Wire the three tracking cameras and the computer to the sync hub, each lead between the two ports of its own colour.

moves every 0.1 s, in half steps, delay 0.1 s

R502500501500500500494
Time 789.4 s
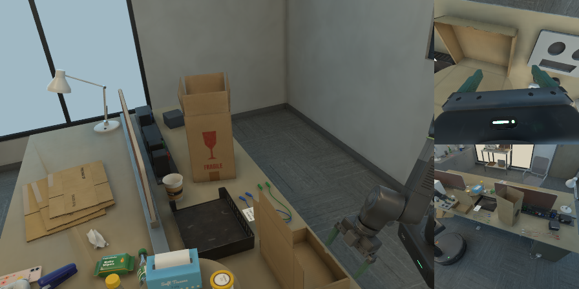C528 R564713457461592508545526415110e633583471

R500494500499504502500
R498488496497508500488
R496476489493516499500
R492462481490526500494
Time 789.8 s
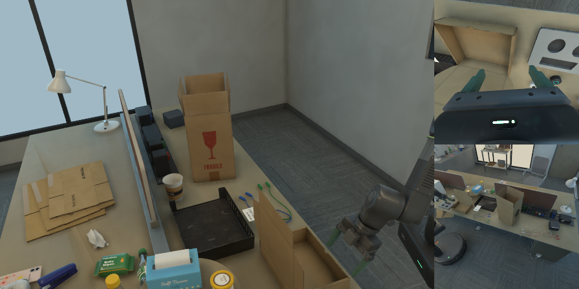C528 R564711457461592508541525412098e634583471

R493454477487532500500
R494450475486534499494
R494448475486534499500
R491446475486534499494
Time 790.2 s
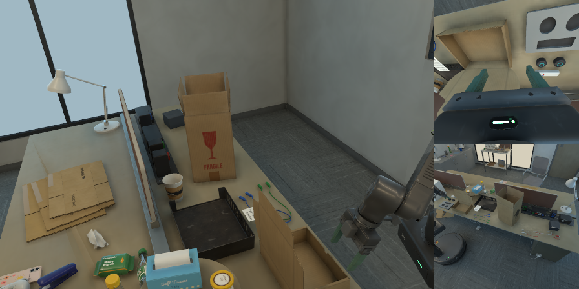C528 R562701451463593508519515403086e640581473

R491446475484536498500
R491444475484534498494
R493444477484534498500
R493444477482534496493
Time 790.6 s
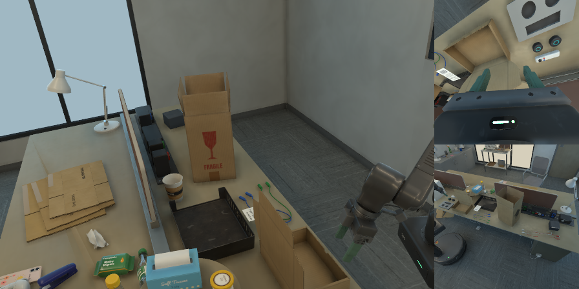C528 R560689446467594506492504400074e645580476

R491446475482534496500
R491446475482534496494
R493444477482534496500
R493442477484532495494
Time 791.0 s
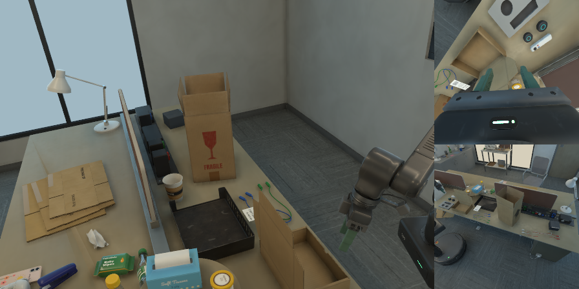C528 R558677440470595501467491406061e647579478

R493444477484532495500
R491444475481534495494
R491444475481534495500
R492444478482532494495
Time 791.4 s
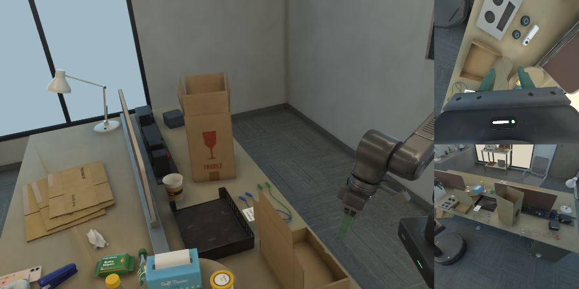C528 R556664434473596495443481420049e649579479

R492442478483532492500
R493442477482534494500
R491444475482534494500
R493442477482532494500
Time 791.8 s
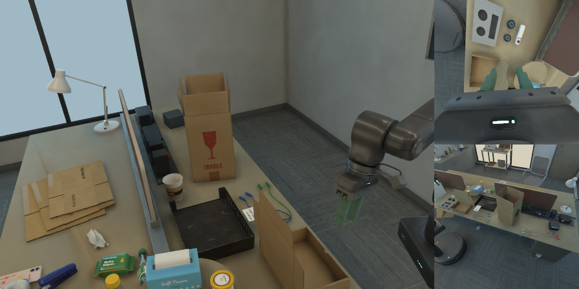C528 R554652429476597489424474440044e648579479

R493442477483532492500
R493442477483532492500
R491442475483532492500
R491442475482532491500
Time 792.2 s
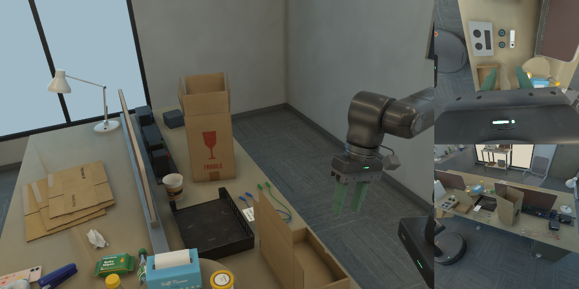C528 R552639424478596482411473464044e647579478

R493442477482534491500
R492442478483534492500
R492440478483532492500
R490440477482532491500
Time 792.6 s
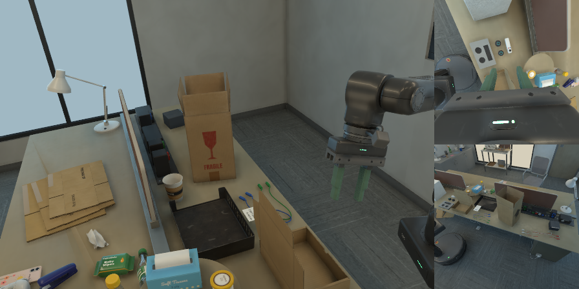C528 R550626418479595475403477492044e644580476

R492442478482532491500
R492442478483532492500
R493442479483532492500
R493446479485530490500
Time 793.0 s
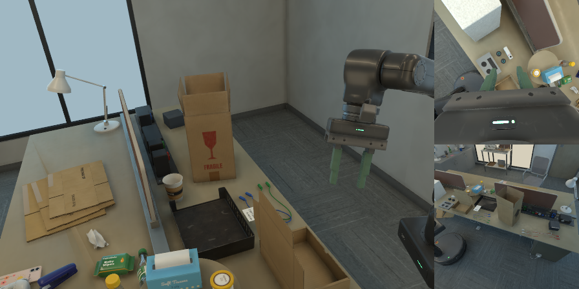C528 R548613413478592468403484519044e641581474

R495456483486524492500
R496470489491516495500
R498482496494510498500
hold
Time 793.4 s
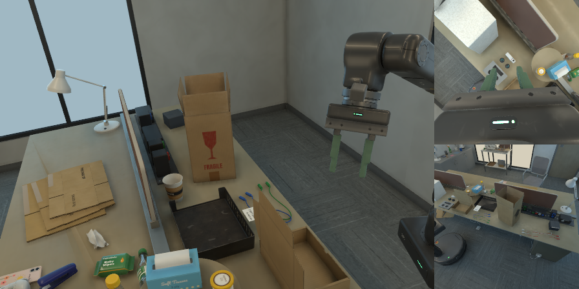C528 R547605409478591464407491535044e638582471

hold
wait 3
R502496504
hold
hold
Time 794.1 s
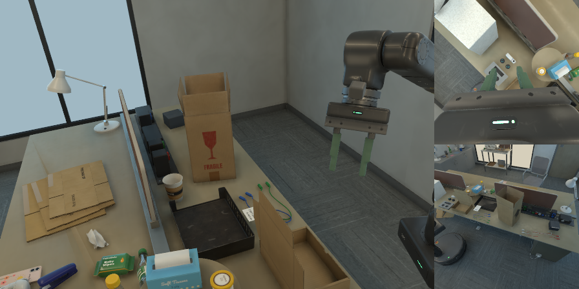C528 R547604409477590464407491536044e638582471

R503500502
B500499500
B500496501
B501492502
B502488502
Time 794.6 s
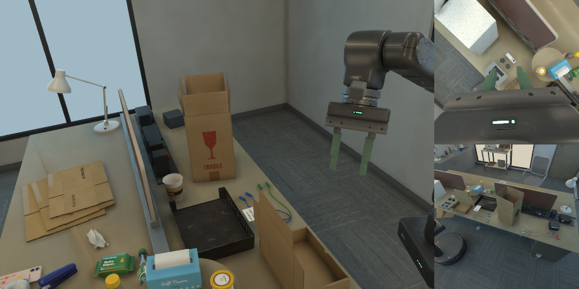C528 R547605410478590464407491536044e638582472

B502484502
B502480503
B503477505
B504473505
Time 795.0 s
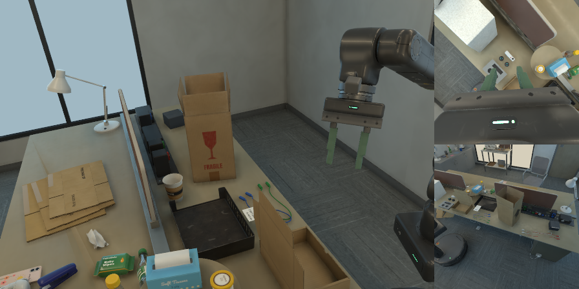C528 R547605417478590463407491535044e638582479

B504469505
B504466506
B505463507
B505459508
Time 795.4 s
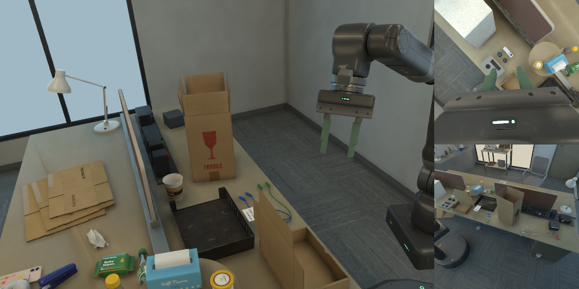C528 R547604429479590463406491534044e636582491

B506456508
B506453509
B506450509
B507447509
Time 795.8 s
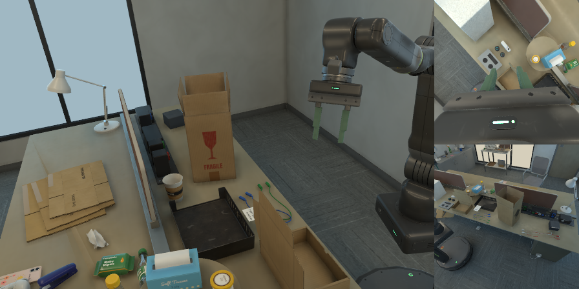C528 R546605445480590462405491531044e634582509

B507444510
B508441511
B508439511
B508437511
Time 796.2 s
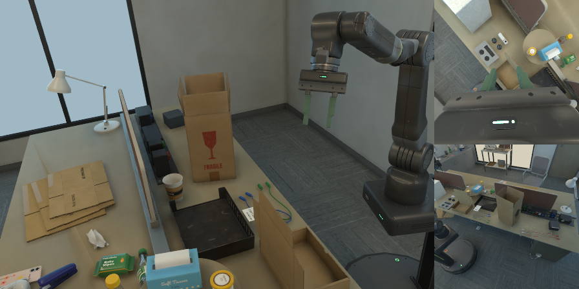C528 R544604466481590462404491528044e630582533

B508436512
B509434512
B509432513
B510430513
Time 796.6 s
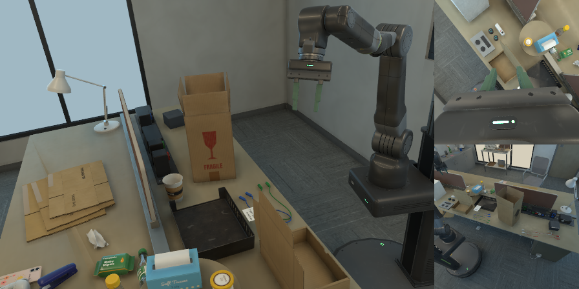C528 R542605490482590461403491525044e625582559

B510429513
B510428513
B509427513
B509426513
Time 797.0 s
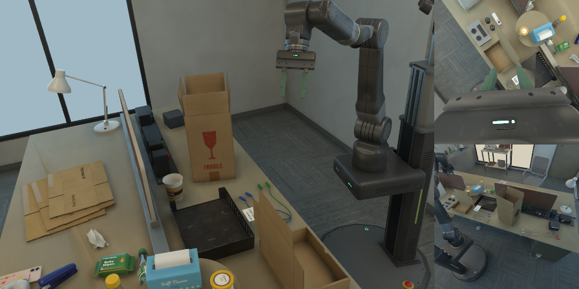C528 R538605516484590460403491521044e619582589

B510426513
B510426514
B510426514
B510425514
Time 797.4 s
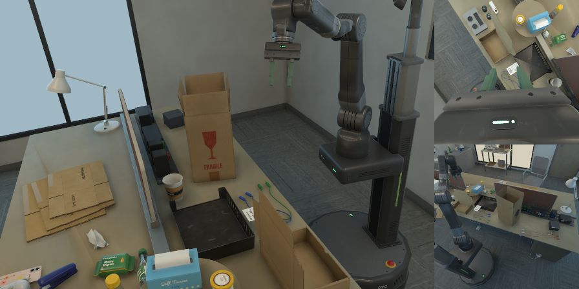C528 R533605544485590460402491517044e610582619

B510426513
B510427513
B510428513
B509428513
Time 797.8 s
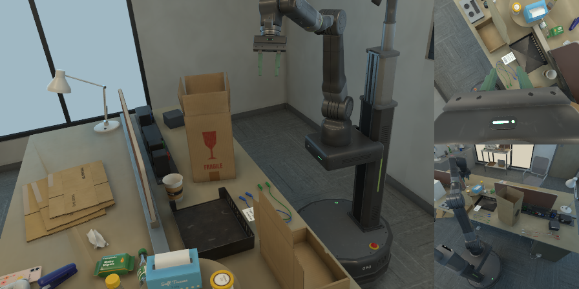C528 R526604570487590459401491513044e601582649

B509429513
B509431513
B509433512
B509435512
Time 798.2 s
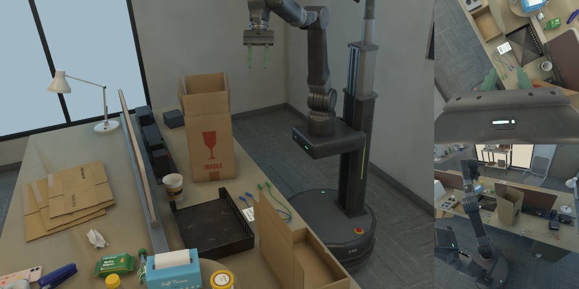C528 R520604596489590459401491509044e591582677

B509436512
B508438511
B507441510
B507443510
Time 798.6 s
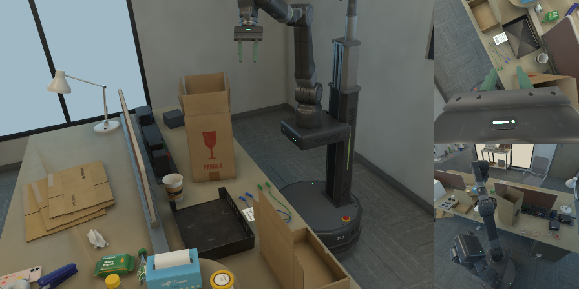C528 R512605618490590458400492505044e581582702

B507446510
B507449510
B506451509
B506454508
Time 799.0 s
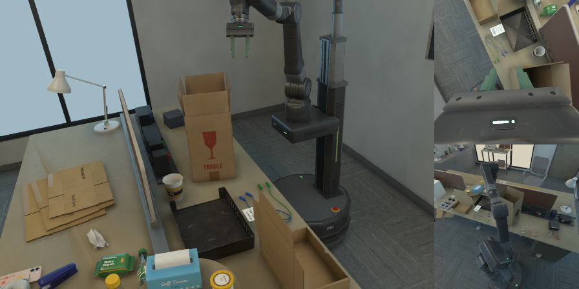C528 R506604636491590458400491502044e571582723

B506458508
B505461507
B504464507
B504468506
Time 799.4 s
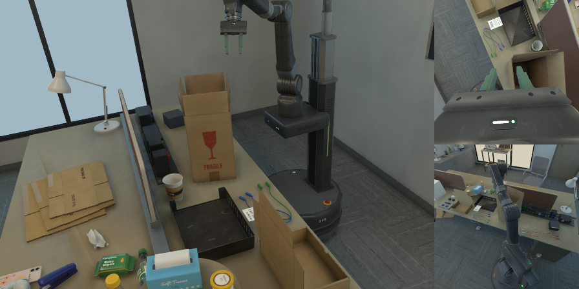C528 R500605651492590458400492500044e563582740

B504472505
B503475504
B503478504
B502482503
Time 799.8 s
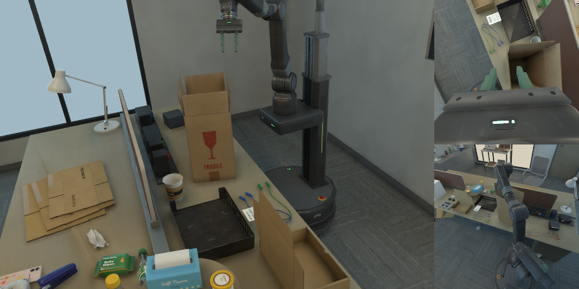C528 R496605660493590458400492498044e558582751

B502487502
B501491502
B501494502
hold
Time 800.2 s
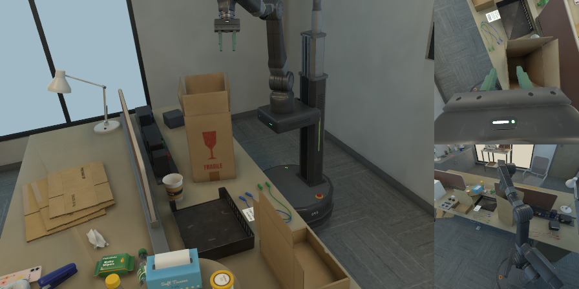C528 R495605664493590458400492497044e555582756

hold
hold
R502500501
R500508503e500510500
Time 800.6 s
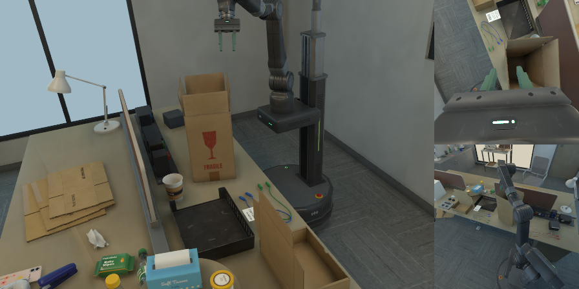C528 R495605664493590458400491497044e555582757

R500522503e500524500
R500536503e500536500
R500546503e502540504
R500550503e502540504
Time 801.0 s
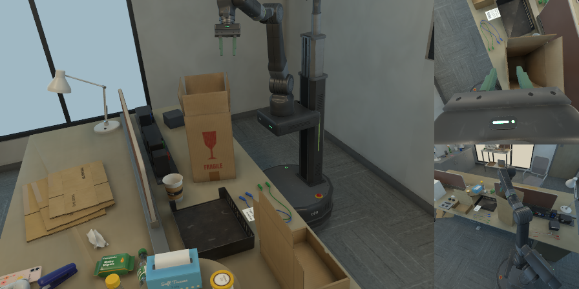C528 R495611664493590458400492497044e555586757

R500542503e502540501
R500536503e500540500
R500538503e500540500
R500540503e500540500
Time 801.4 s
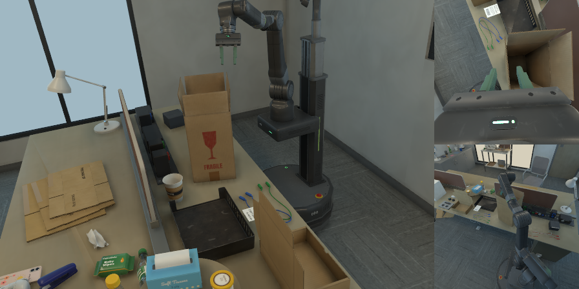C528 R495621664493590458400491497044e555595757

R502538504e500540500
R503534502e500540500
R502528501e498542496
R500516503e497532495
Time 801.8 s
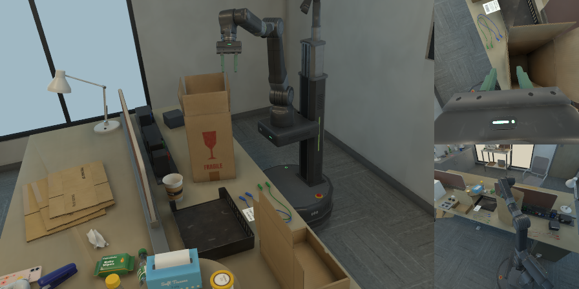C528 R495629664493590458400491497044e555604758

hold
R500498503
hold
hold
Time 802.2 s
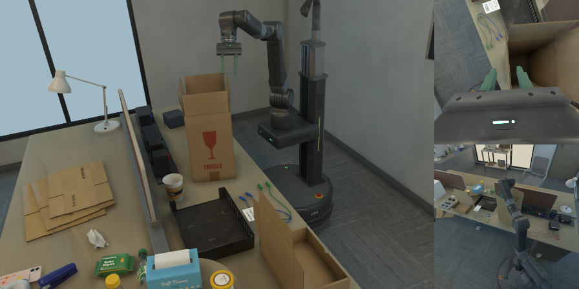C528 R495630664493590458400491497044e555608757

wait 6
R497500508
R493500515
R491498518
R492498517
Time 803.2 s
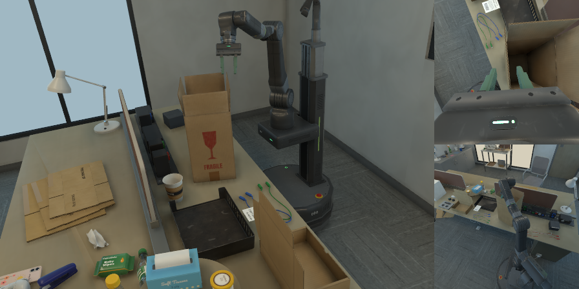C528 R494631666493590458400492497044e555608758

R496500512
hold
hold
hold
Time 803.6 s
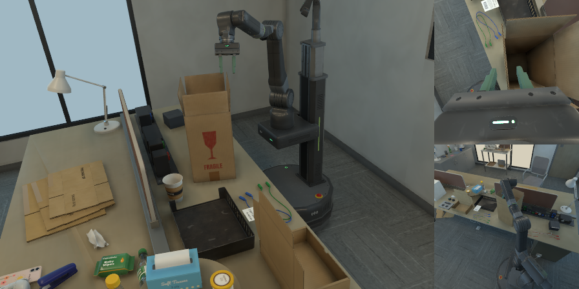C528 R493631668493590458400491497044e555608759

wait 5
R500512503
R499526502
R496542502
R496554502
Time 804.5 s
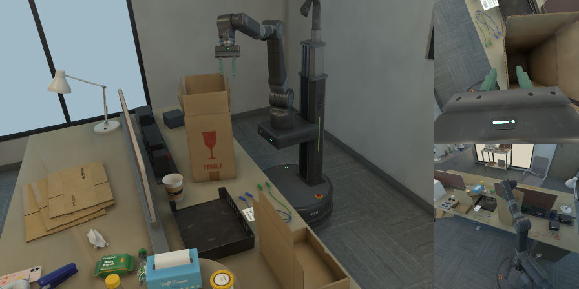C528 R492635668493590458400491497044e555607759

R496558502
R496554502
R496540502
R498524503
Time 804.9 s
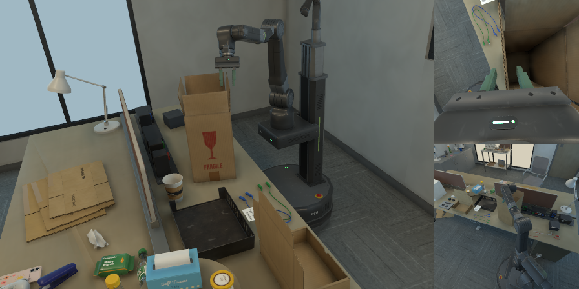C528 R491647668493590458400492497044e556607761

R499512504
hold
hold
R502498501500500500460
R502498501500500500460
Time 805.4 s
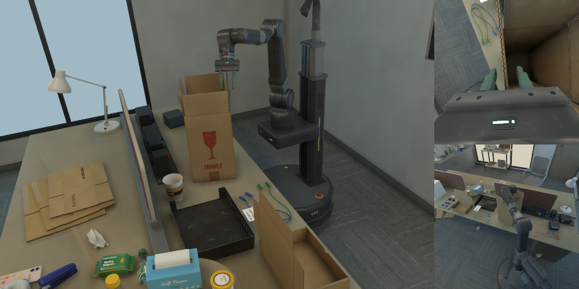C528 R491650668493590458400491497044e556607762

R502498501500500500460
R500500503500500500460
R500500503
hold
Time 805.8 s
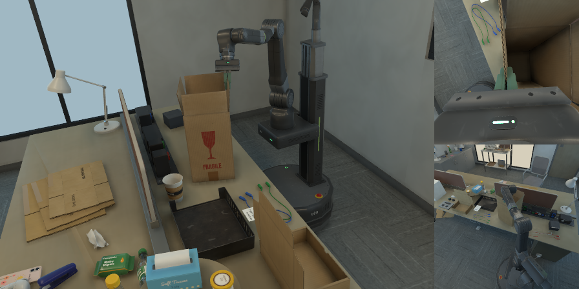C528 R491650668493590458400491497003e556607762

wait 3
R500500503500500500500
hold
hold
R503500502499500504500
R504500501499500507500
R506502502499500514500
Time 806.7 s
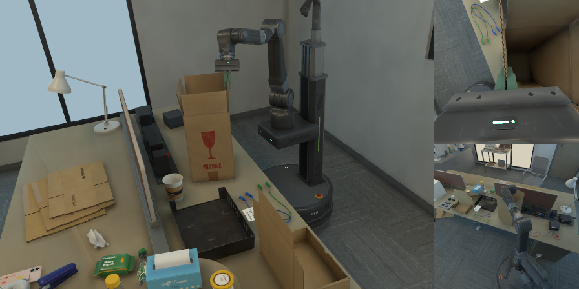C528 R491650668492590458401490497003e557606762

R510502503500500520500
R515504504499500527500
R516506502498500532500
R517506501498500534500
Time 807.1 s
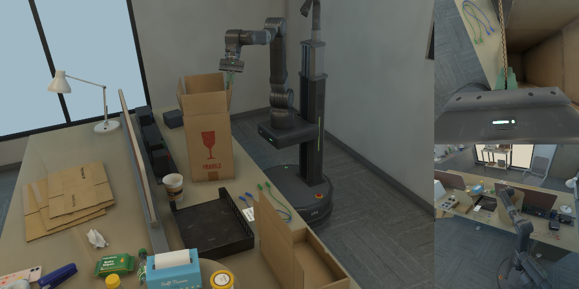C528 R493650668478588457403475497003e561605767

R516508502499500537500
R516508502499500537500
R516510502499500537500
R514510501499500537500
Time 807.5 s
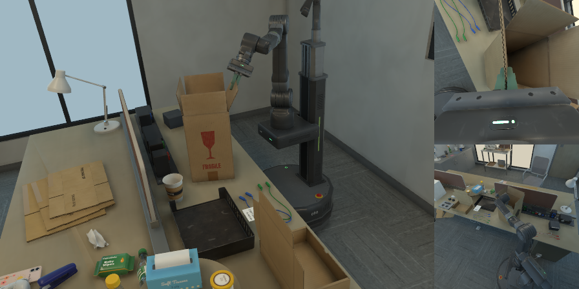C528 R497652668455578457414449498003e566604775

R514512501499498537500
R512510501498498534500
R512508501498500534500
R510500500499500530500
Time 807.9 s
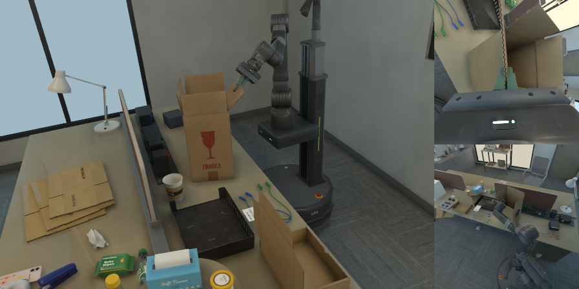C528 R500654668435562456432427498003e568604779

R509490502499500524500
R512480501498498519500
R518472499499496514500
R531466496501496508500
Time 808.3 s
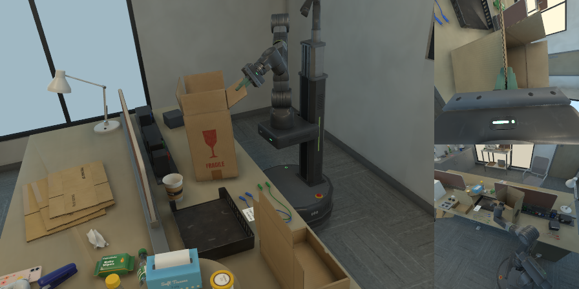C528 R502653668425548455447415499003e569604780

R548468494499494504500
R569476490498488503500
R585482488498486503500
R598490488500486503500
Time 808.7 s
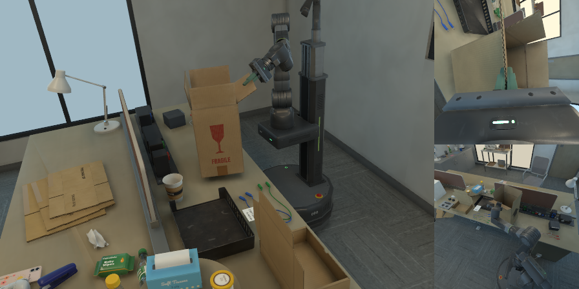C528 R513647666426546451449414496003e569604783

R606494484499484504500
R609496484498482503500
R609496484499482502500
R609496484499482502500
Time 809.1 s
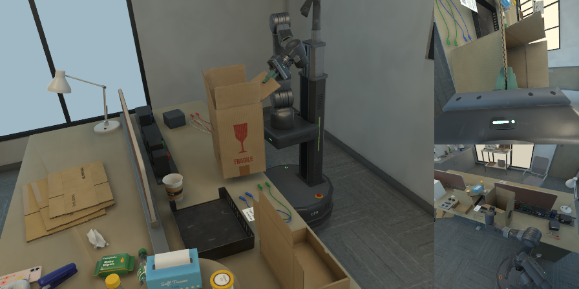C528 R536646663432546443450414490002e569604785

R610496482498482503500
R610496482498482503500
R610498482500482503500
R610498482499482502500
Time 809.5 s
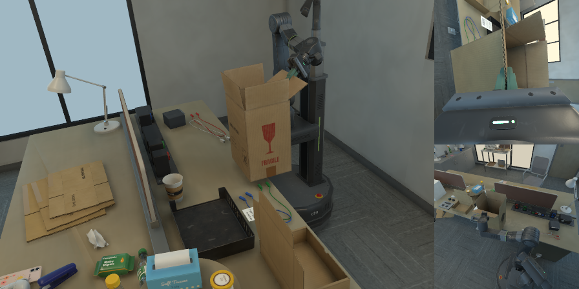C528 R561645659440546435452414484002e569604783

R612496481498482503500
R609496481498482503500
R609498481499482502500
R606502481499482502500
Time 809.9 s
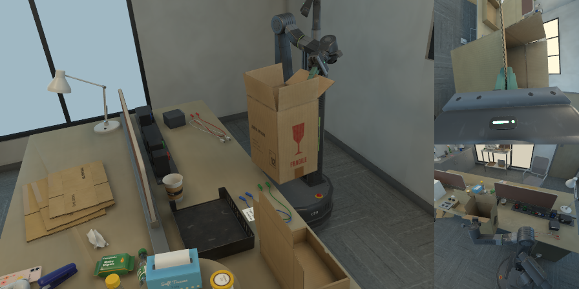C528 R585645655449546427454414478003e573604777

R602506481498484503500
R588520482498484503500
R569534483499486502500
R537524491
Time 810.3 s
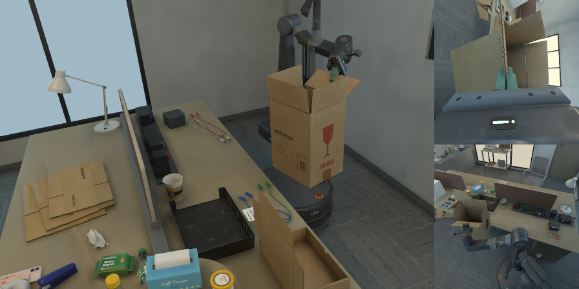C528 R608647651459546421457414472003e580605770

hold
R498498503498500503500
R496498502
R497498500498500503500
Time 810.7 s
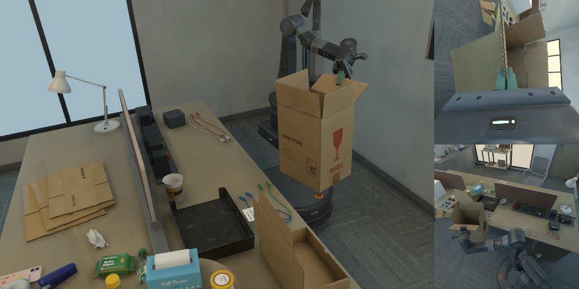C528 R613651650461546420458414471002e582606768

hold
R500502500498498503500
R514532495498496503500
R526566490498492503500
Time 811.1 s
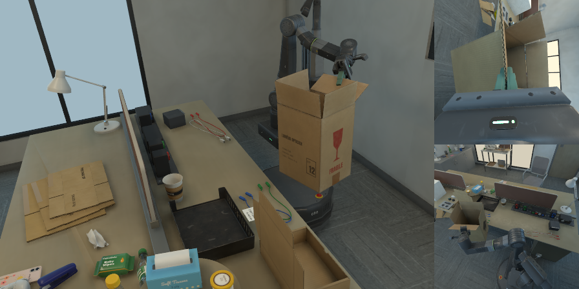C528 R613651649461545420459414471002e582606767

R525592487500492503500
R516602490502492501500
R513604490500492503500
R513604490500494503500
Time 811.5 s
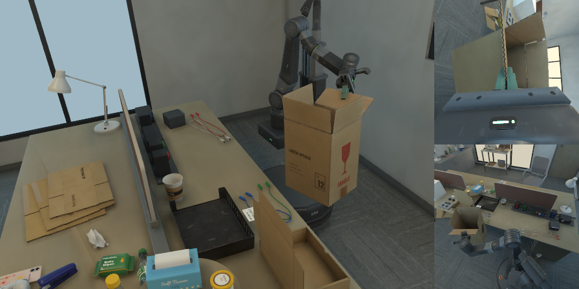C528 R619670646467545417461413469003e587608761

R514606488500494503500
R513606487500494503500
R511604489502494504500
R513604490502494504500
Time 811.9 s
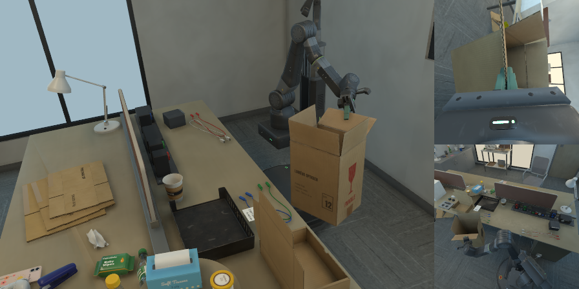C528 R622694643472544415463413467003e595612750

R514604488500492503500
R511606489502492501500
R511604489502494501500
R513604487500494503500
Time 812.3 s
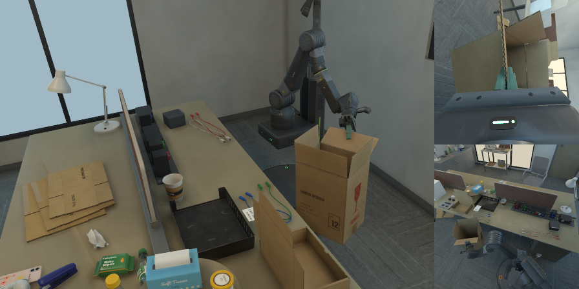C528 R626718640477545414466413464003e603621735

R513604487499494504500
R511604489500494503500
R510604487499494502500
R509604489499494502500
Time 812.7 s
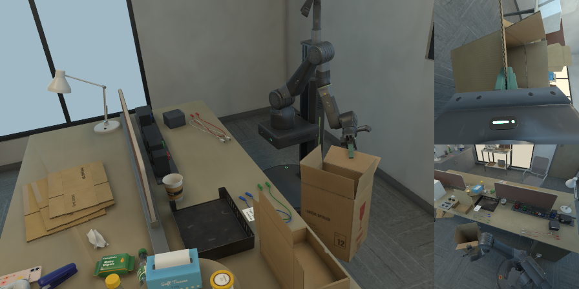C528 R629741637482545412468413462003e610635719

R510604490
R509604492500500503500
R509606492
R506604492
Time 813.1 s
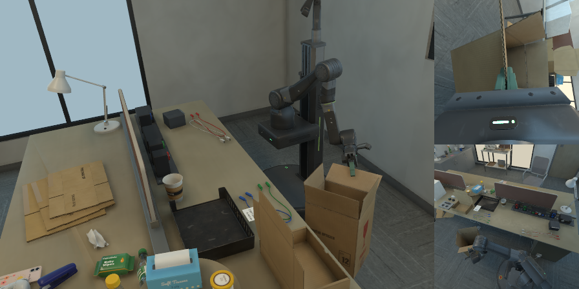C528 R632765635485545412469413461003e617653705

R505604494500500503500
R507604495
R508606493
R508604493
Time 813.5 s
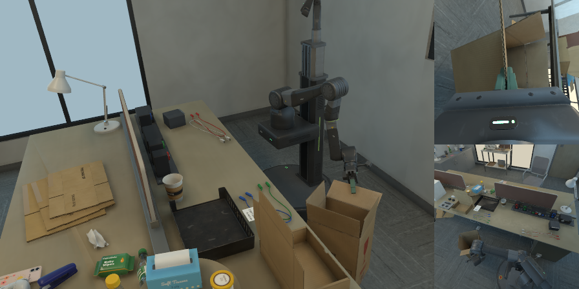C528 R634789633485545412470413461003e622675696

R506602492
R505600494
R505594497
R505586497
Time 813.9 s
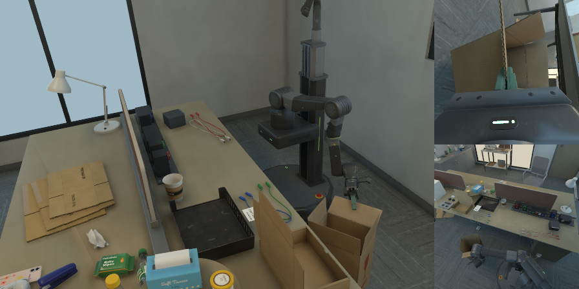C528 R635813631485545412470413461003e625697691

R502574497
R501564498
R500548500
R499534502
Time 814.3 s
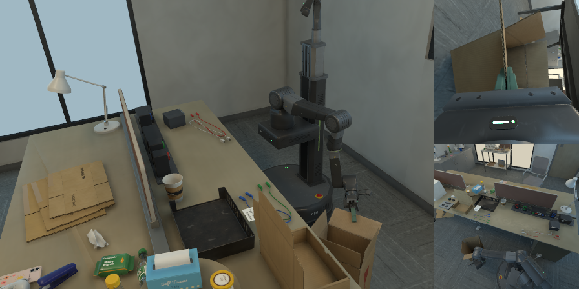C528 R636830630485545412470413461002e626715691

R499520502
R499512502
R500504500497500500500
hold
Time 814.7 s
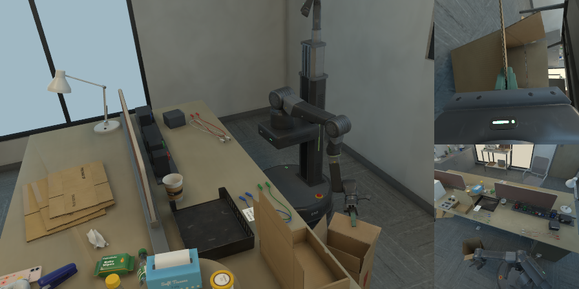C528 R637836630485546412470413460002e626721691

hold
hold
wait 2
R496496499
hold
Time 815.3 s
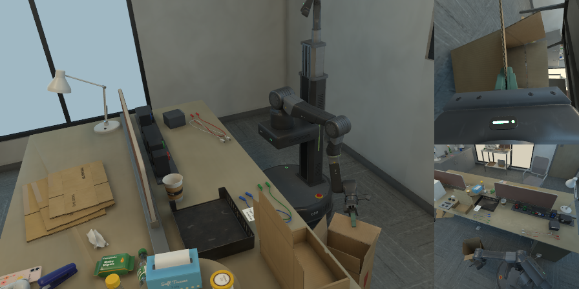C528 R637837630485546412469413460002e626721691

hold
hold
R500498500
R500504500
R499508502
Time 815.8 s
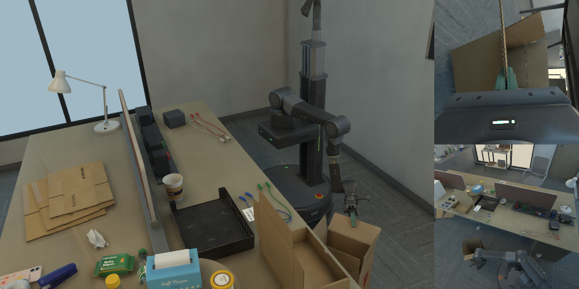C528 R636837630485546412469413460002e626721691

R499508502
R498506499
R497508500
R499510502
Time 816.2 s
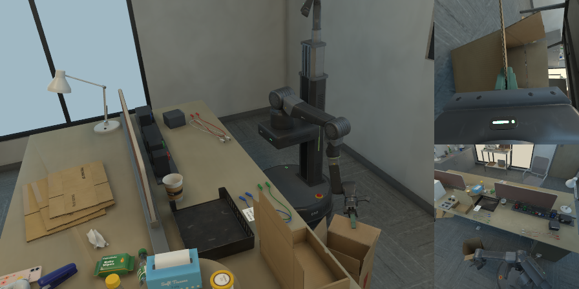C528 R636839630485545412469413461002e626724691

R499498502499500502500
hold
hold
hold
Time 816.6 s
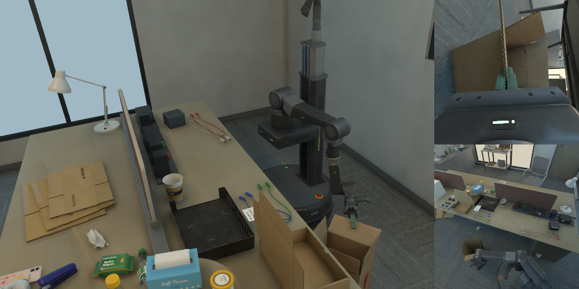C528 R636839630485545412470413461003e626725691

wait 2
R499498502497500500540
R499498502501500498540
R498500499501500498540
R497500500500500500540
R499500502499500502540
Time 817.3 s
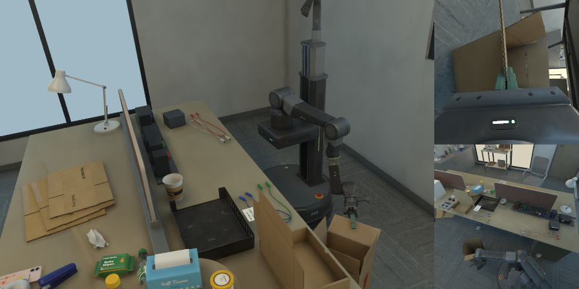C528 R636839630485546412469414460010e626724691

R500498500499500502523
hold
R499494507
R501488518
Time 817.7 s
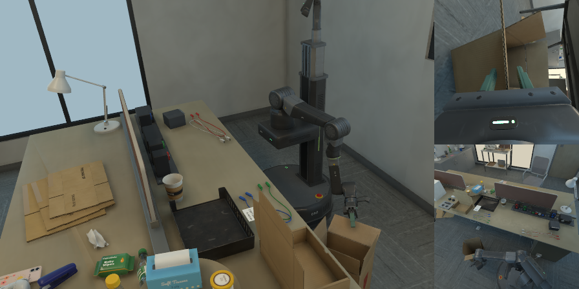C528 R636839630485545412470413461044e626725691

R506480538
R510470556
R508460565501500498500
R501454564504502498500
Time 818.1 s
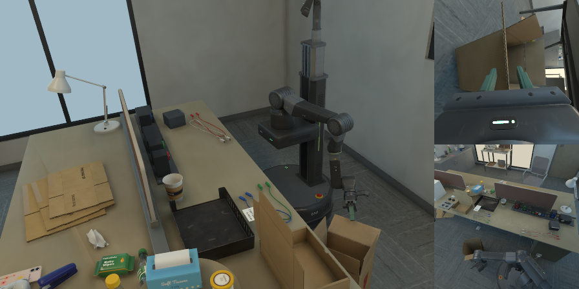C528 R638834639485545412470413460044e630720693

R485444549512508501500
R467432530519512502500
R450422515526516500500
R439416506531518499500
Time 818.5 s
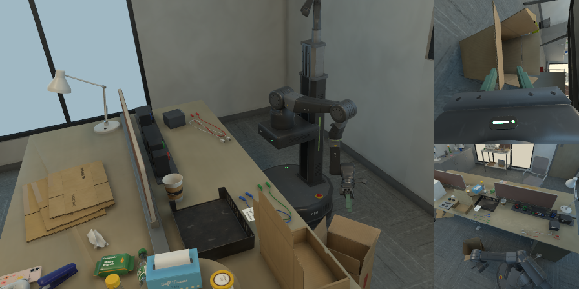C528 R633821649480554419467418453044e634703696

R435414502531518499500
R434414504530516498500
R434416507530516498500
R433416508528516497500
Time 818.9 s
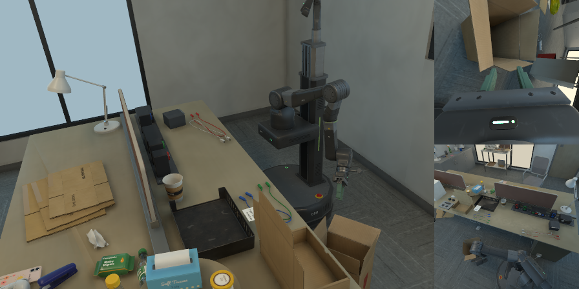C528 R619803650471572436459431440044e623675697

R431418510528514494500
R429420513526512493500
R428422517523512493500
R427424519520512490497
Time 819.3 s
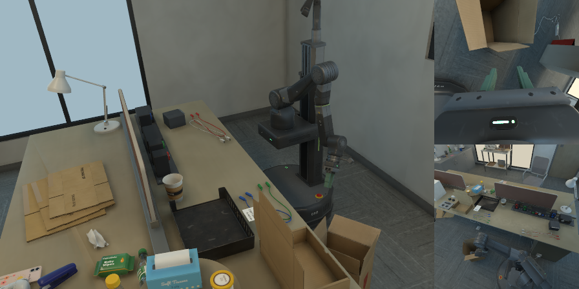C528 R604785652470584455450446432044e610652702

R424426522520510488500
R423430526518508486500
R423434531514508485500
R420438534512506484497
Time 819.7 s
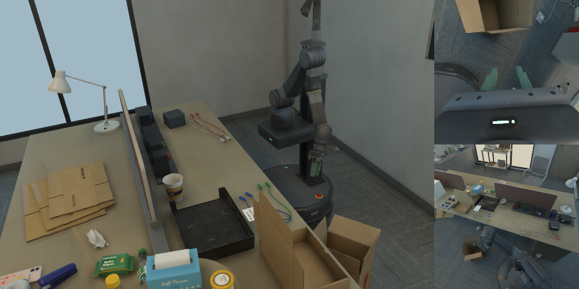C528 R588769658477592469441462429041e597635712

R419442538511506483500
R418446543508504481500
R417450547505504481500
R418454550502504481500
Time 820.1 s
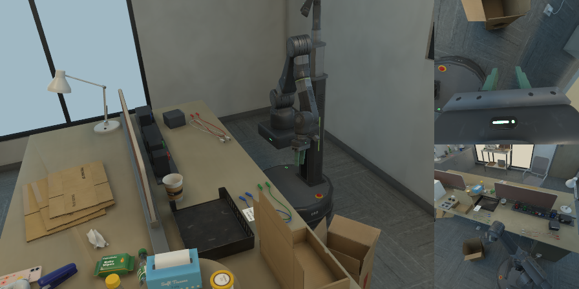C528 R571757666490596476434475429038e583622724

R420460554500504480500
R419464558498502480496
R419466561496502479500
R421470562493502479495
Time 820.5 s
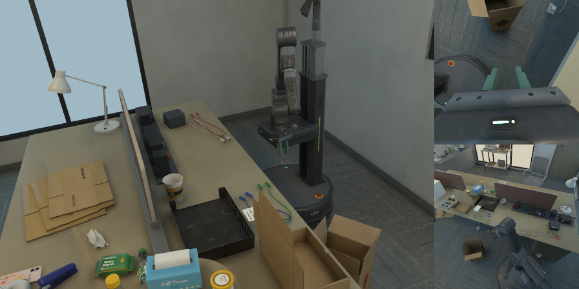C528 R553748678504597474429485431038e569614738

R422474564492502481500
R423476566492502481495
R421478568490502480500
R423482569489502481500
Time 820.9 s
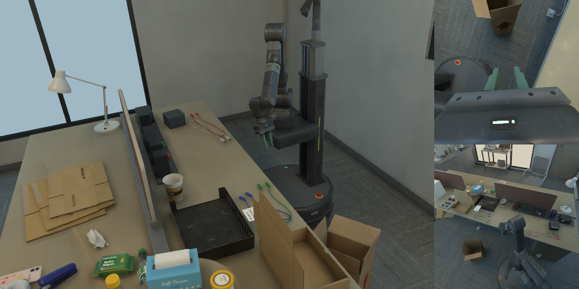C528 R536742692519593467426492434032e558609750

R425486570489500481500
R426488572486500482500
R425490570486502482500
R426492572486502482497
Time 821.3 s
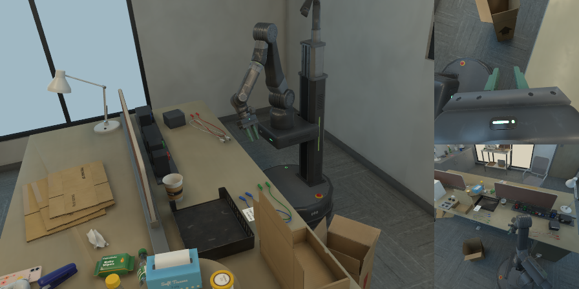C528 R519739708531585458424496435032e546609757

R426496574485500483500
R428496576484500482500
R429496574484502482500
R429498574485502483500
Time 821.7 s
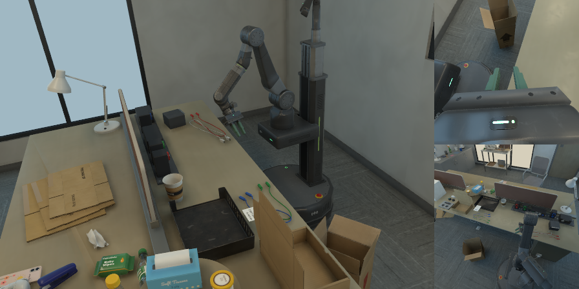C528 R503738724542574448423499436029e529614763

R430498573484500485500
R434498571484500485500
R448500556489502489500
R466500540492502491500
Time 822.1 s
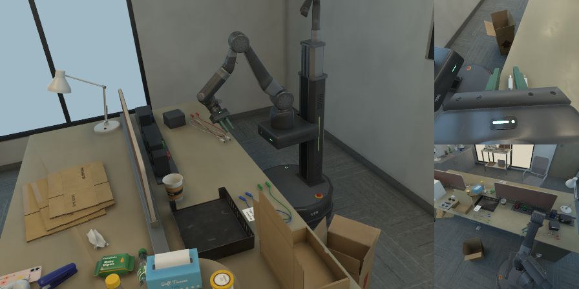C528 R488737740550562439422500437029e511621771

R484498520
R495500506
hold
hold
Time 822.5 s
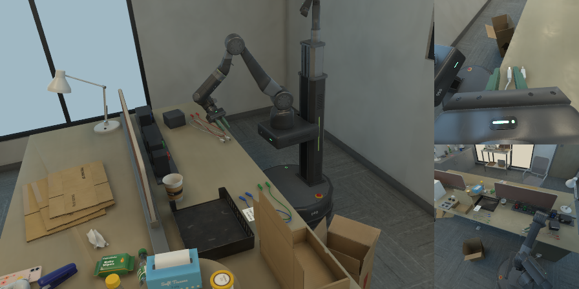C528 R484738744551559437422501437029e506625775

hold
hold
hold
R504500498
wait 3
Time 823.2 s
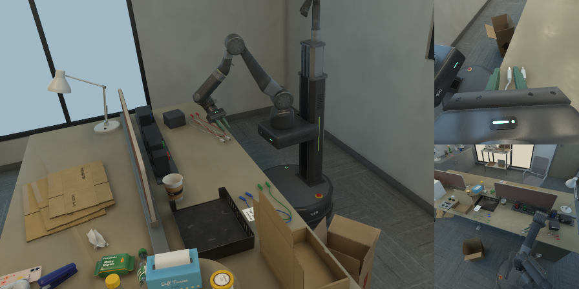C528 R484738743551559437422501437029e506625775

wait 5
R504514495
R505530491499502502500
R504544488
R506548489500502500500
R503536492500502500500
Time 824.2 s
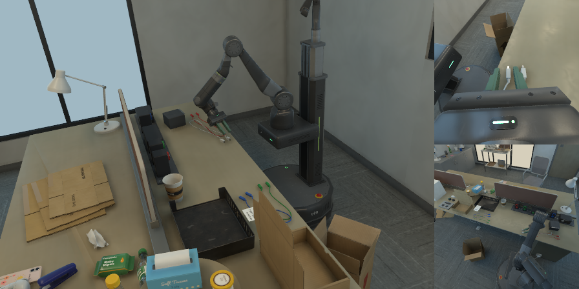C528 R485744742550559436422500438029e502628774

R501520498
R502508501
hold
hold
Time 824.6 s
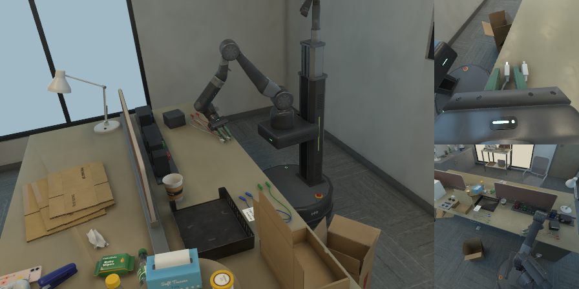C528 R485749741550558436421500439029e498631773

R500498500500500500471
hold
hold
R503500500
hold
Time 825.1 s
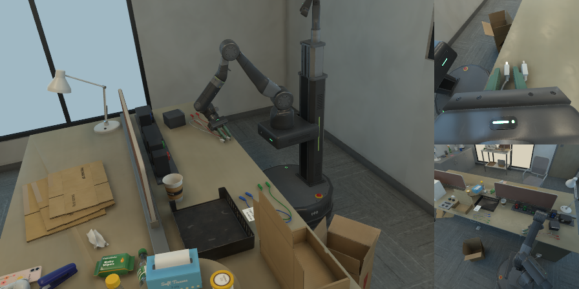C528 R485749741550558436421500439017e498631773

hold
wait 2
R503490500
R500480500502502501500
R491470498503506505500
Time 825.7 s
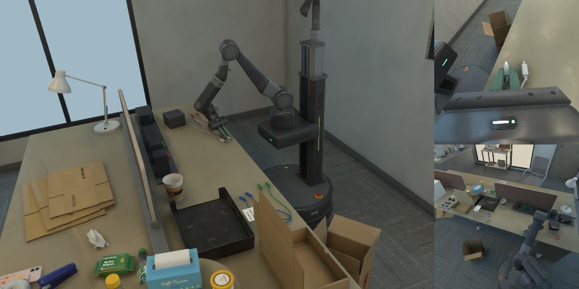C528 R485749741550558436421500439011e499631773

R482464496507508511500
R472466493513514515500
R463474492516520518500
R459480491517522521500
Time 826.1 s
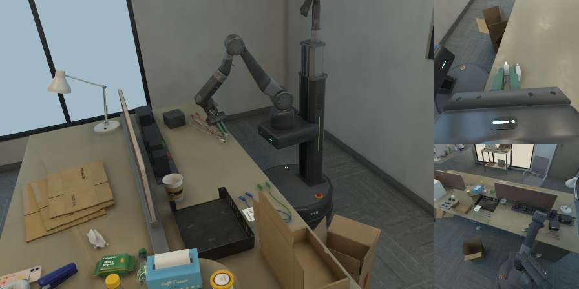C528 R481742740541566437417498444011e507624773

R456482491518522522500
R455482493520522523500
R454484494520522523500
R454484494520522523500
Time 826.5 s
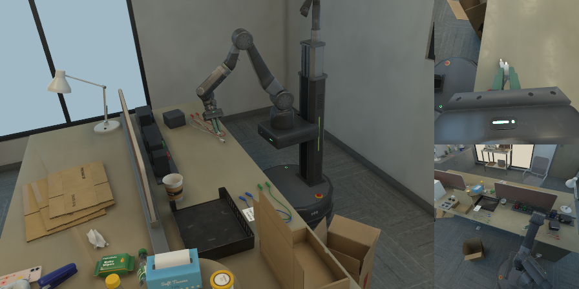C528 R471738738519579442410491458011e518617772

R452486496518522522500
R453486499518522522500
R453486499520522523500
R453484499520522523500
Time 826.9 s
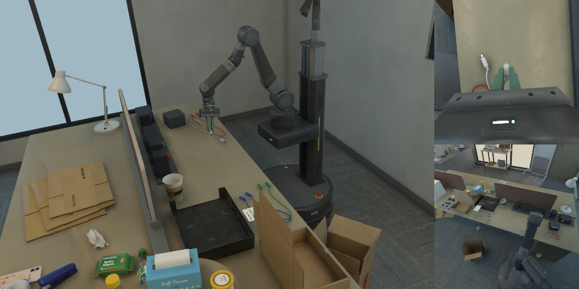C528 R460735737496588453406481471011e525614770

R452484500520522523500
R449486503519522525500
R449486503519522525500
R448486505520520523500
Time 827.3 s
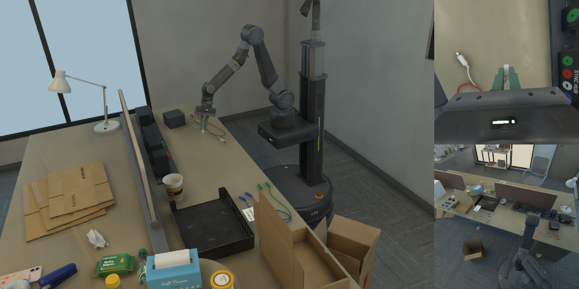C528 R449732737474591469407468483011e530613766

R448486508520520523500
R450488509517520524500
R450488509516518522500
R451490510514516521500
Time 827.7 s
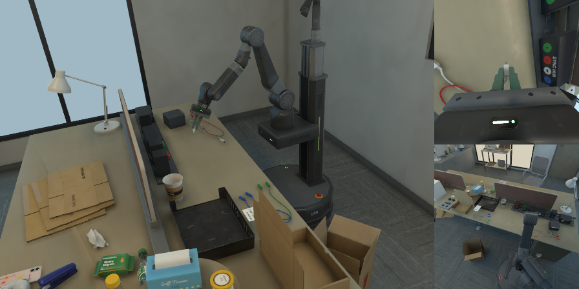C528 R438729739455588487412454492011e529614762

R455492513512516520500
R455492513511516521500
R455494513513516523500
R455496515511514524500
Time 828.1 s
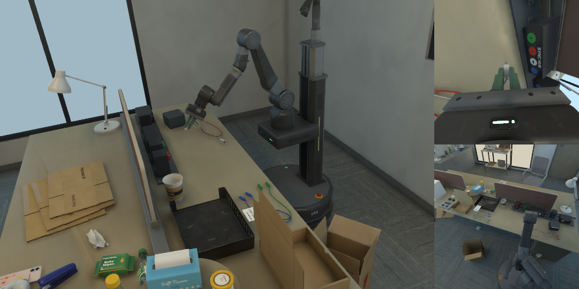C528 R427727741441581502419441496011e524617760

R455498518510514526500
R455500518509514530500
R455502518510514533500
R458506521507512533500
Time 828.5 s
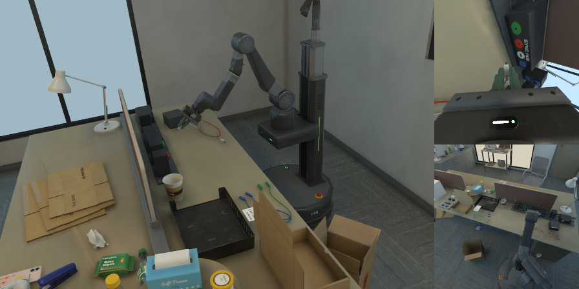C528 R417728744428568516431427499011e515621760

R462508523506510535500
R463510524504510537500
R463514524504508537500
R467516525504506537500
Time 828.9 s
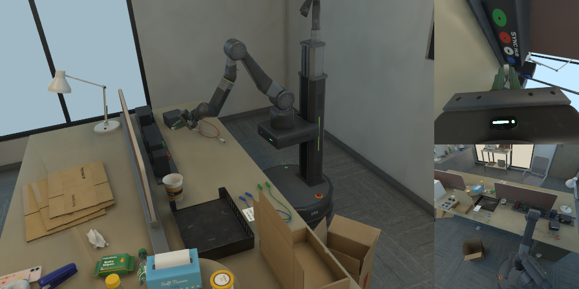C528 R408730749415546526452412501011e504629760

R469516527504506537500
R470514525503504535500
R474516523503504532500
R478518516501504524500
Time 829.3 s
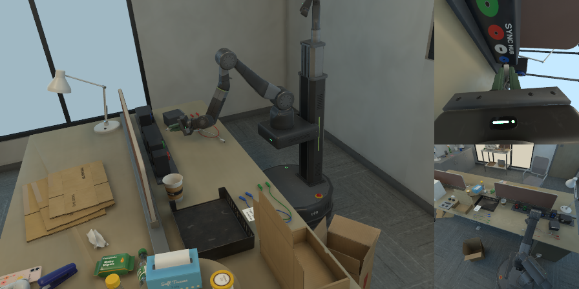C528 R400734755407521531478403499011e491641760

R478520508500502516500
R485514503
R492510501
R497502498
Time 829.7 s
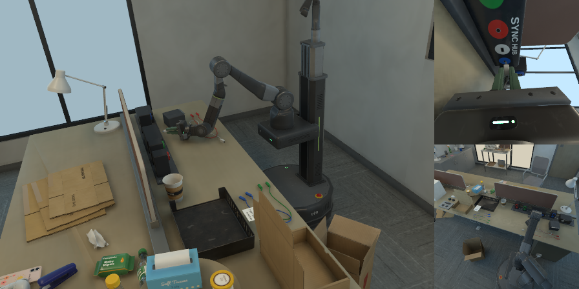C528 R396738757406509532490400499011e483650760

hold
hold
hold
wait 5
R500504477500498503500
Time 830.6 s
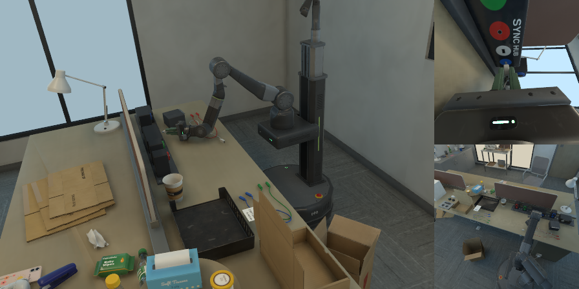C528 R395738757406509532490400499011e483651760

R498508458500496503500
R495504468
R493498487500498500500
R494498498
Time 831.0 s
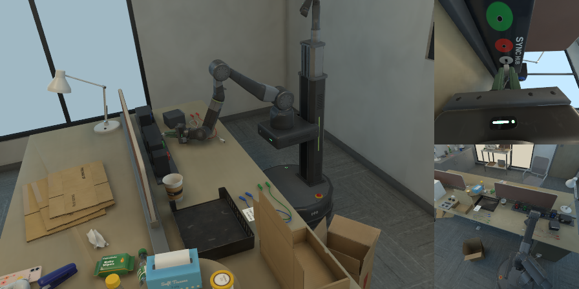C528 R394740751405508531491400499011e482653756

R496498499
R496498499
hold
R496498499
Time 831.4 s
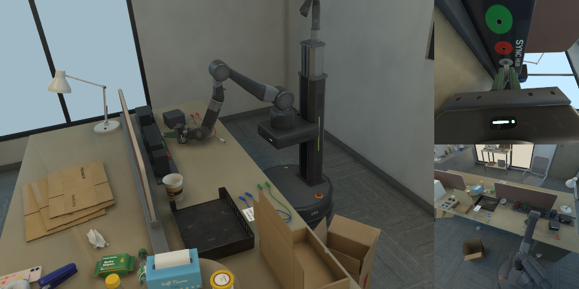C528 R393740750405508530491400499011e482653756

R494498498
R492498497500498500500
R488498496
R485498496500496503500
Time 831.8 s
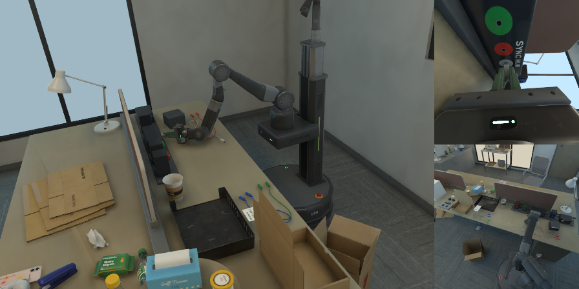C528 R392740750405508530491400498011e482654756

R482500496
R481498495500496503500
R481498495500496503500
hold
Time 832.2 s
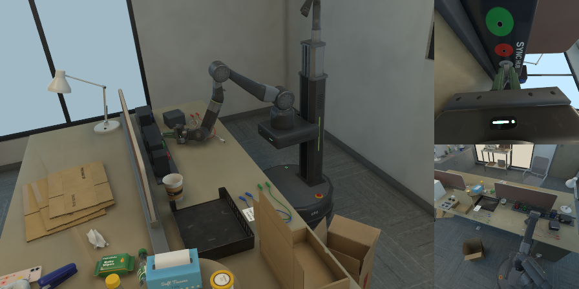C528 R391740750405507530492400498011e481655756

hold
hold
hold
R485498496
R481498495
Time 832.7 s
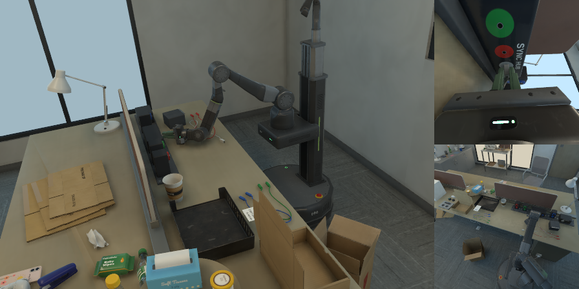C528 R391740750405506530493400498011e481655756

R478498493
R475498493500494503500
hold
hold
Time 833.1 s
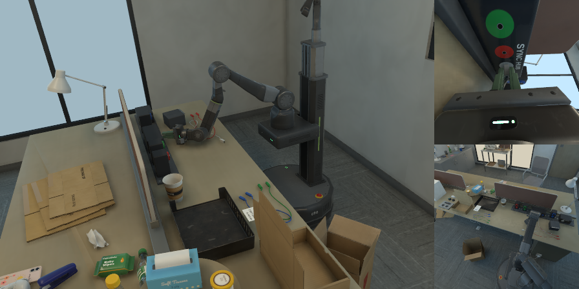C528 R390740749405506530493400498011e481656756

R481498495500496503500
R487498497
R488498499
R488496499502498501500
hold
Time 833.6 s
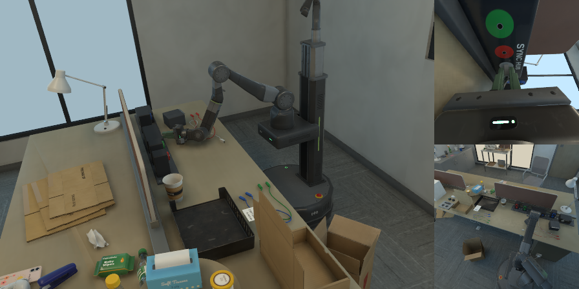C528 R390740749405506529493400499011e481655756

hold
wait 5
R496498499
R502498501
hold
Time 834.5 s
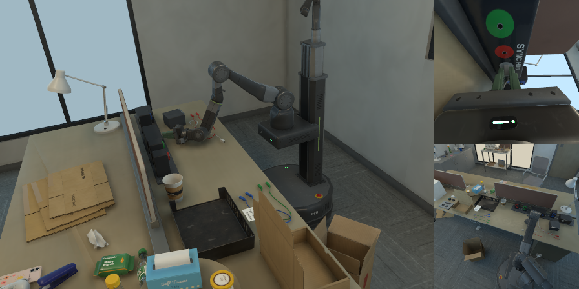C528 R390740749404507529493400498011e481655756

R500498503500500503513
hold
hold
hold
hold
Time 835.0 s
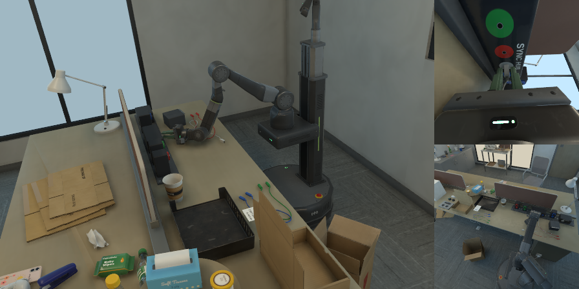C528 R390740750404506528493400498024e481655757

hold
R501498498
R508498493
R515494487501500498500
R526484480
R534470476501500496500
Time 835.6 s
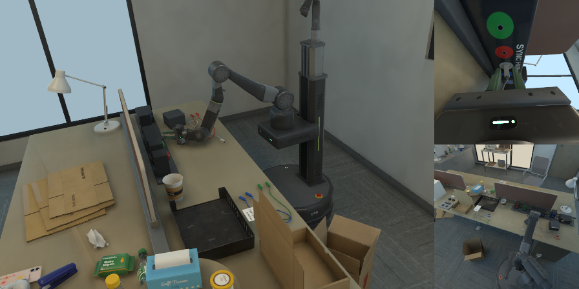C528 R392740748404506529493400498024e482654755

R537462473500498490500
R535456474500498484500
R533464475499498476500
R531476473496496469503
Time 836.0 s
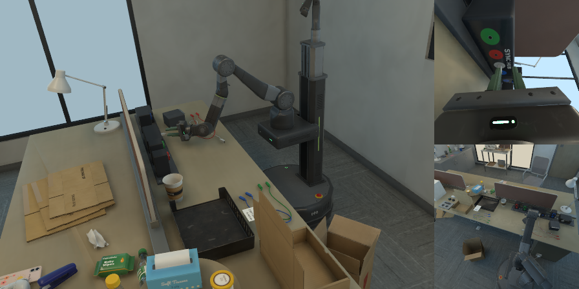C528 R399732743405513528485401498024e490644753

R533484470494494465500
R535486472494494465500
R535488472494492465500
R537490473494490465500
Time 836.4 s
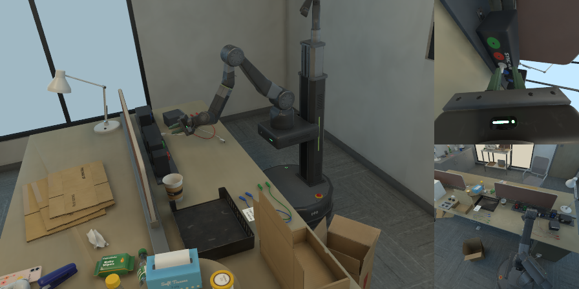C528 R406728736410538523461408500027e503632752

R541490474493490464500
R543492475492490465500
R546494477490488467500
R547496479489486469500
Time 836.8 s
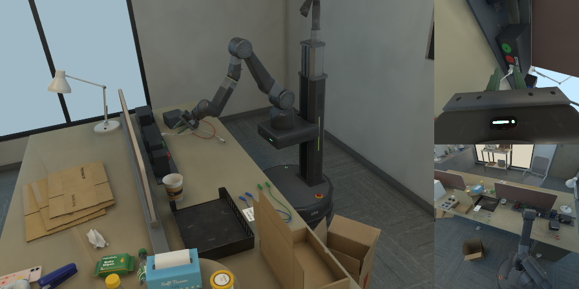C528 R414726730422561514438421501027e513624753

R549498480489484471500
R548502481488484473500
R548504484487486475500
R548504487487486477500
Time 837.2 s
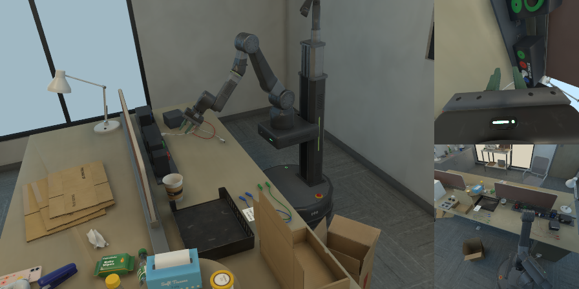C528 R425726725437577499423437498027e522619754

R551508487487484477500
R553508488487484477503
R554510489484482478500
R554510489483480476500
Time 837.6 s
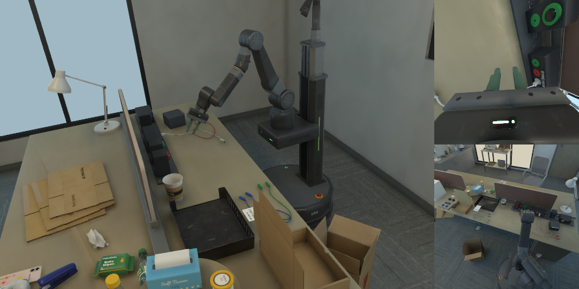C528 R435728722451586484414450495027e528616755

R556512490481480475500
R557512489481480475500
R555510492481478475500
R553510494480478474500
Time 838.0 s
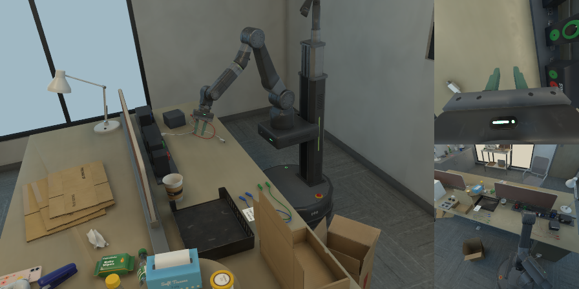C528 R447730720470589467407464487030e529614759

R551512497480478474500
R552512498481478475500
R551510499480478477500
R550510501480478477500
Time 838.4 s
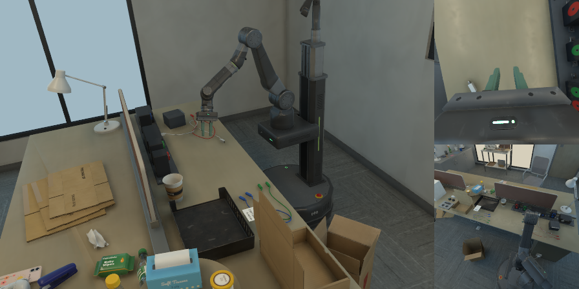C528 R458733718493587450405479476030e526615763

R549512503480478477500
R550512501480478477500
R549510503480478477500
R548508504480478477500
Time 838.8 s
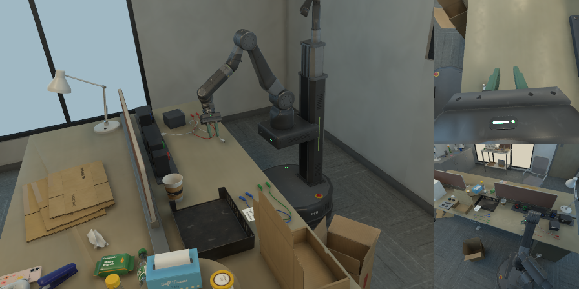C528 R469735718517577438408490462030e519618764

R548508504480480477500
R545508505482482481500
R533506503485484486500
R520504503492490491500
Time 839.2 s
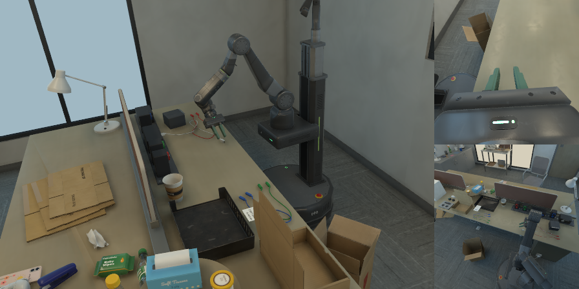C528 R479737719538563432414498450030e510623765

R510502503497496495500
hold
hold
R501498498
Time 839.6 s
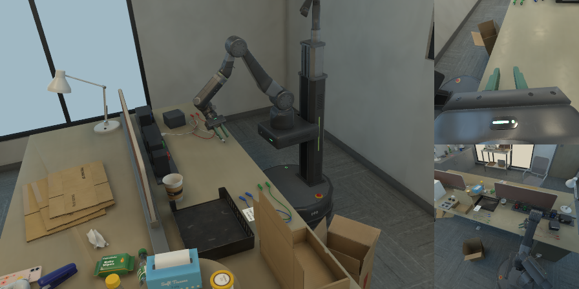C528 R481738719544558431416500446030e507625764

B500499500
B500490500
B499476501
B499463501
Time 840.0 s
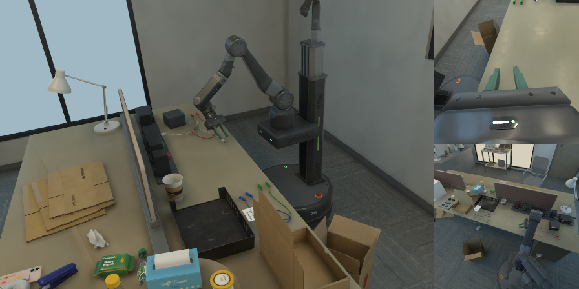C528 R480738721544559432416500446030e507625766

B499460501
B499468501
B499484501
hold
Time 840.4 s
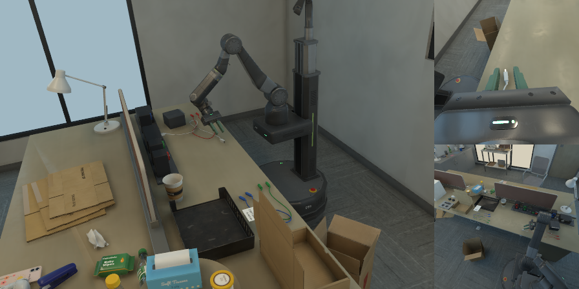C528 R475738736544558432416500446030e502625780

R504500495
hold
hold
hold
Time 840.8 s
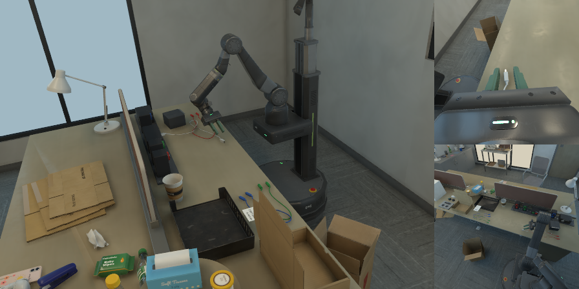C528 R475738735544558432416500446030e501625781

hold
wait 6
R503500500
R506500499
R506498499502500501500
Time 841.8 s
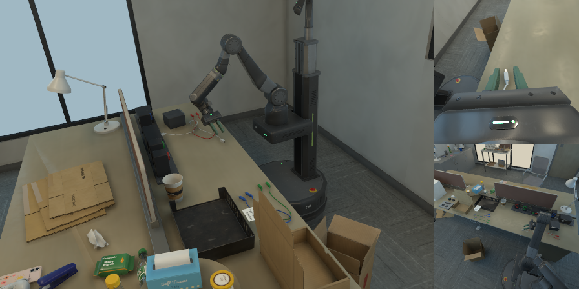C528 R476738735544558432416500446030e501625781

hold
hold
R502500501
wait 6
R504516498500496500500
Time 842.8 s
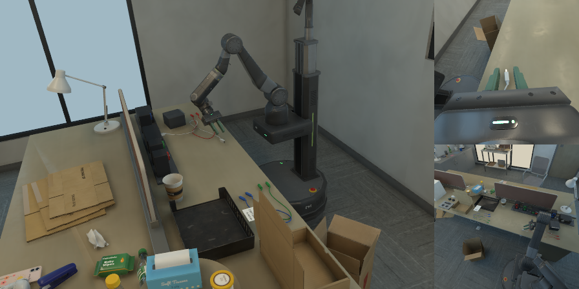C528 R476738735544559432416500446030e502625781

R507532498500494500500
R508544496500492500500
R508548496500492500500
R507538498500494500500
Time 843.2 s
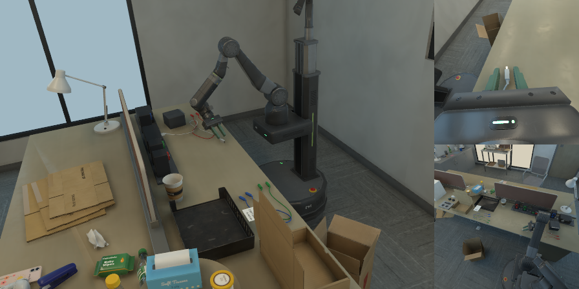C528 R477746734547559434419500441030e498629778

R503520500
R502508501
hold
hold
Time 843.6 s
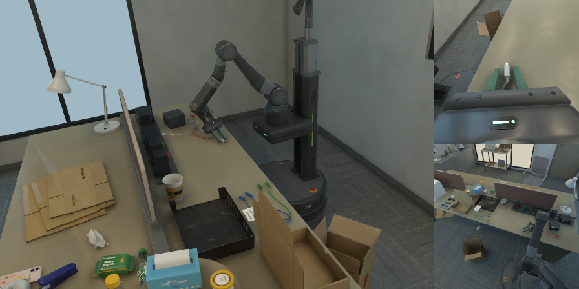C528 R478750734549559435420500440030e493632776

R501498498500500500470
hold
hold
hold
hold
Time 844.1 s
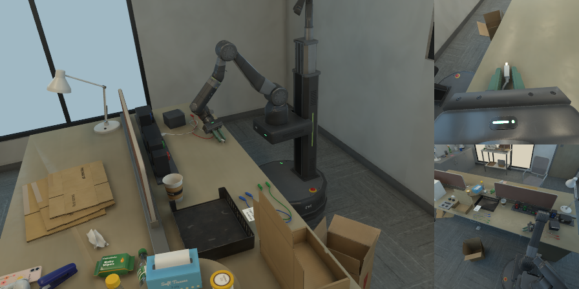C528 R477750734549559435420500440012e493632776

hold
hold
hold
R502490501
R499478504500502500500
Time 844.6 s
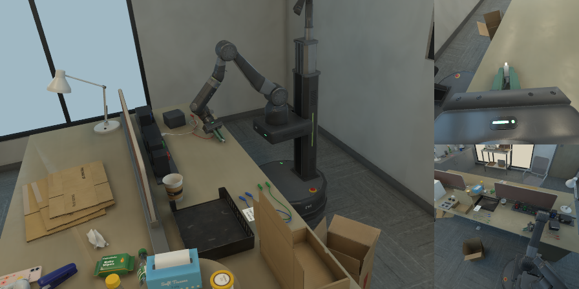C528 R477750734549559435420500440011e493632776

R490464513499506494500
R480458520499512489500
R467458533498518483500
R457462542496522479500
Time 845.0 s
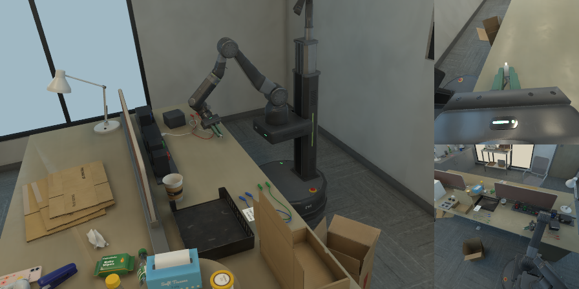C528 R474742737547556432416505446011e496630780

R449466549496526476500
R446468552497528475500
R444470552497528475500
R444472552496526476500
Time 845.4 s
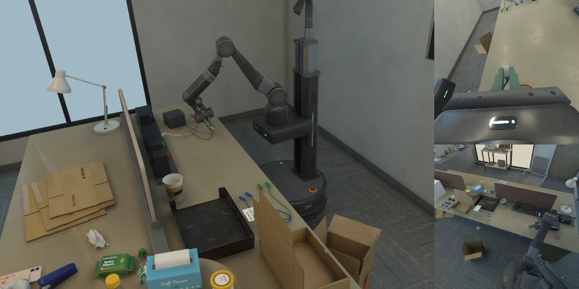C528 R462735748542546422409520463011e493631790

R444472552496526476500
R445472554496526476500
R445474554496526476500
R442474554496528476500
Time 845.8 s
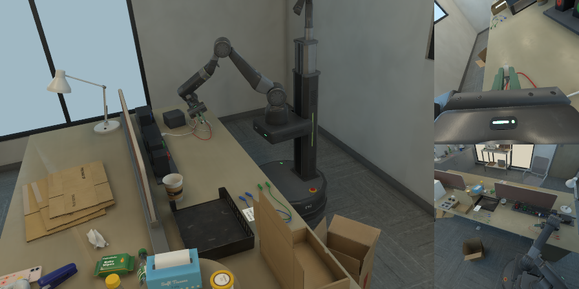C528 R450729760533536413409536480011e489633800

R441474556494528475500
R441476556494526475500
R442478554494526475500
R444478555494528475500
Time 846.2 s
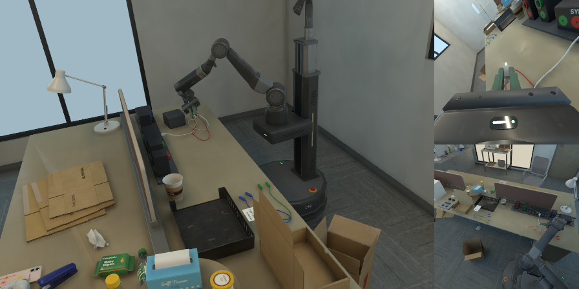C528 R436724773521528406415552497011e486637810

R443478557494528475500
R443480557493526477500
R444482555493526477500
R443484557493526477500
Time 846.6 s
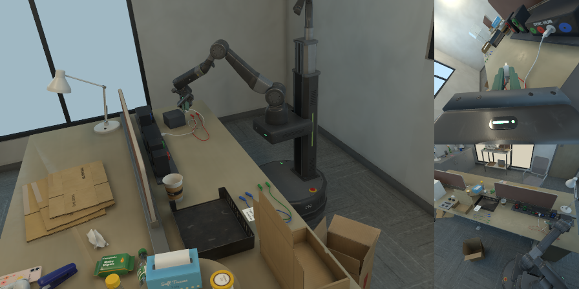C528 R423720786505520402427568510011e484641819

R443486557491526475500
R444490555491526475500
R444490555491526475500
R444494555491526475500
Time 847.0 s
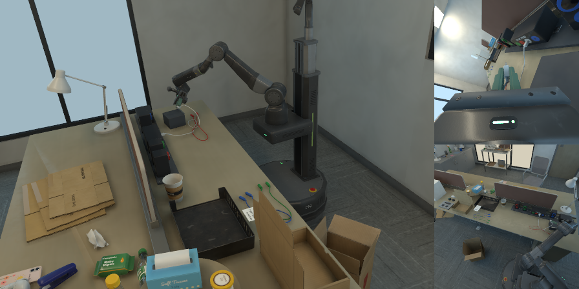C528 R410717798490515402444581518011e483646827

R444500555491526475500
R445508554489526476500
R446514552487526477500
R446522552489526476500
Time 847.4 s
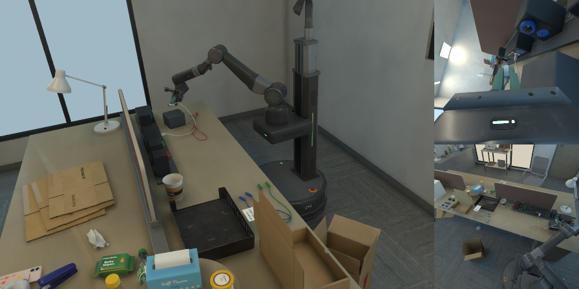C528 R397718811473510404465592520011e481652834

R448526551489526476500
R449530549487526477500
R453536544487526477500
R454540540486524476500
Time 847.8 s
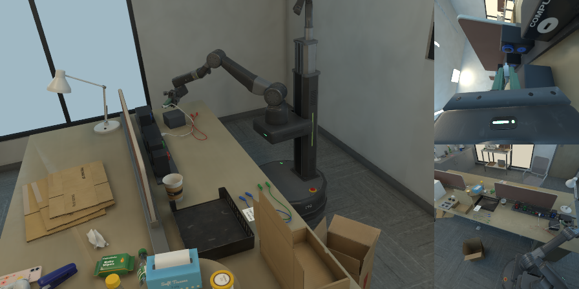C528 R385725822457508410486598516011e478660840

R456542534487522477500
R461542528489522479500
R468538515492518484500
R472532506495510491500
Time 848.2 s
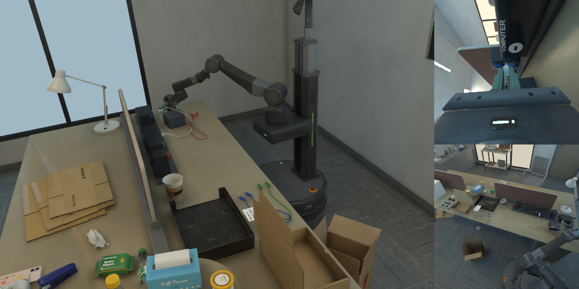C528 R376734829444508417505600507011e475669844

R481522498497504495500
R491512498498502499500
hold
R501498498
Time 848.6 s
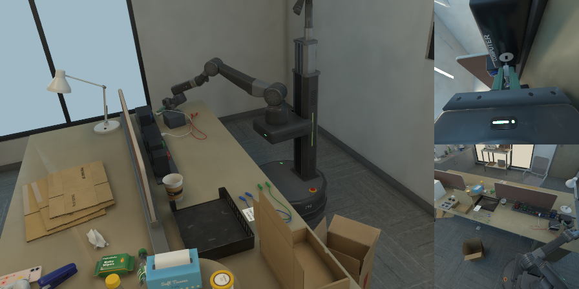C528 R372739829442508419508600504011e472674844

hold
hold
hold
hold
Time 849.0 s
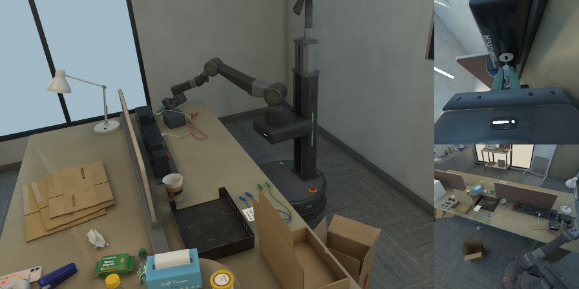C528 R372739829442508419508600504011e472674844

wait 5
R503496500
hold
hold
hold
hold
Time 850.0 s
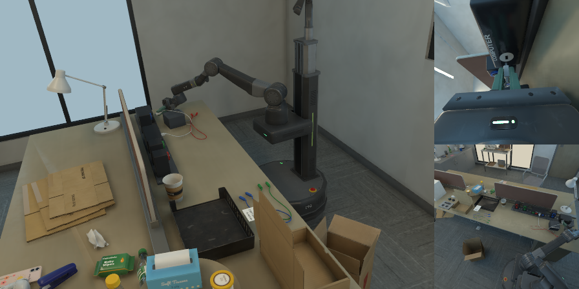C528 R372739829442508419508600504011e472674844

R495500503
R488502509500498500500
R491502505
R494498501
R497496498
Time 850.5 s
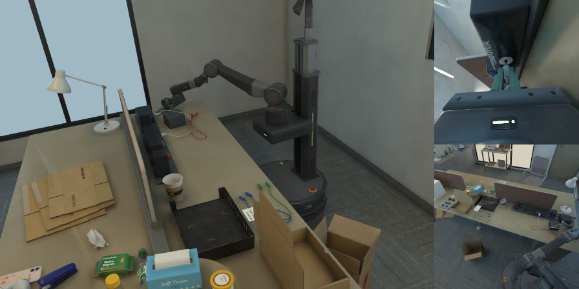C528 R370740830443509418508600505011e471677845

R497498498
R495498496
R495498496
R494498498
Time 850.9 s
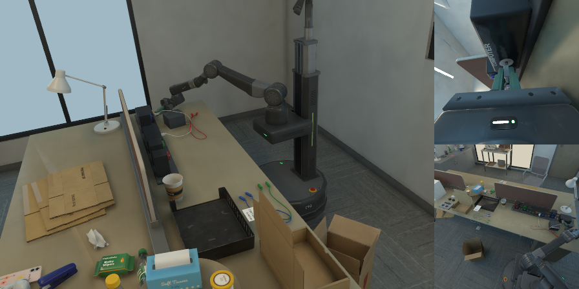C528 R369740830443508419508600505011e471678844

R492496497500502500500
R491496495499504502500
R489496494498504503500
R487496495
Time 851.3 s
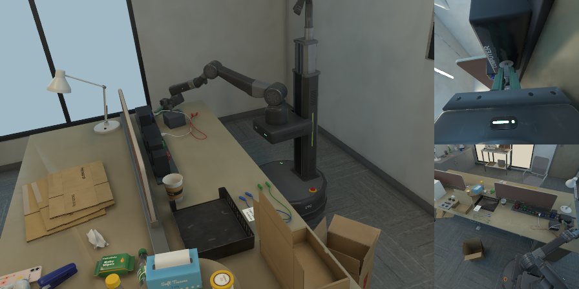C528 R368740830442508419508600504011e470679844

R485496493
R488496496500504503500
hold
hold
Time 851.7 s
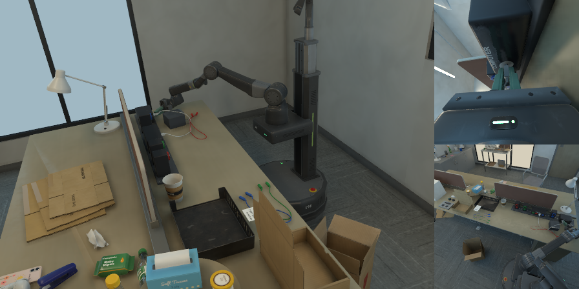C528 R367740830442507418507600503011e470680844

R485496493
R481496492499506502500
R477496490
R476496489
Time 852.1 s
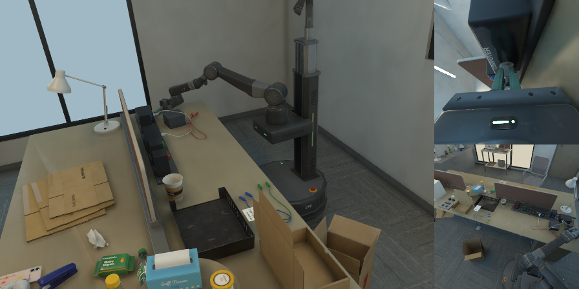C528 R367740829442507419508600503011e470680844

hold
hold
R489496494
R494496498
R495496496499502502500
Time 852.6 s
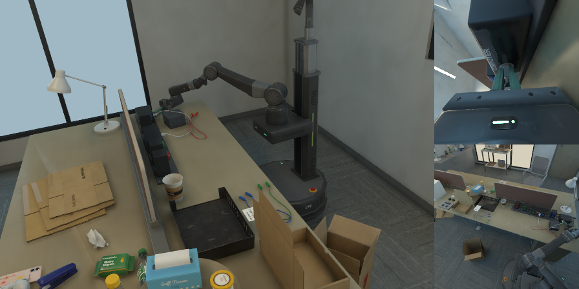C528 R366740829442507419507600503011e470680844

hold
hold
R500496497
R503496500
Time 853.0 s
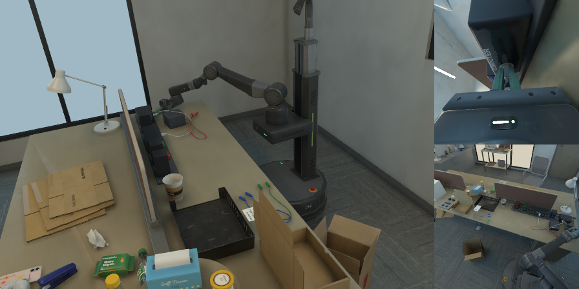C528 R366740829441507419507600503011e470680844

hold
R501496498499500502513
hold
hold
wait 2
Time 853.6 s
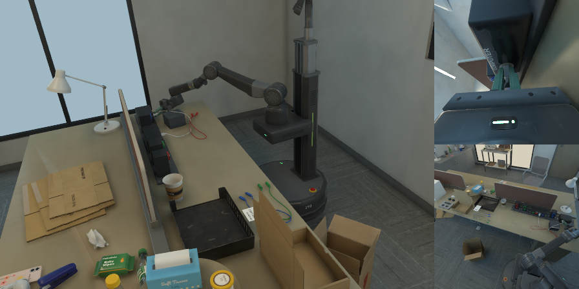C528 R366740829441506420507600503011e470679844

R501496498500500500500
R503496500
R504496508
R506496518
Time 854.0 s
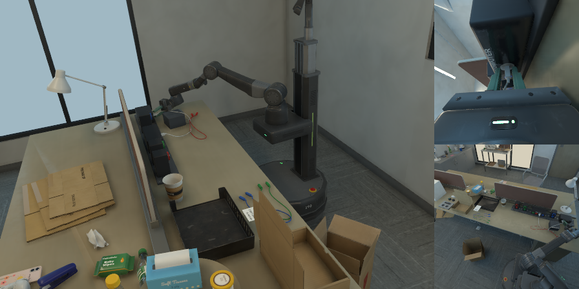C528 R366740829441506420507600503024e470679844

R511484529501500498500
R513472538502500497500
R515462542505504494500
R516464538510508490500
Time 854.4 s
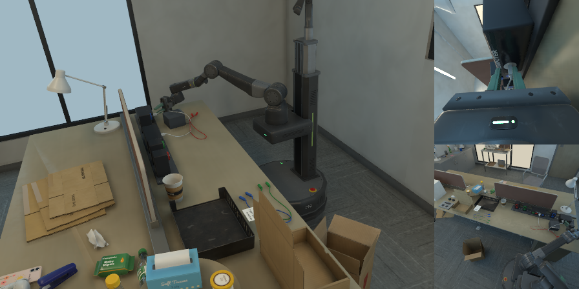C528 R368737835441508420508600504024e472678846

R514474537517514485500
R514490537520516480503
R516498538523518480500
R516500538523520480500
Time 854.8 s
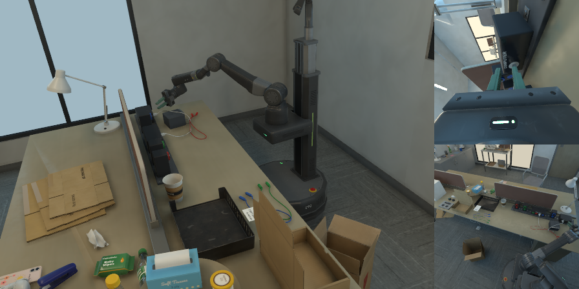C528 R371732844436523427520597513024e477666846

R519500538523520480500
R519502538524520479500
R520502539524520479500
R520500539525520481500
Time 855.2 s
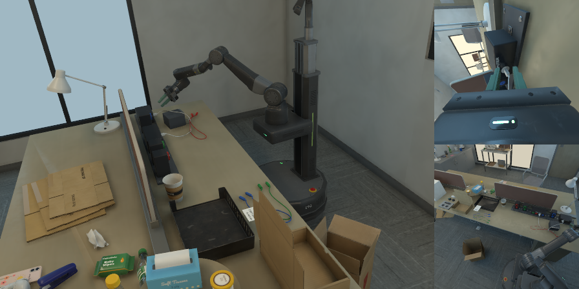C528 R374732853431545443537589525027e482655843

R522500540525520481500
R524500541525520481503
R524500541525522481500
R525500540525522481500
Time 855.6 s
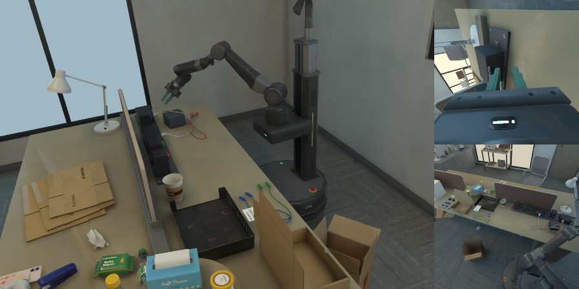C528 R379733862432564464554577534027e486647838

R526500541525520481500
R529500543525520481500
R531502542525522481500
R532500540525522481500
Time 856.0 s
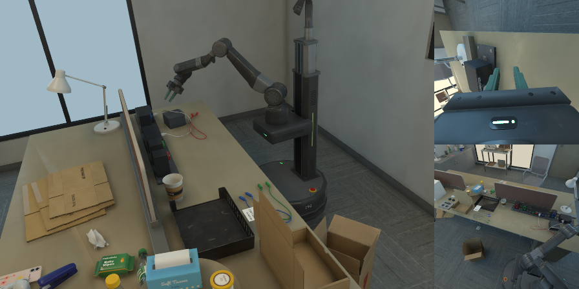C528 R384733872438577487569562537030e488641833

R532500540525522481500
R534500542525520481500
R534500542526520483500
R535500543526522483500
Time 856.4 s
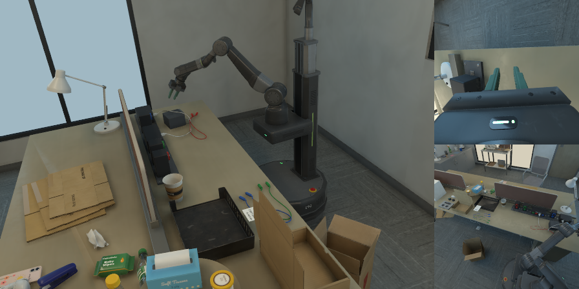C528 R391734881449586511583544535030e489639829

R535500540526522483500
R538500540526520483500
R538500540526520483500
R540500539526522483500
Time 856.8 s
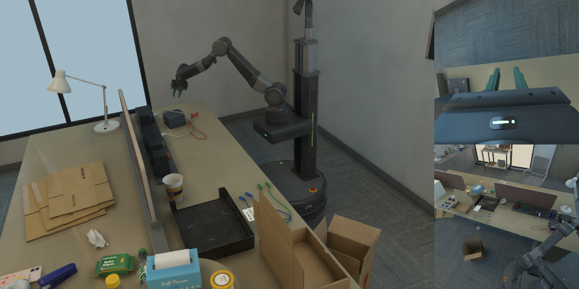C528 R398734890464587535592527528030e488639827

R539498538526522483500
R540498536526520483500
R538500532525520484500
R536498528523518487500
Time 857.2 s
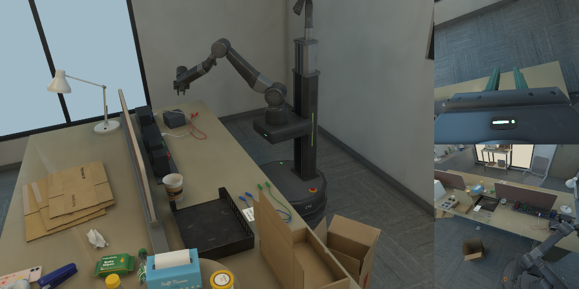C528 R407734899483581556598509516030e486641827

R527498521517514491500
R517498514512508494500
R509498505507504498500
hold
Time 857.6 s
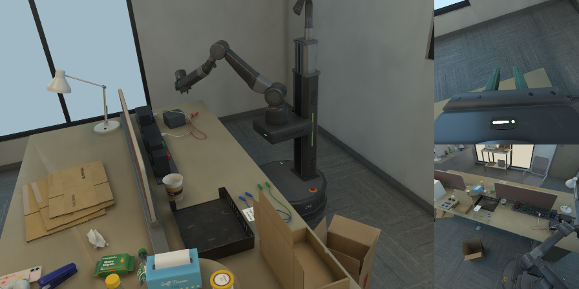C528 R412734904496574567600500506030e484644828

R503498500
hold
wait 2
B500503500
B501512500
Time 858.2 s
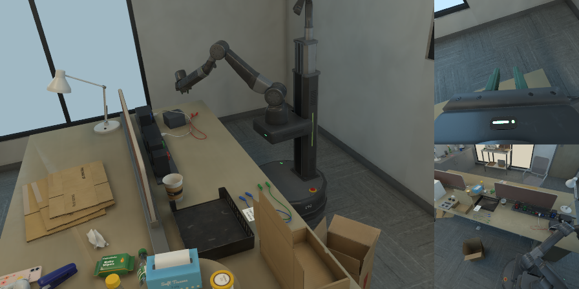C528 R413734904496573568600500506030e484644828

B502524500
B502536500
B503546500
B504553499
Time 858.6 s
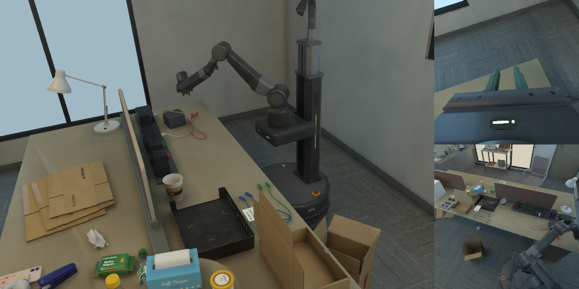C528 R416734892496573568600500506030e487644819

B504559499
B504562500
R503496500 B504563500
B504561500
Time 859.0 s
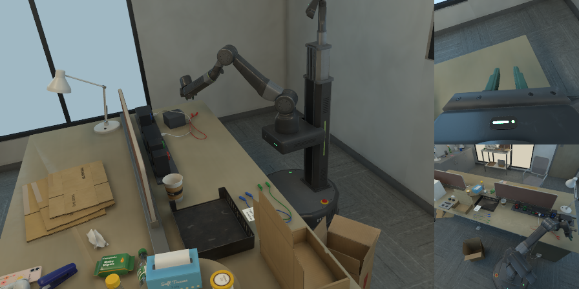C528 R425734867496573568600500505030e495644795

B504556500
B503549500
B503541499
B502531499
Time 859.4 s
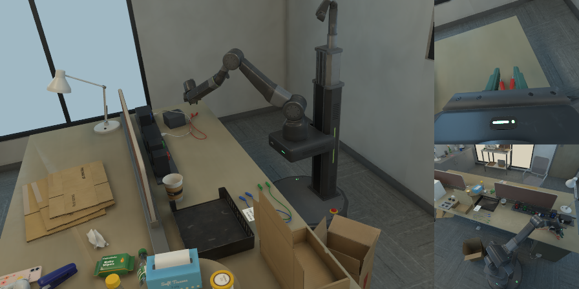C528 R432734845496573568600500505030e503644771

B501519500
hold
hold
hold
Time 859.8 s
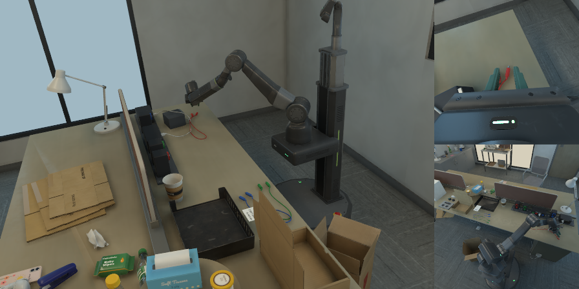C528 R435734838496573568600500505030e506644763

hold
hold
hold
hold
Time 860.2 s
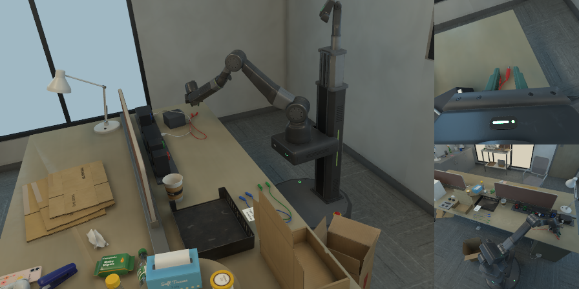C528 R434734839496573568600500505030e506644763

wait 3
R502504497
R504512495
R504516495
R504518495
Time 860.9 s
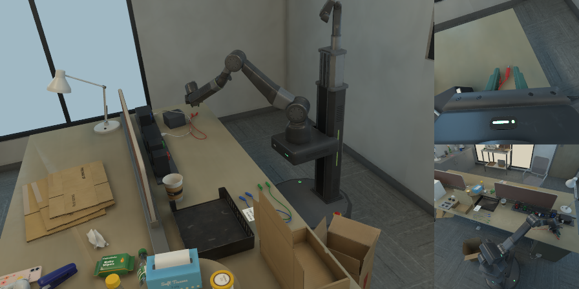C528 R435736838496573568600500505030e505644763

R504518495
R504516495
R502508497
hold
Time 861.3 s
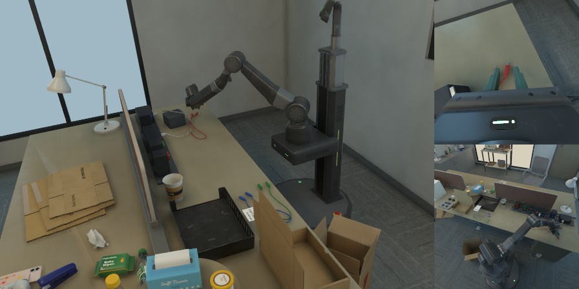C528 R435740838496573568600500505030e504646763

hold
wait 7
R502502501497504500497
R502508504492510501494
R504516508483516502500
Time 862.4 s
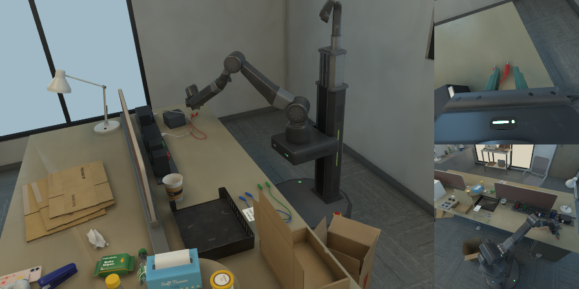C528 R435740838497574567600500504030e504646763

R503520510479520501491
R503522510476522501500
R504520508476520501500
R503522505482516501500
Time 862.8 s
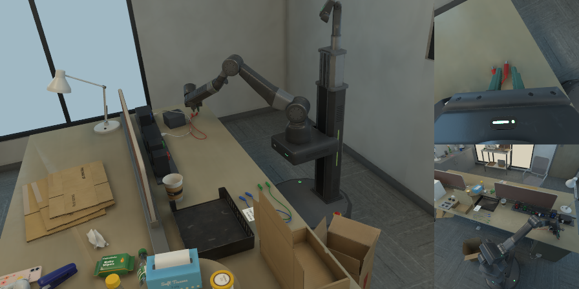C528 R435745840505583555599501490021e501652767

R500522503489510501500
R502518501494506501500
R503510500
R503504500
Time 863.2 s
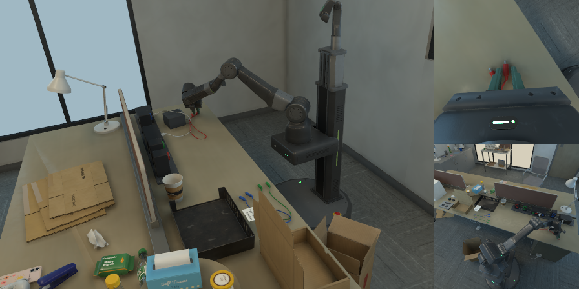C528 R435750841509588546598500481021e499657770

hold
R503498500502500501479
hold
hold
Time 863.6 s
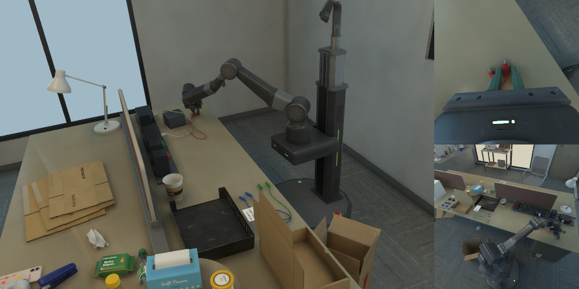C528 R435751841509588546598500481021e499657770

hold
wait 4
R502498501
hold
hold
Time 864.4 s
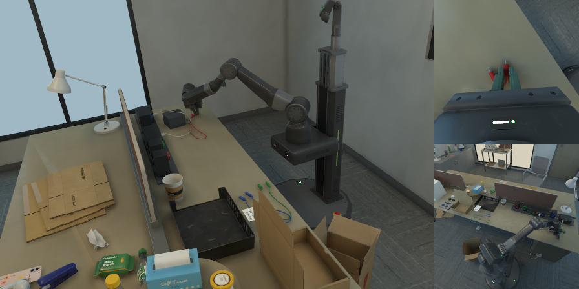C528 R435751841509588546598500481012e499657770

hold
R501488498500498500500
R501476496
R497464488500492500500
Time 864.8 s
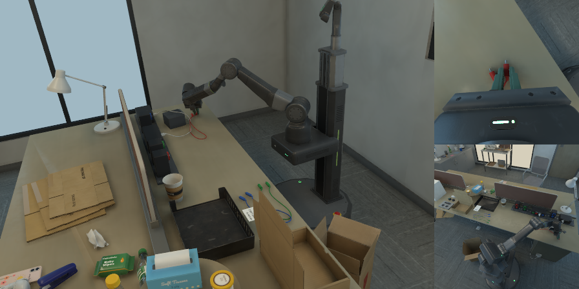C528 R435749841509588547598500481012e499657770

R493456479500484500500
R487454467497476500500
R483458456497470500500
R479462448500464500500
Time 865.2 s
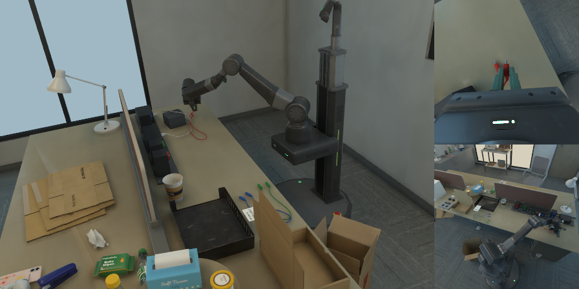C528 R433741836502589546600500496012e502650766

R481462447500464500500
R481464447499464502500
R482466445499464502500
R480468444499462502500
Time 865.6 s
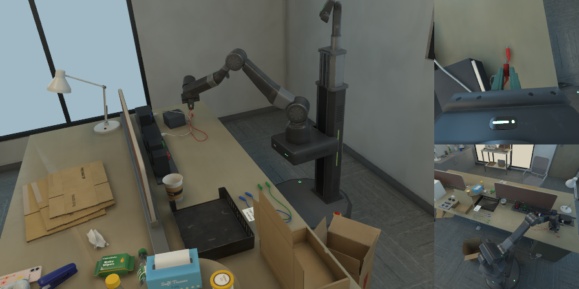C528 R428733824489589545597500523012e507642760

R480470441499462502500
R482474442499464502500
R481480440499464502500
R482484438499464502500
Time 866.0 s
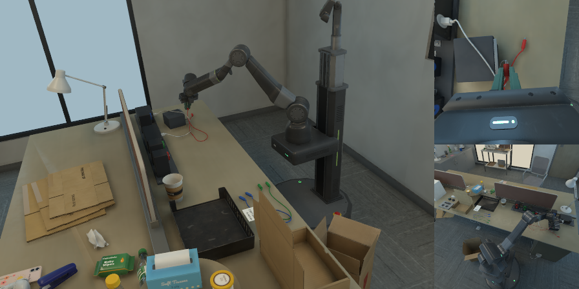C528 R423727811476589540587501550012e511635754

R481488437499464502500
R479494436500462500500
R479498436500462500500
R481498434499464502500
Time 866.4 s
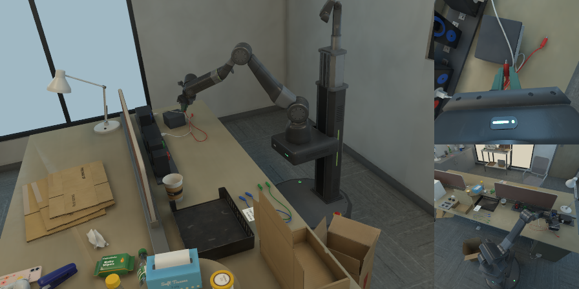C528 R418726797466589531569501572012e514632749

R483500434499464502500
R483504431499464502500
R482506432499464502500
R483506431499462502500
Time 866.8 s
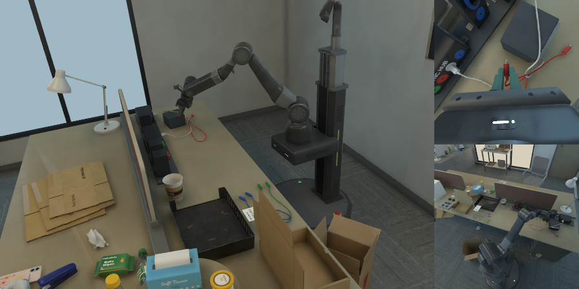C528 R414727783458588520547502588012e515630744

R485506432500462503500
R483508431500464503500
R483510431502464501500
R483510431502464501500
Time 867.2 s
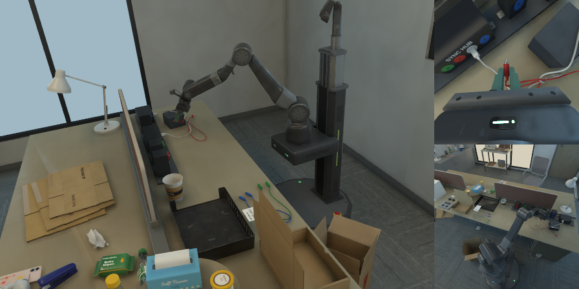C528 R410729768453588508520502598012e514630741

R485510432500464503500
R485514432500464503500
R483516434500462503500
R482520438500464503500
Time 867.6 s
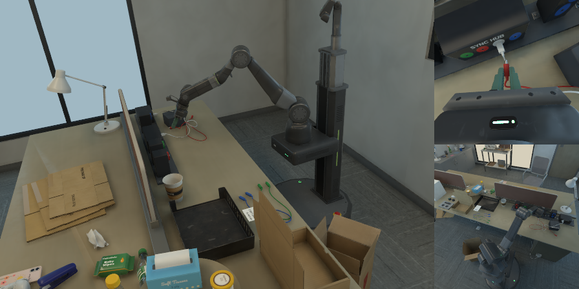C528 R405732753451587495492501600012e512632737

R480522444500468503500
R479520456502476501500
R482520471500484500500
R487516485
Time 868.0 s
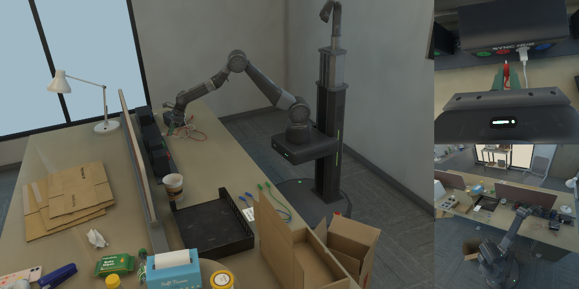C528 R401737742452587485471500596012e507637734

R492510494
R498502496502500501500
R501498498
hold
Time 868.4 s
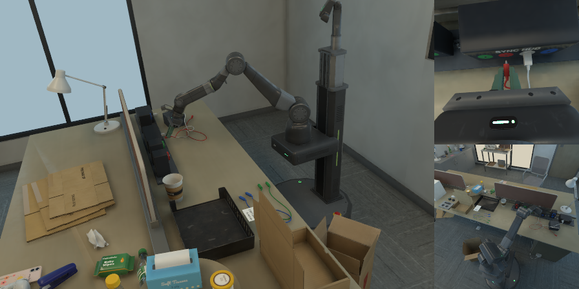C528 R399740740452586484469500595012e505639734

hold
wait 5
R496500499
R490500497501498498500
R491500495
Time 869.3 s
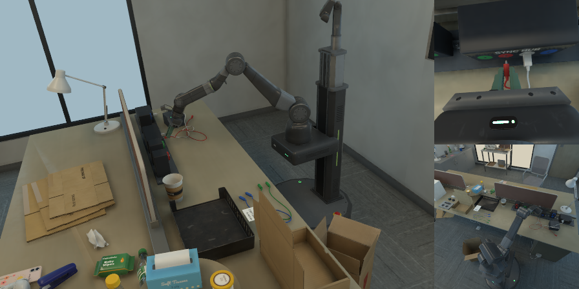C528 R398740741453587484469500595012e504640734

R495498496500500500500
R495496496
R494496498
R492498497
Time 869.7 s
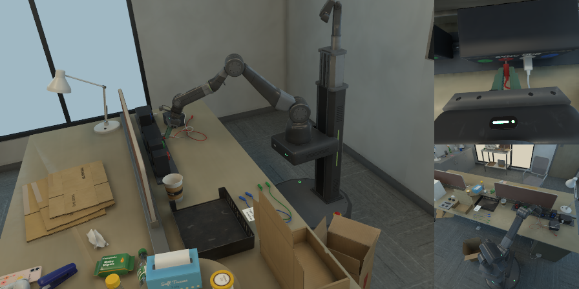C528 R396740740453587484469500595012e503641734

R492498497
R492498497
R491498495
hold
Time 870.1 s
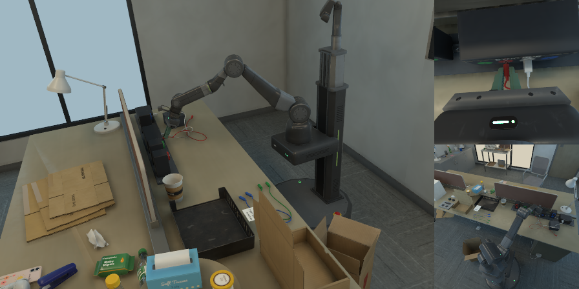C528 R395740740454587485469500595012e502642733

hold
R489500494
R485500493
R482498494
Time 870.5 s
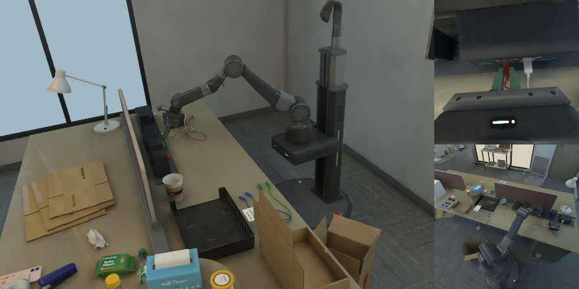C528 R395740740454588485469500595012e501643733

R481498492
R485498493
hold
R491498495
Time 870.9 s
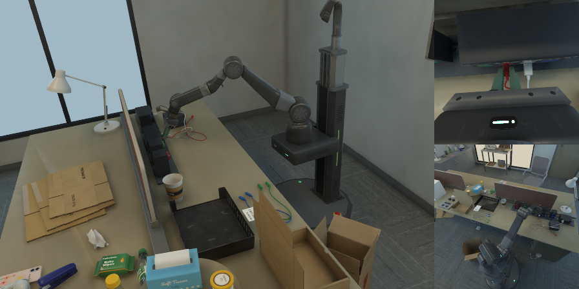C528 R394740739455588485469500595012e500644733

R495498496
R497498498
hold
hold
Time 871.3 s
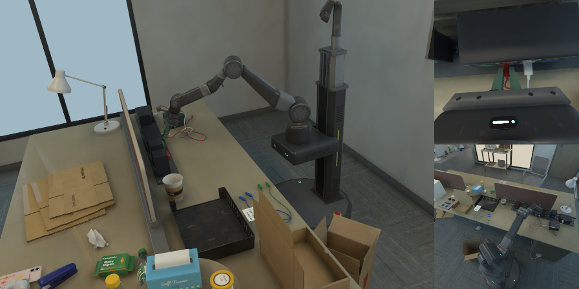C528 R394740739454588485469500595012e501644733

R500498497
R503498500
R501498498
R501498498499500502510
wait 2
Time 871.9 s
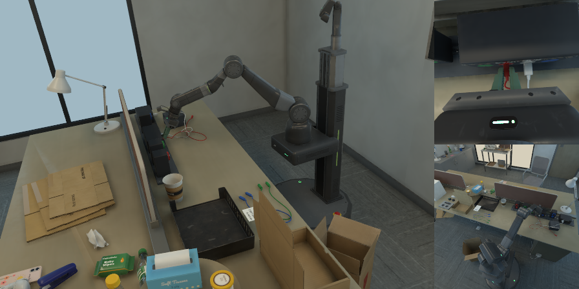C528 R394740739453587485469500595012e501643733

hold
R501496498
R504488501
R511480506500502500500
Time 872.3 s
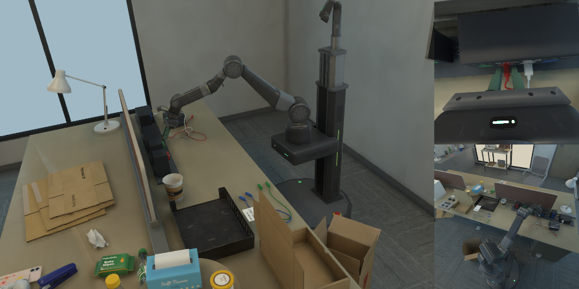C528 R393740739453587484469500595022e501643733

R518474516498508499500
R519470528498516496503
R519470543498524496500
R520476556497532495500
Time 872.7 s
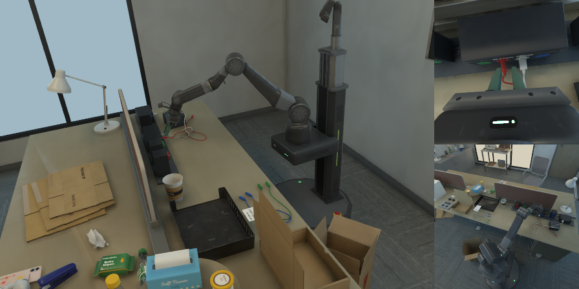C528 R396735743453587486475502597022e504640734

R520480562495536493500
R522482563495538493504
R525486563497538495500
R525486563497536495500
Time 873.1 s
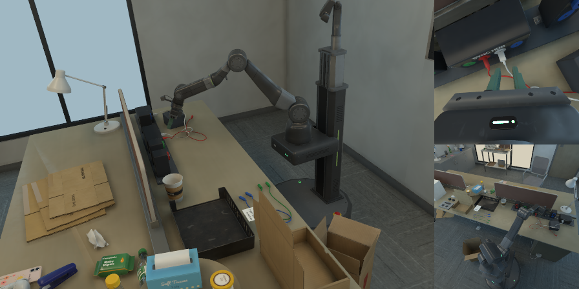C528 R400731756455589495501506600026e507636738

R523488561495536493500
R523490564496538492500
R527492562498538493503
R527492562497536495500
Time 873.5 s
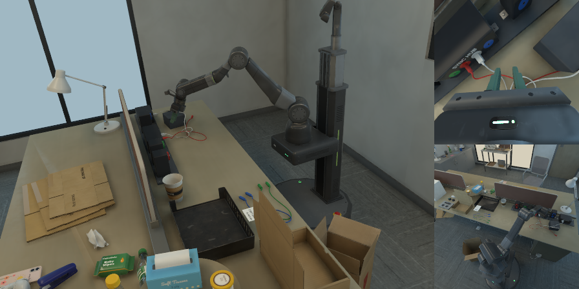C528 R405729770460591505530508595026e509635742

R527492562497536495500
R527494562497538495500
R527496559497538495500
R527496559497536495500
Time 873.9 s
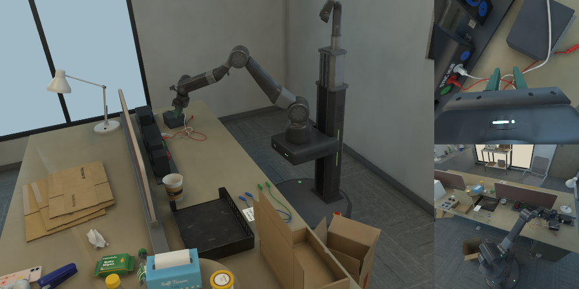C528 R411727784466593512556509583029e510635747

R528498558497536495500
R530498559498536493500
R528500558498538493500
R527502557497538495500
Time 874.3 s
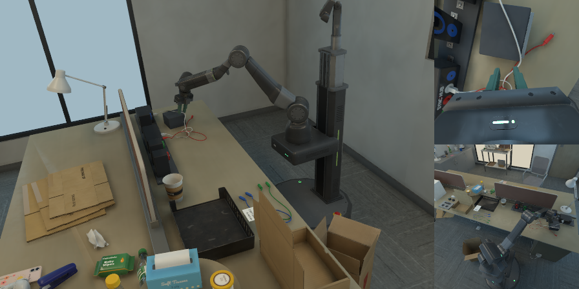C528 R417727797475595518577508564029e510636752

R525506555497536495500
R525510555497536495500
R522516553497538495500
R521520552498538496500
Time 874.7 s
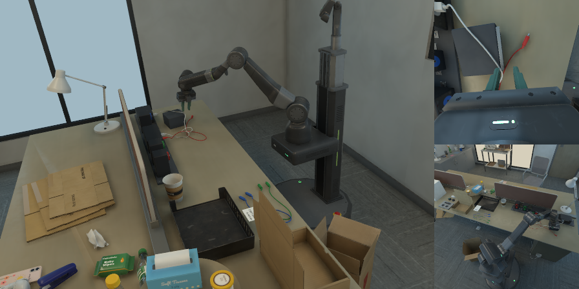C528 R422729810485597521592506539029e508639757

R517528549499536494500
R514532547497536495500
R512534543497536495500
R512532537498532496500
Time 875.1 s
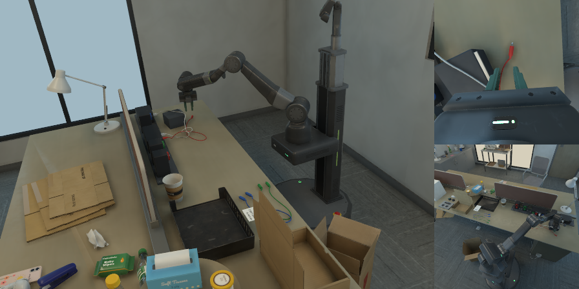C528 R426735821495597522599503512029e504647764

R509524527500524497500
R505514517498516499500
R502504507500508500500
hold
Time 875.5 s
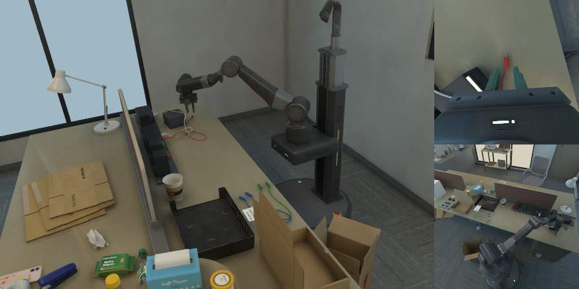C528 R427741827501598521600500492029e500654768

R503498500
hold
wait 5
R502510504500498500500
R504526508500496500500
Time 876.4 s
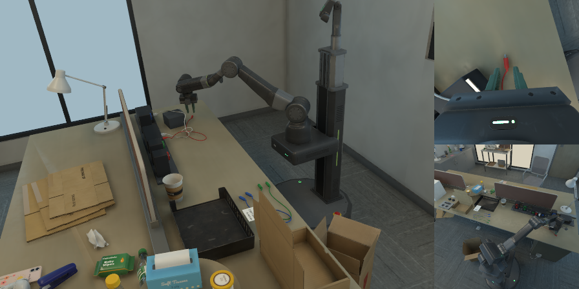C528 R427742828502598521600500491029e500654768

R504536511500496500500
R504538508500496500500
R503530505
R502516501
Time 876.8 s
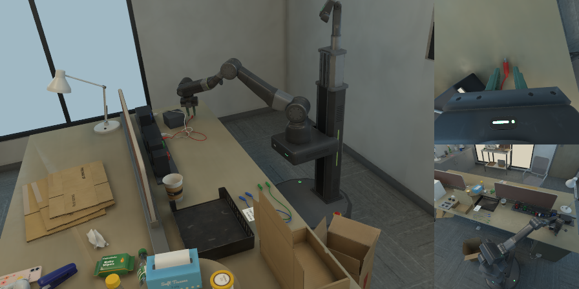C528 R428749830502598521600500494029e499658770

R501506498
hold
hold
R503496500500500500471
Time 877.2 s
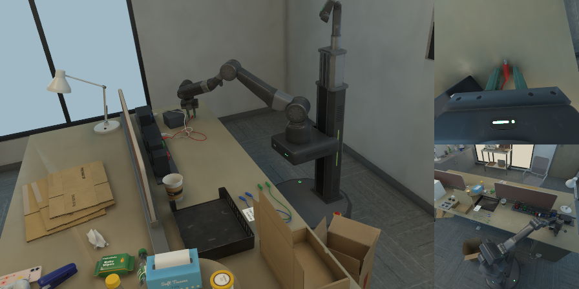C528 R428752830502598521600500494029e498659771

hold
hold
hold
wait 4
R502488497
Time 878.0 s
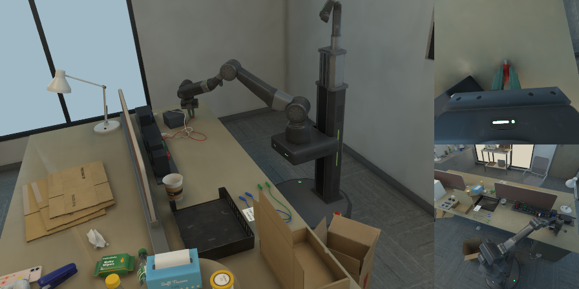C528 R428751830502598521600500494011e498659771

R503474492500498500500
R504458478500492500500
R505446458500484500500
R506440434500474500500
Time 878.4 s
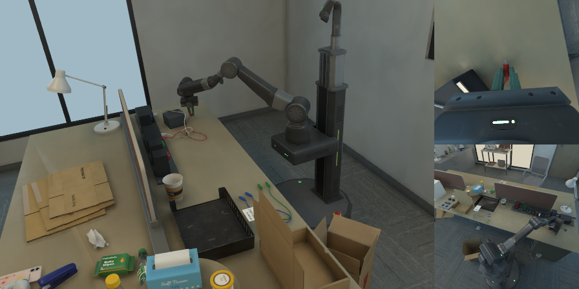C528 R428745827501598521600500499011e500655769

R508442415498468499500
R507448404500466497500
R506454398500464497500
R503464396498462499500
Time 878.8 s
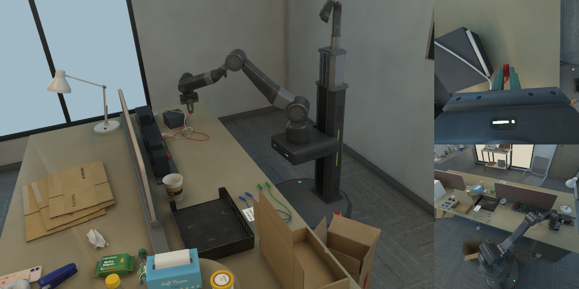C528 R429734808497598521597498523011e506642758

R500472393498462499500
R497482391498464499500
R496488388500464500500
R494492388499462502500
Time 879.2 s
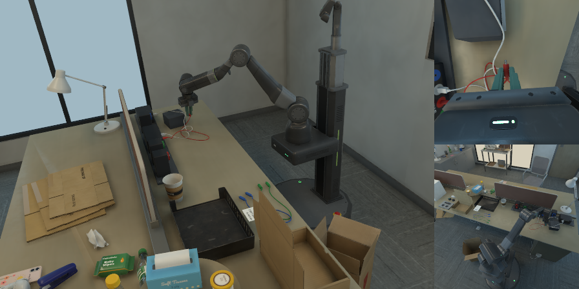C528 R428729784492598519587498550011e512633746

R494496388497462500500
R494498388498464499500
R494500388498464499500
R494502388497464500500
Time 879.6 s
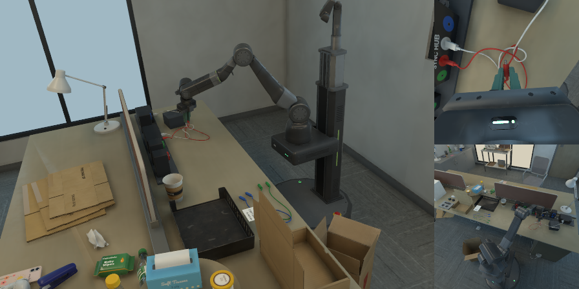C528 R426728760487598515569498572011e515630736

R494504388499464502500
R494504388499464502500
R494506388497464500500
R494506388497464500500
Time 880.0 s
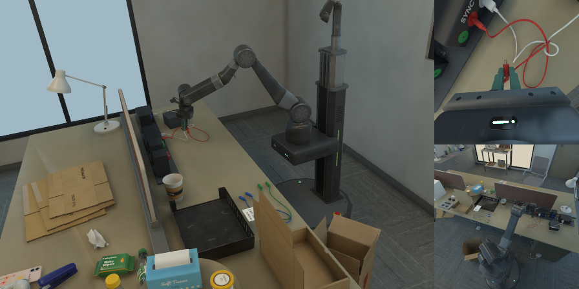C528 R425729735483598510547499588011e516629725

R495506387500464500500
R496506388499464502500
R496508388499464502500
R496508388499464502500
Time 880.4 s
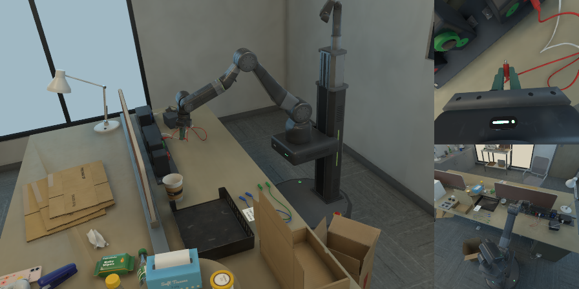C528 R423731710481598505521499598011e516631715

R496510388499464502500
R497510391499464502500
R497512391499464502500
R497514394499464502500
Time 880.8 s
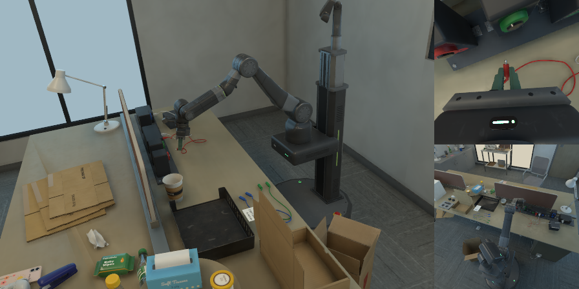C528 R422734685480598499493499600011e515635705

R496516401499466502500
R492518423497476500500
R491520447497484500500
R490516474499492502500
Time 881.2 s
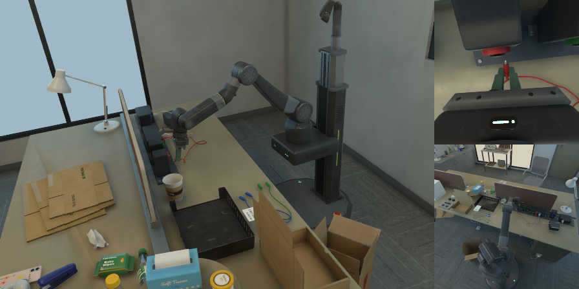C528 R420738666480598494472500596011e513641695

R492508491
R496504499
hold
hold
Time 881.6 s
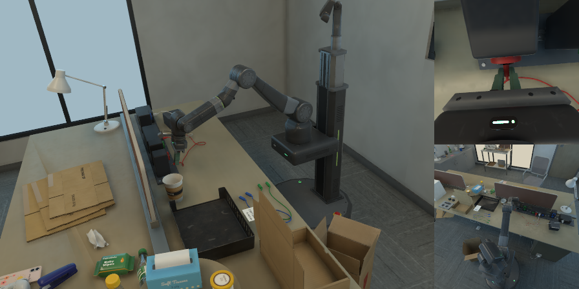C528 R419740664480598493469500595011e511644693

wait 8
R500498503
hold
hold
hold
R494498501
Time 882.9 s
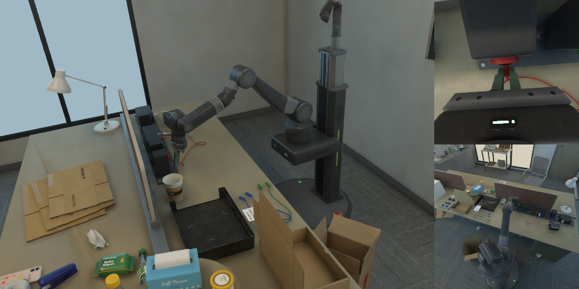C528 R418740664480598493469500595011e511644693

R490500500500498500500
R490500500
R493500499
R496498499
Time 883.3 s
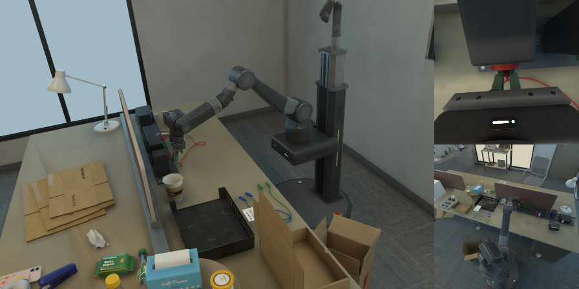C528 R416740664480598493469500595011e509646693

R496498499
R494498498
R491498498
R491498498
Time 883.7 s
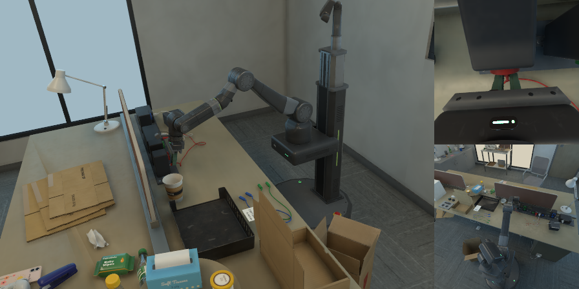C528 R415740663480598493469500595011e509647693

R491498498
hold
hold
hold
R490498497
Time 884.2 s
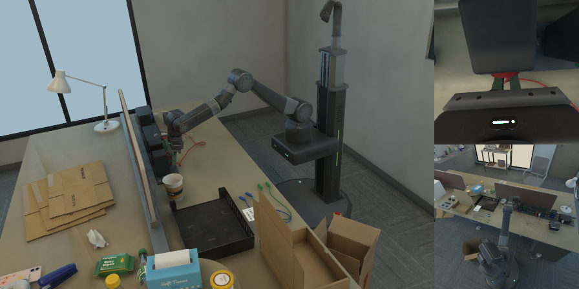C528 R414740663481598494468500595011e508649692

R485498496
R482498494
R484498495
hold
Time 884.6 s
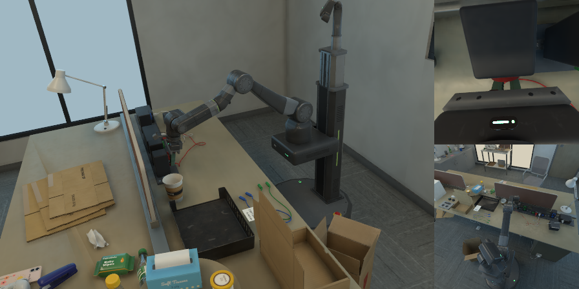C528 R413740663482598494469500595011e507650692

hold
R491498498
R496498499
R497498500
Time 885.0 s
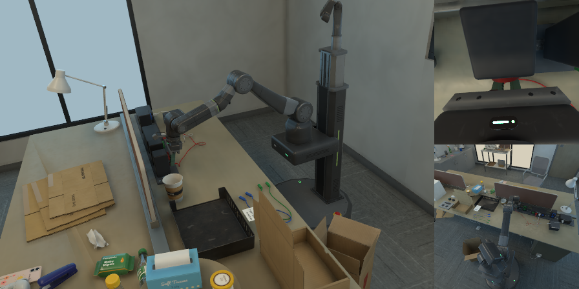C528 R413741662481598494469500595011e506650692

hold
hold
R500498500
R502498501
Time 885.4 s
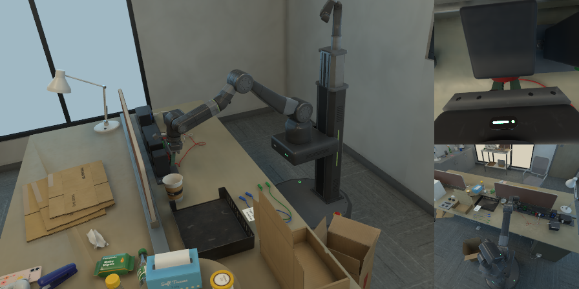C528 R413741662481598494468500595011e507650692

hold
R502496501500500500510
hold
hold
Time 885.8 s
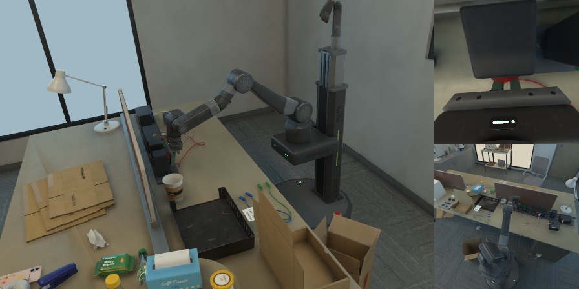C528 R413741662480598494469500595011e507649692

hold
R500498500
hold
R502498501
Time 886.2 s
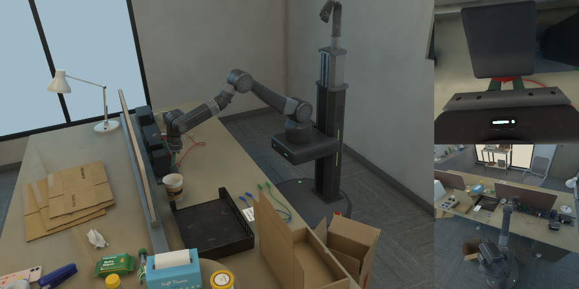C528 R413740662480598493469500595021e507649692

R506490502
R510482500499502502500
R523476493500510503500
R538474484503516502503
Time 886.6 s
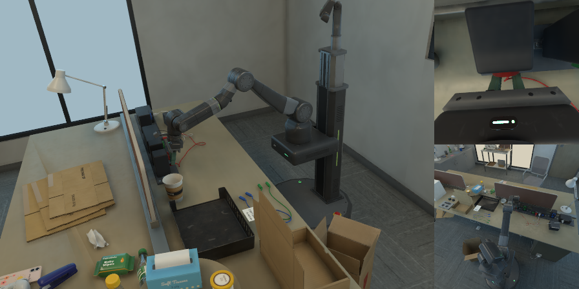C528 R414738662479598493470500595021e508648693

R555480472506524505500
R566490465509532505504
R573496458508536506500
R576498458506536505505
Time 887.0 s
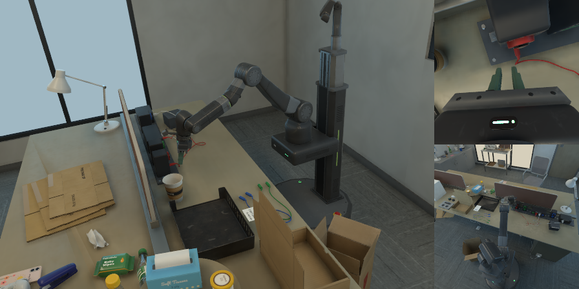C528 R427735656476597503490494599024e517641689

R578500459506536505500
R579502460507536508500
R579502460507536508500
R579502460507536508503
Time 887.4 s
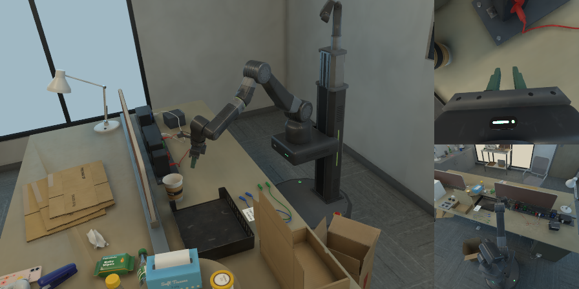C528 R444735646473595515518490598026e527637682

R581504462505536509500
R584504461505536509500
R584504461505536509500
R584506464505536509500
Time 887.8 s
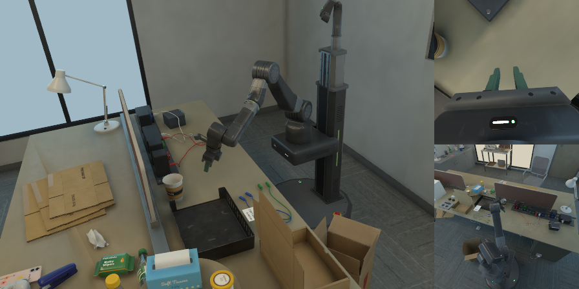C528 R462736637472592527545487589029e536635675

R584504464505536509500
R584504464505536509500
R584504464505536509500
R586506465504536511500
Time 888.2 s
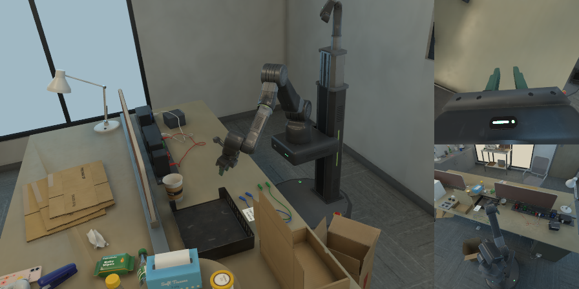C528 R480738629474589539568488573029e545637667

R587506467504536511500
R586504465504536511500
R586504465504536511500
R587506467504534511500
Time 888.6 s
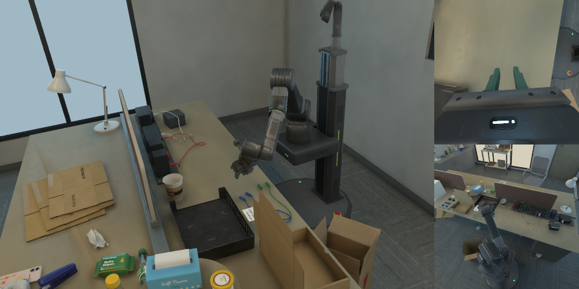C528 R499739620478585548586493551029e553641659

R584504467504534511500
R576504471505532509500
R557504479504524508500
R535502487502514504500
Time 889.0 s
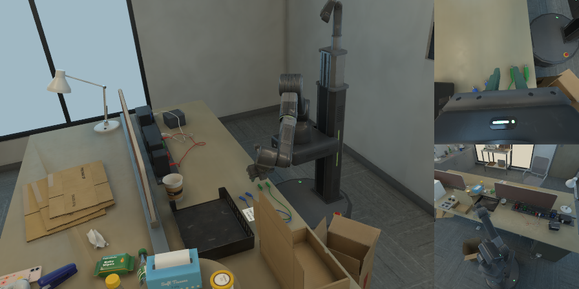C528 R516740613484581556596499529029e561645652

R517500495502506501500
R504498501500502500500
hold
R500498503
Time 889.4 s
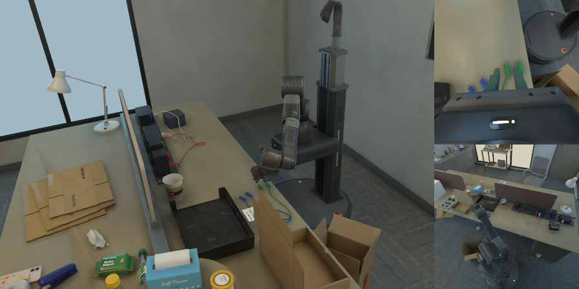C528 R519741612486581557597500524029e563647650

hold
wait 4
R501512506500496500500
R499526512500492500500
R499536514500490500500
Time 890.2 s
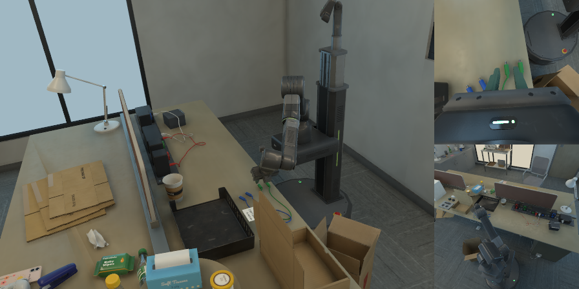C528 R519743613485581557597500526029e563647650

R499538512499490502500
R501530508
R502518504
hold
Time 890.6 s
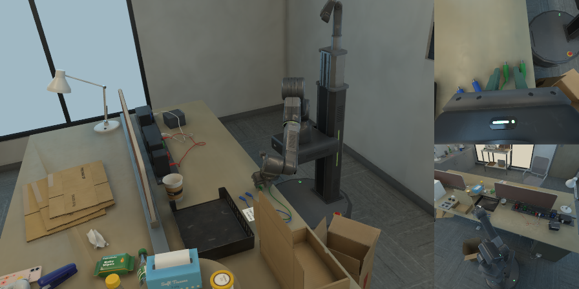C528 R519750614481581556595500531029e563649649

hold
R500498503500500500471
R500498503
hold
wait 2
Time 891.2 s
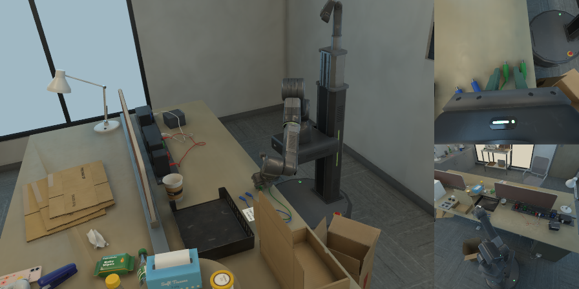C528 R519751614481581556595500531029e563649648

hold
hold
hold
R499488502
R496474505498498499500
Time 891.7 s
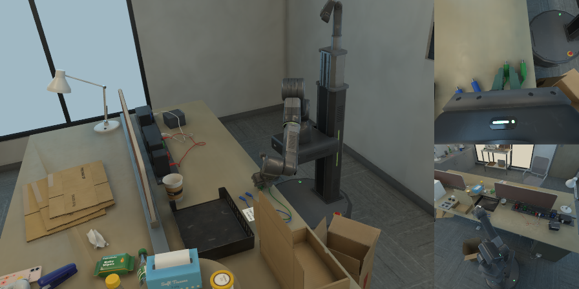C528 R519751614481581556595500531011e563649648

R480460515498490499500
R462452529498484499500
R441452543498476499500
R422458554498468499500
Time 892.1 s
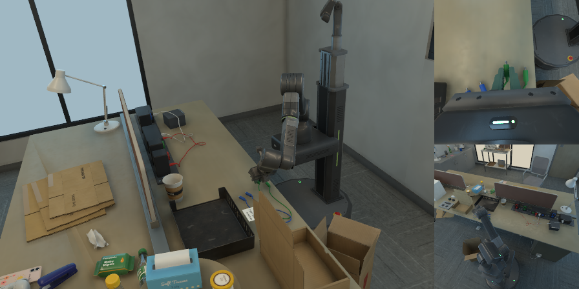C528 R515743617478581554593500538011e562644653

R415466560498464499500
R412474561498464499500
R411480562497464498500
R409484564497464498500
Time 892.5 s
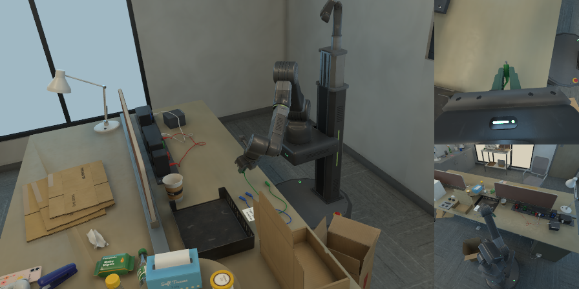C528 R496736630467582546580499560011e556634665

R411488565497464498500
R412492563497464498500
R412492563497464498500
R412494563497464498500
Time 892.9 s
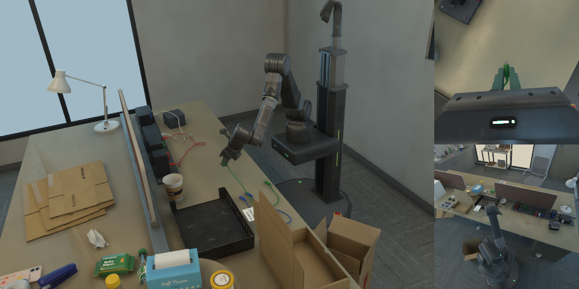C528 R476734643458584533561499580011e549627677

R414496565496464499500
R413496566496464499500
R414496567497464500500
R417498567497464500500
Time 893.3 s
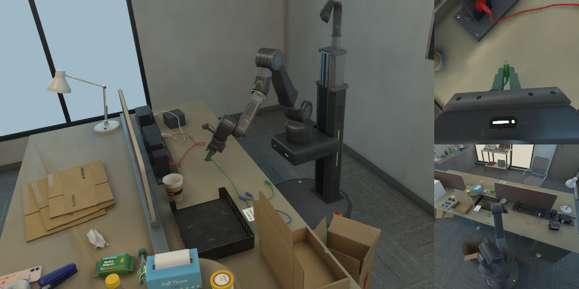C528 R457733657453586519536500593011e541624688

R417500567496464502500
R416500569496464505500
R419504568498464506500
R421504568499464507500
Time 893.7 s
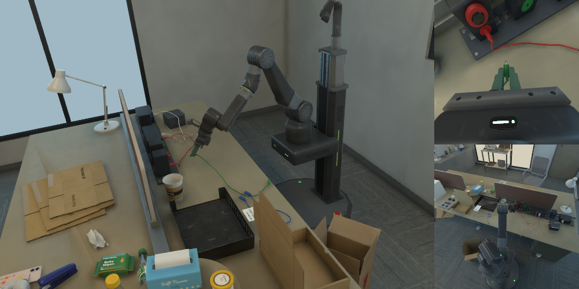C528 R438733672449586502510503600011e532624698

R425504566500466510500
R431506565501470511500
R436508562501472511500
R441508553501474511500
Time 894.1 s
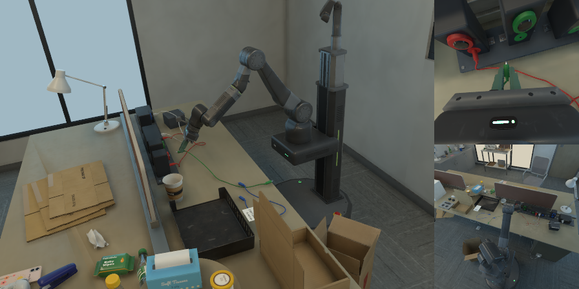C528 R421735687444582488484503599011e523628707

R452512536503482510500
R464516520503488505500
R478514508
R489508501
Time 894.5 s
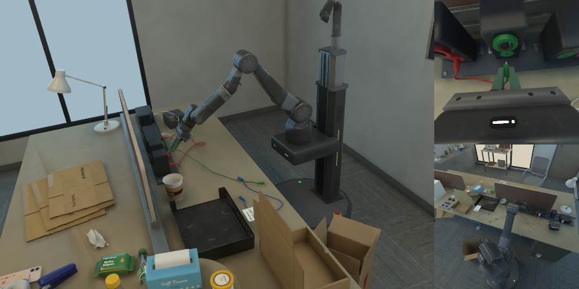C528 R410738695441579481470500595011e515632712

hold
R501500498
R503498500499500502500
hold
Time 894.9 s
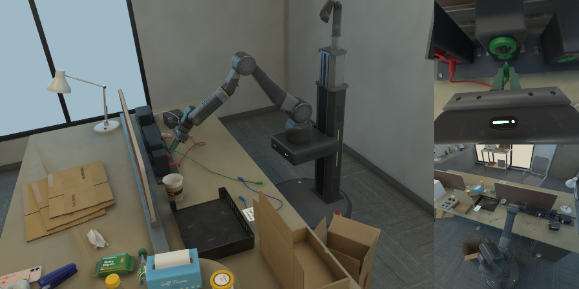C528 R408739695441579481469500595011e513634712

hold
hold
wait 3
R497500498
R491500495
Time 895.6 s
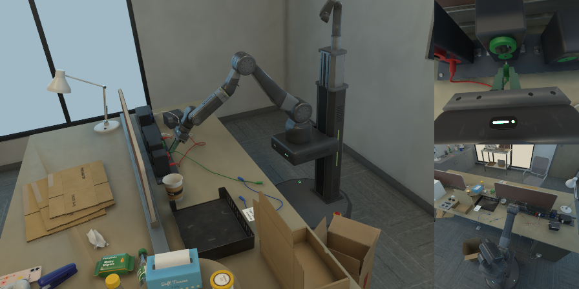C528 R408739695441578481469500595011e514634712

R491500495
R494498498
R494498498
R494498498
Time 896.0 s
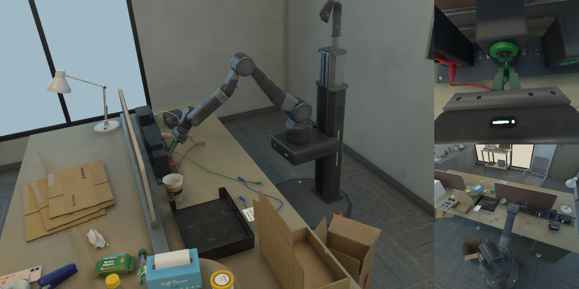C528 R406740694441578481469500595011e512635711

R494498498
R492498497
R492498497
R492498497
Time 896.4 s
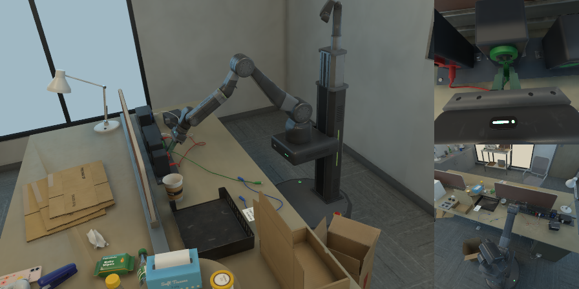C528 R404740694441579481469500595011e511636711

R492498497
hold
hold
R490498497
R484498495
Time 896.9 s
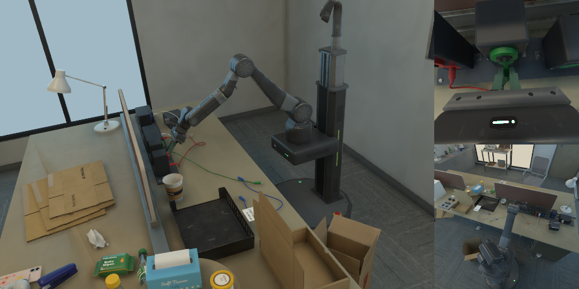C528 R404740694442579481469500595011e511636711

R482498494
R481498492
R484498495
R487498495
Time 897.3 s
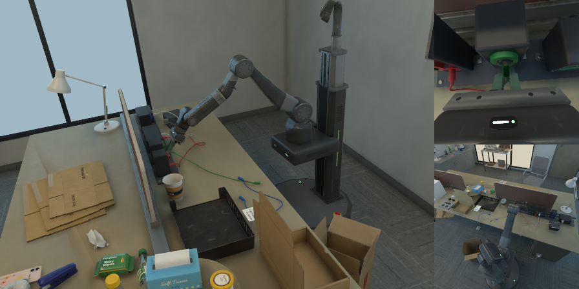C528 R403740693442580481469501595011e510637710

R491498495
R497498498
hold
R497498498500498503500
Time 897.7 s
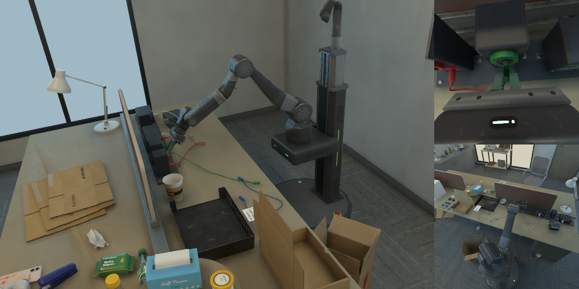C528 R403740693442579481469500595011e510637710

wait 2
R500498500
R503498500
hold
R501496498500500500510
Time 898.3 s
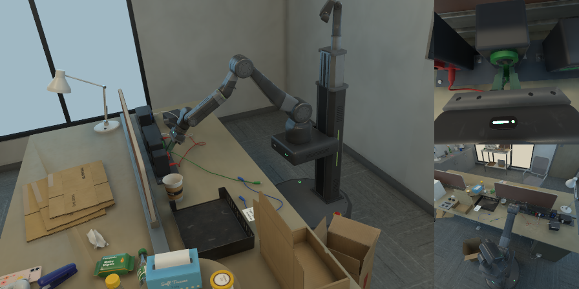C528 R403740693441579481469500595011e511637711

hold
hold
hold
hold
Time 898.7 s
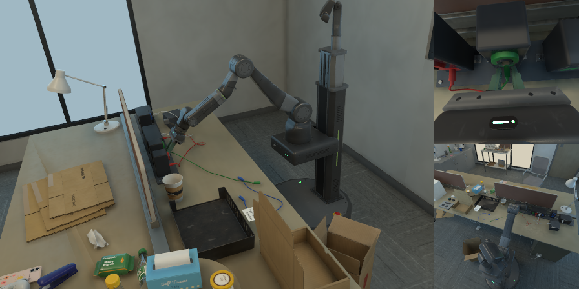C528 R403740693441579481469500595021e511637710

R506492502
R512484501500498500500
R523476493500492500500
R535474482501484498500
R545480469502474497500
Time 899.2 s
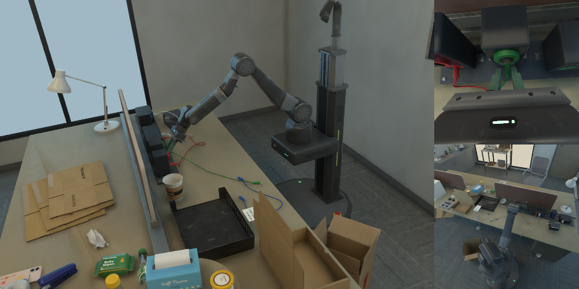C528 R405737693442579479466500594021e513634711

R550490458502468497503
R553496452502464497500
R554496451502462497500
R554498454500460497500
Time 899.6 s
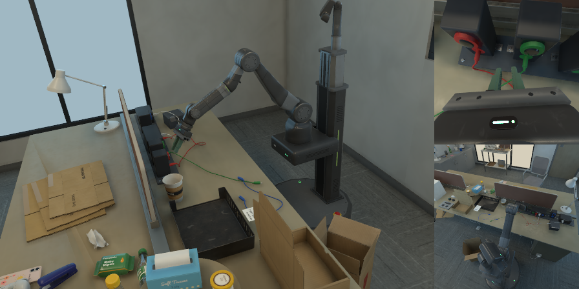C528 R416734684449580469446499584021e518630711

R555498456500460497500
R553500458500462497500
R553500458500462497500
R552500459500462497500
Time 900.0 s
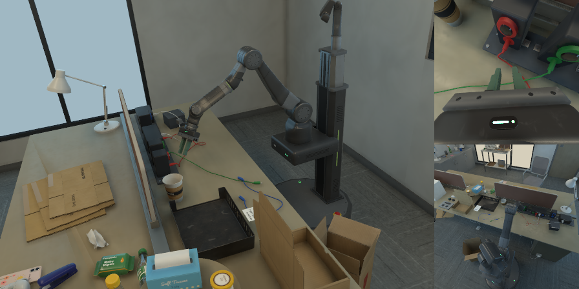C528 R427734674462581456424500565024e521627711

R554500461497462498503
R555502462497462498500
R554502464497462498500
R554502464497460498500
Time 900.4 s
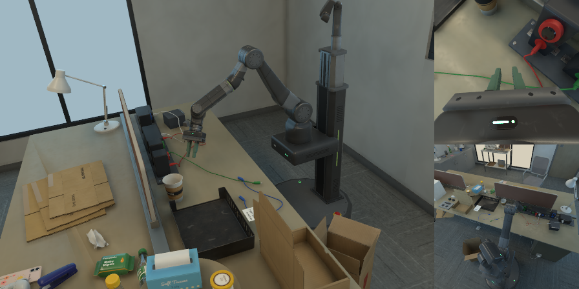C528 R439735665478581446408502540024e523627710

R556502465498460499504
R556502465498462499500
R556502465497462498500
R554504466497462498500
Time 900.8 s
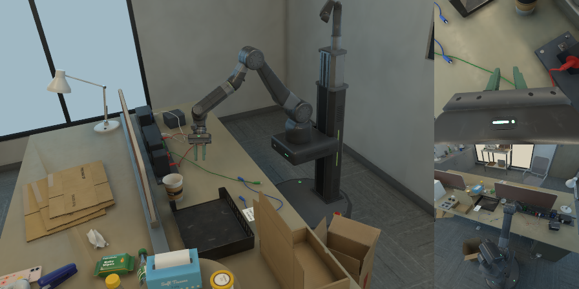C528 R451735657496580441401503511028e523627708

R556504468497462498500
R556502468497462498500
R555502469497462498500
R555504469497462498500
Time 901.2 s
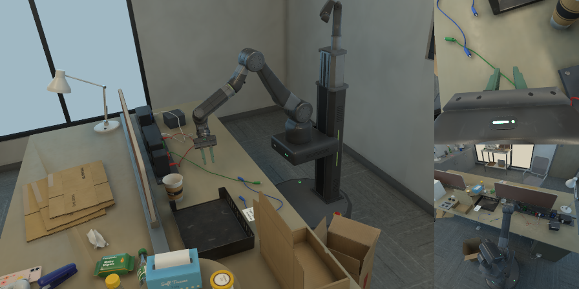C528 R463736650514579440402505482028e523628704

R555504472498462499500
R556502470497462500500
R555502472496462499500
R555504472497462498500
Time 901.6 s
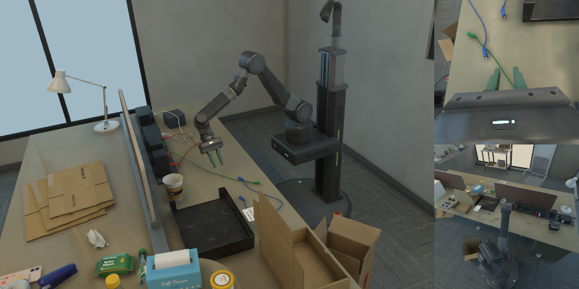C528 R475737643532578446411505455028e523630699

R555504472497462498500
R553502471497462498500
R554502474497462498500
R553504475497462498500
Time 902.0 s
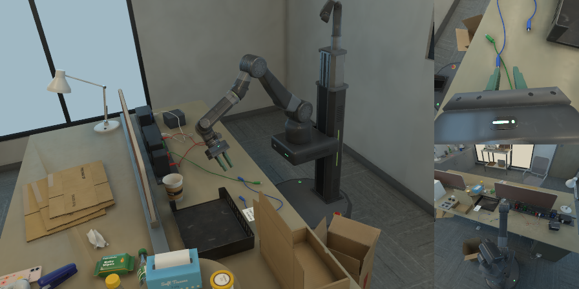C528 R486738636548576456428504431028e524633692

R553502475496464499500
R553502475496464499500
R554502476497462498500
R551502477498462499500
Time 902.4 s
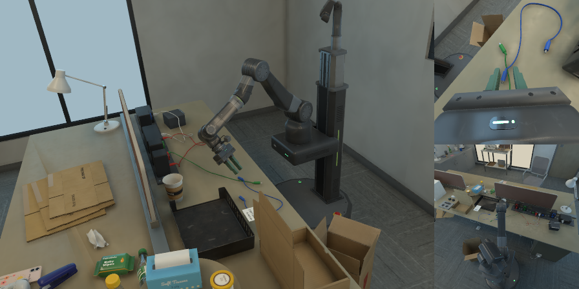C528 R498739630559574469451503413028e526636685

R551502477497462500500
R550502478496464499500
R543500481496466499500
R531500486498474499500
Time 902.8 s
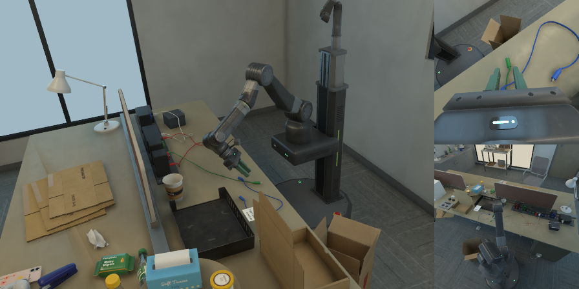C528 R509740625566573486478501403028e530639677

R522498492498484499500
R512500497
R504498501
R500498503500500500500
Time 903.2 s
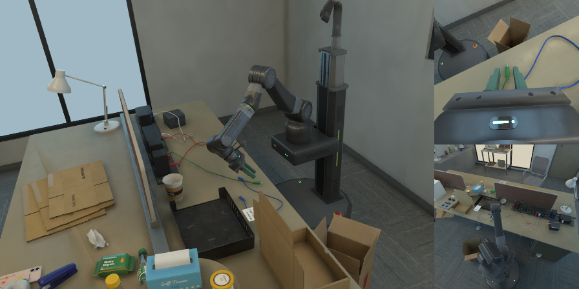C528 R514740622568573494491500400028e532640673

hold
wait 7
R507512501500502500500
R513526500500506500500
R516536500500506500500
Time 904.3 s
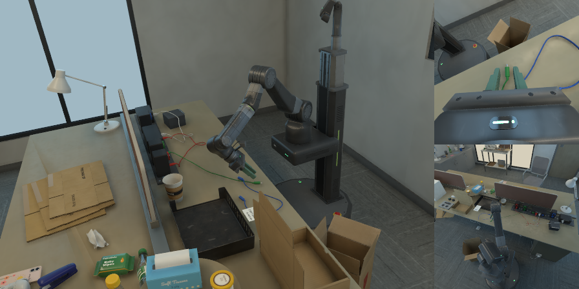C528 R514741622568573494491500400028e532640672

R513538500500506500500
R507530501
R502518501
hold
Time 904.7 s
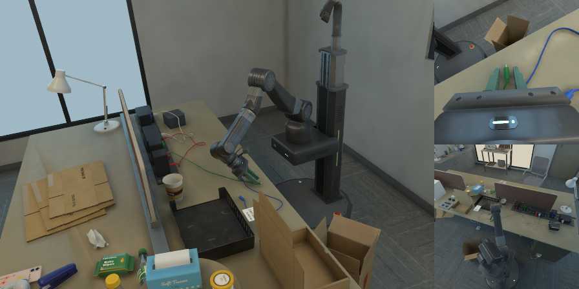C528 R517749622568573491487501401028e531643670

R502500501
R502498501499500502472
hold
R500498503
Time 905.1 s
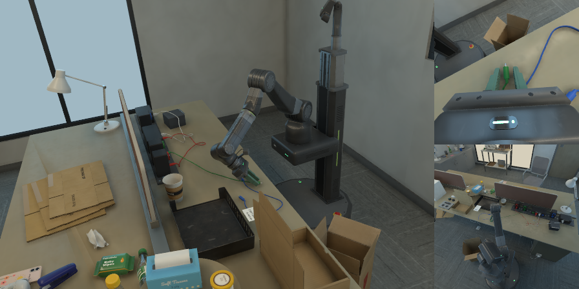C528 R517750622568573491487500401028e531643670

hold
hold
hold
hold
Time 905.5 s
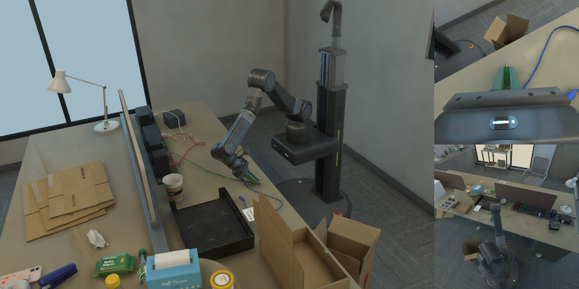C528 R517750622568573491487500401012e531643670

hold
R500488503
R499478504500502500500
R496468512500508500500
R490462523500516497500
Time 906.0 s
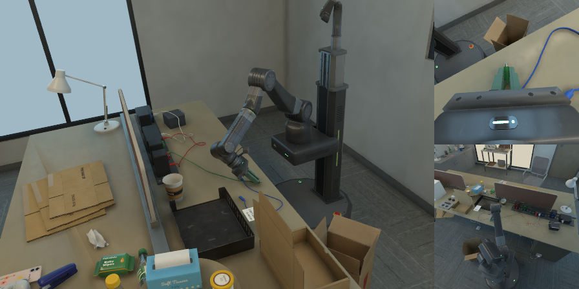C528 R517748622567573491486500401012e531642671

R480464535500526497500
R474472543501532498500
R470476548501536498500
R469480549500538500500
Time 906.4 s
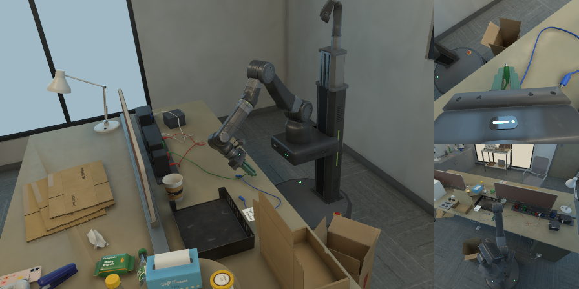C528 R513741629566572479468501405012e531635680

R466484553502536501500
R464486553503536500500
R462490552501538498500
R459492552500538500500
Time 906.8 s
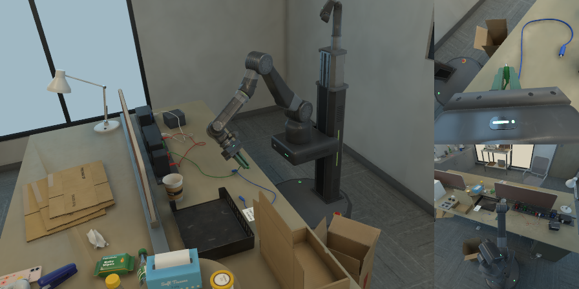C528 R505738640557572462443502418012e530628692

R456492552502536501500
R455494551503536500500
R451498550503536500500
R446498549502538501500
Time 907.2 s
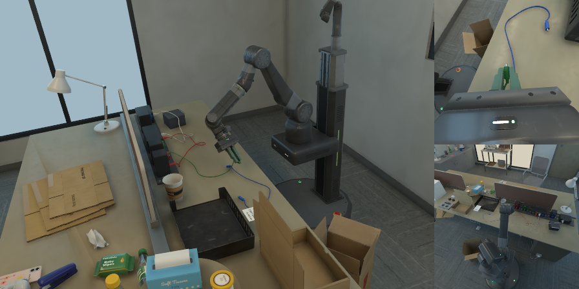C528 R495737651545573448422503438012e529624703

R443498550500538500500
R441500550500538500500
R437500547502538501500
R437500547502536501500
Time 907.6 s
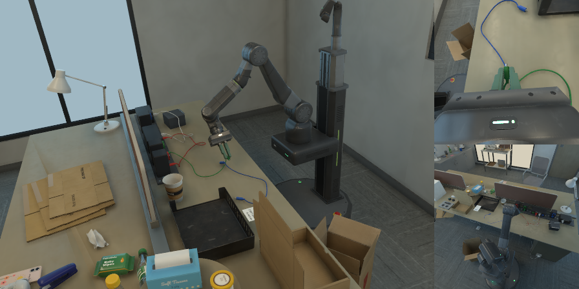C528 R483737662528573437407504463012e527623711

R437500547502536501500
R437502547502538501500
R436500549502538501500
R435500551502538501500
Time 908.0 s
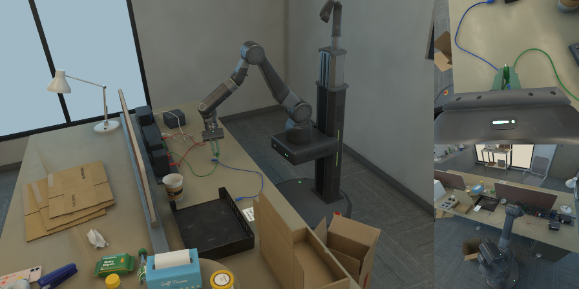C528 R468737672509574433401504490012e525623718

R435500551502538501500
R438500550502538501500
R438500550502538501500
R436500552500538503500
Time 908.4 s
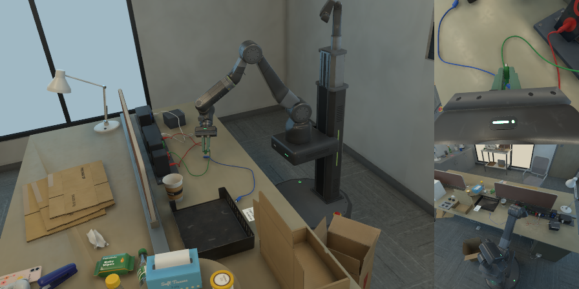C528 R454737684490574434402503519012e523624723

R436498552500536503500
R438498553502536501500
R440498554502538501500
R440496554500538503500
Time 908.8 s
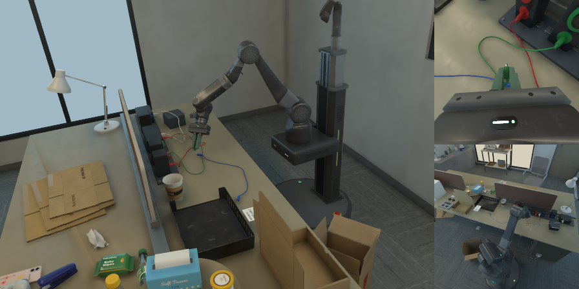C528 R440737695471574440411502545012e521625727

R440494554500538503500
R441496556500538503500
R441496556500538503500
R441496556500538503500
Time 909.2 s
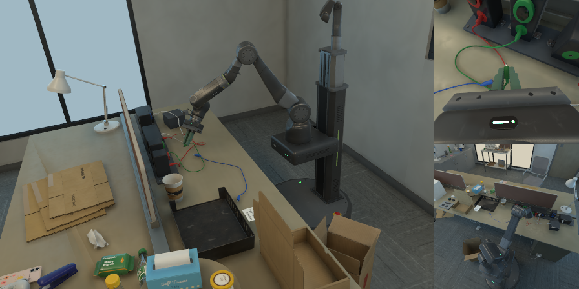C528 R426737708454574451428501569012e519626730

R443494557501538506500
R444494558501538506500
R447498555499536504500
R449500552498532506500
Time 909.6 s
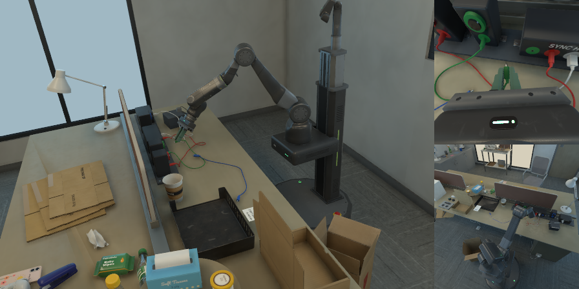C528 R413736720440572466450500587012e516629731

R458506538499524504500
R466510521499516504500
R479510507500508503500
R490508500
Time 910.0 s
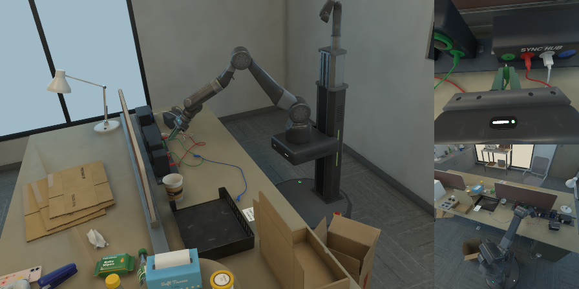C528 R403738729433570477468500595012e511633732

R497502498500502500500
hold
hold
hold
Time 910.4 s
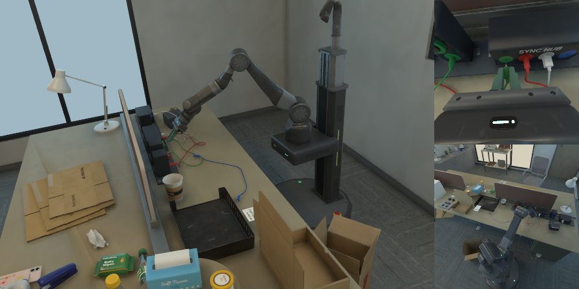C528 R401739729432570478470500595012e509634731

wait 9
R497500498
R492500497500498500500
R492500497
R494498498
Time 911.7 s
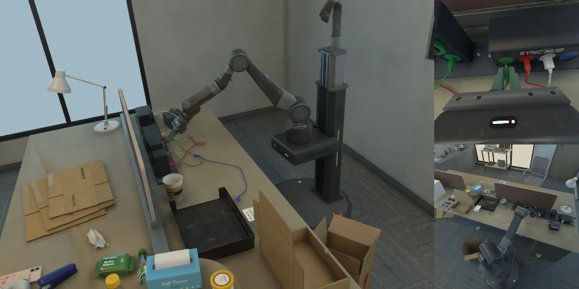C528 R400739728432570478469500595012e509635731

R495496496
R495498496
R494498498
R494498498
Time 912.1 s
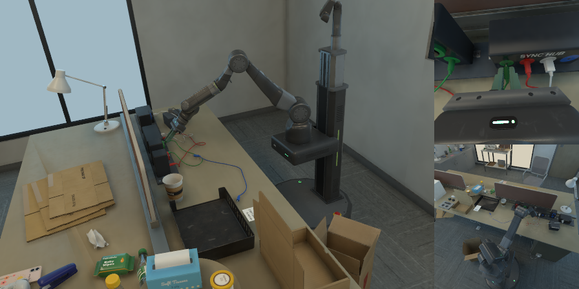C528 R398739728432570478469500595012e508636731

R492496497
R492496497
hold
R495496496
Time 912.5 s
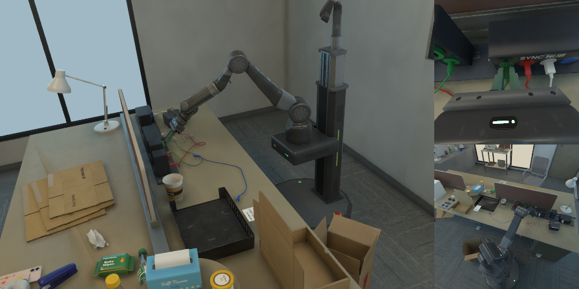C528 R397739728433571478468500595012e507637730

hold
hold
R491498495
R487498495
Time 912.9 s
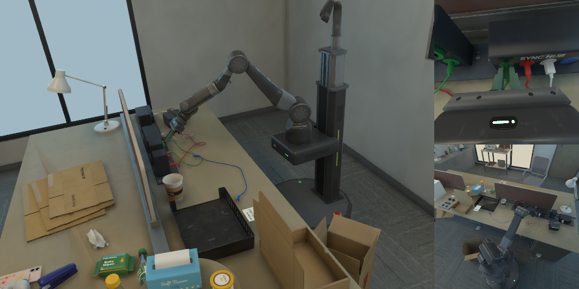C528 R397739728433571478469500595012e507637730

R485496493
R485498493
R487498495
R489496494
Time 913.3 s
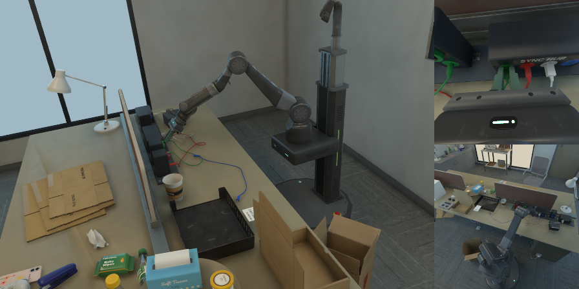C528 R396739727433571478469500595012e506638730

R494496495
R500496497
hold
hold
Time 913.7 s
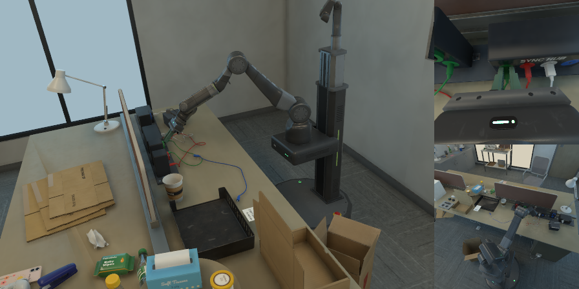C528 R396739727433571478469500595012e506637730

R501496498
R504496498
hold
R501496498499500502510
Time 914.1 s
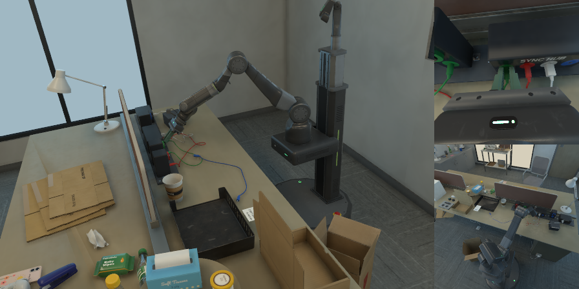C528 R396739727432570478469500595012e507637730

hold
hold
hold
hold
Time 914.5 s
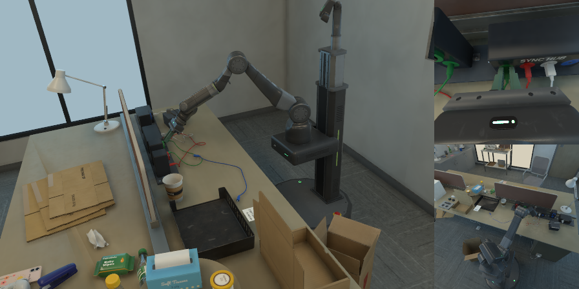C528 R396739727432570478469500595015e507637730

R503498500500500500500
R503498500
R507492501
R513486500
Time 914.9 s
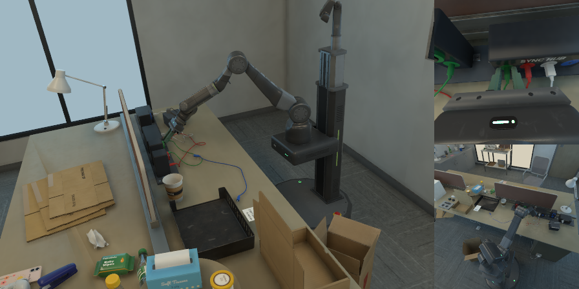C528 R396739727432570478469500595022e507637730

R521476496501504498500
R527470488501508496503
R534474479501512496500
R539480470501514493504
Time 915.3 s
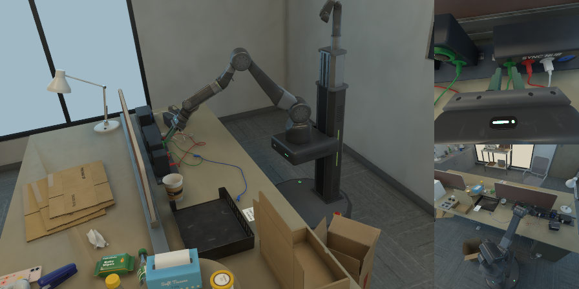C528 R401734726433571481473501596022e511633729

R541484464502516491500
R540486462501518493500
R540488462499518494500
R542490462501516493504
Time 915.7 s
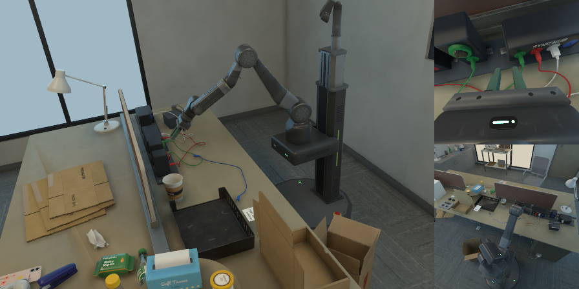C528 R409731718435575489485501599026e518628722

R544490461501516493500
R545494462499518494500
R547496463500520497500
R550498463501520498500
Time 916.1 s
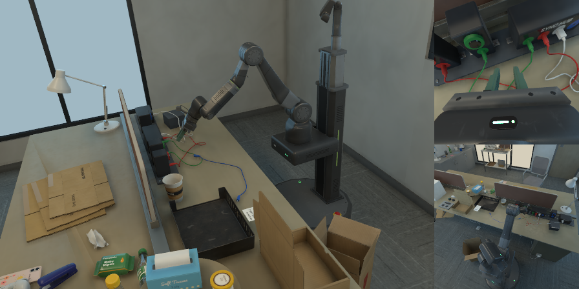C528 R419730709438579498498501600030e524624717

R555500459501520498500
R558502459502522501500
R563506458502524504500
R567508456502524507500
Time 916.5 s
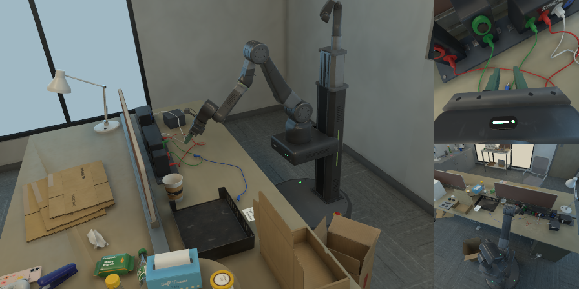C528 R431730701439579509514499599030e529622713

R570510456501524508500
R566512461500522510500
R551512471501516508500
R532508482501512506500
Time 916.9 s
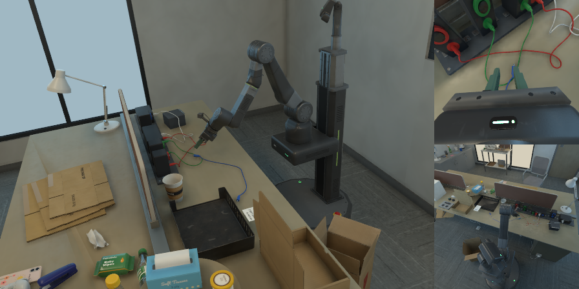C528 R445733691436574521530500595030e535620706

R516504492
R507500498
hold
hold
hold
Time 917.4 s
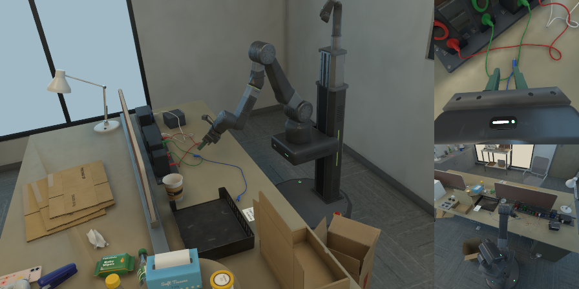C528 R448734689436573523534500594030e536621703

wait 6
R500500503
hold
hold
hold
R487518523500506500493
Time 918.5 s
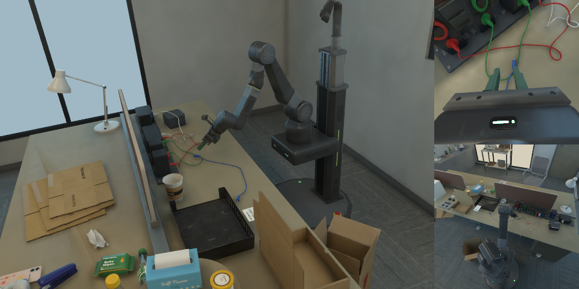C528 R448734690436573523534500594030e535621703

R472540542500512500500
R467556543500514500500
R473558532500510500500
R486546517
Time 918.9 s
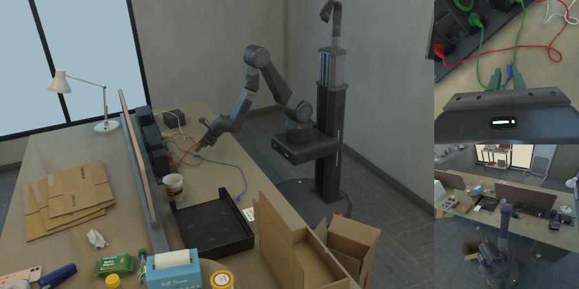C528 R443742696438573528541500591023e527626703

R496528502
R496512489499500502500
R494502482
R494500482
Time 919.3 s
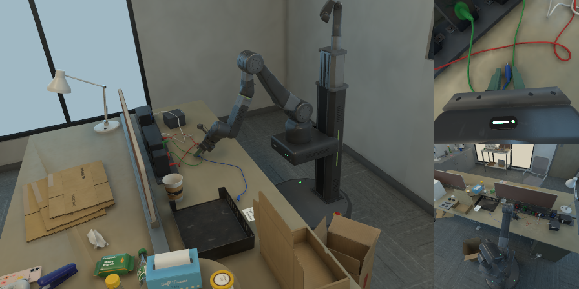C528 R441749697438573529542500591023e521630702

R494500485
R496502492
R500504497
R502504501
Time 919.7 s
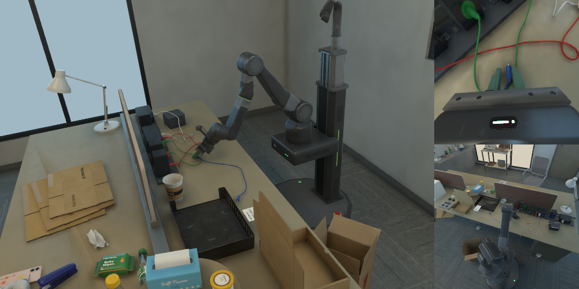C528 R439750694438573529542500591023e520632700

hold
hold
R502500501500500500478
hold
hold
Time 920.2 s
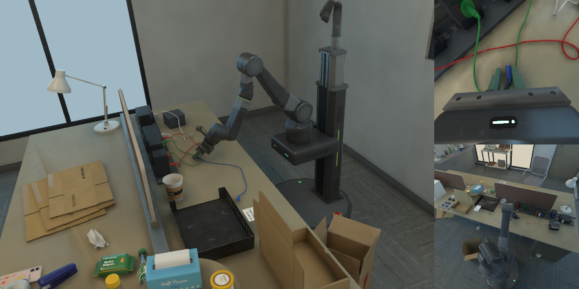C528 R439750694438573529542500591023e520632700

hold
hold
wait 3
R500490500
R500478500
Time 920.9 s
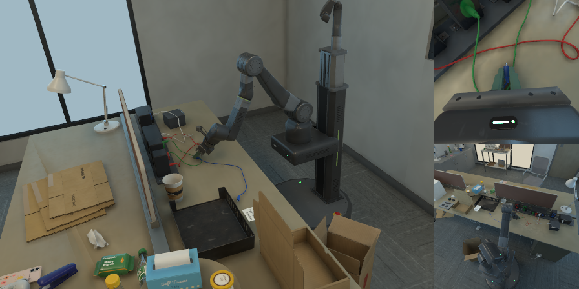C528 R439750694438573529542500591011e520632700

R497460508498498499500
R488448519500494497500
R474446536499488494500
R461450550499484492500
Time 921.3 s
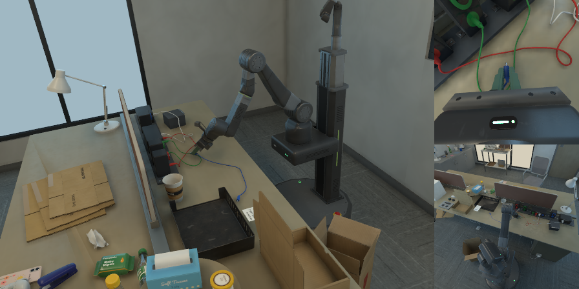C528 R438743696438574527540500591011e524628703

R451456563499480492500
R449464569499478492500
R450472573499478494500
R452480571500480497500
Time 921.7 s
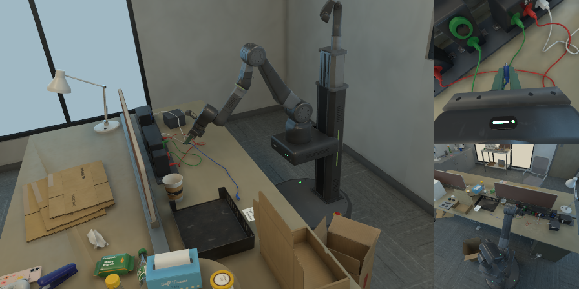C528 R428734709440578517527499596011e525624713

R454486568501480498500
R457490565500480500500
R461492566502482501500
R462494564502482501500
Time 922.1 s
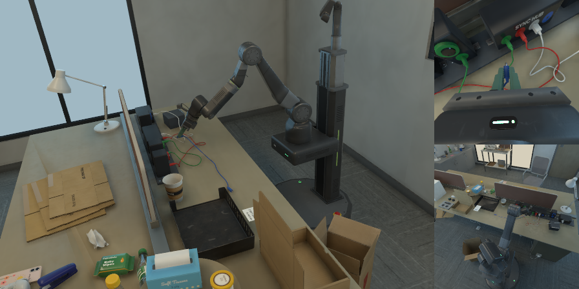C528 R417731724440579507511500599011e522625721

R463496563500482503500
R465496561502484504500
R466498563502482504500
R465500564501480506500
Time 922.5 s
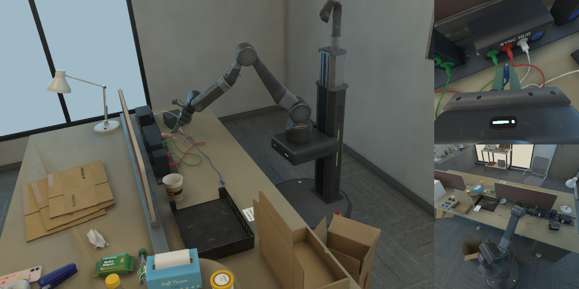C528 R408730738437578500499499600011e517627728

R463506567499480504500
R463510567499478504500
R463518567498476506500
R462524562497476508500
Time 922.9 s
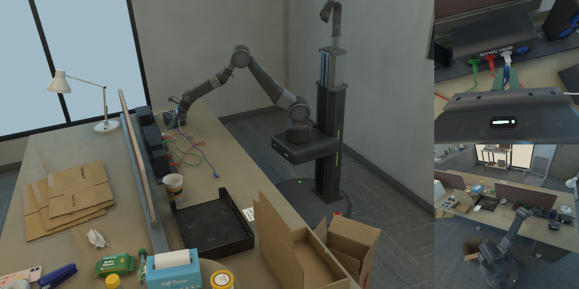C528 R400732753436576490483499599011e511633739

R467528543498482506500
R473526525499488504500
R483516509
R492508501
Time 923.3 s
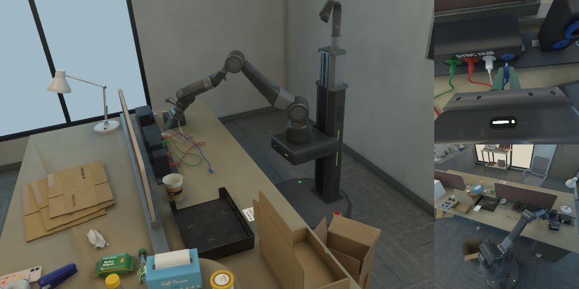C528 R392738763435573479470500595011e504642748

R498502496
hold
R503498500
hold
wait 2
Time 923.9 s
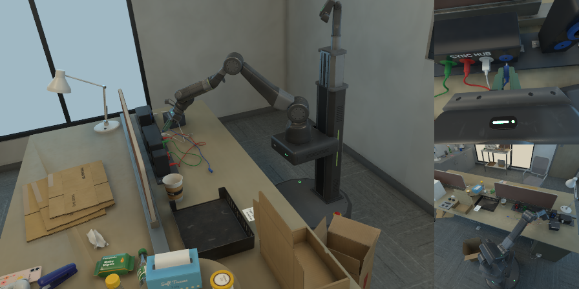C528 R391739763435573479470500595011e502644749

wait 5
R501496498
hold
hold
hold
R497498498500498500500
R491498495
R491498495
R495498496
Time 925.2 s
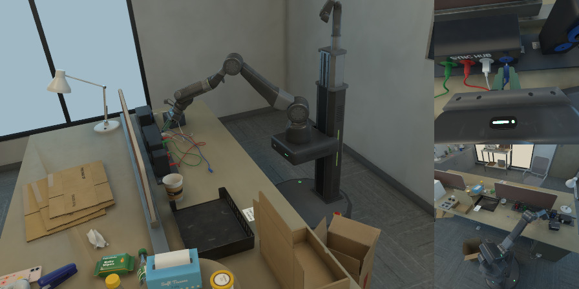C528 R389739763435573479469500595011e501645749

R497498498
R495498496
R492498497
R492498497
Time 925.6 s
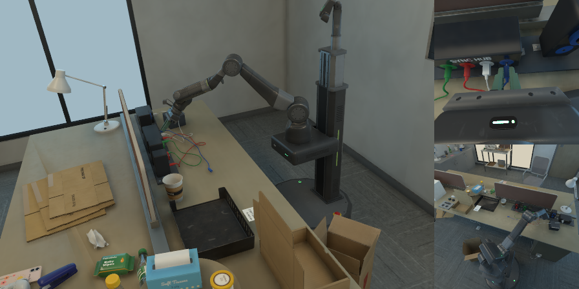C528 R388739762435573479469500595012e501646748

R494498495
R491498495
hold
hold
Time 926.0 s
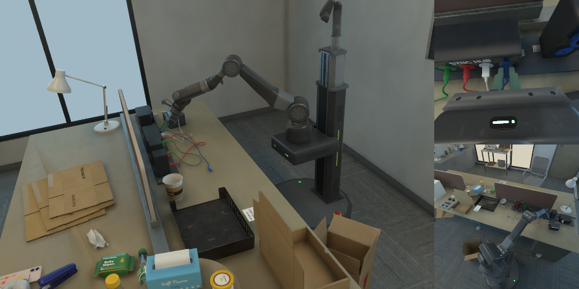C528 R387739762435573479469500595011e500647748

R491498495
R486498492
R482498491499500504500
R482498491
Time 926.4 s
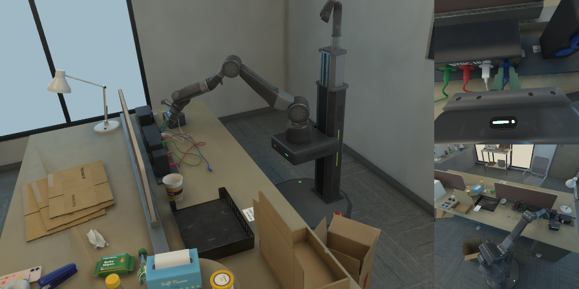C528 R386739762436574479469500595011e499647748

R486498492
R488496493
R492496494
R497496495
R498496496
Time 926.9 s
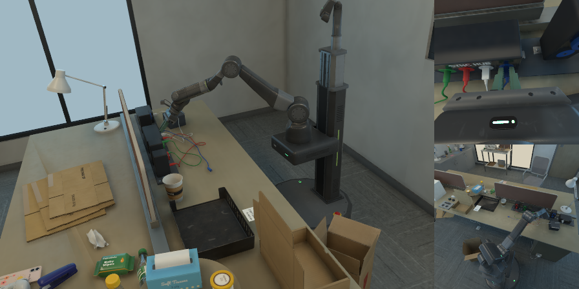C528 R385739762436573479469500595011e499648748

hold
hold
R501496496
R504496498
hold
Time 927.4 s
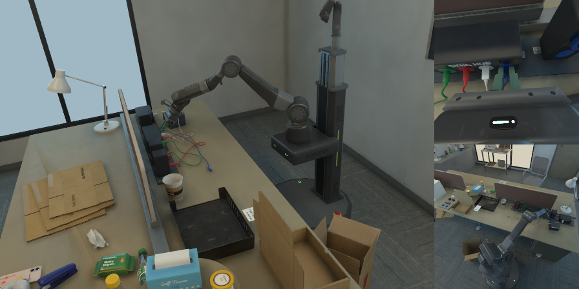C528 R385739762435573479469500595011e499647748

R502496497500498500510
hold
hold
hold
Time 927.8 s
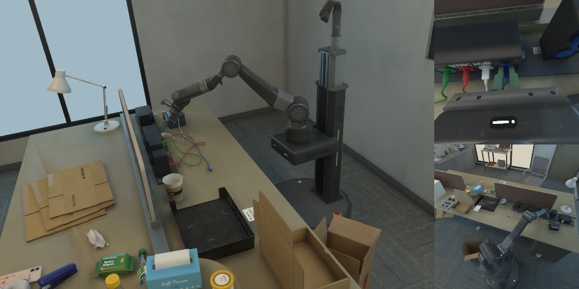C528 R385739762435573478469500595011e499647748

R503496500
R507490501
R514482498
R524474486500494500500
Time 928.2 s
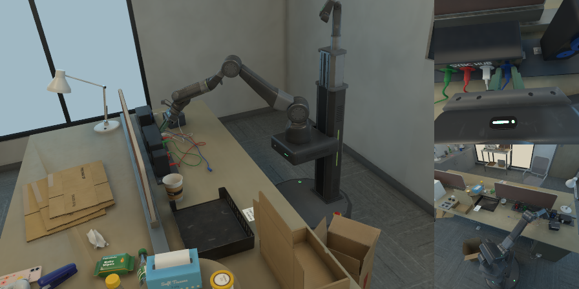C528 R386739761435573478468500595021e500646748

R533470470501484498503
R544476448504474498500
R548484429504468498504
R551490418502464497500
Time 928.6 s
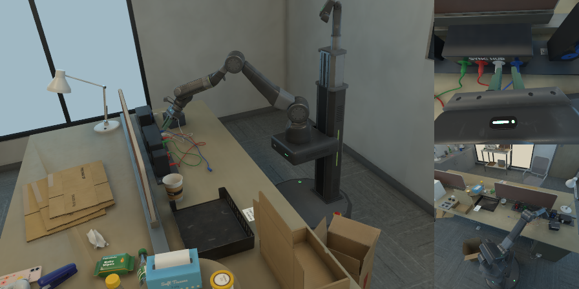C528 R393733755438573472458499591021e505640746

R554494418502462497505
R556498419502462497500
R556500419502462497500
R556502419504462498500
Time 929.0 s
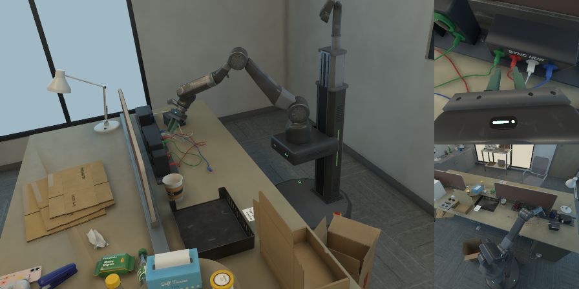C528 R404732737449575458435498576026e509635742

R557504418503464500503
R556504419501464498500
R557506420502462497500
R559508422502462497500
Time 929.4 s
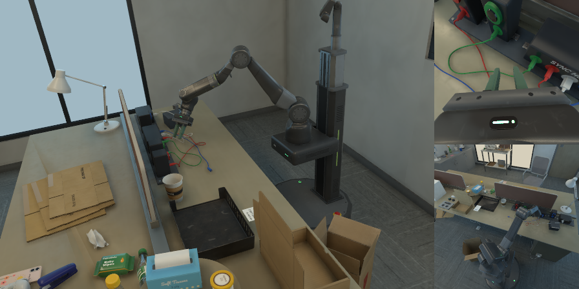C528 R416734720464577447416497554029e512632736

R559506422501462498500
R558506423501462498500
R558508423501462498500
R558508423503462500500
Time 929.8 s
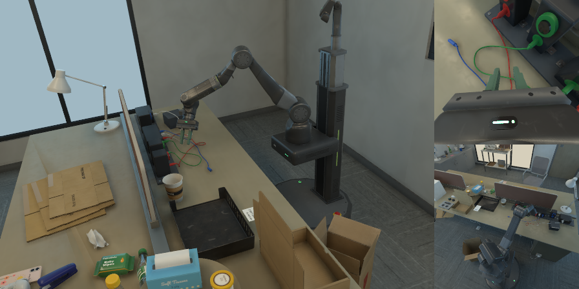C528 R428735702481578441404498528029e513631730

R559506424503462500500
R561506426501464498500
R560508427501464498500
R558508426503462500500
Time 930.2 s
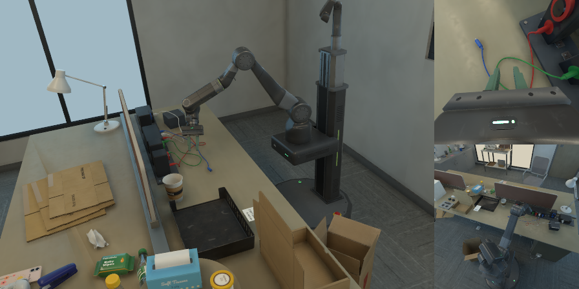C528 R441737686499579439400498500029e514631722

R558508426503462500500
R556506432501464498500
R551506438501468498500
R539504454501476498500
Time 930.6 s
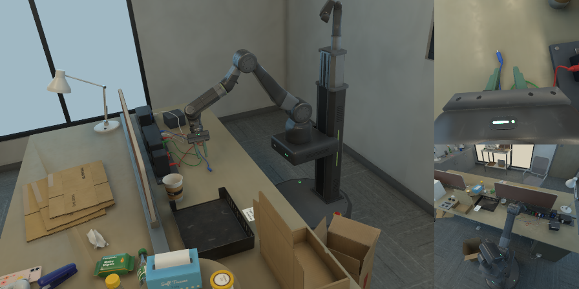C528 R453739670516581443404499472029e516632712

R526502470501484498500
R513500487500492500500
R505500497
hold
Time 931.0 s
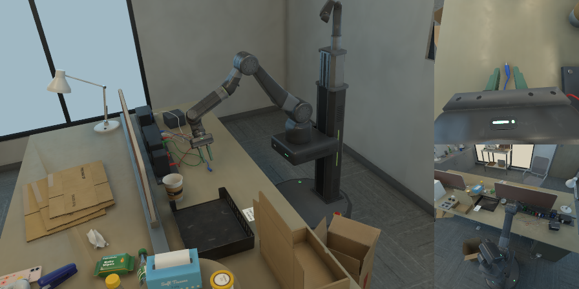C528 R459740662524581446409500459029e516633707

hold
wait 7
R500500503
hold
hold
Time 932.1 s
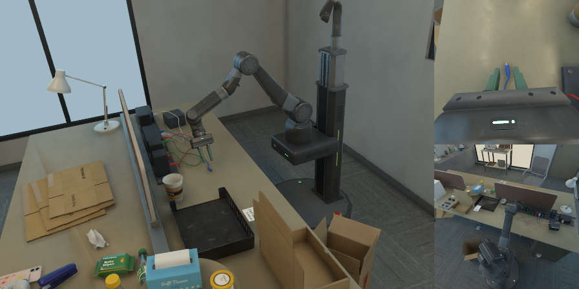C528 R459741662524581446409500459029e516633708

hold
R504512495500494500500
R506526492500488500500
R505536491500486500500
R505538491500488500500
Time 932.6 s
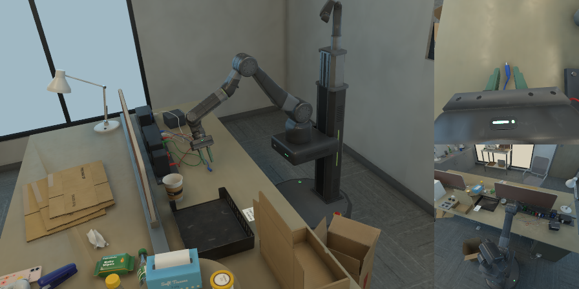C528 R460744662527581447411500455029e514635706

R505530494500492500500
R504518498
R502506501
hold
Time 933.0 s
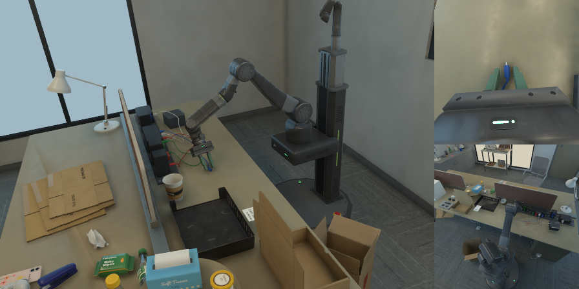C528 R460750660530581449414500450029e511639704

R502498501500500500471
hold
hold
hold
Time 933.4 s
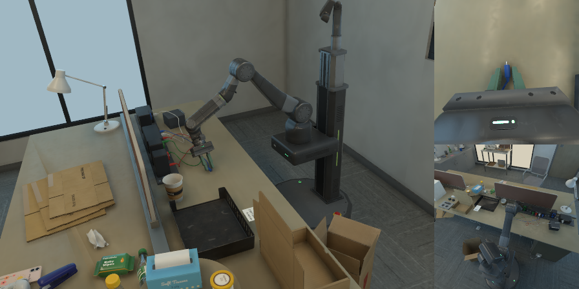C528 R460751660530581449414500450014e510639704

hold
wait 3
R502488501500502500500
R499476504
R488460519499508502500
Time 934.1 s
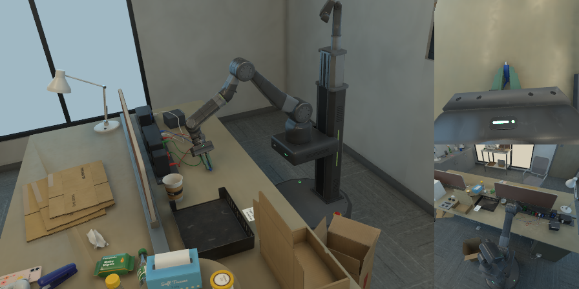C528 R460749661530581449413501450012e511639704

R474448533500516503500
R461444553500526503500
R449448569499534504500
R441456578499536504500
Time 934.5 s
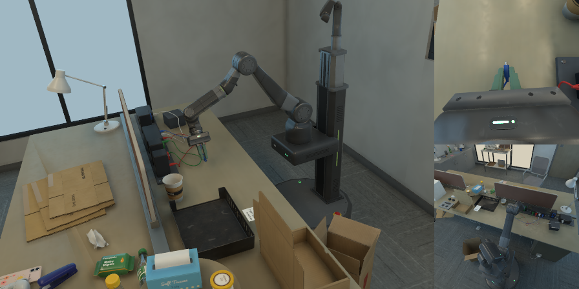C528 R453738669520581445407499464012e514633710

R437466583501536506500
R437474587501536506500
R437482590502538504500
R436486592503538505500
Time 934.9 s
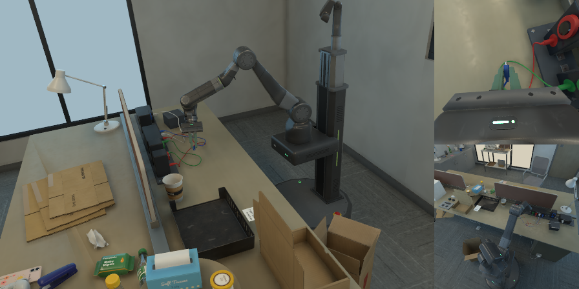C528 R439732688501582442400495491012e516630721

R436490592502536507500
R436494592502534507500
R436498595503536505500
R438498596503536505500
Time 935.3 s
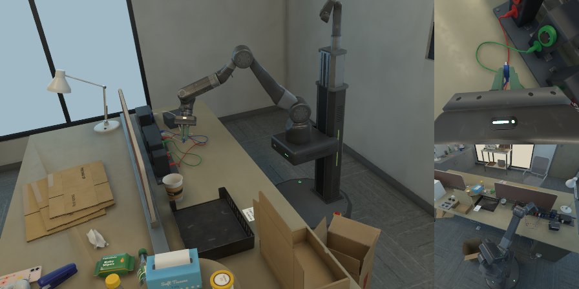C528 R425730709482582446402491519012e514630730

R440498596502536507500
R440498596502536507500
R442500597503536505500
R445502599505536507500
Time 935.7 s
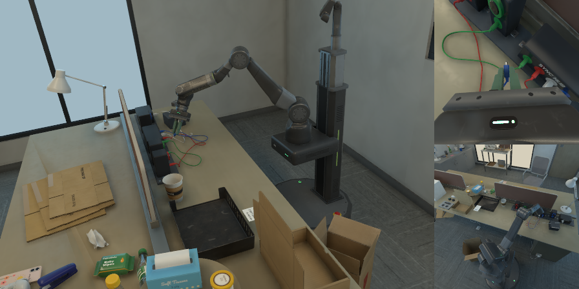C528 R411730730466582454411487544012e510633738

R445500599505536507500
R447500601503536505500
R448502602502536507500
R451502601504536508500
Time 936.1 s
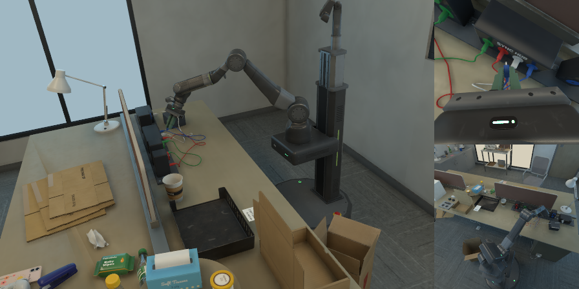C528 R398731753452582468427483566012e506638745

R451502601505536507500
R451506601505536507500
R451512601504536508500
R454516598504534508500
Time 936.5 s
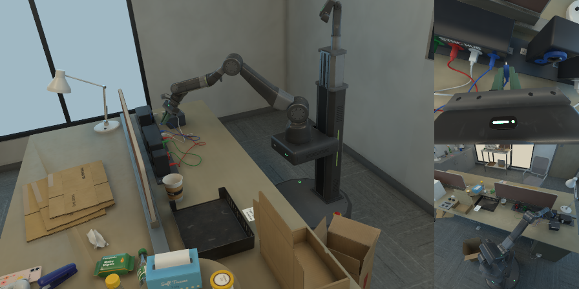C528 R387732776441580485448478583012e501646751

R457518588503532505500
R461522566502524504500
R468522541502516504500
R479516517
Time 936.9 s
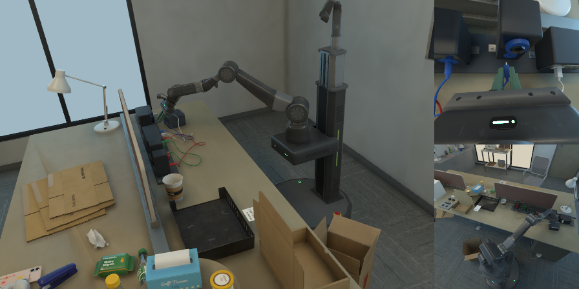C528 R378737793437578499467475591012e495657757

R490508503
R497504498
hold
hold
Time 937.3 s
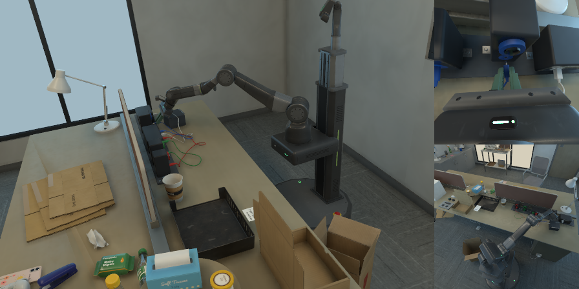C528 R375740794436577500469475592012e492662758

hold
R503496500500502500500
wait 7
R502496497
hold
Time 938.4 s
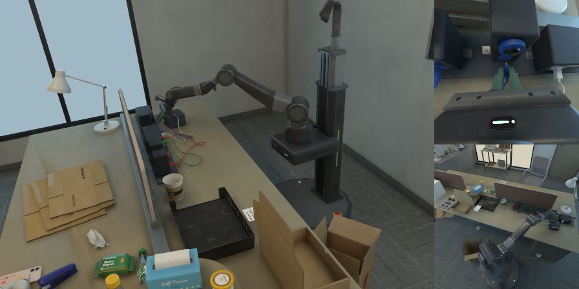C528 R375739794436577501470475592012e492661757

hold
R503498500
hold
R497498498
R491498495500498503500
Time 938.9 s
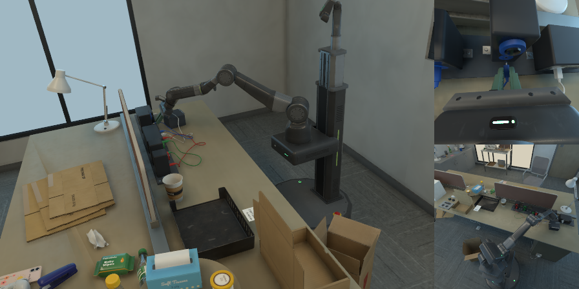C528 R375739794436577501470475592012e492661757

R491498495
R495498496
R495498496
R494496498
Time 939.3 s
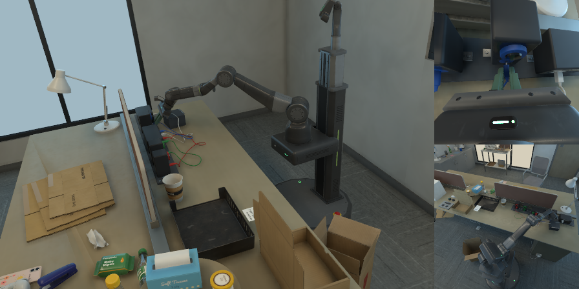C528 R373740793436577500470474592012e491663757

R494496498
R494496495
R491496495
R489496494
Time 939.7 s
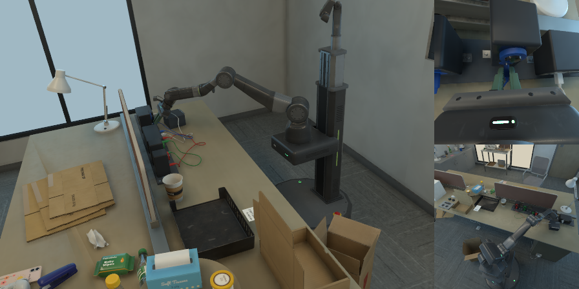C528 R372740793436577501470474592012e490665757

hold
hold
R489498494
R483498492
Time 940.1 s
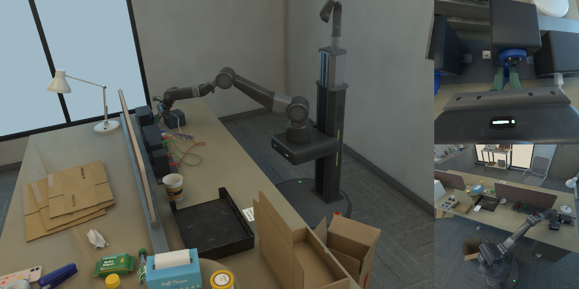C528 R372740793437577501470474592012e490665757

R482498491
R482498491
R483496492
R485496490
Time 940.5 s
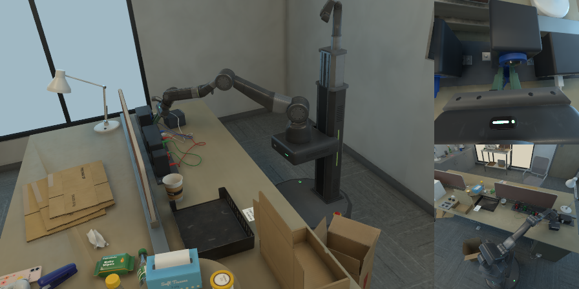C528 R370740793437578501470475592012e489667757

R491496493
R495496493
R497496495
hold
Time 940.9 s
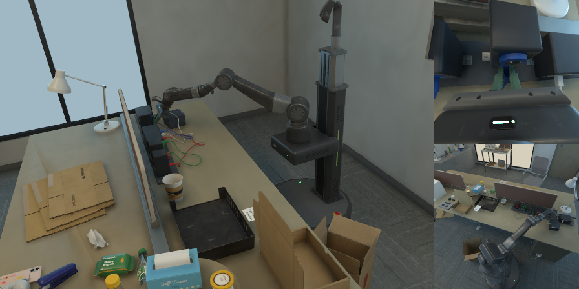C528 R370740793437577501470474592012e489667756

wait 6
R501496496
R504496498
hold
R502496497500500500510
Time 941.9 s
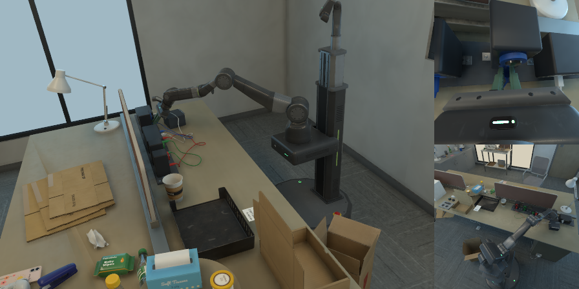C528 R370740793436577501470474592012e489666757

hold
hold
hold
R503496500
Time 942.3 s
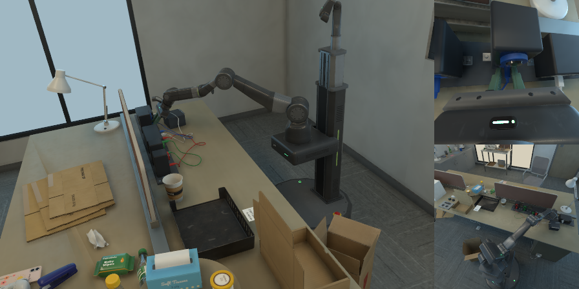C528 R370740792436577501470474592022e489666756

R508490499
R515482494500500500506
R530474481501498498500
R544470463502498497504
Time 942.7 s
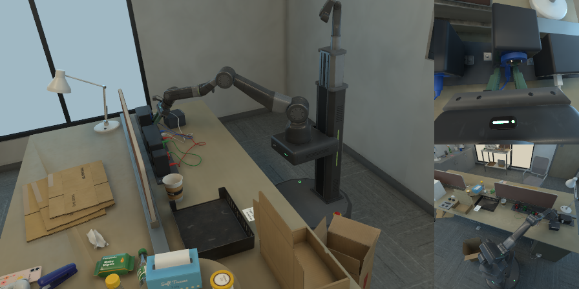C528 R372738792436577501470474592028e491663756

R560472443505496494500
R571478426505496491505
R574482421506496489500
R574484418506494489505
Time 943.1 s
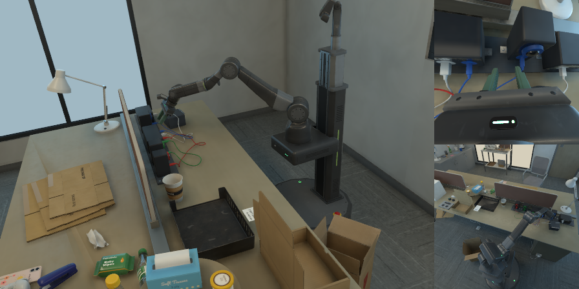C528 R384733781439579501467473590037e499648749

R577486418506494489500
R579486419506494492500
R577488421506494492500
R579492422506494489500
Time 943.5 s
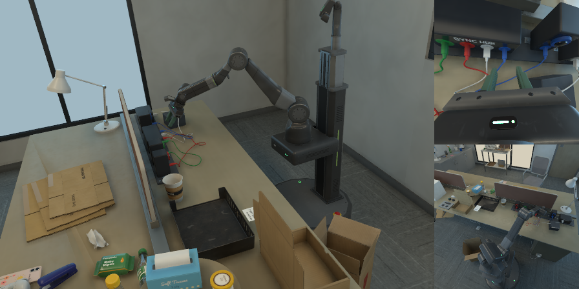C528 R400730763445583503461471587042e510634739

R579494422506494489500
R580496420506494492503
R582498422506494492500
R580500423505494491500
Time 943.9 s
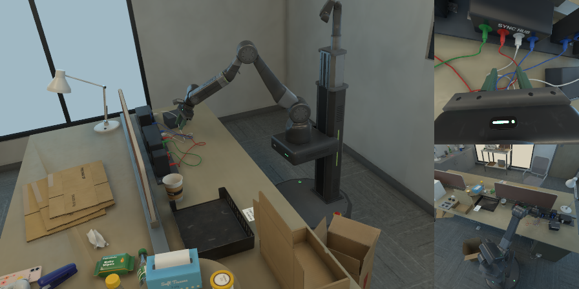C528 R417729746450587505455470584042e521625731

R578502426505494491500
R570502433503494492500
R554502451502496494500
R535502469502498497500
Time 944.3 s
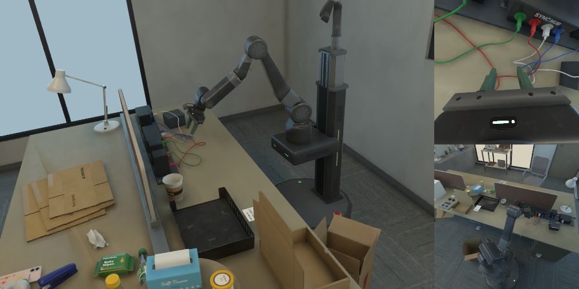C528 R434729730455589506450469581045e531618724

R518500484501498498500
hold
hold
hold
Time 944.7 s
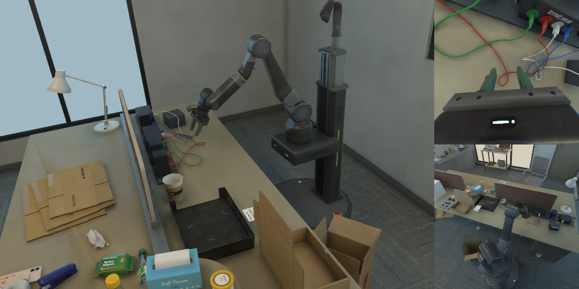C528 R439729725457590506448469580045e534617722

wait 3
R502500501
hold
R502498501
hold
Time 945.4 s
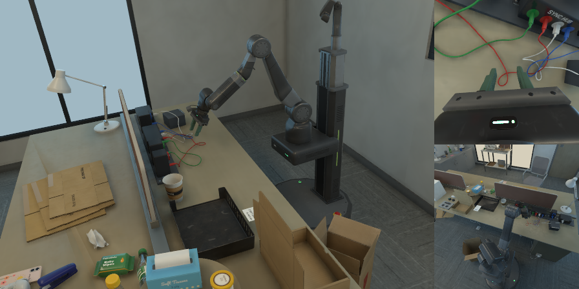C528 R438730725457590506448469580045e534617722

B500499500
B500492500
B499480500
B498466500
B498454500
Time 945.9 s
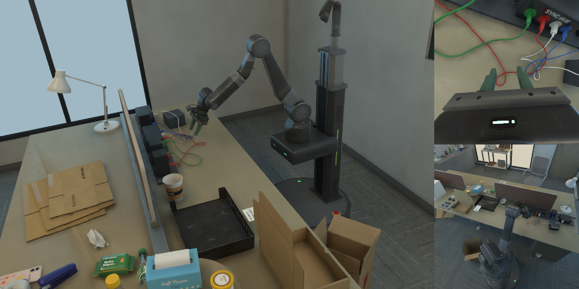C528 R437729728457590506448469580045e533617726

B497446500
B497441500
B497440500
B497443500
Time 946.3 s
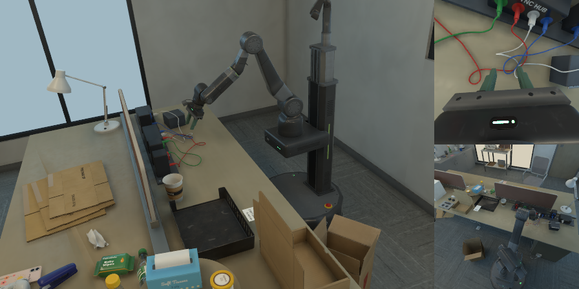C528 R430729750457590506448469580045e525617747

B498449500
B498458500
B498469500
B499483500
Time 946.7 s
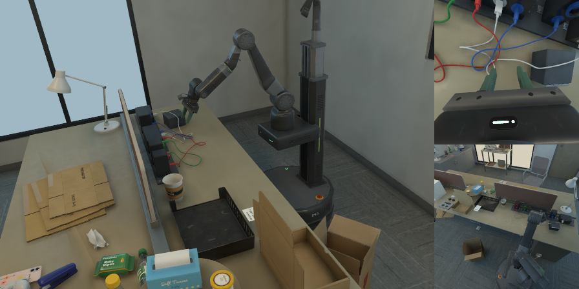C528 R422730772457590506448470580045e518617769

hold
hold
hold
hold
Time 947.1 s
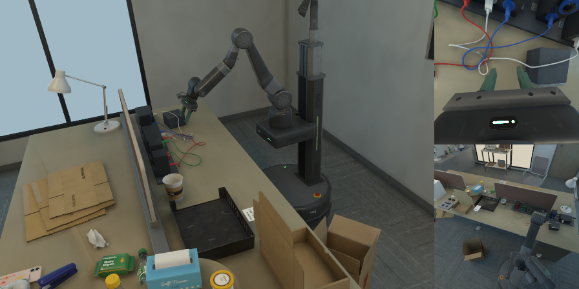C528 R421729776457590506448469580045e516617773

hold
hold
hold
hold
hold
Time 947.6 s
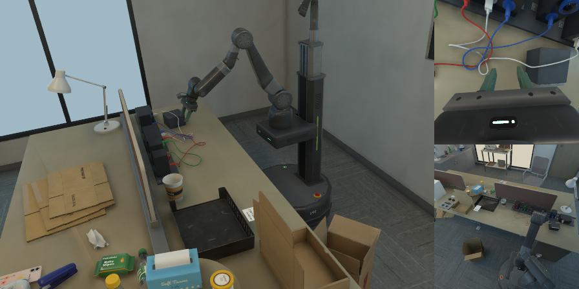C528 R421730776457590506448469580045e516617773

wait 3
R513498490502498501500
R528496477504494501500
R548494459507490501500
R563494443507488501500
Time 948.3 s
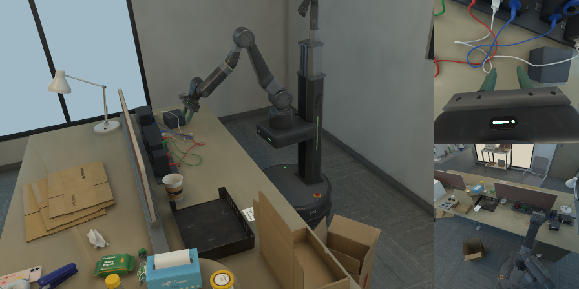C528 R425729773456590507446467577045e518616772

R574494431509486502500
R580494428509486502500
R580496428509484502500
R580496430508484503500
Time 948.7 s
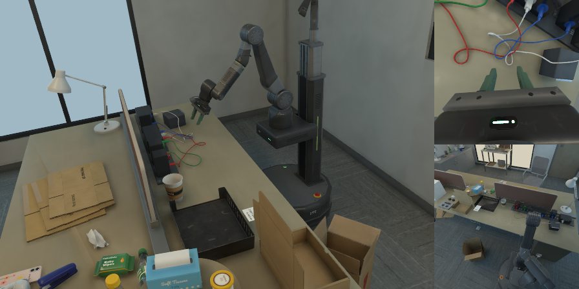C528 R441728757454589508438462569045e529612768

R581498429508484503500
R581498429508484503500
R580500430508482503500
R581502432508482503500
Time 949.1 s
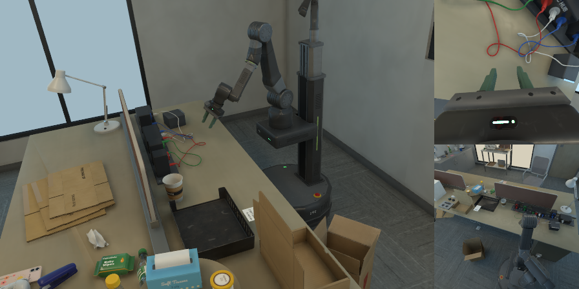C528 R458728742450586508432455558045e540609765

R583504433506482505500
R583506433506482505500
R585508434505482504500
R585510434503482505500
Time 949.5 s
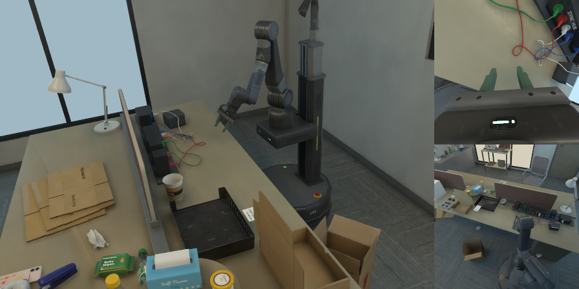C528 R477729727446584506427450546045e548608762

R585512437504480508500
R585514437504480508500
R587516438502480507500
R588518442502478507500
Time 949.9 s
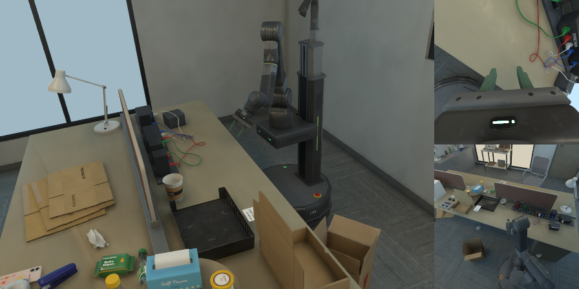C528 R496731712440580500424444533045e554608756

R587522444501478506500
R589524445499478507500
R590526446499478507500
R589530448499476507500
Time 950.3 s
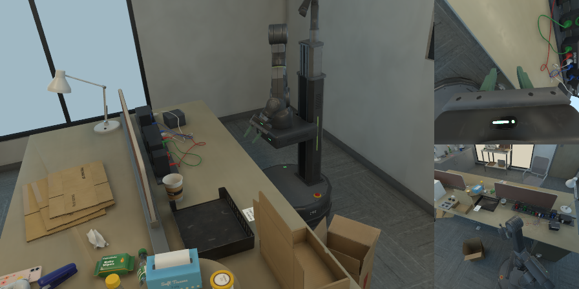C528 R515736700436576491424438520045e561611748

R588534449498476506500
R581534455498478506500
R551522471499486504500
R517508491
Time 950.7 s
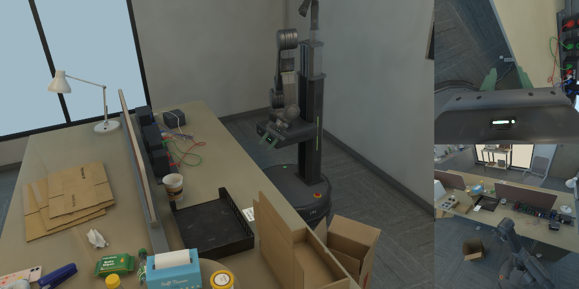C528 R534743690434572479425434508045e570615736

hold
hold
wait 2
R497500500
R496500499
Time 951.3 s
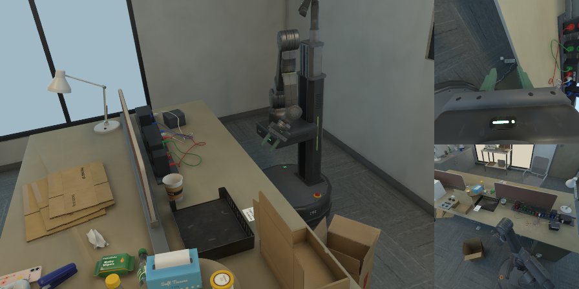C528 R534743689434572479425434507045e572616734

hold
hold
hold
R536520483499490502500
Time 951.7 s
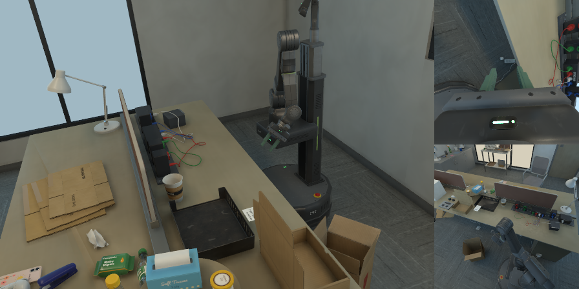C528 R534743689435573479425434507045e571616734

R575540462498480506500
R589548455497476508500
R586550458498476506500
R584554461498476506500
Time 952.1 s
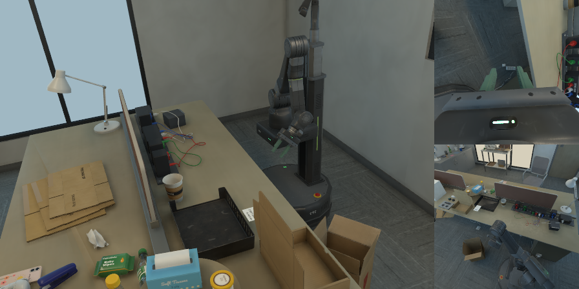C528 R549752681435569468428431498045e580623725

R582556463496476505500
R582558463496476505500
R582560463496476505500
R582562463496474505500
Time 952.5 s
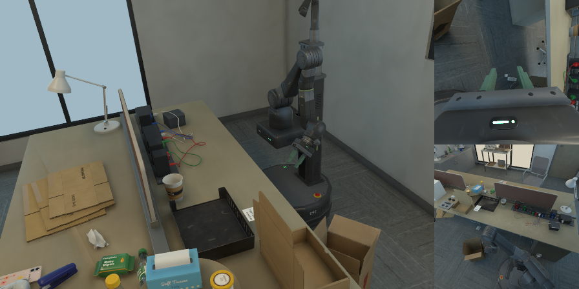C528 R568765673439565456432428487045e594635713

R581562464495474506500
R580564466495476506500
R579564468495476503500
R579566468495474503500
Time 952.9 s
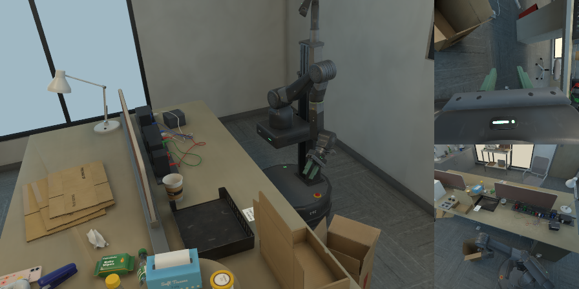C528 R586779665445561443440424477045e608651705

R579566468495474503500
R580566469495476503500
R579566470495476503500
R577568469495474503500
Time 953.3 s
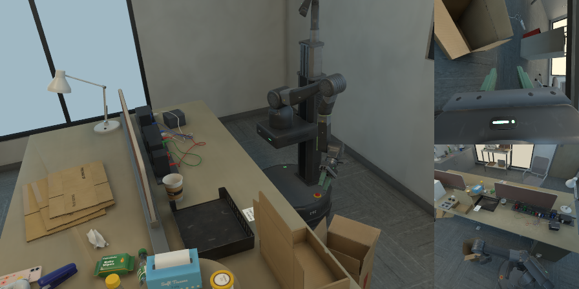C528 R604794657455556431447421470045e620668701

R579568470495474503500
R579566470493474505500
R578568472493474505500
R578568472495474503500
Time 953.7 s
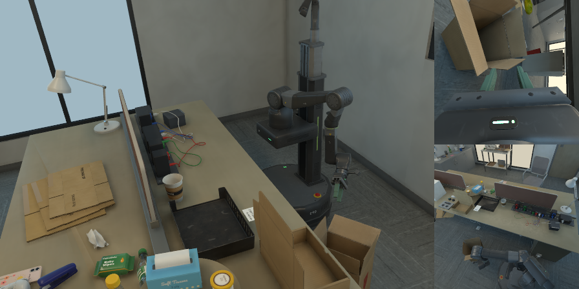C528 R621809651467551421457417464045e629686699

R579566473493474502500
R575564475493476502500
R568560477495478503500
R552544482496482502500
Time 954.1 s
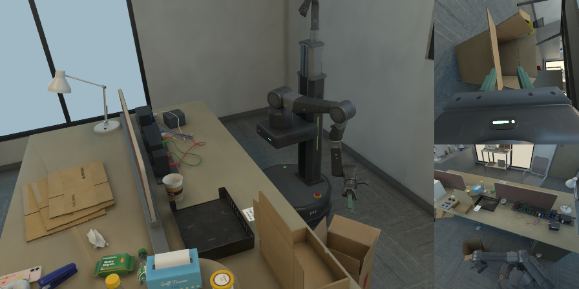C528 R638824645480547414466414461045e634705700

R533526487497488500500
R515512494
R504502498500498500500
hold
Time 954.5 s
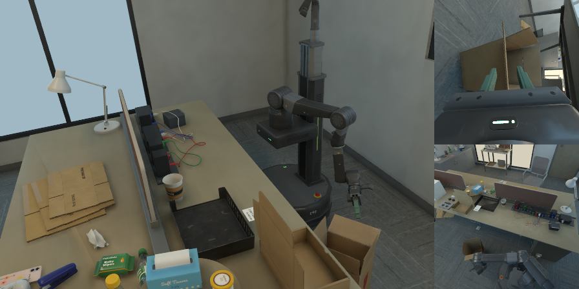C528 R645830643486545412470413460045e635714701

R497498500
hold
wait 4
R492504491
R485512480
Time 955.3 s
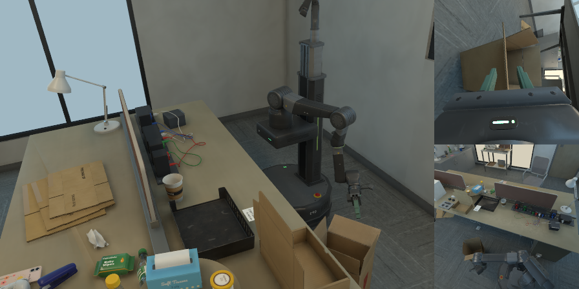C528 R645830642486545412470413460045e635714700

R475522470
R470528464
R468528460
R471526462
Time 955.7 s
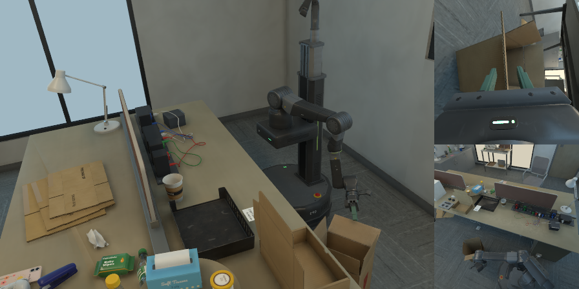C528 R639835635486545412470413460045e629719696

R477518472
R484512482
R492504491
hold
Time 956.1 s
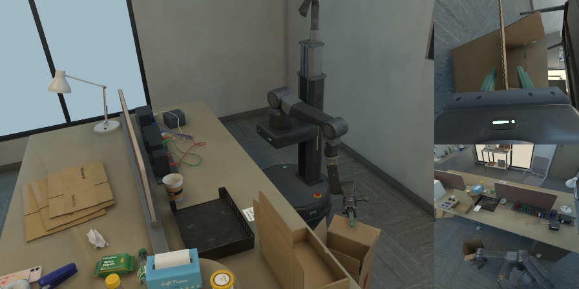C528 R635839630486545412470413460045e623724693

hold
R499498502500500500460
R500498500500500500460
R500498500500500500460
R499498502500500500468
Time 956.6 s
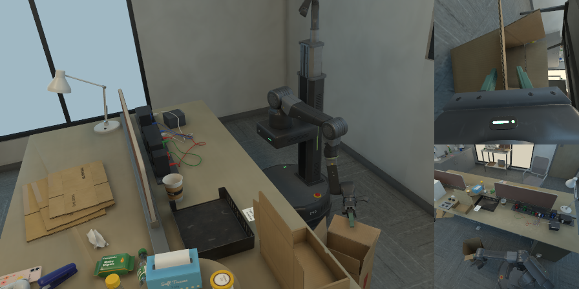C528 R635839629486545412470413460032e623724692

hold
hold
R500498500
hold
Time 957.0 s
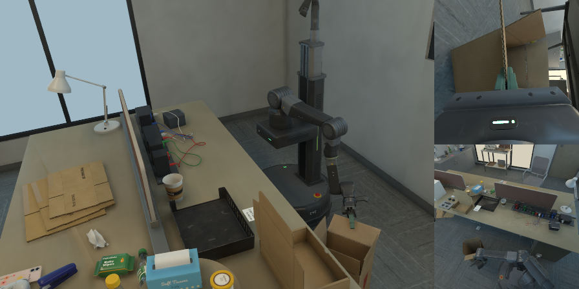C528 R635839630486546412470413460003e623724692

hold
hold
R500492500
R500484500
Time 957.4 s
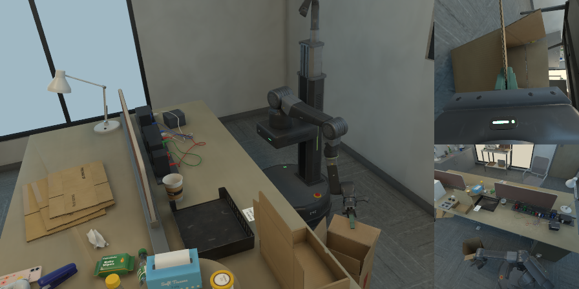C528 R635839630486546412470413460003e623724693

R498474499
R498462499
R498448503
R498432503
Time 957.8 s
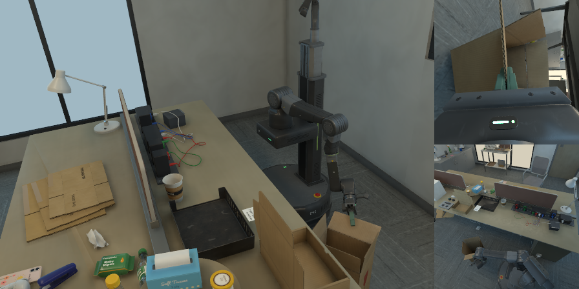C528 R635833630486547413470414459003e623719692

R496420502
R495410503
R492400507
R491394508
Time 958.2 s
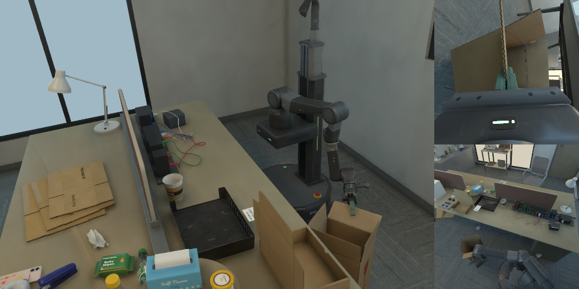C528 R634815631486547413470414459003e623702692

R489390507
R489388507
R489386507494500501500
R491386508
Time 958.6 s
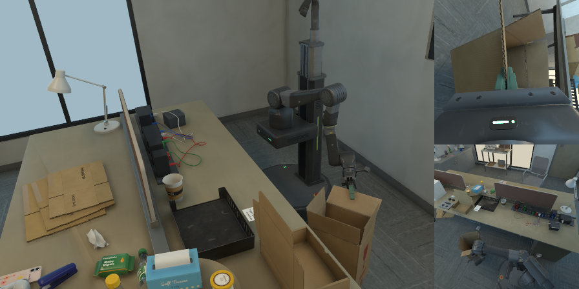C528 R632791632486547413470414459003e620679696

R491388508
R491388508
R488388509
R490388510497502500500
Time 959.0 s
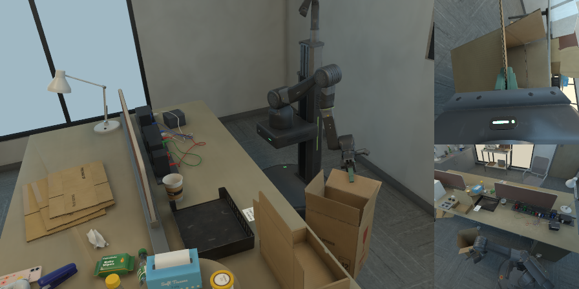C528 R630767634486546413470414459003e615657704

R487388510496504502500
R489388511494504501500
R486388512494506501500
R485388513496506499500
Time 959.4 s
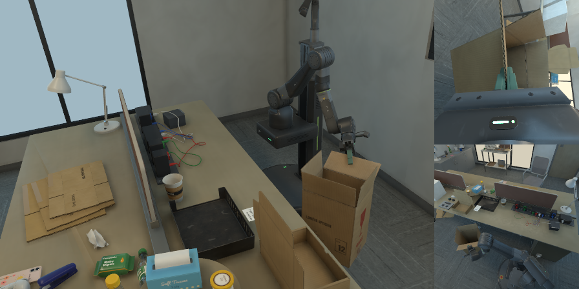C528 R628743637483547413469414460003e609638718

R485388513494506501500
R485388513494506501500
R485388513494508501500
R485386513494508501500
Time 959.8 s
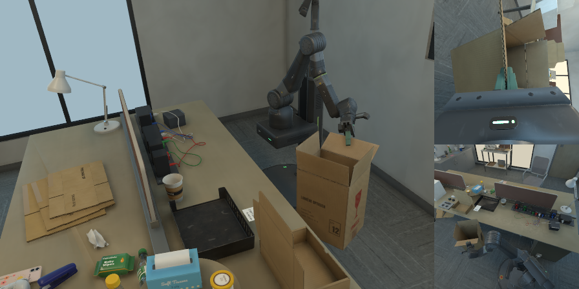C528 R624719640478547414466414462003e602623733

R486386512494506501500
R485388513494506501500
R485388513494506501500
R486394512494506501500
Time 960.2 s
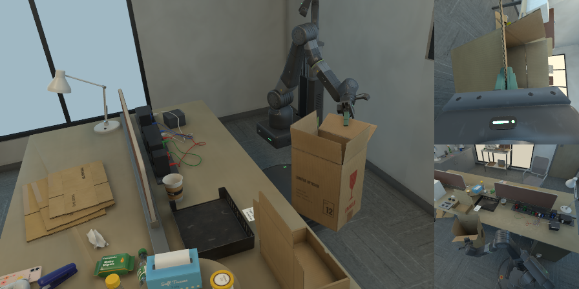C528 R621695643473547416464414464003e595614748

R491434508
R496476502
hold
hold
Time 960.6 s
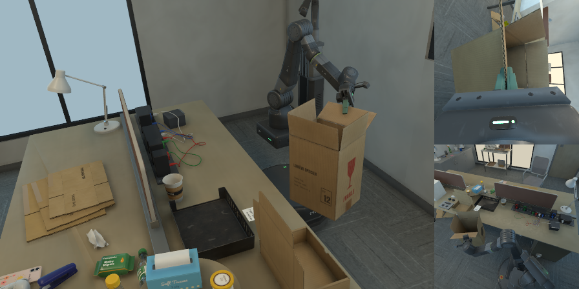C528 R620684644471546416463414466003e590610756

R489452507499504502500
R485404513498508503500
R483384515496508502500
R483388512494506501500
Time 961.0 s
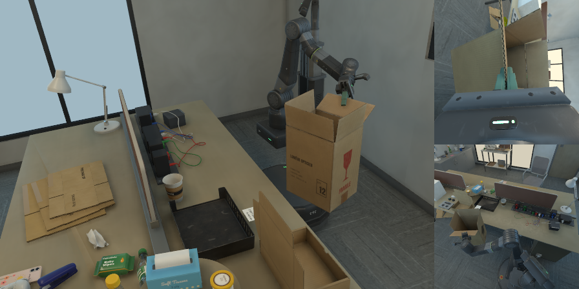C528 R618671646467547418462414466003e588609760

R476394511494506501500
R468402515494508501500
R454420517496510502500
R436440516496512502500
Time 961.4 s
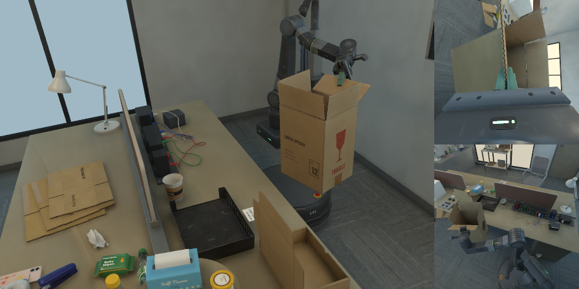C528 R612649649462546420460414469003e582606767

R417462519496514502500
R403478520496516502500
R393490523498518503500
R389496522499520502500
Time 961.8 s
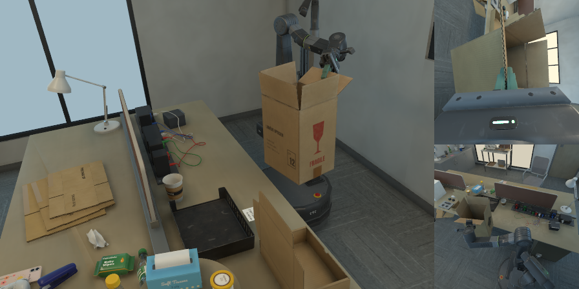C528 R594642653453545424457413475003e575605774

R386500522499520502500
R386500522499518502500
R386498522499518502500
R387500521499518502500
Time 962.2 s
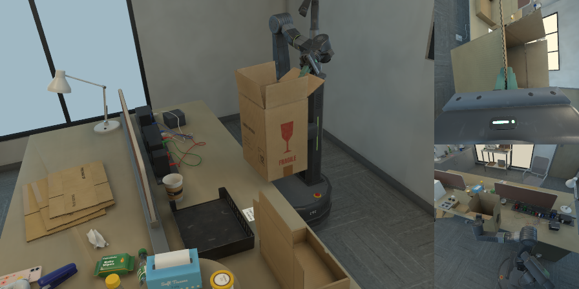C528 R569643658443546431453414481003e569604780

R387500521498518503500
R387498521498518503500
R387498521499518502500
R387500518500518500500
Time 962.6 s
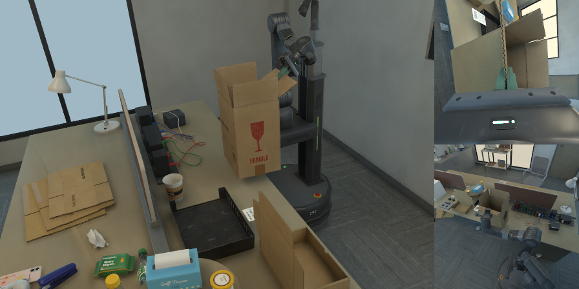C528 R544643662435545439451413488003e567604786

R387500518500518503500
R391502519500518503500
R402508518500516503500
R415512515500514503500
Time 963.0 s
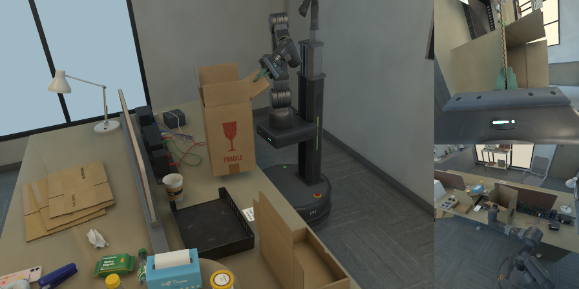C528 R520644666428546448450414494003e567604786

R436522511499510502500
R455530508499508502500
R475532506
R489528501
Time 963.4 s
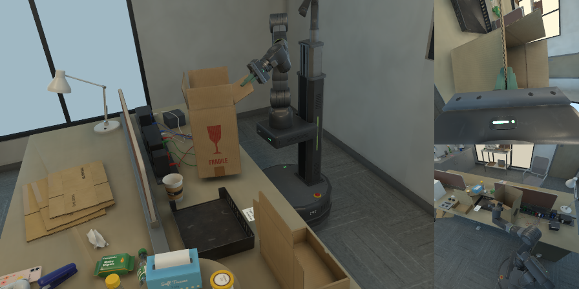C528 R507649668424546453449414498003e567604783

R497522500
R499514502
R500506503502500504500
hold
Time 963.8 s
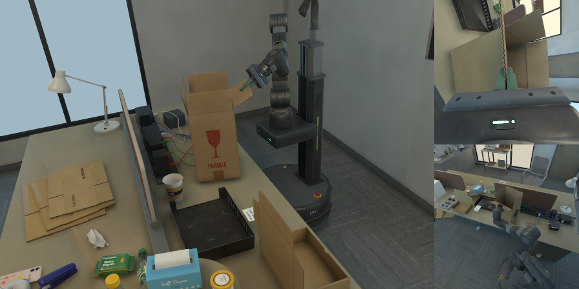C528 R507654668424546454449414498003e567604781

hold
R499496502
hold
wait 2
R500496503499500504500
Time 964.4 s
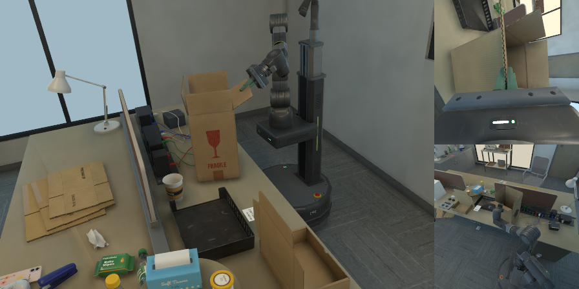C528 R507654668424546454450414497003e567604781

hold
hold
hold
R499498502
R499504502
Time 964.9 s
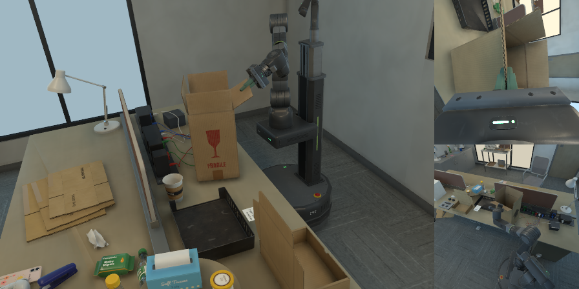C528 R507654668424545454450413497003e567604781

R499508502
R500508503
R500508503
R499510502
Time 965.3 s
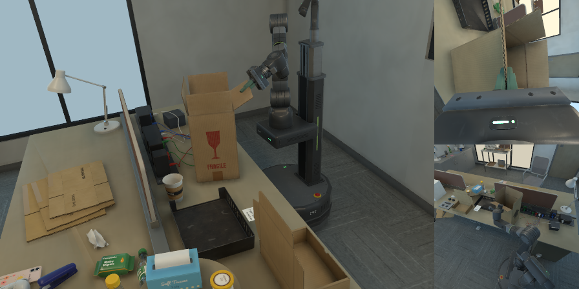C528 R507656668423545454451413497003e567604781

R499498502
hold
R496496502
hold
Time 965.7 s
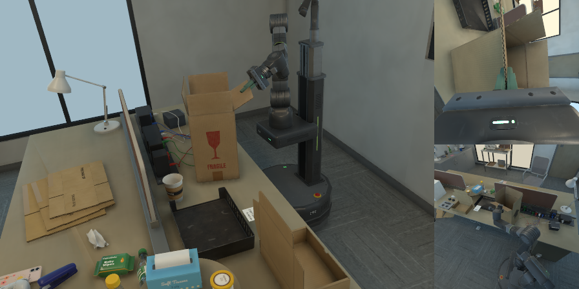C528 R507656668423545454451413497003e567604781

hold
hold
R494494501499502494500
R490490503500502484500
R488488503500502474500
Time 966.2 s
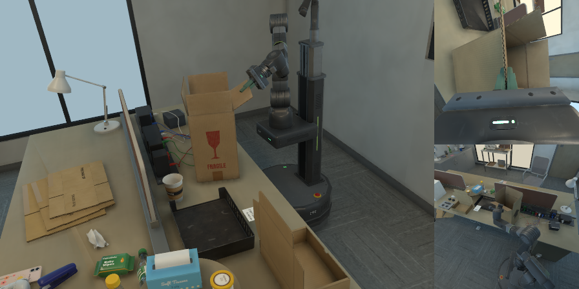C528 R506655668425548454448415498003e567604781

R488486503502502466500
R487486500504502462500
R486486502504502462500
R486488502503502464500
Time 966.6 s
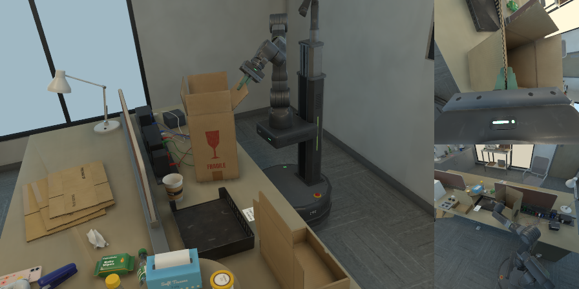C528 R504652668440566455428431497003e567604781

R485490503503502464500
R483490502504502462500
R483492502504502462500
R483492502504500462500
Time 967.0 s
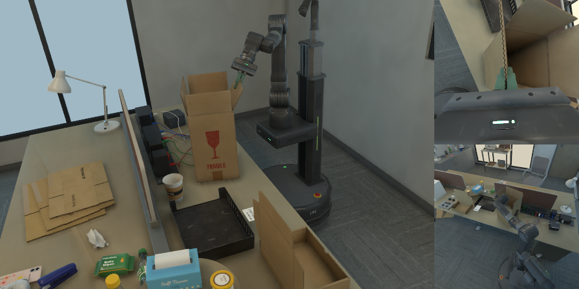C528 R501650668461581456411455496003e565604777

R483494502504500462500
R482494501502502461500
R482496501501502463500
R480496502503502464500
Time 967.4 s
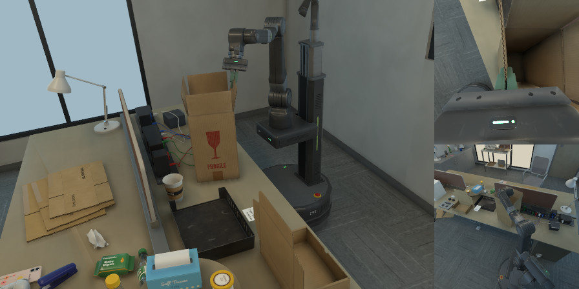C528 R497649668486589457402483496003e560605769

R482498501503502464500
R486498502502502471500
R490498503500500480500
R495498503500500490500
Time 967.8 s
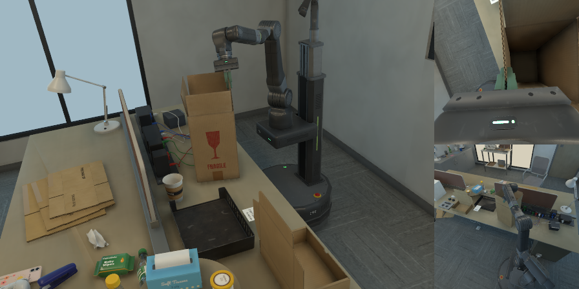C528 R493649667508590458400507496003e552608761

hold
hold
R500502503
R500506503
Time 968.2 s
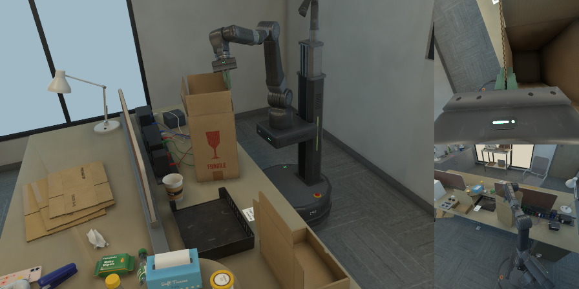C528 R493649667511590458401510496003e550608759

R500506503
R499508502501500498540
R497508500501500498540
R496506502502502501540
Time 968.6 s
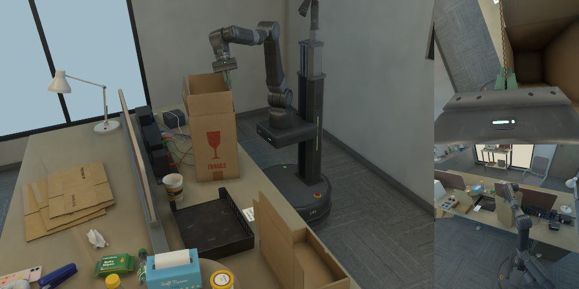C528 R494649668513590458401512495003e550608759

R497506500500502503540
R502500501499500502521
R500498503
R500496503
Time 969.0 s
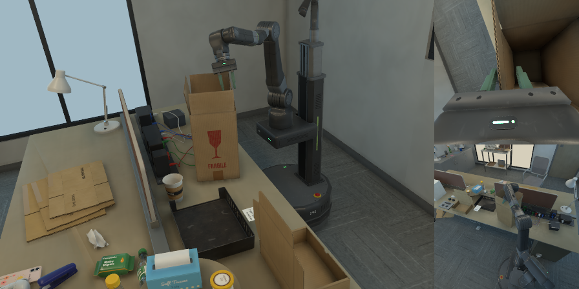C528 R493650667512590458401511496043e550608759

R499488507
R499476512
R497458520
R493444528500500500507
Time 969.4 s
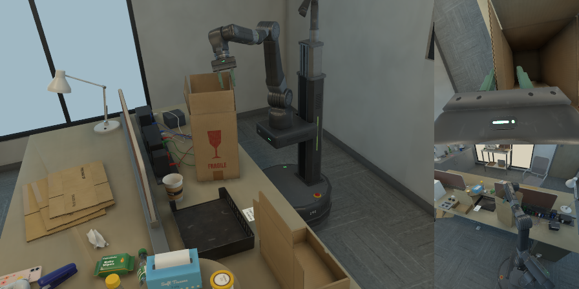C528 R493647669512590458401511496044e550608759

R496434535
R503430535500500500514
R523432533
R541438529500500500505
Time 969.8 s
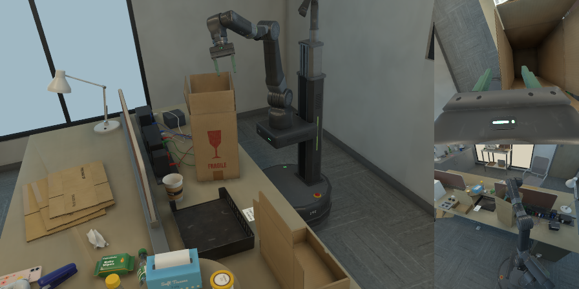C528 R493632676512590458401511496065e550608761

R556444529
R561452525
R549466518
R533478510
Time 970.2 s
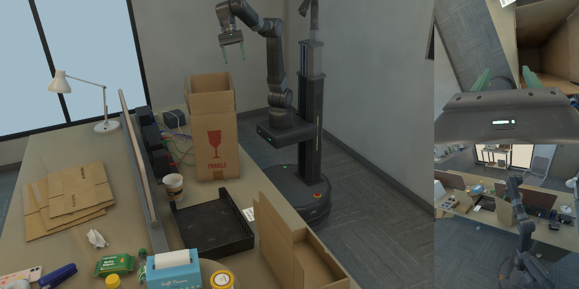C528 R504621681511590458401511496070e555606767

R513490505
hold
R502500501
hold
hold
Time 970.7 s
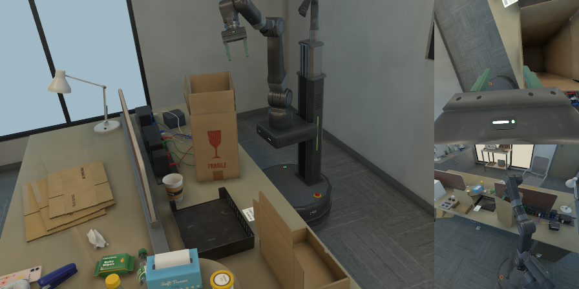C528 R507619682512590458401511496070e557605769

hold
hold
hold
hold
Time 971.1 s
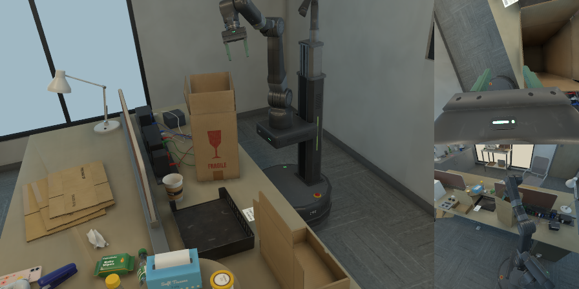C528 R507619682512590458401511496070e557605769

hold
hold
R500500503
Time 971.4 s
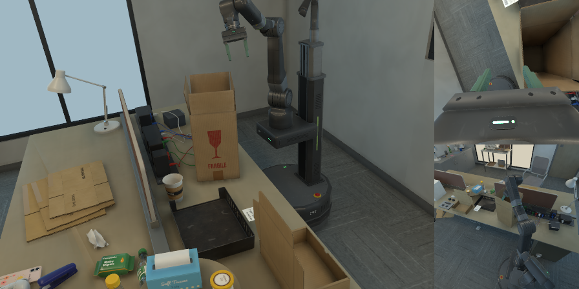C528 R507619682512590458401511496070e557605769

hold
hold
hold
hold
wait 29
done
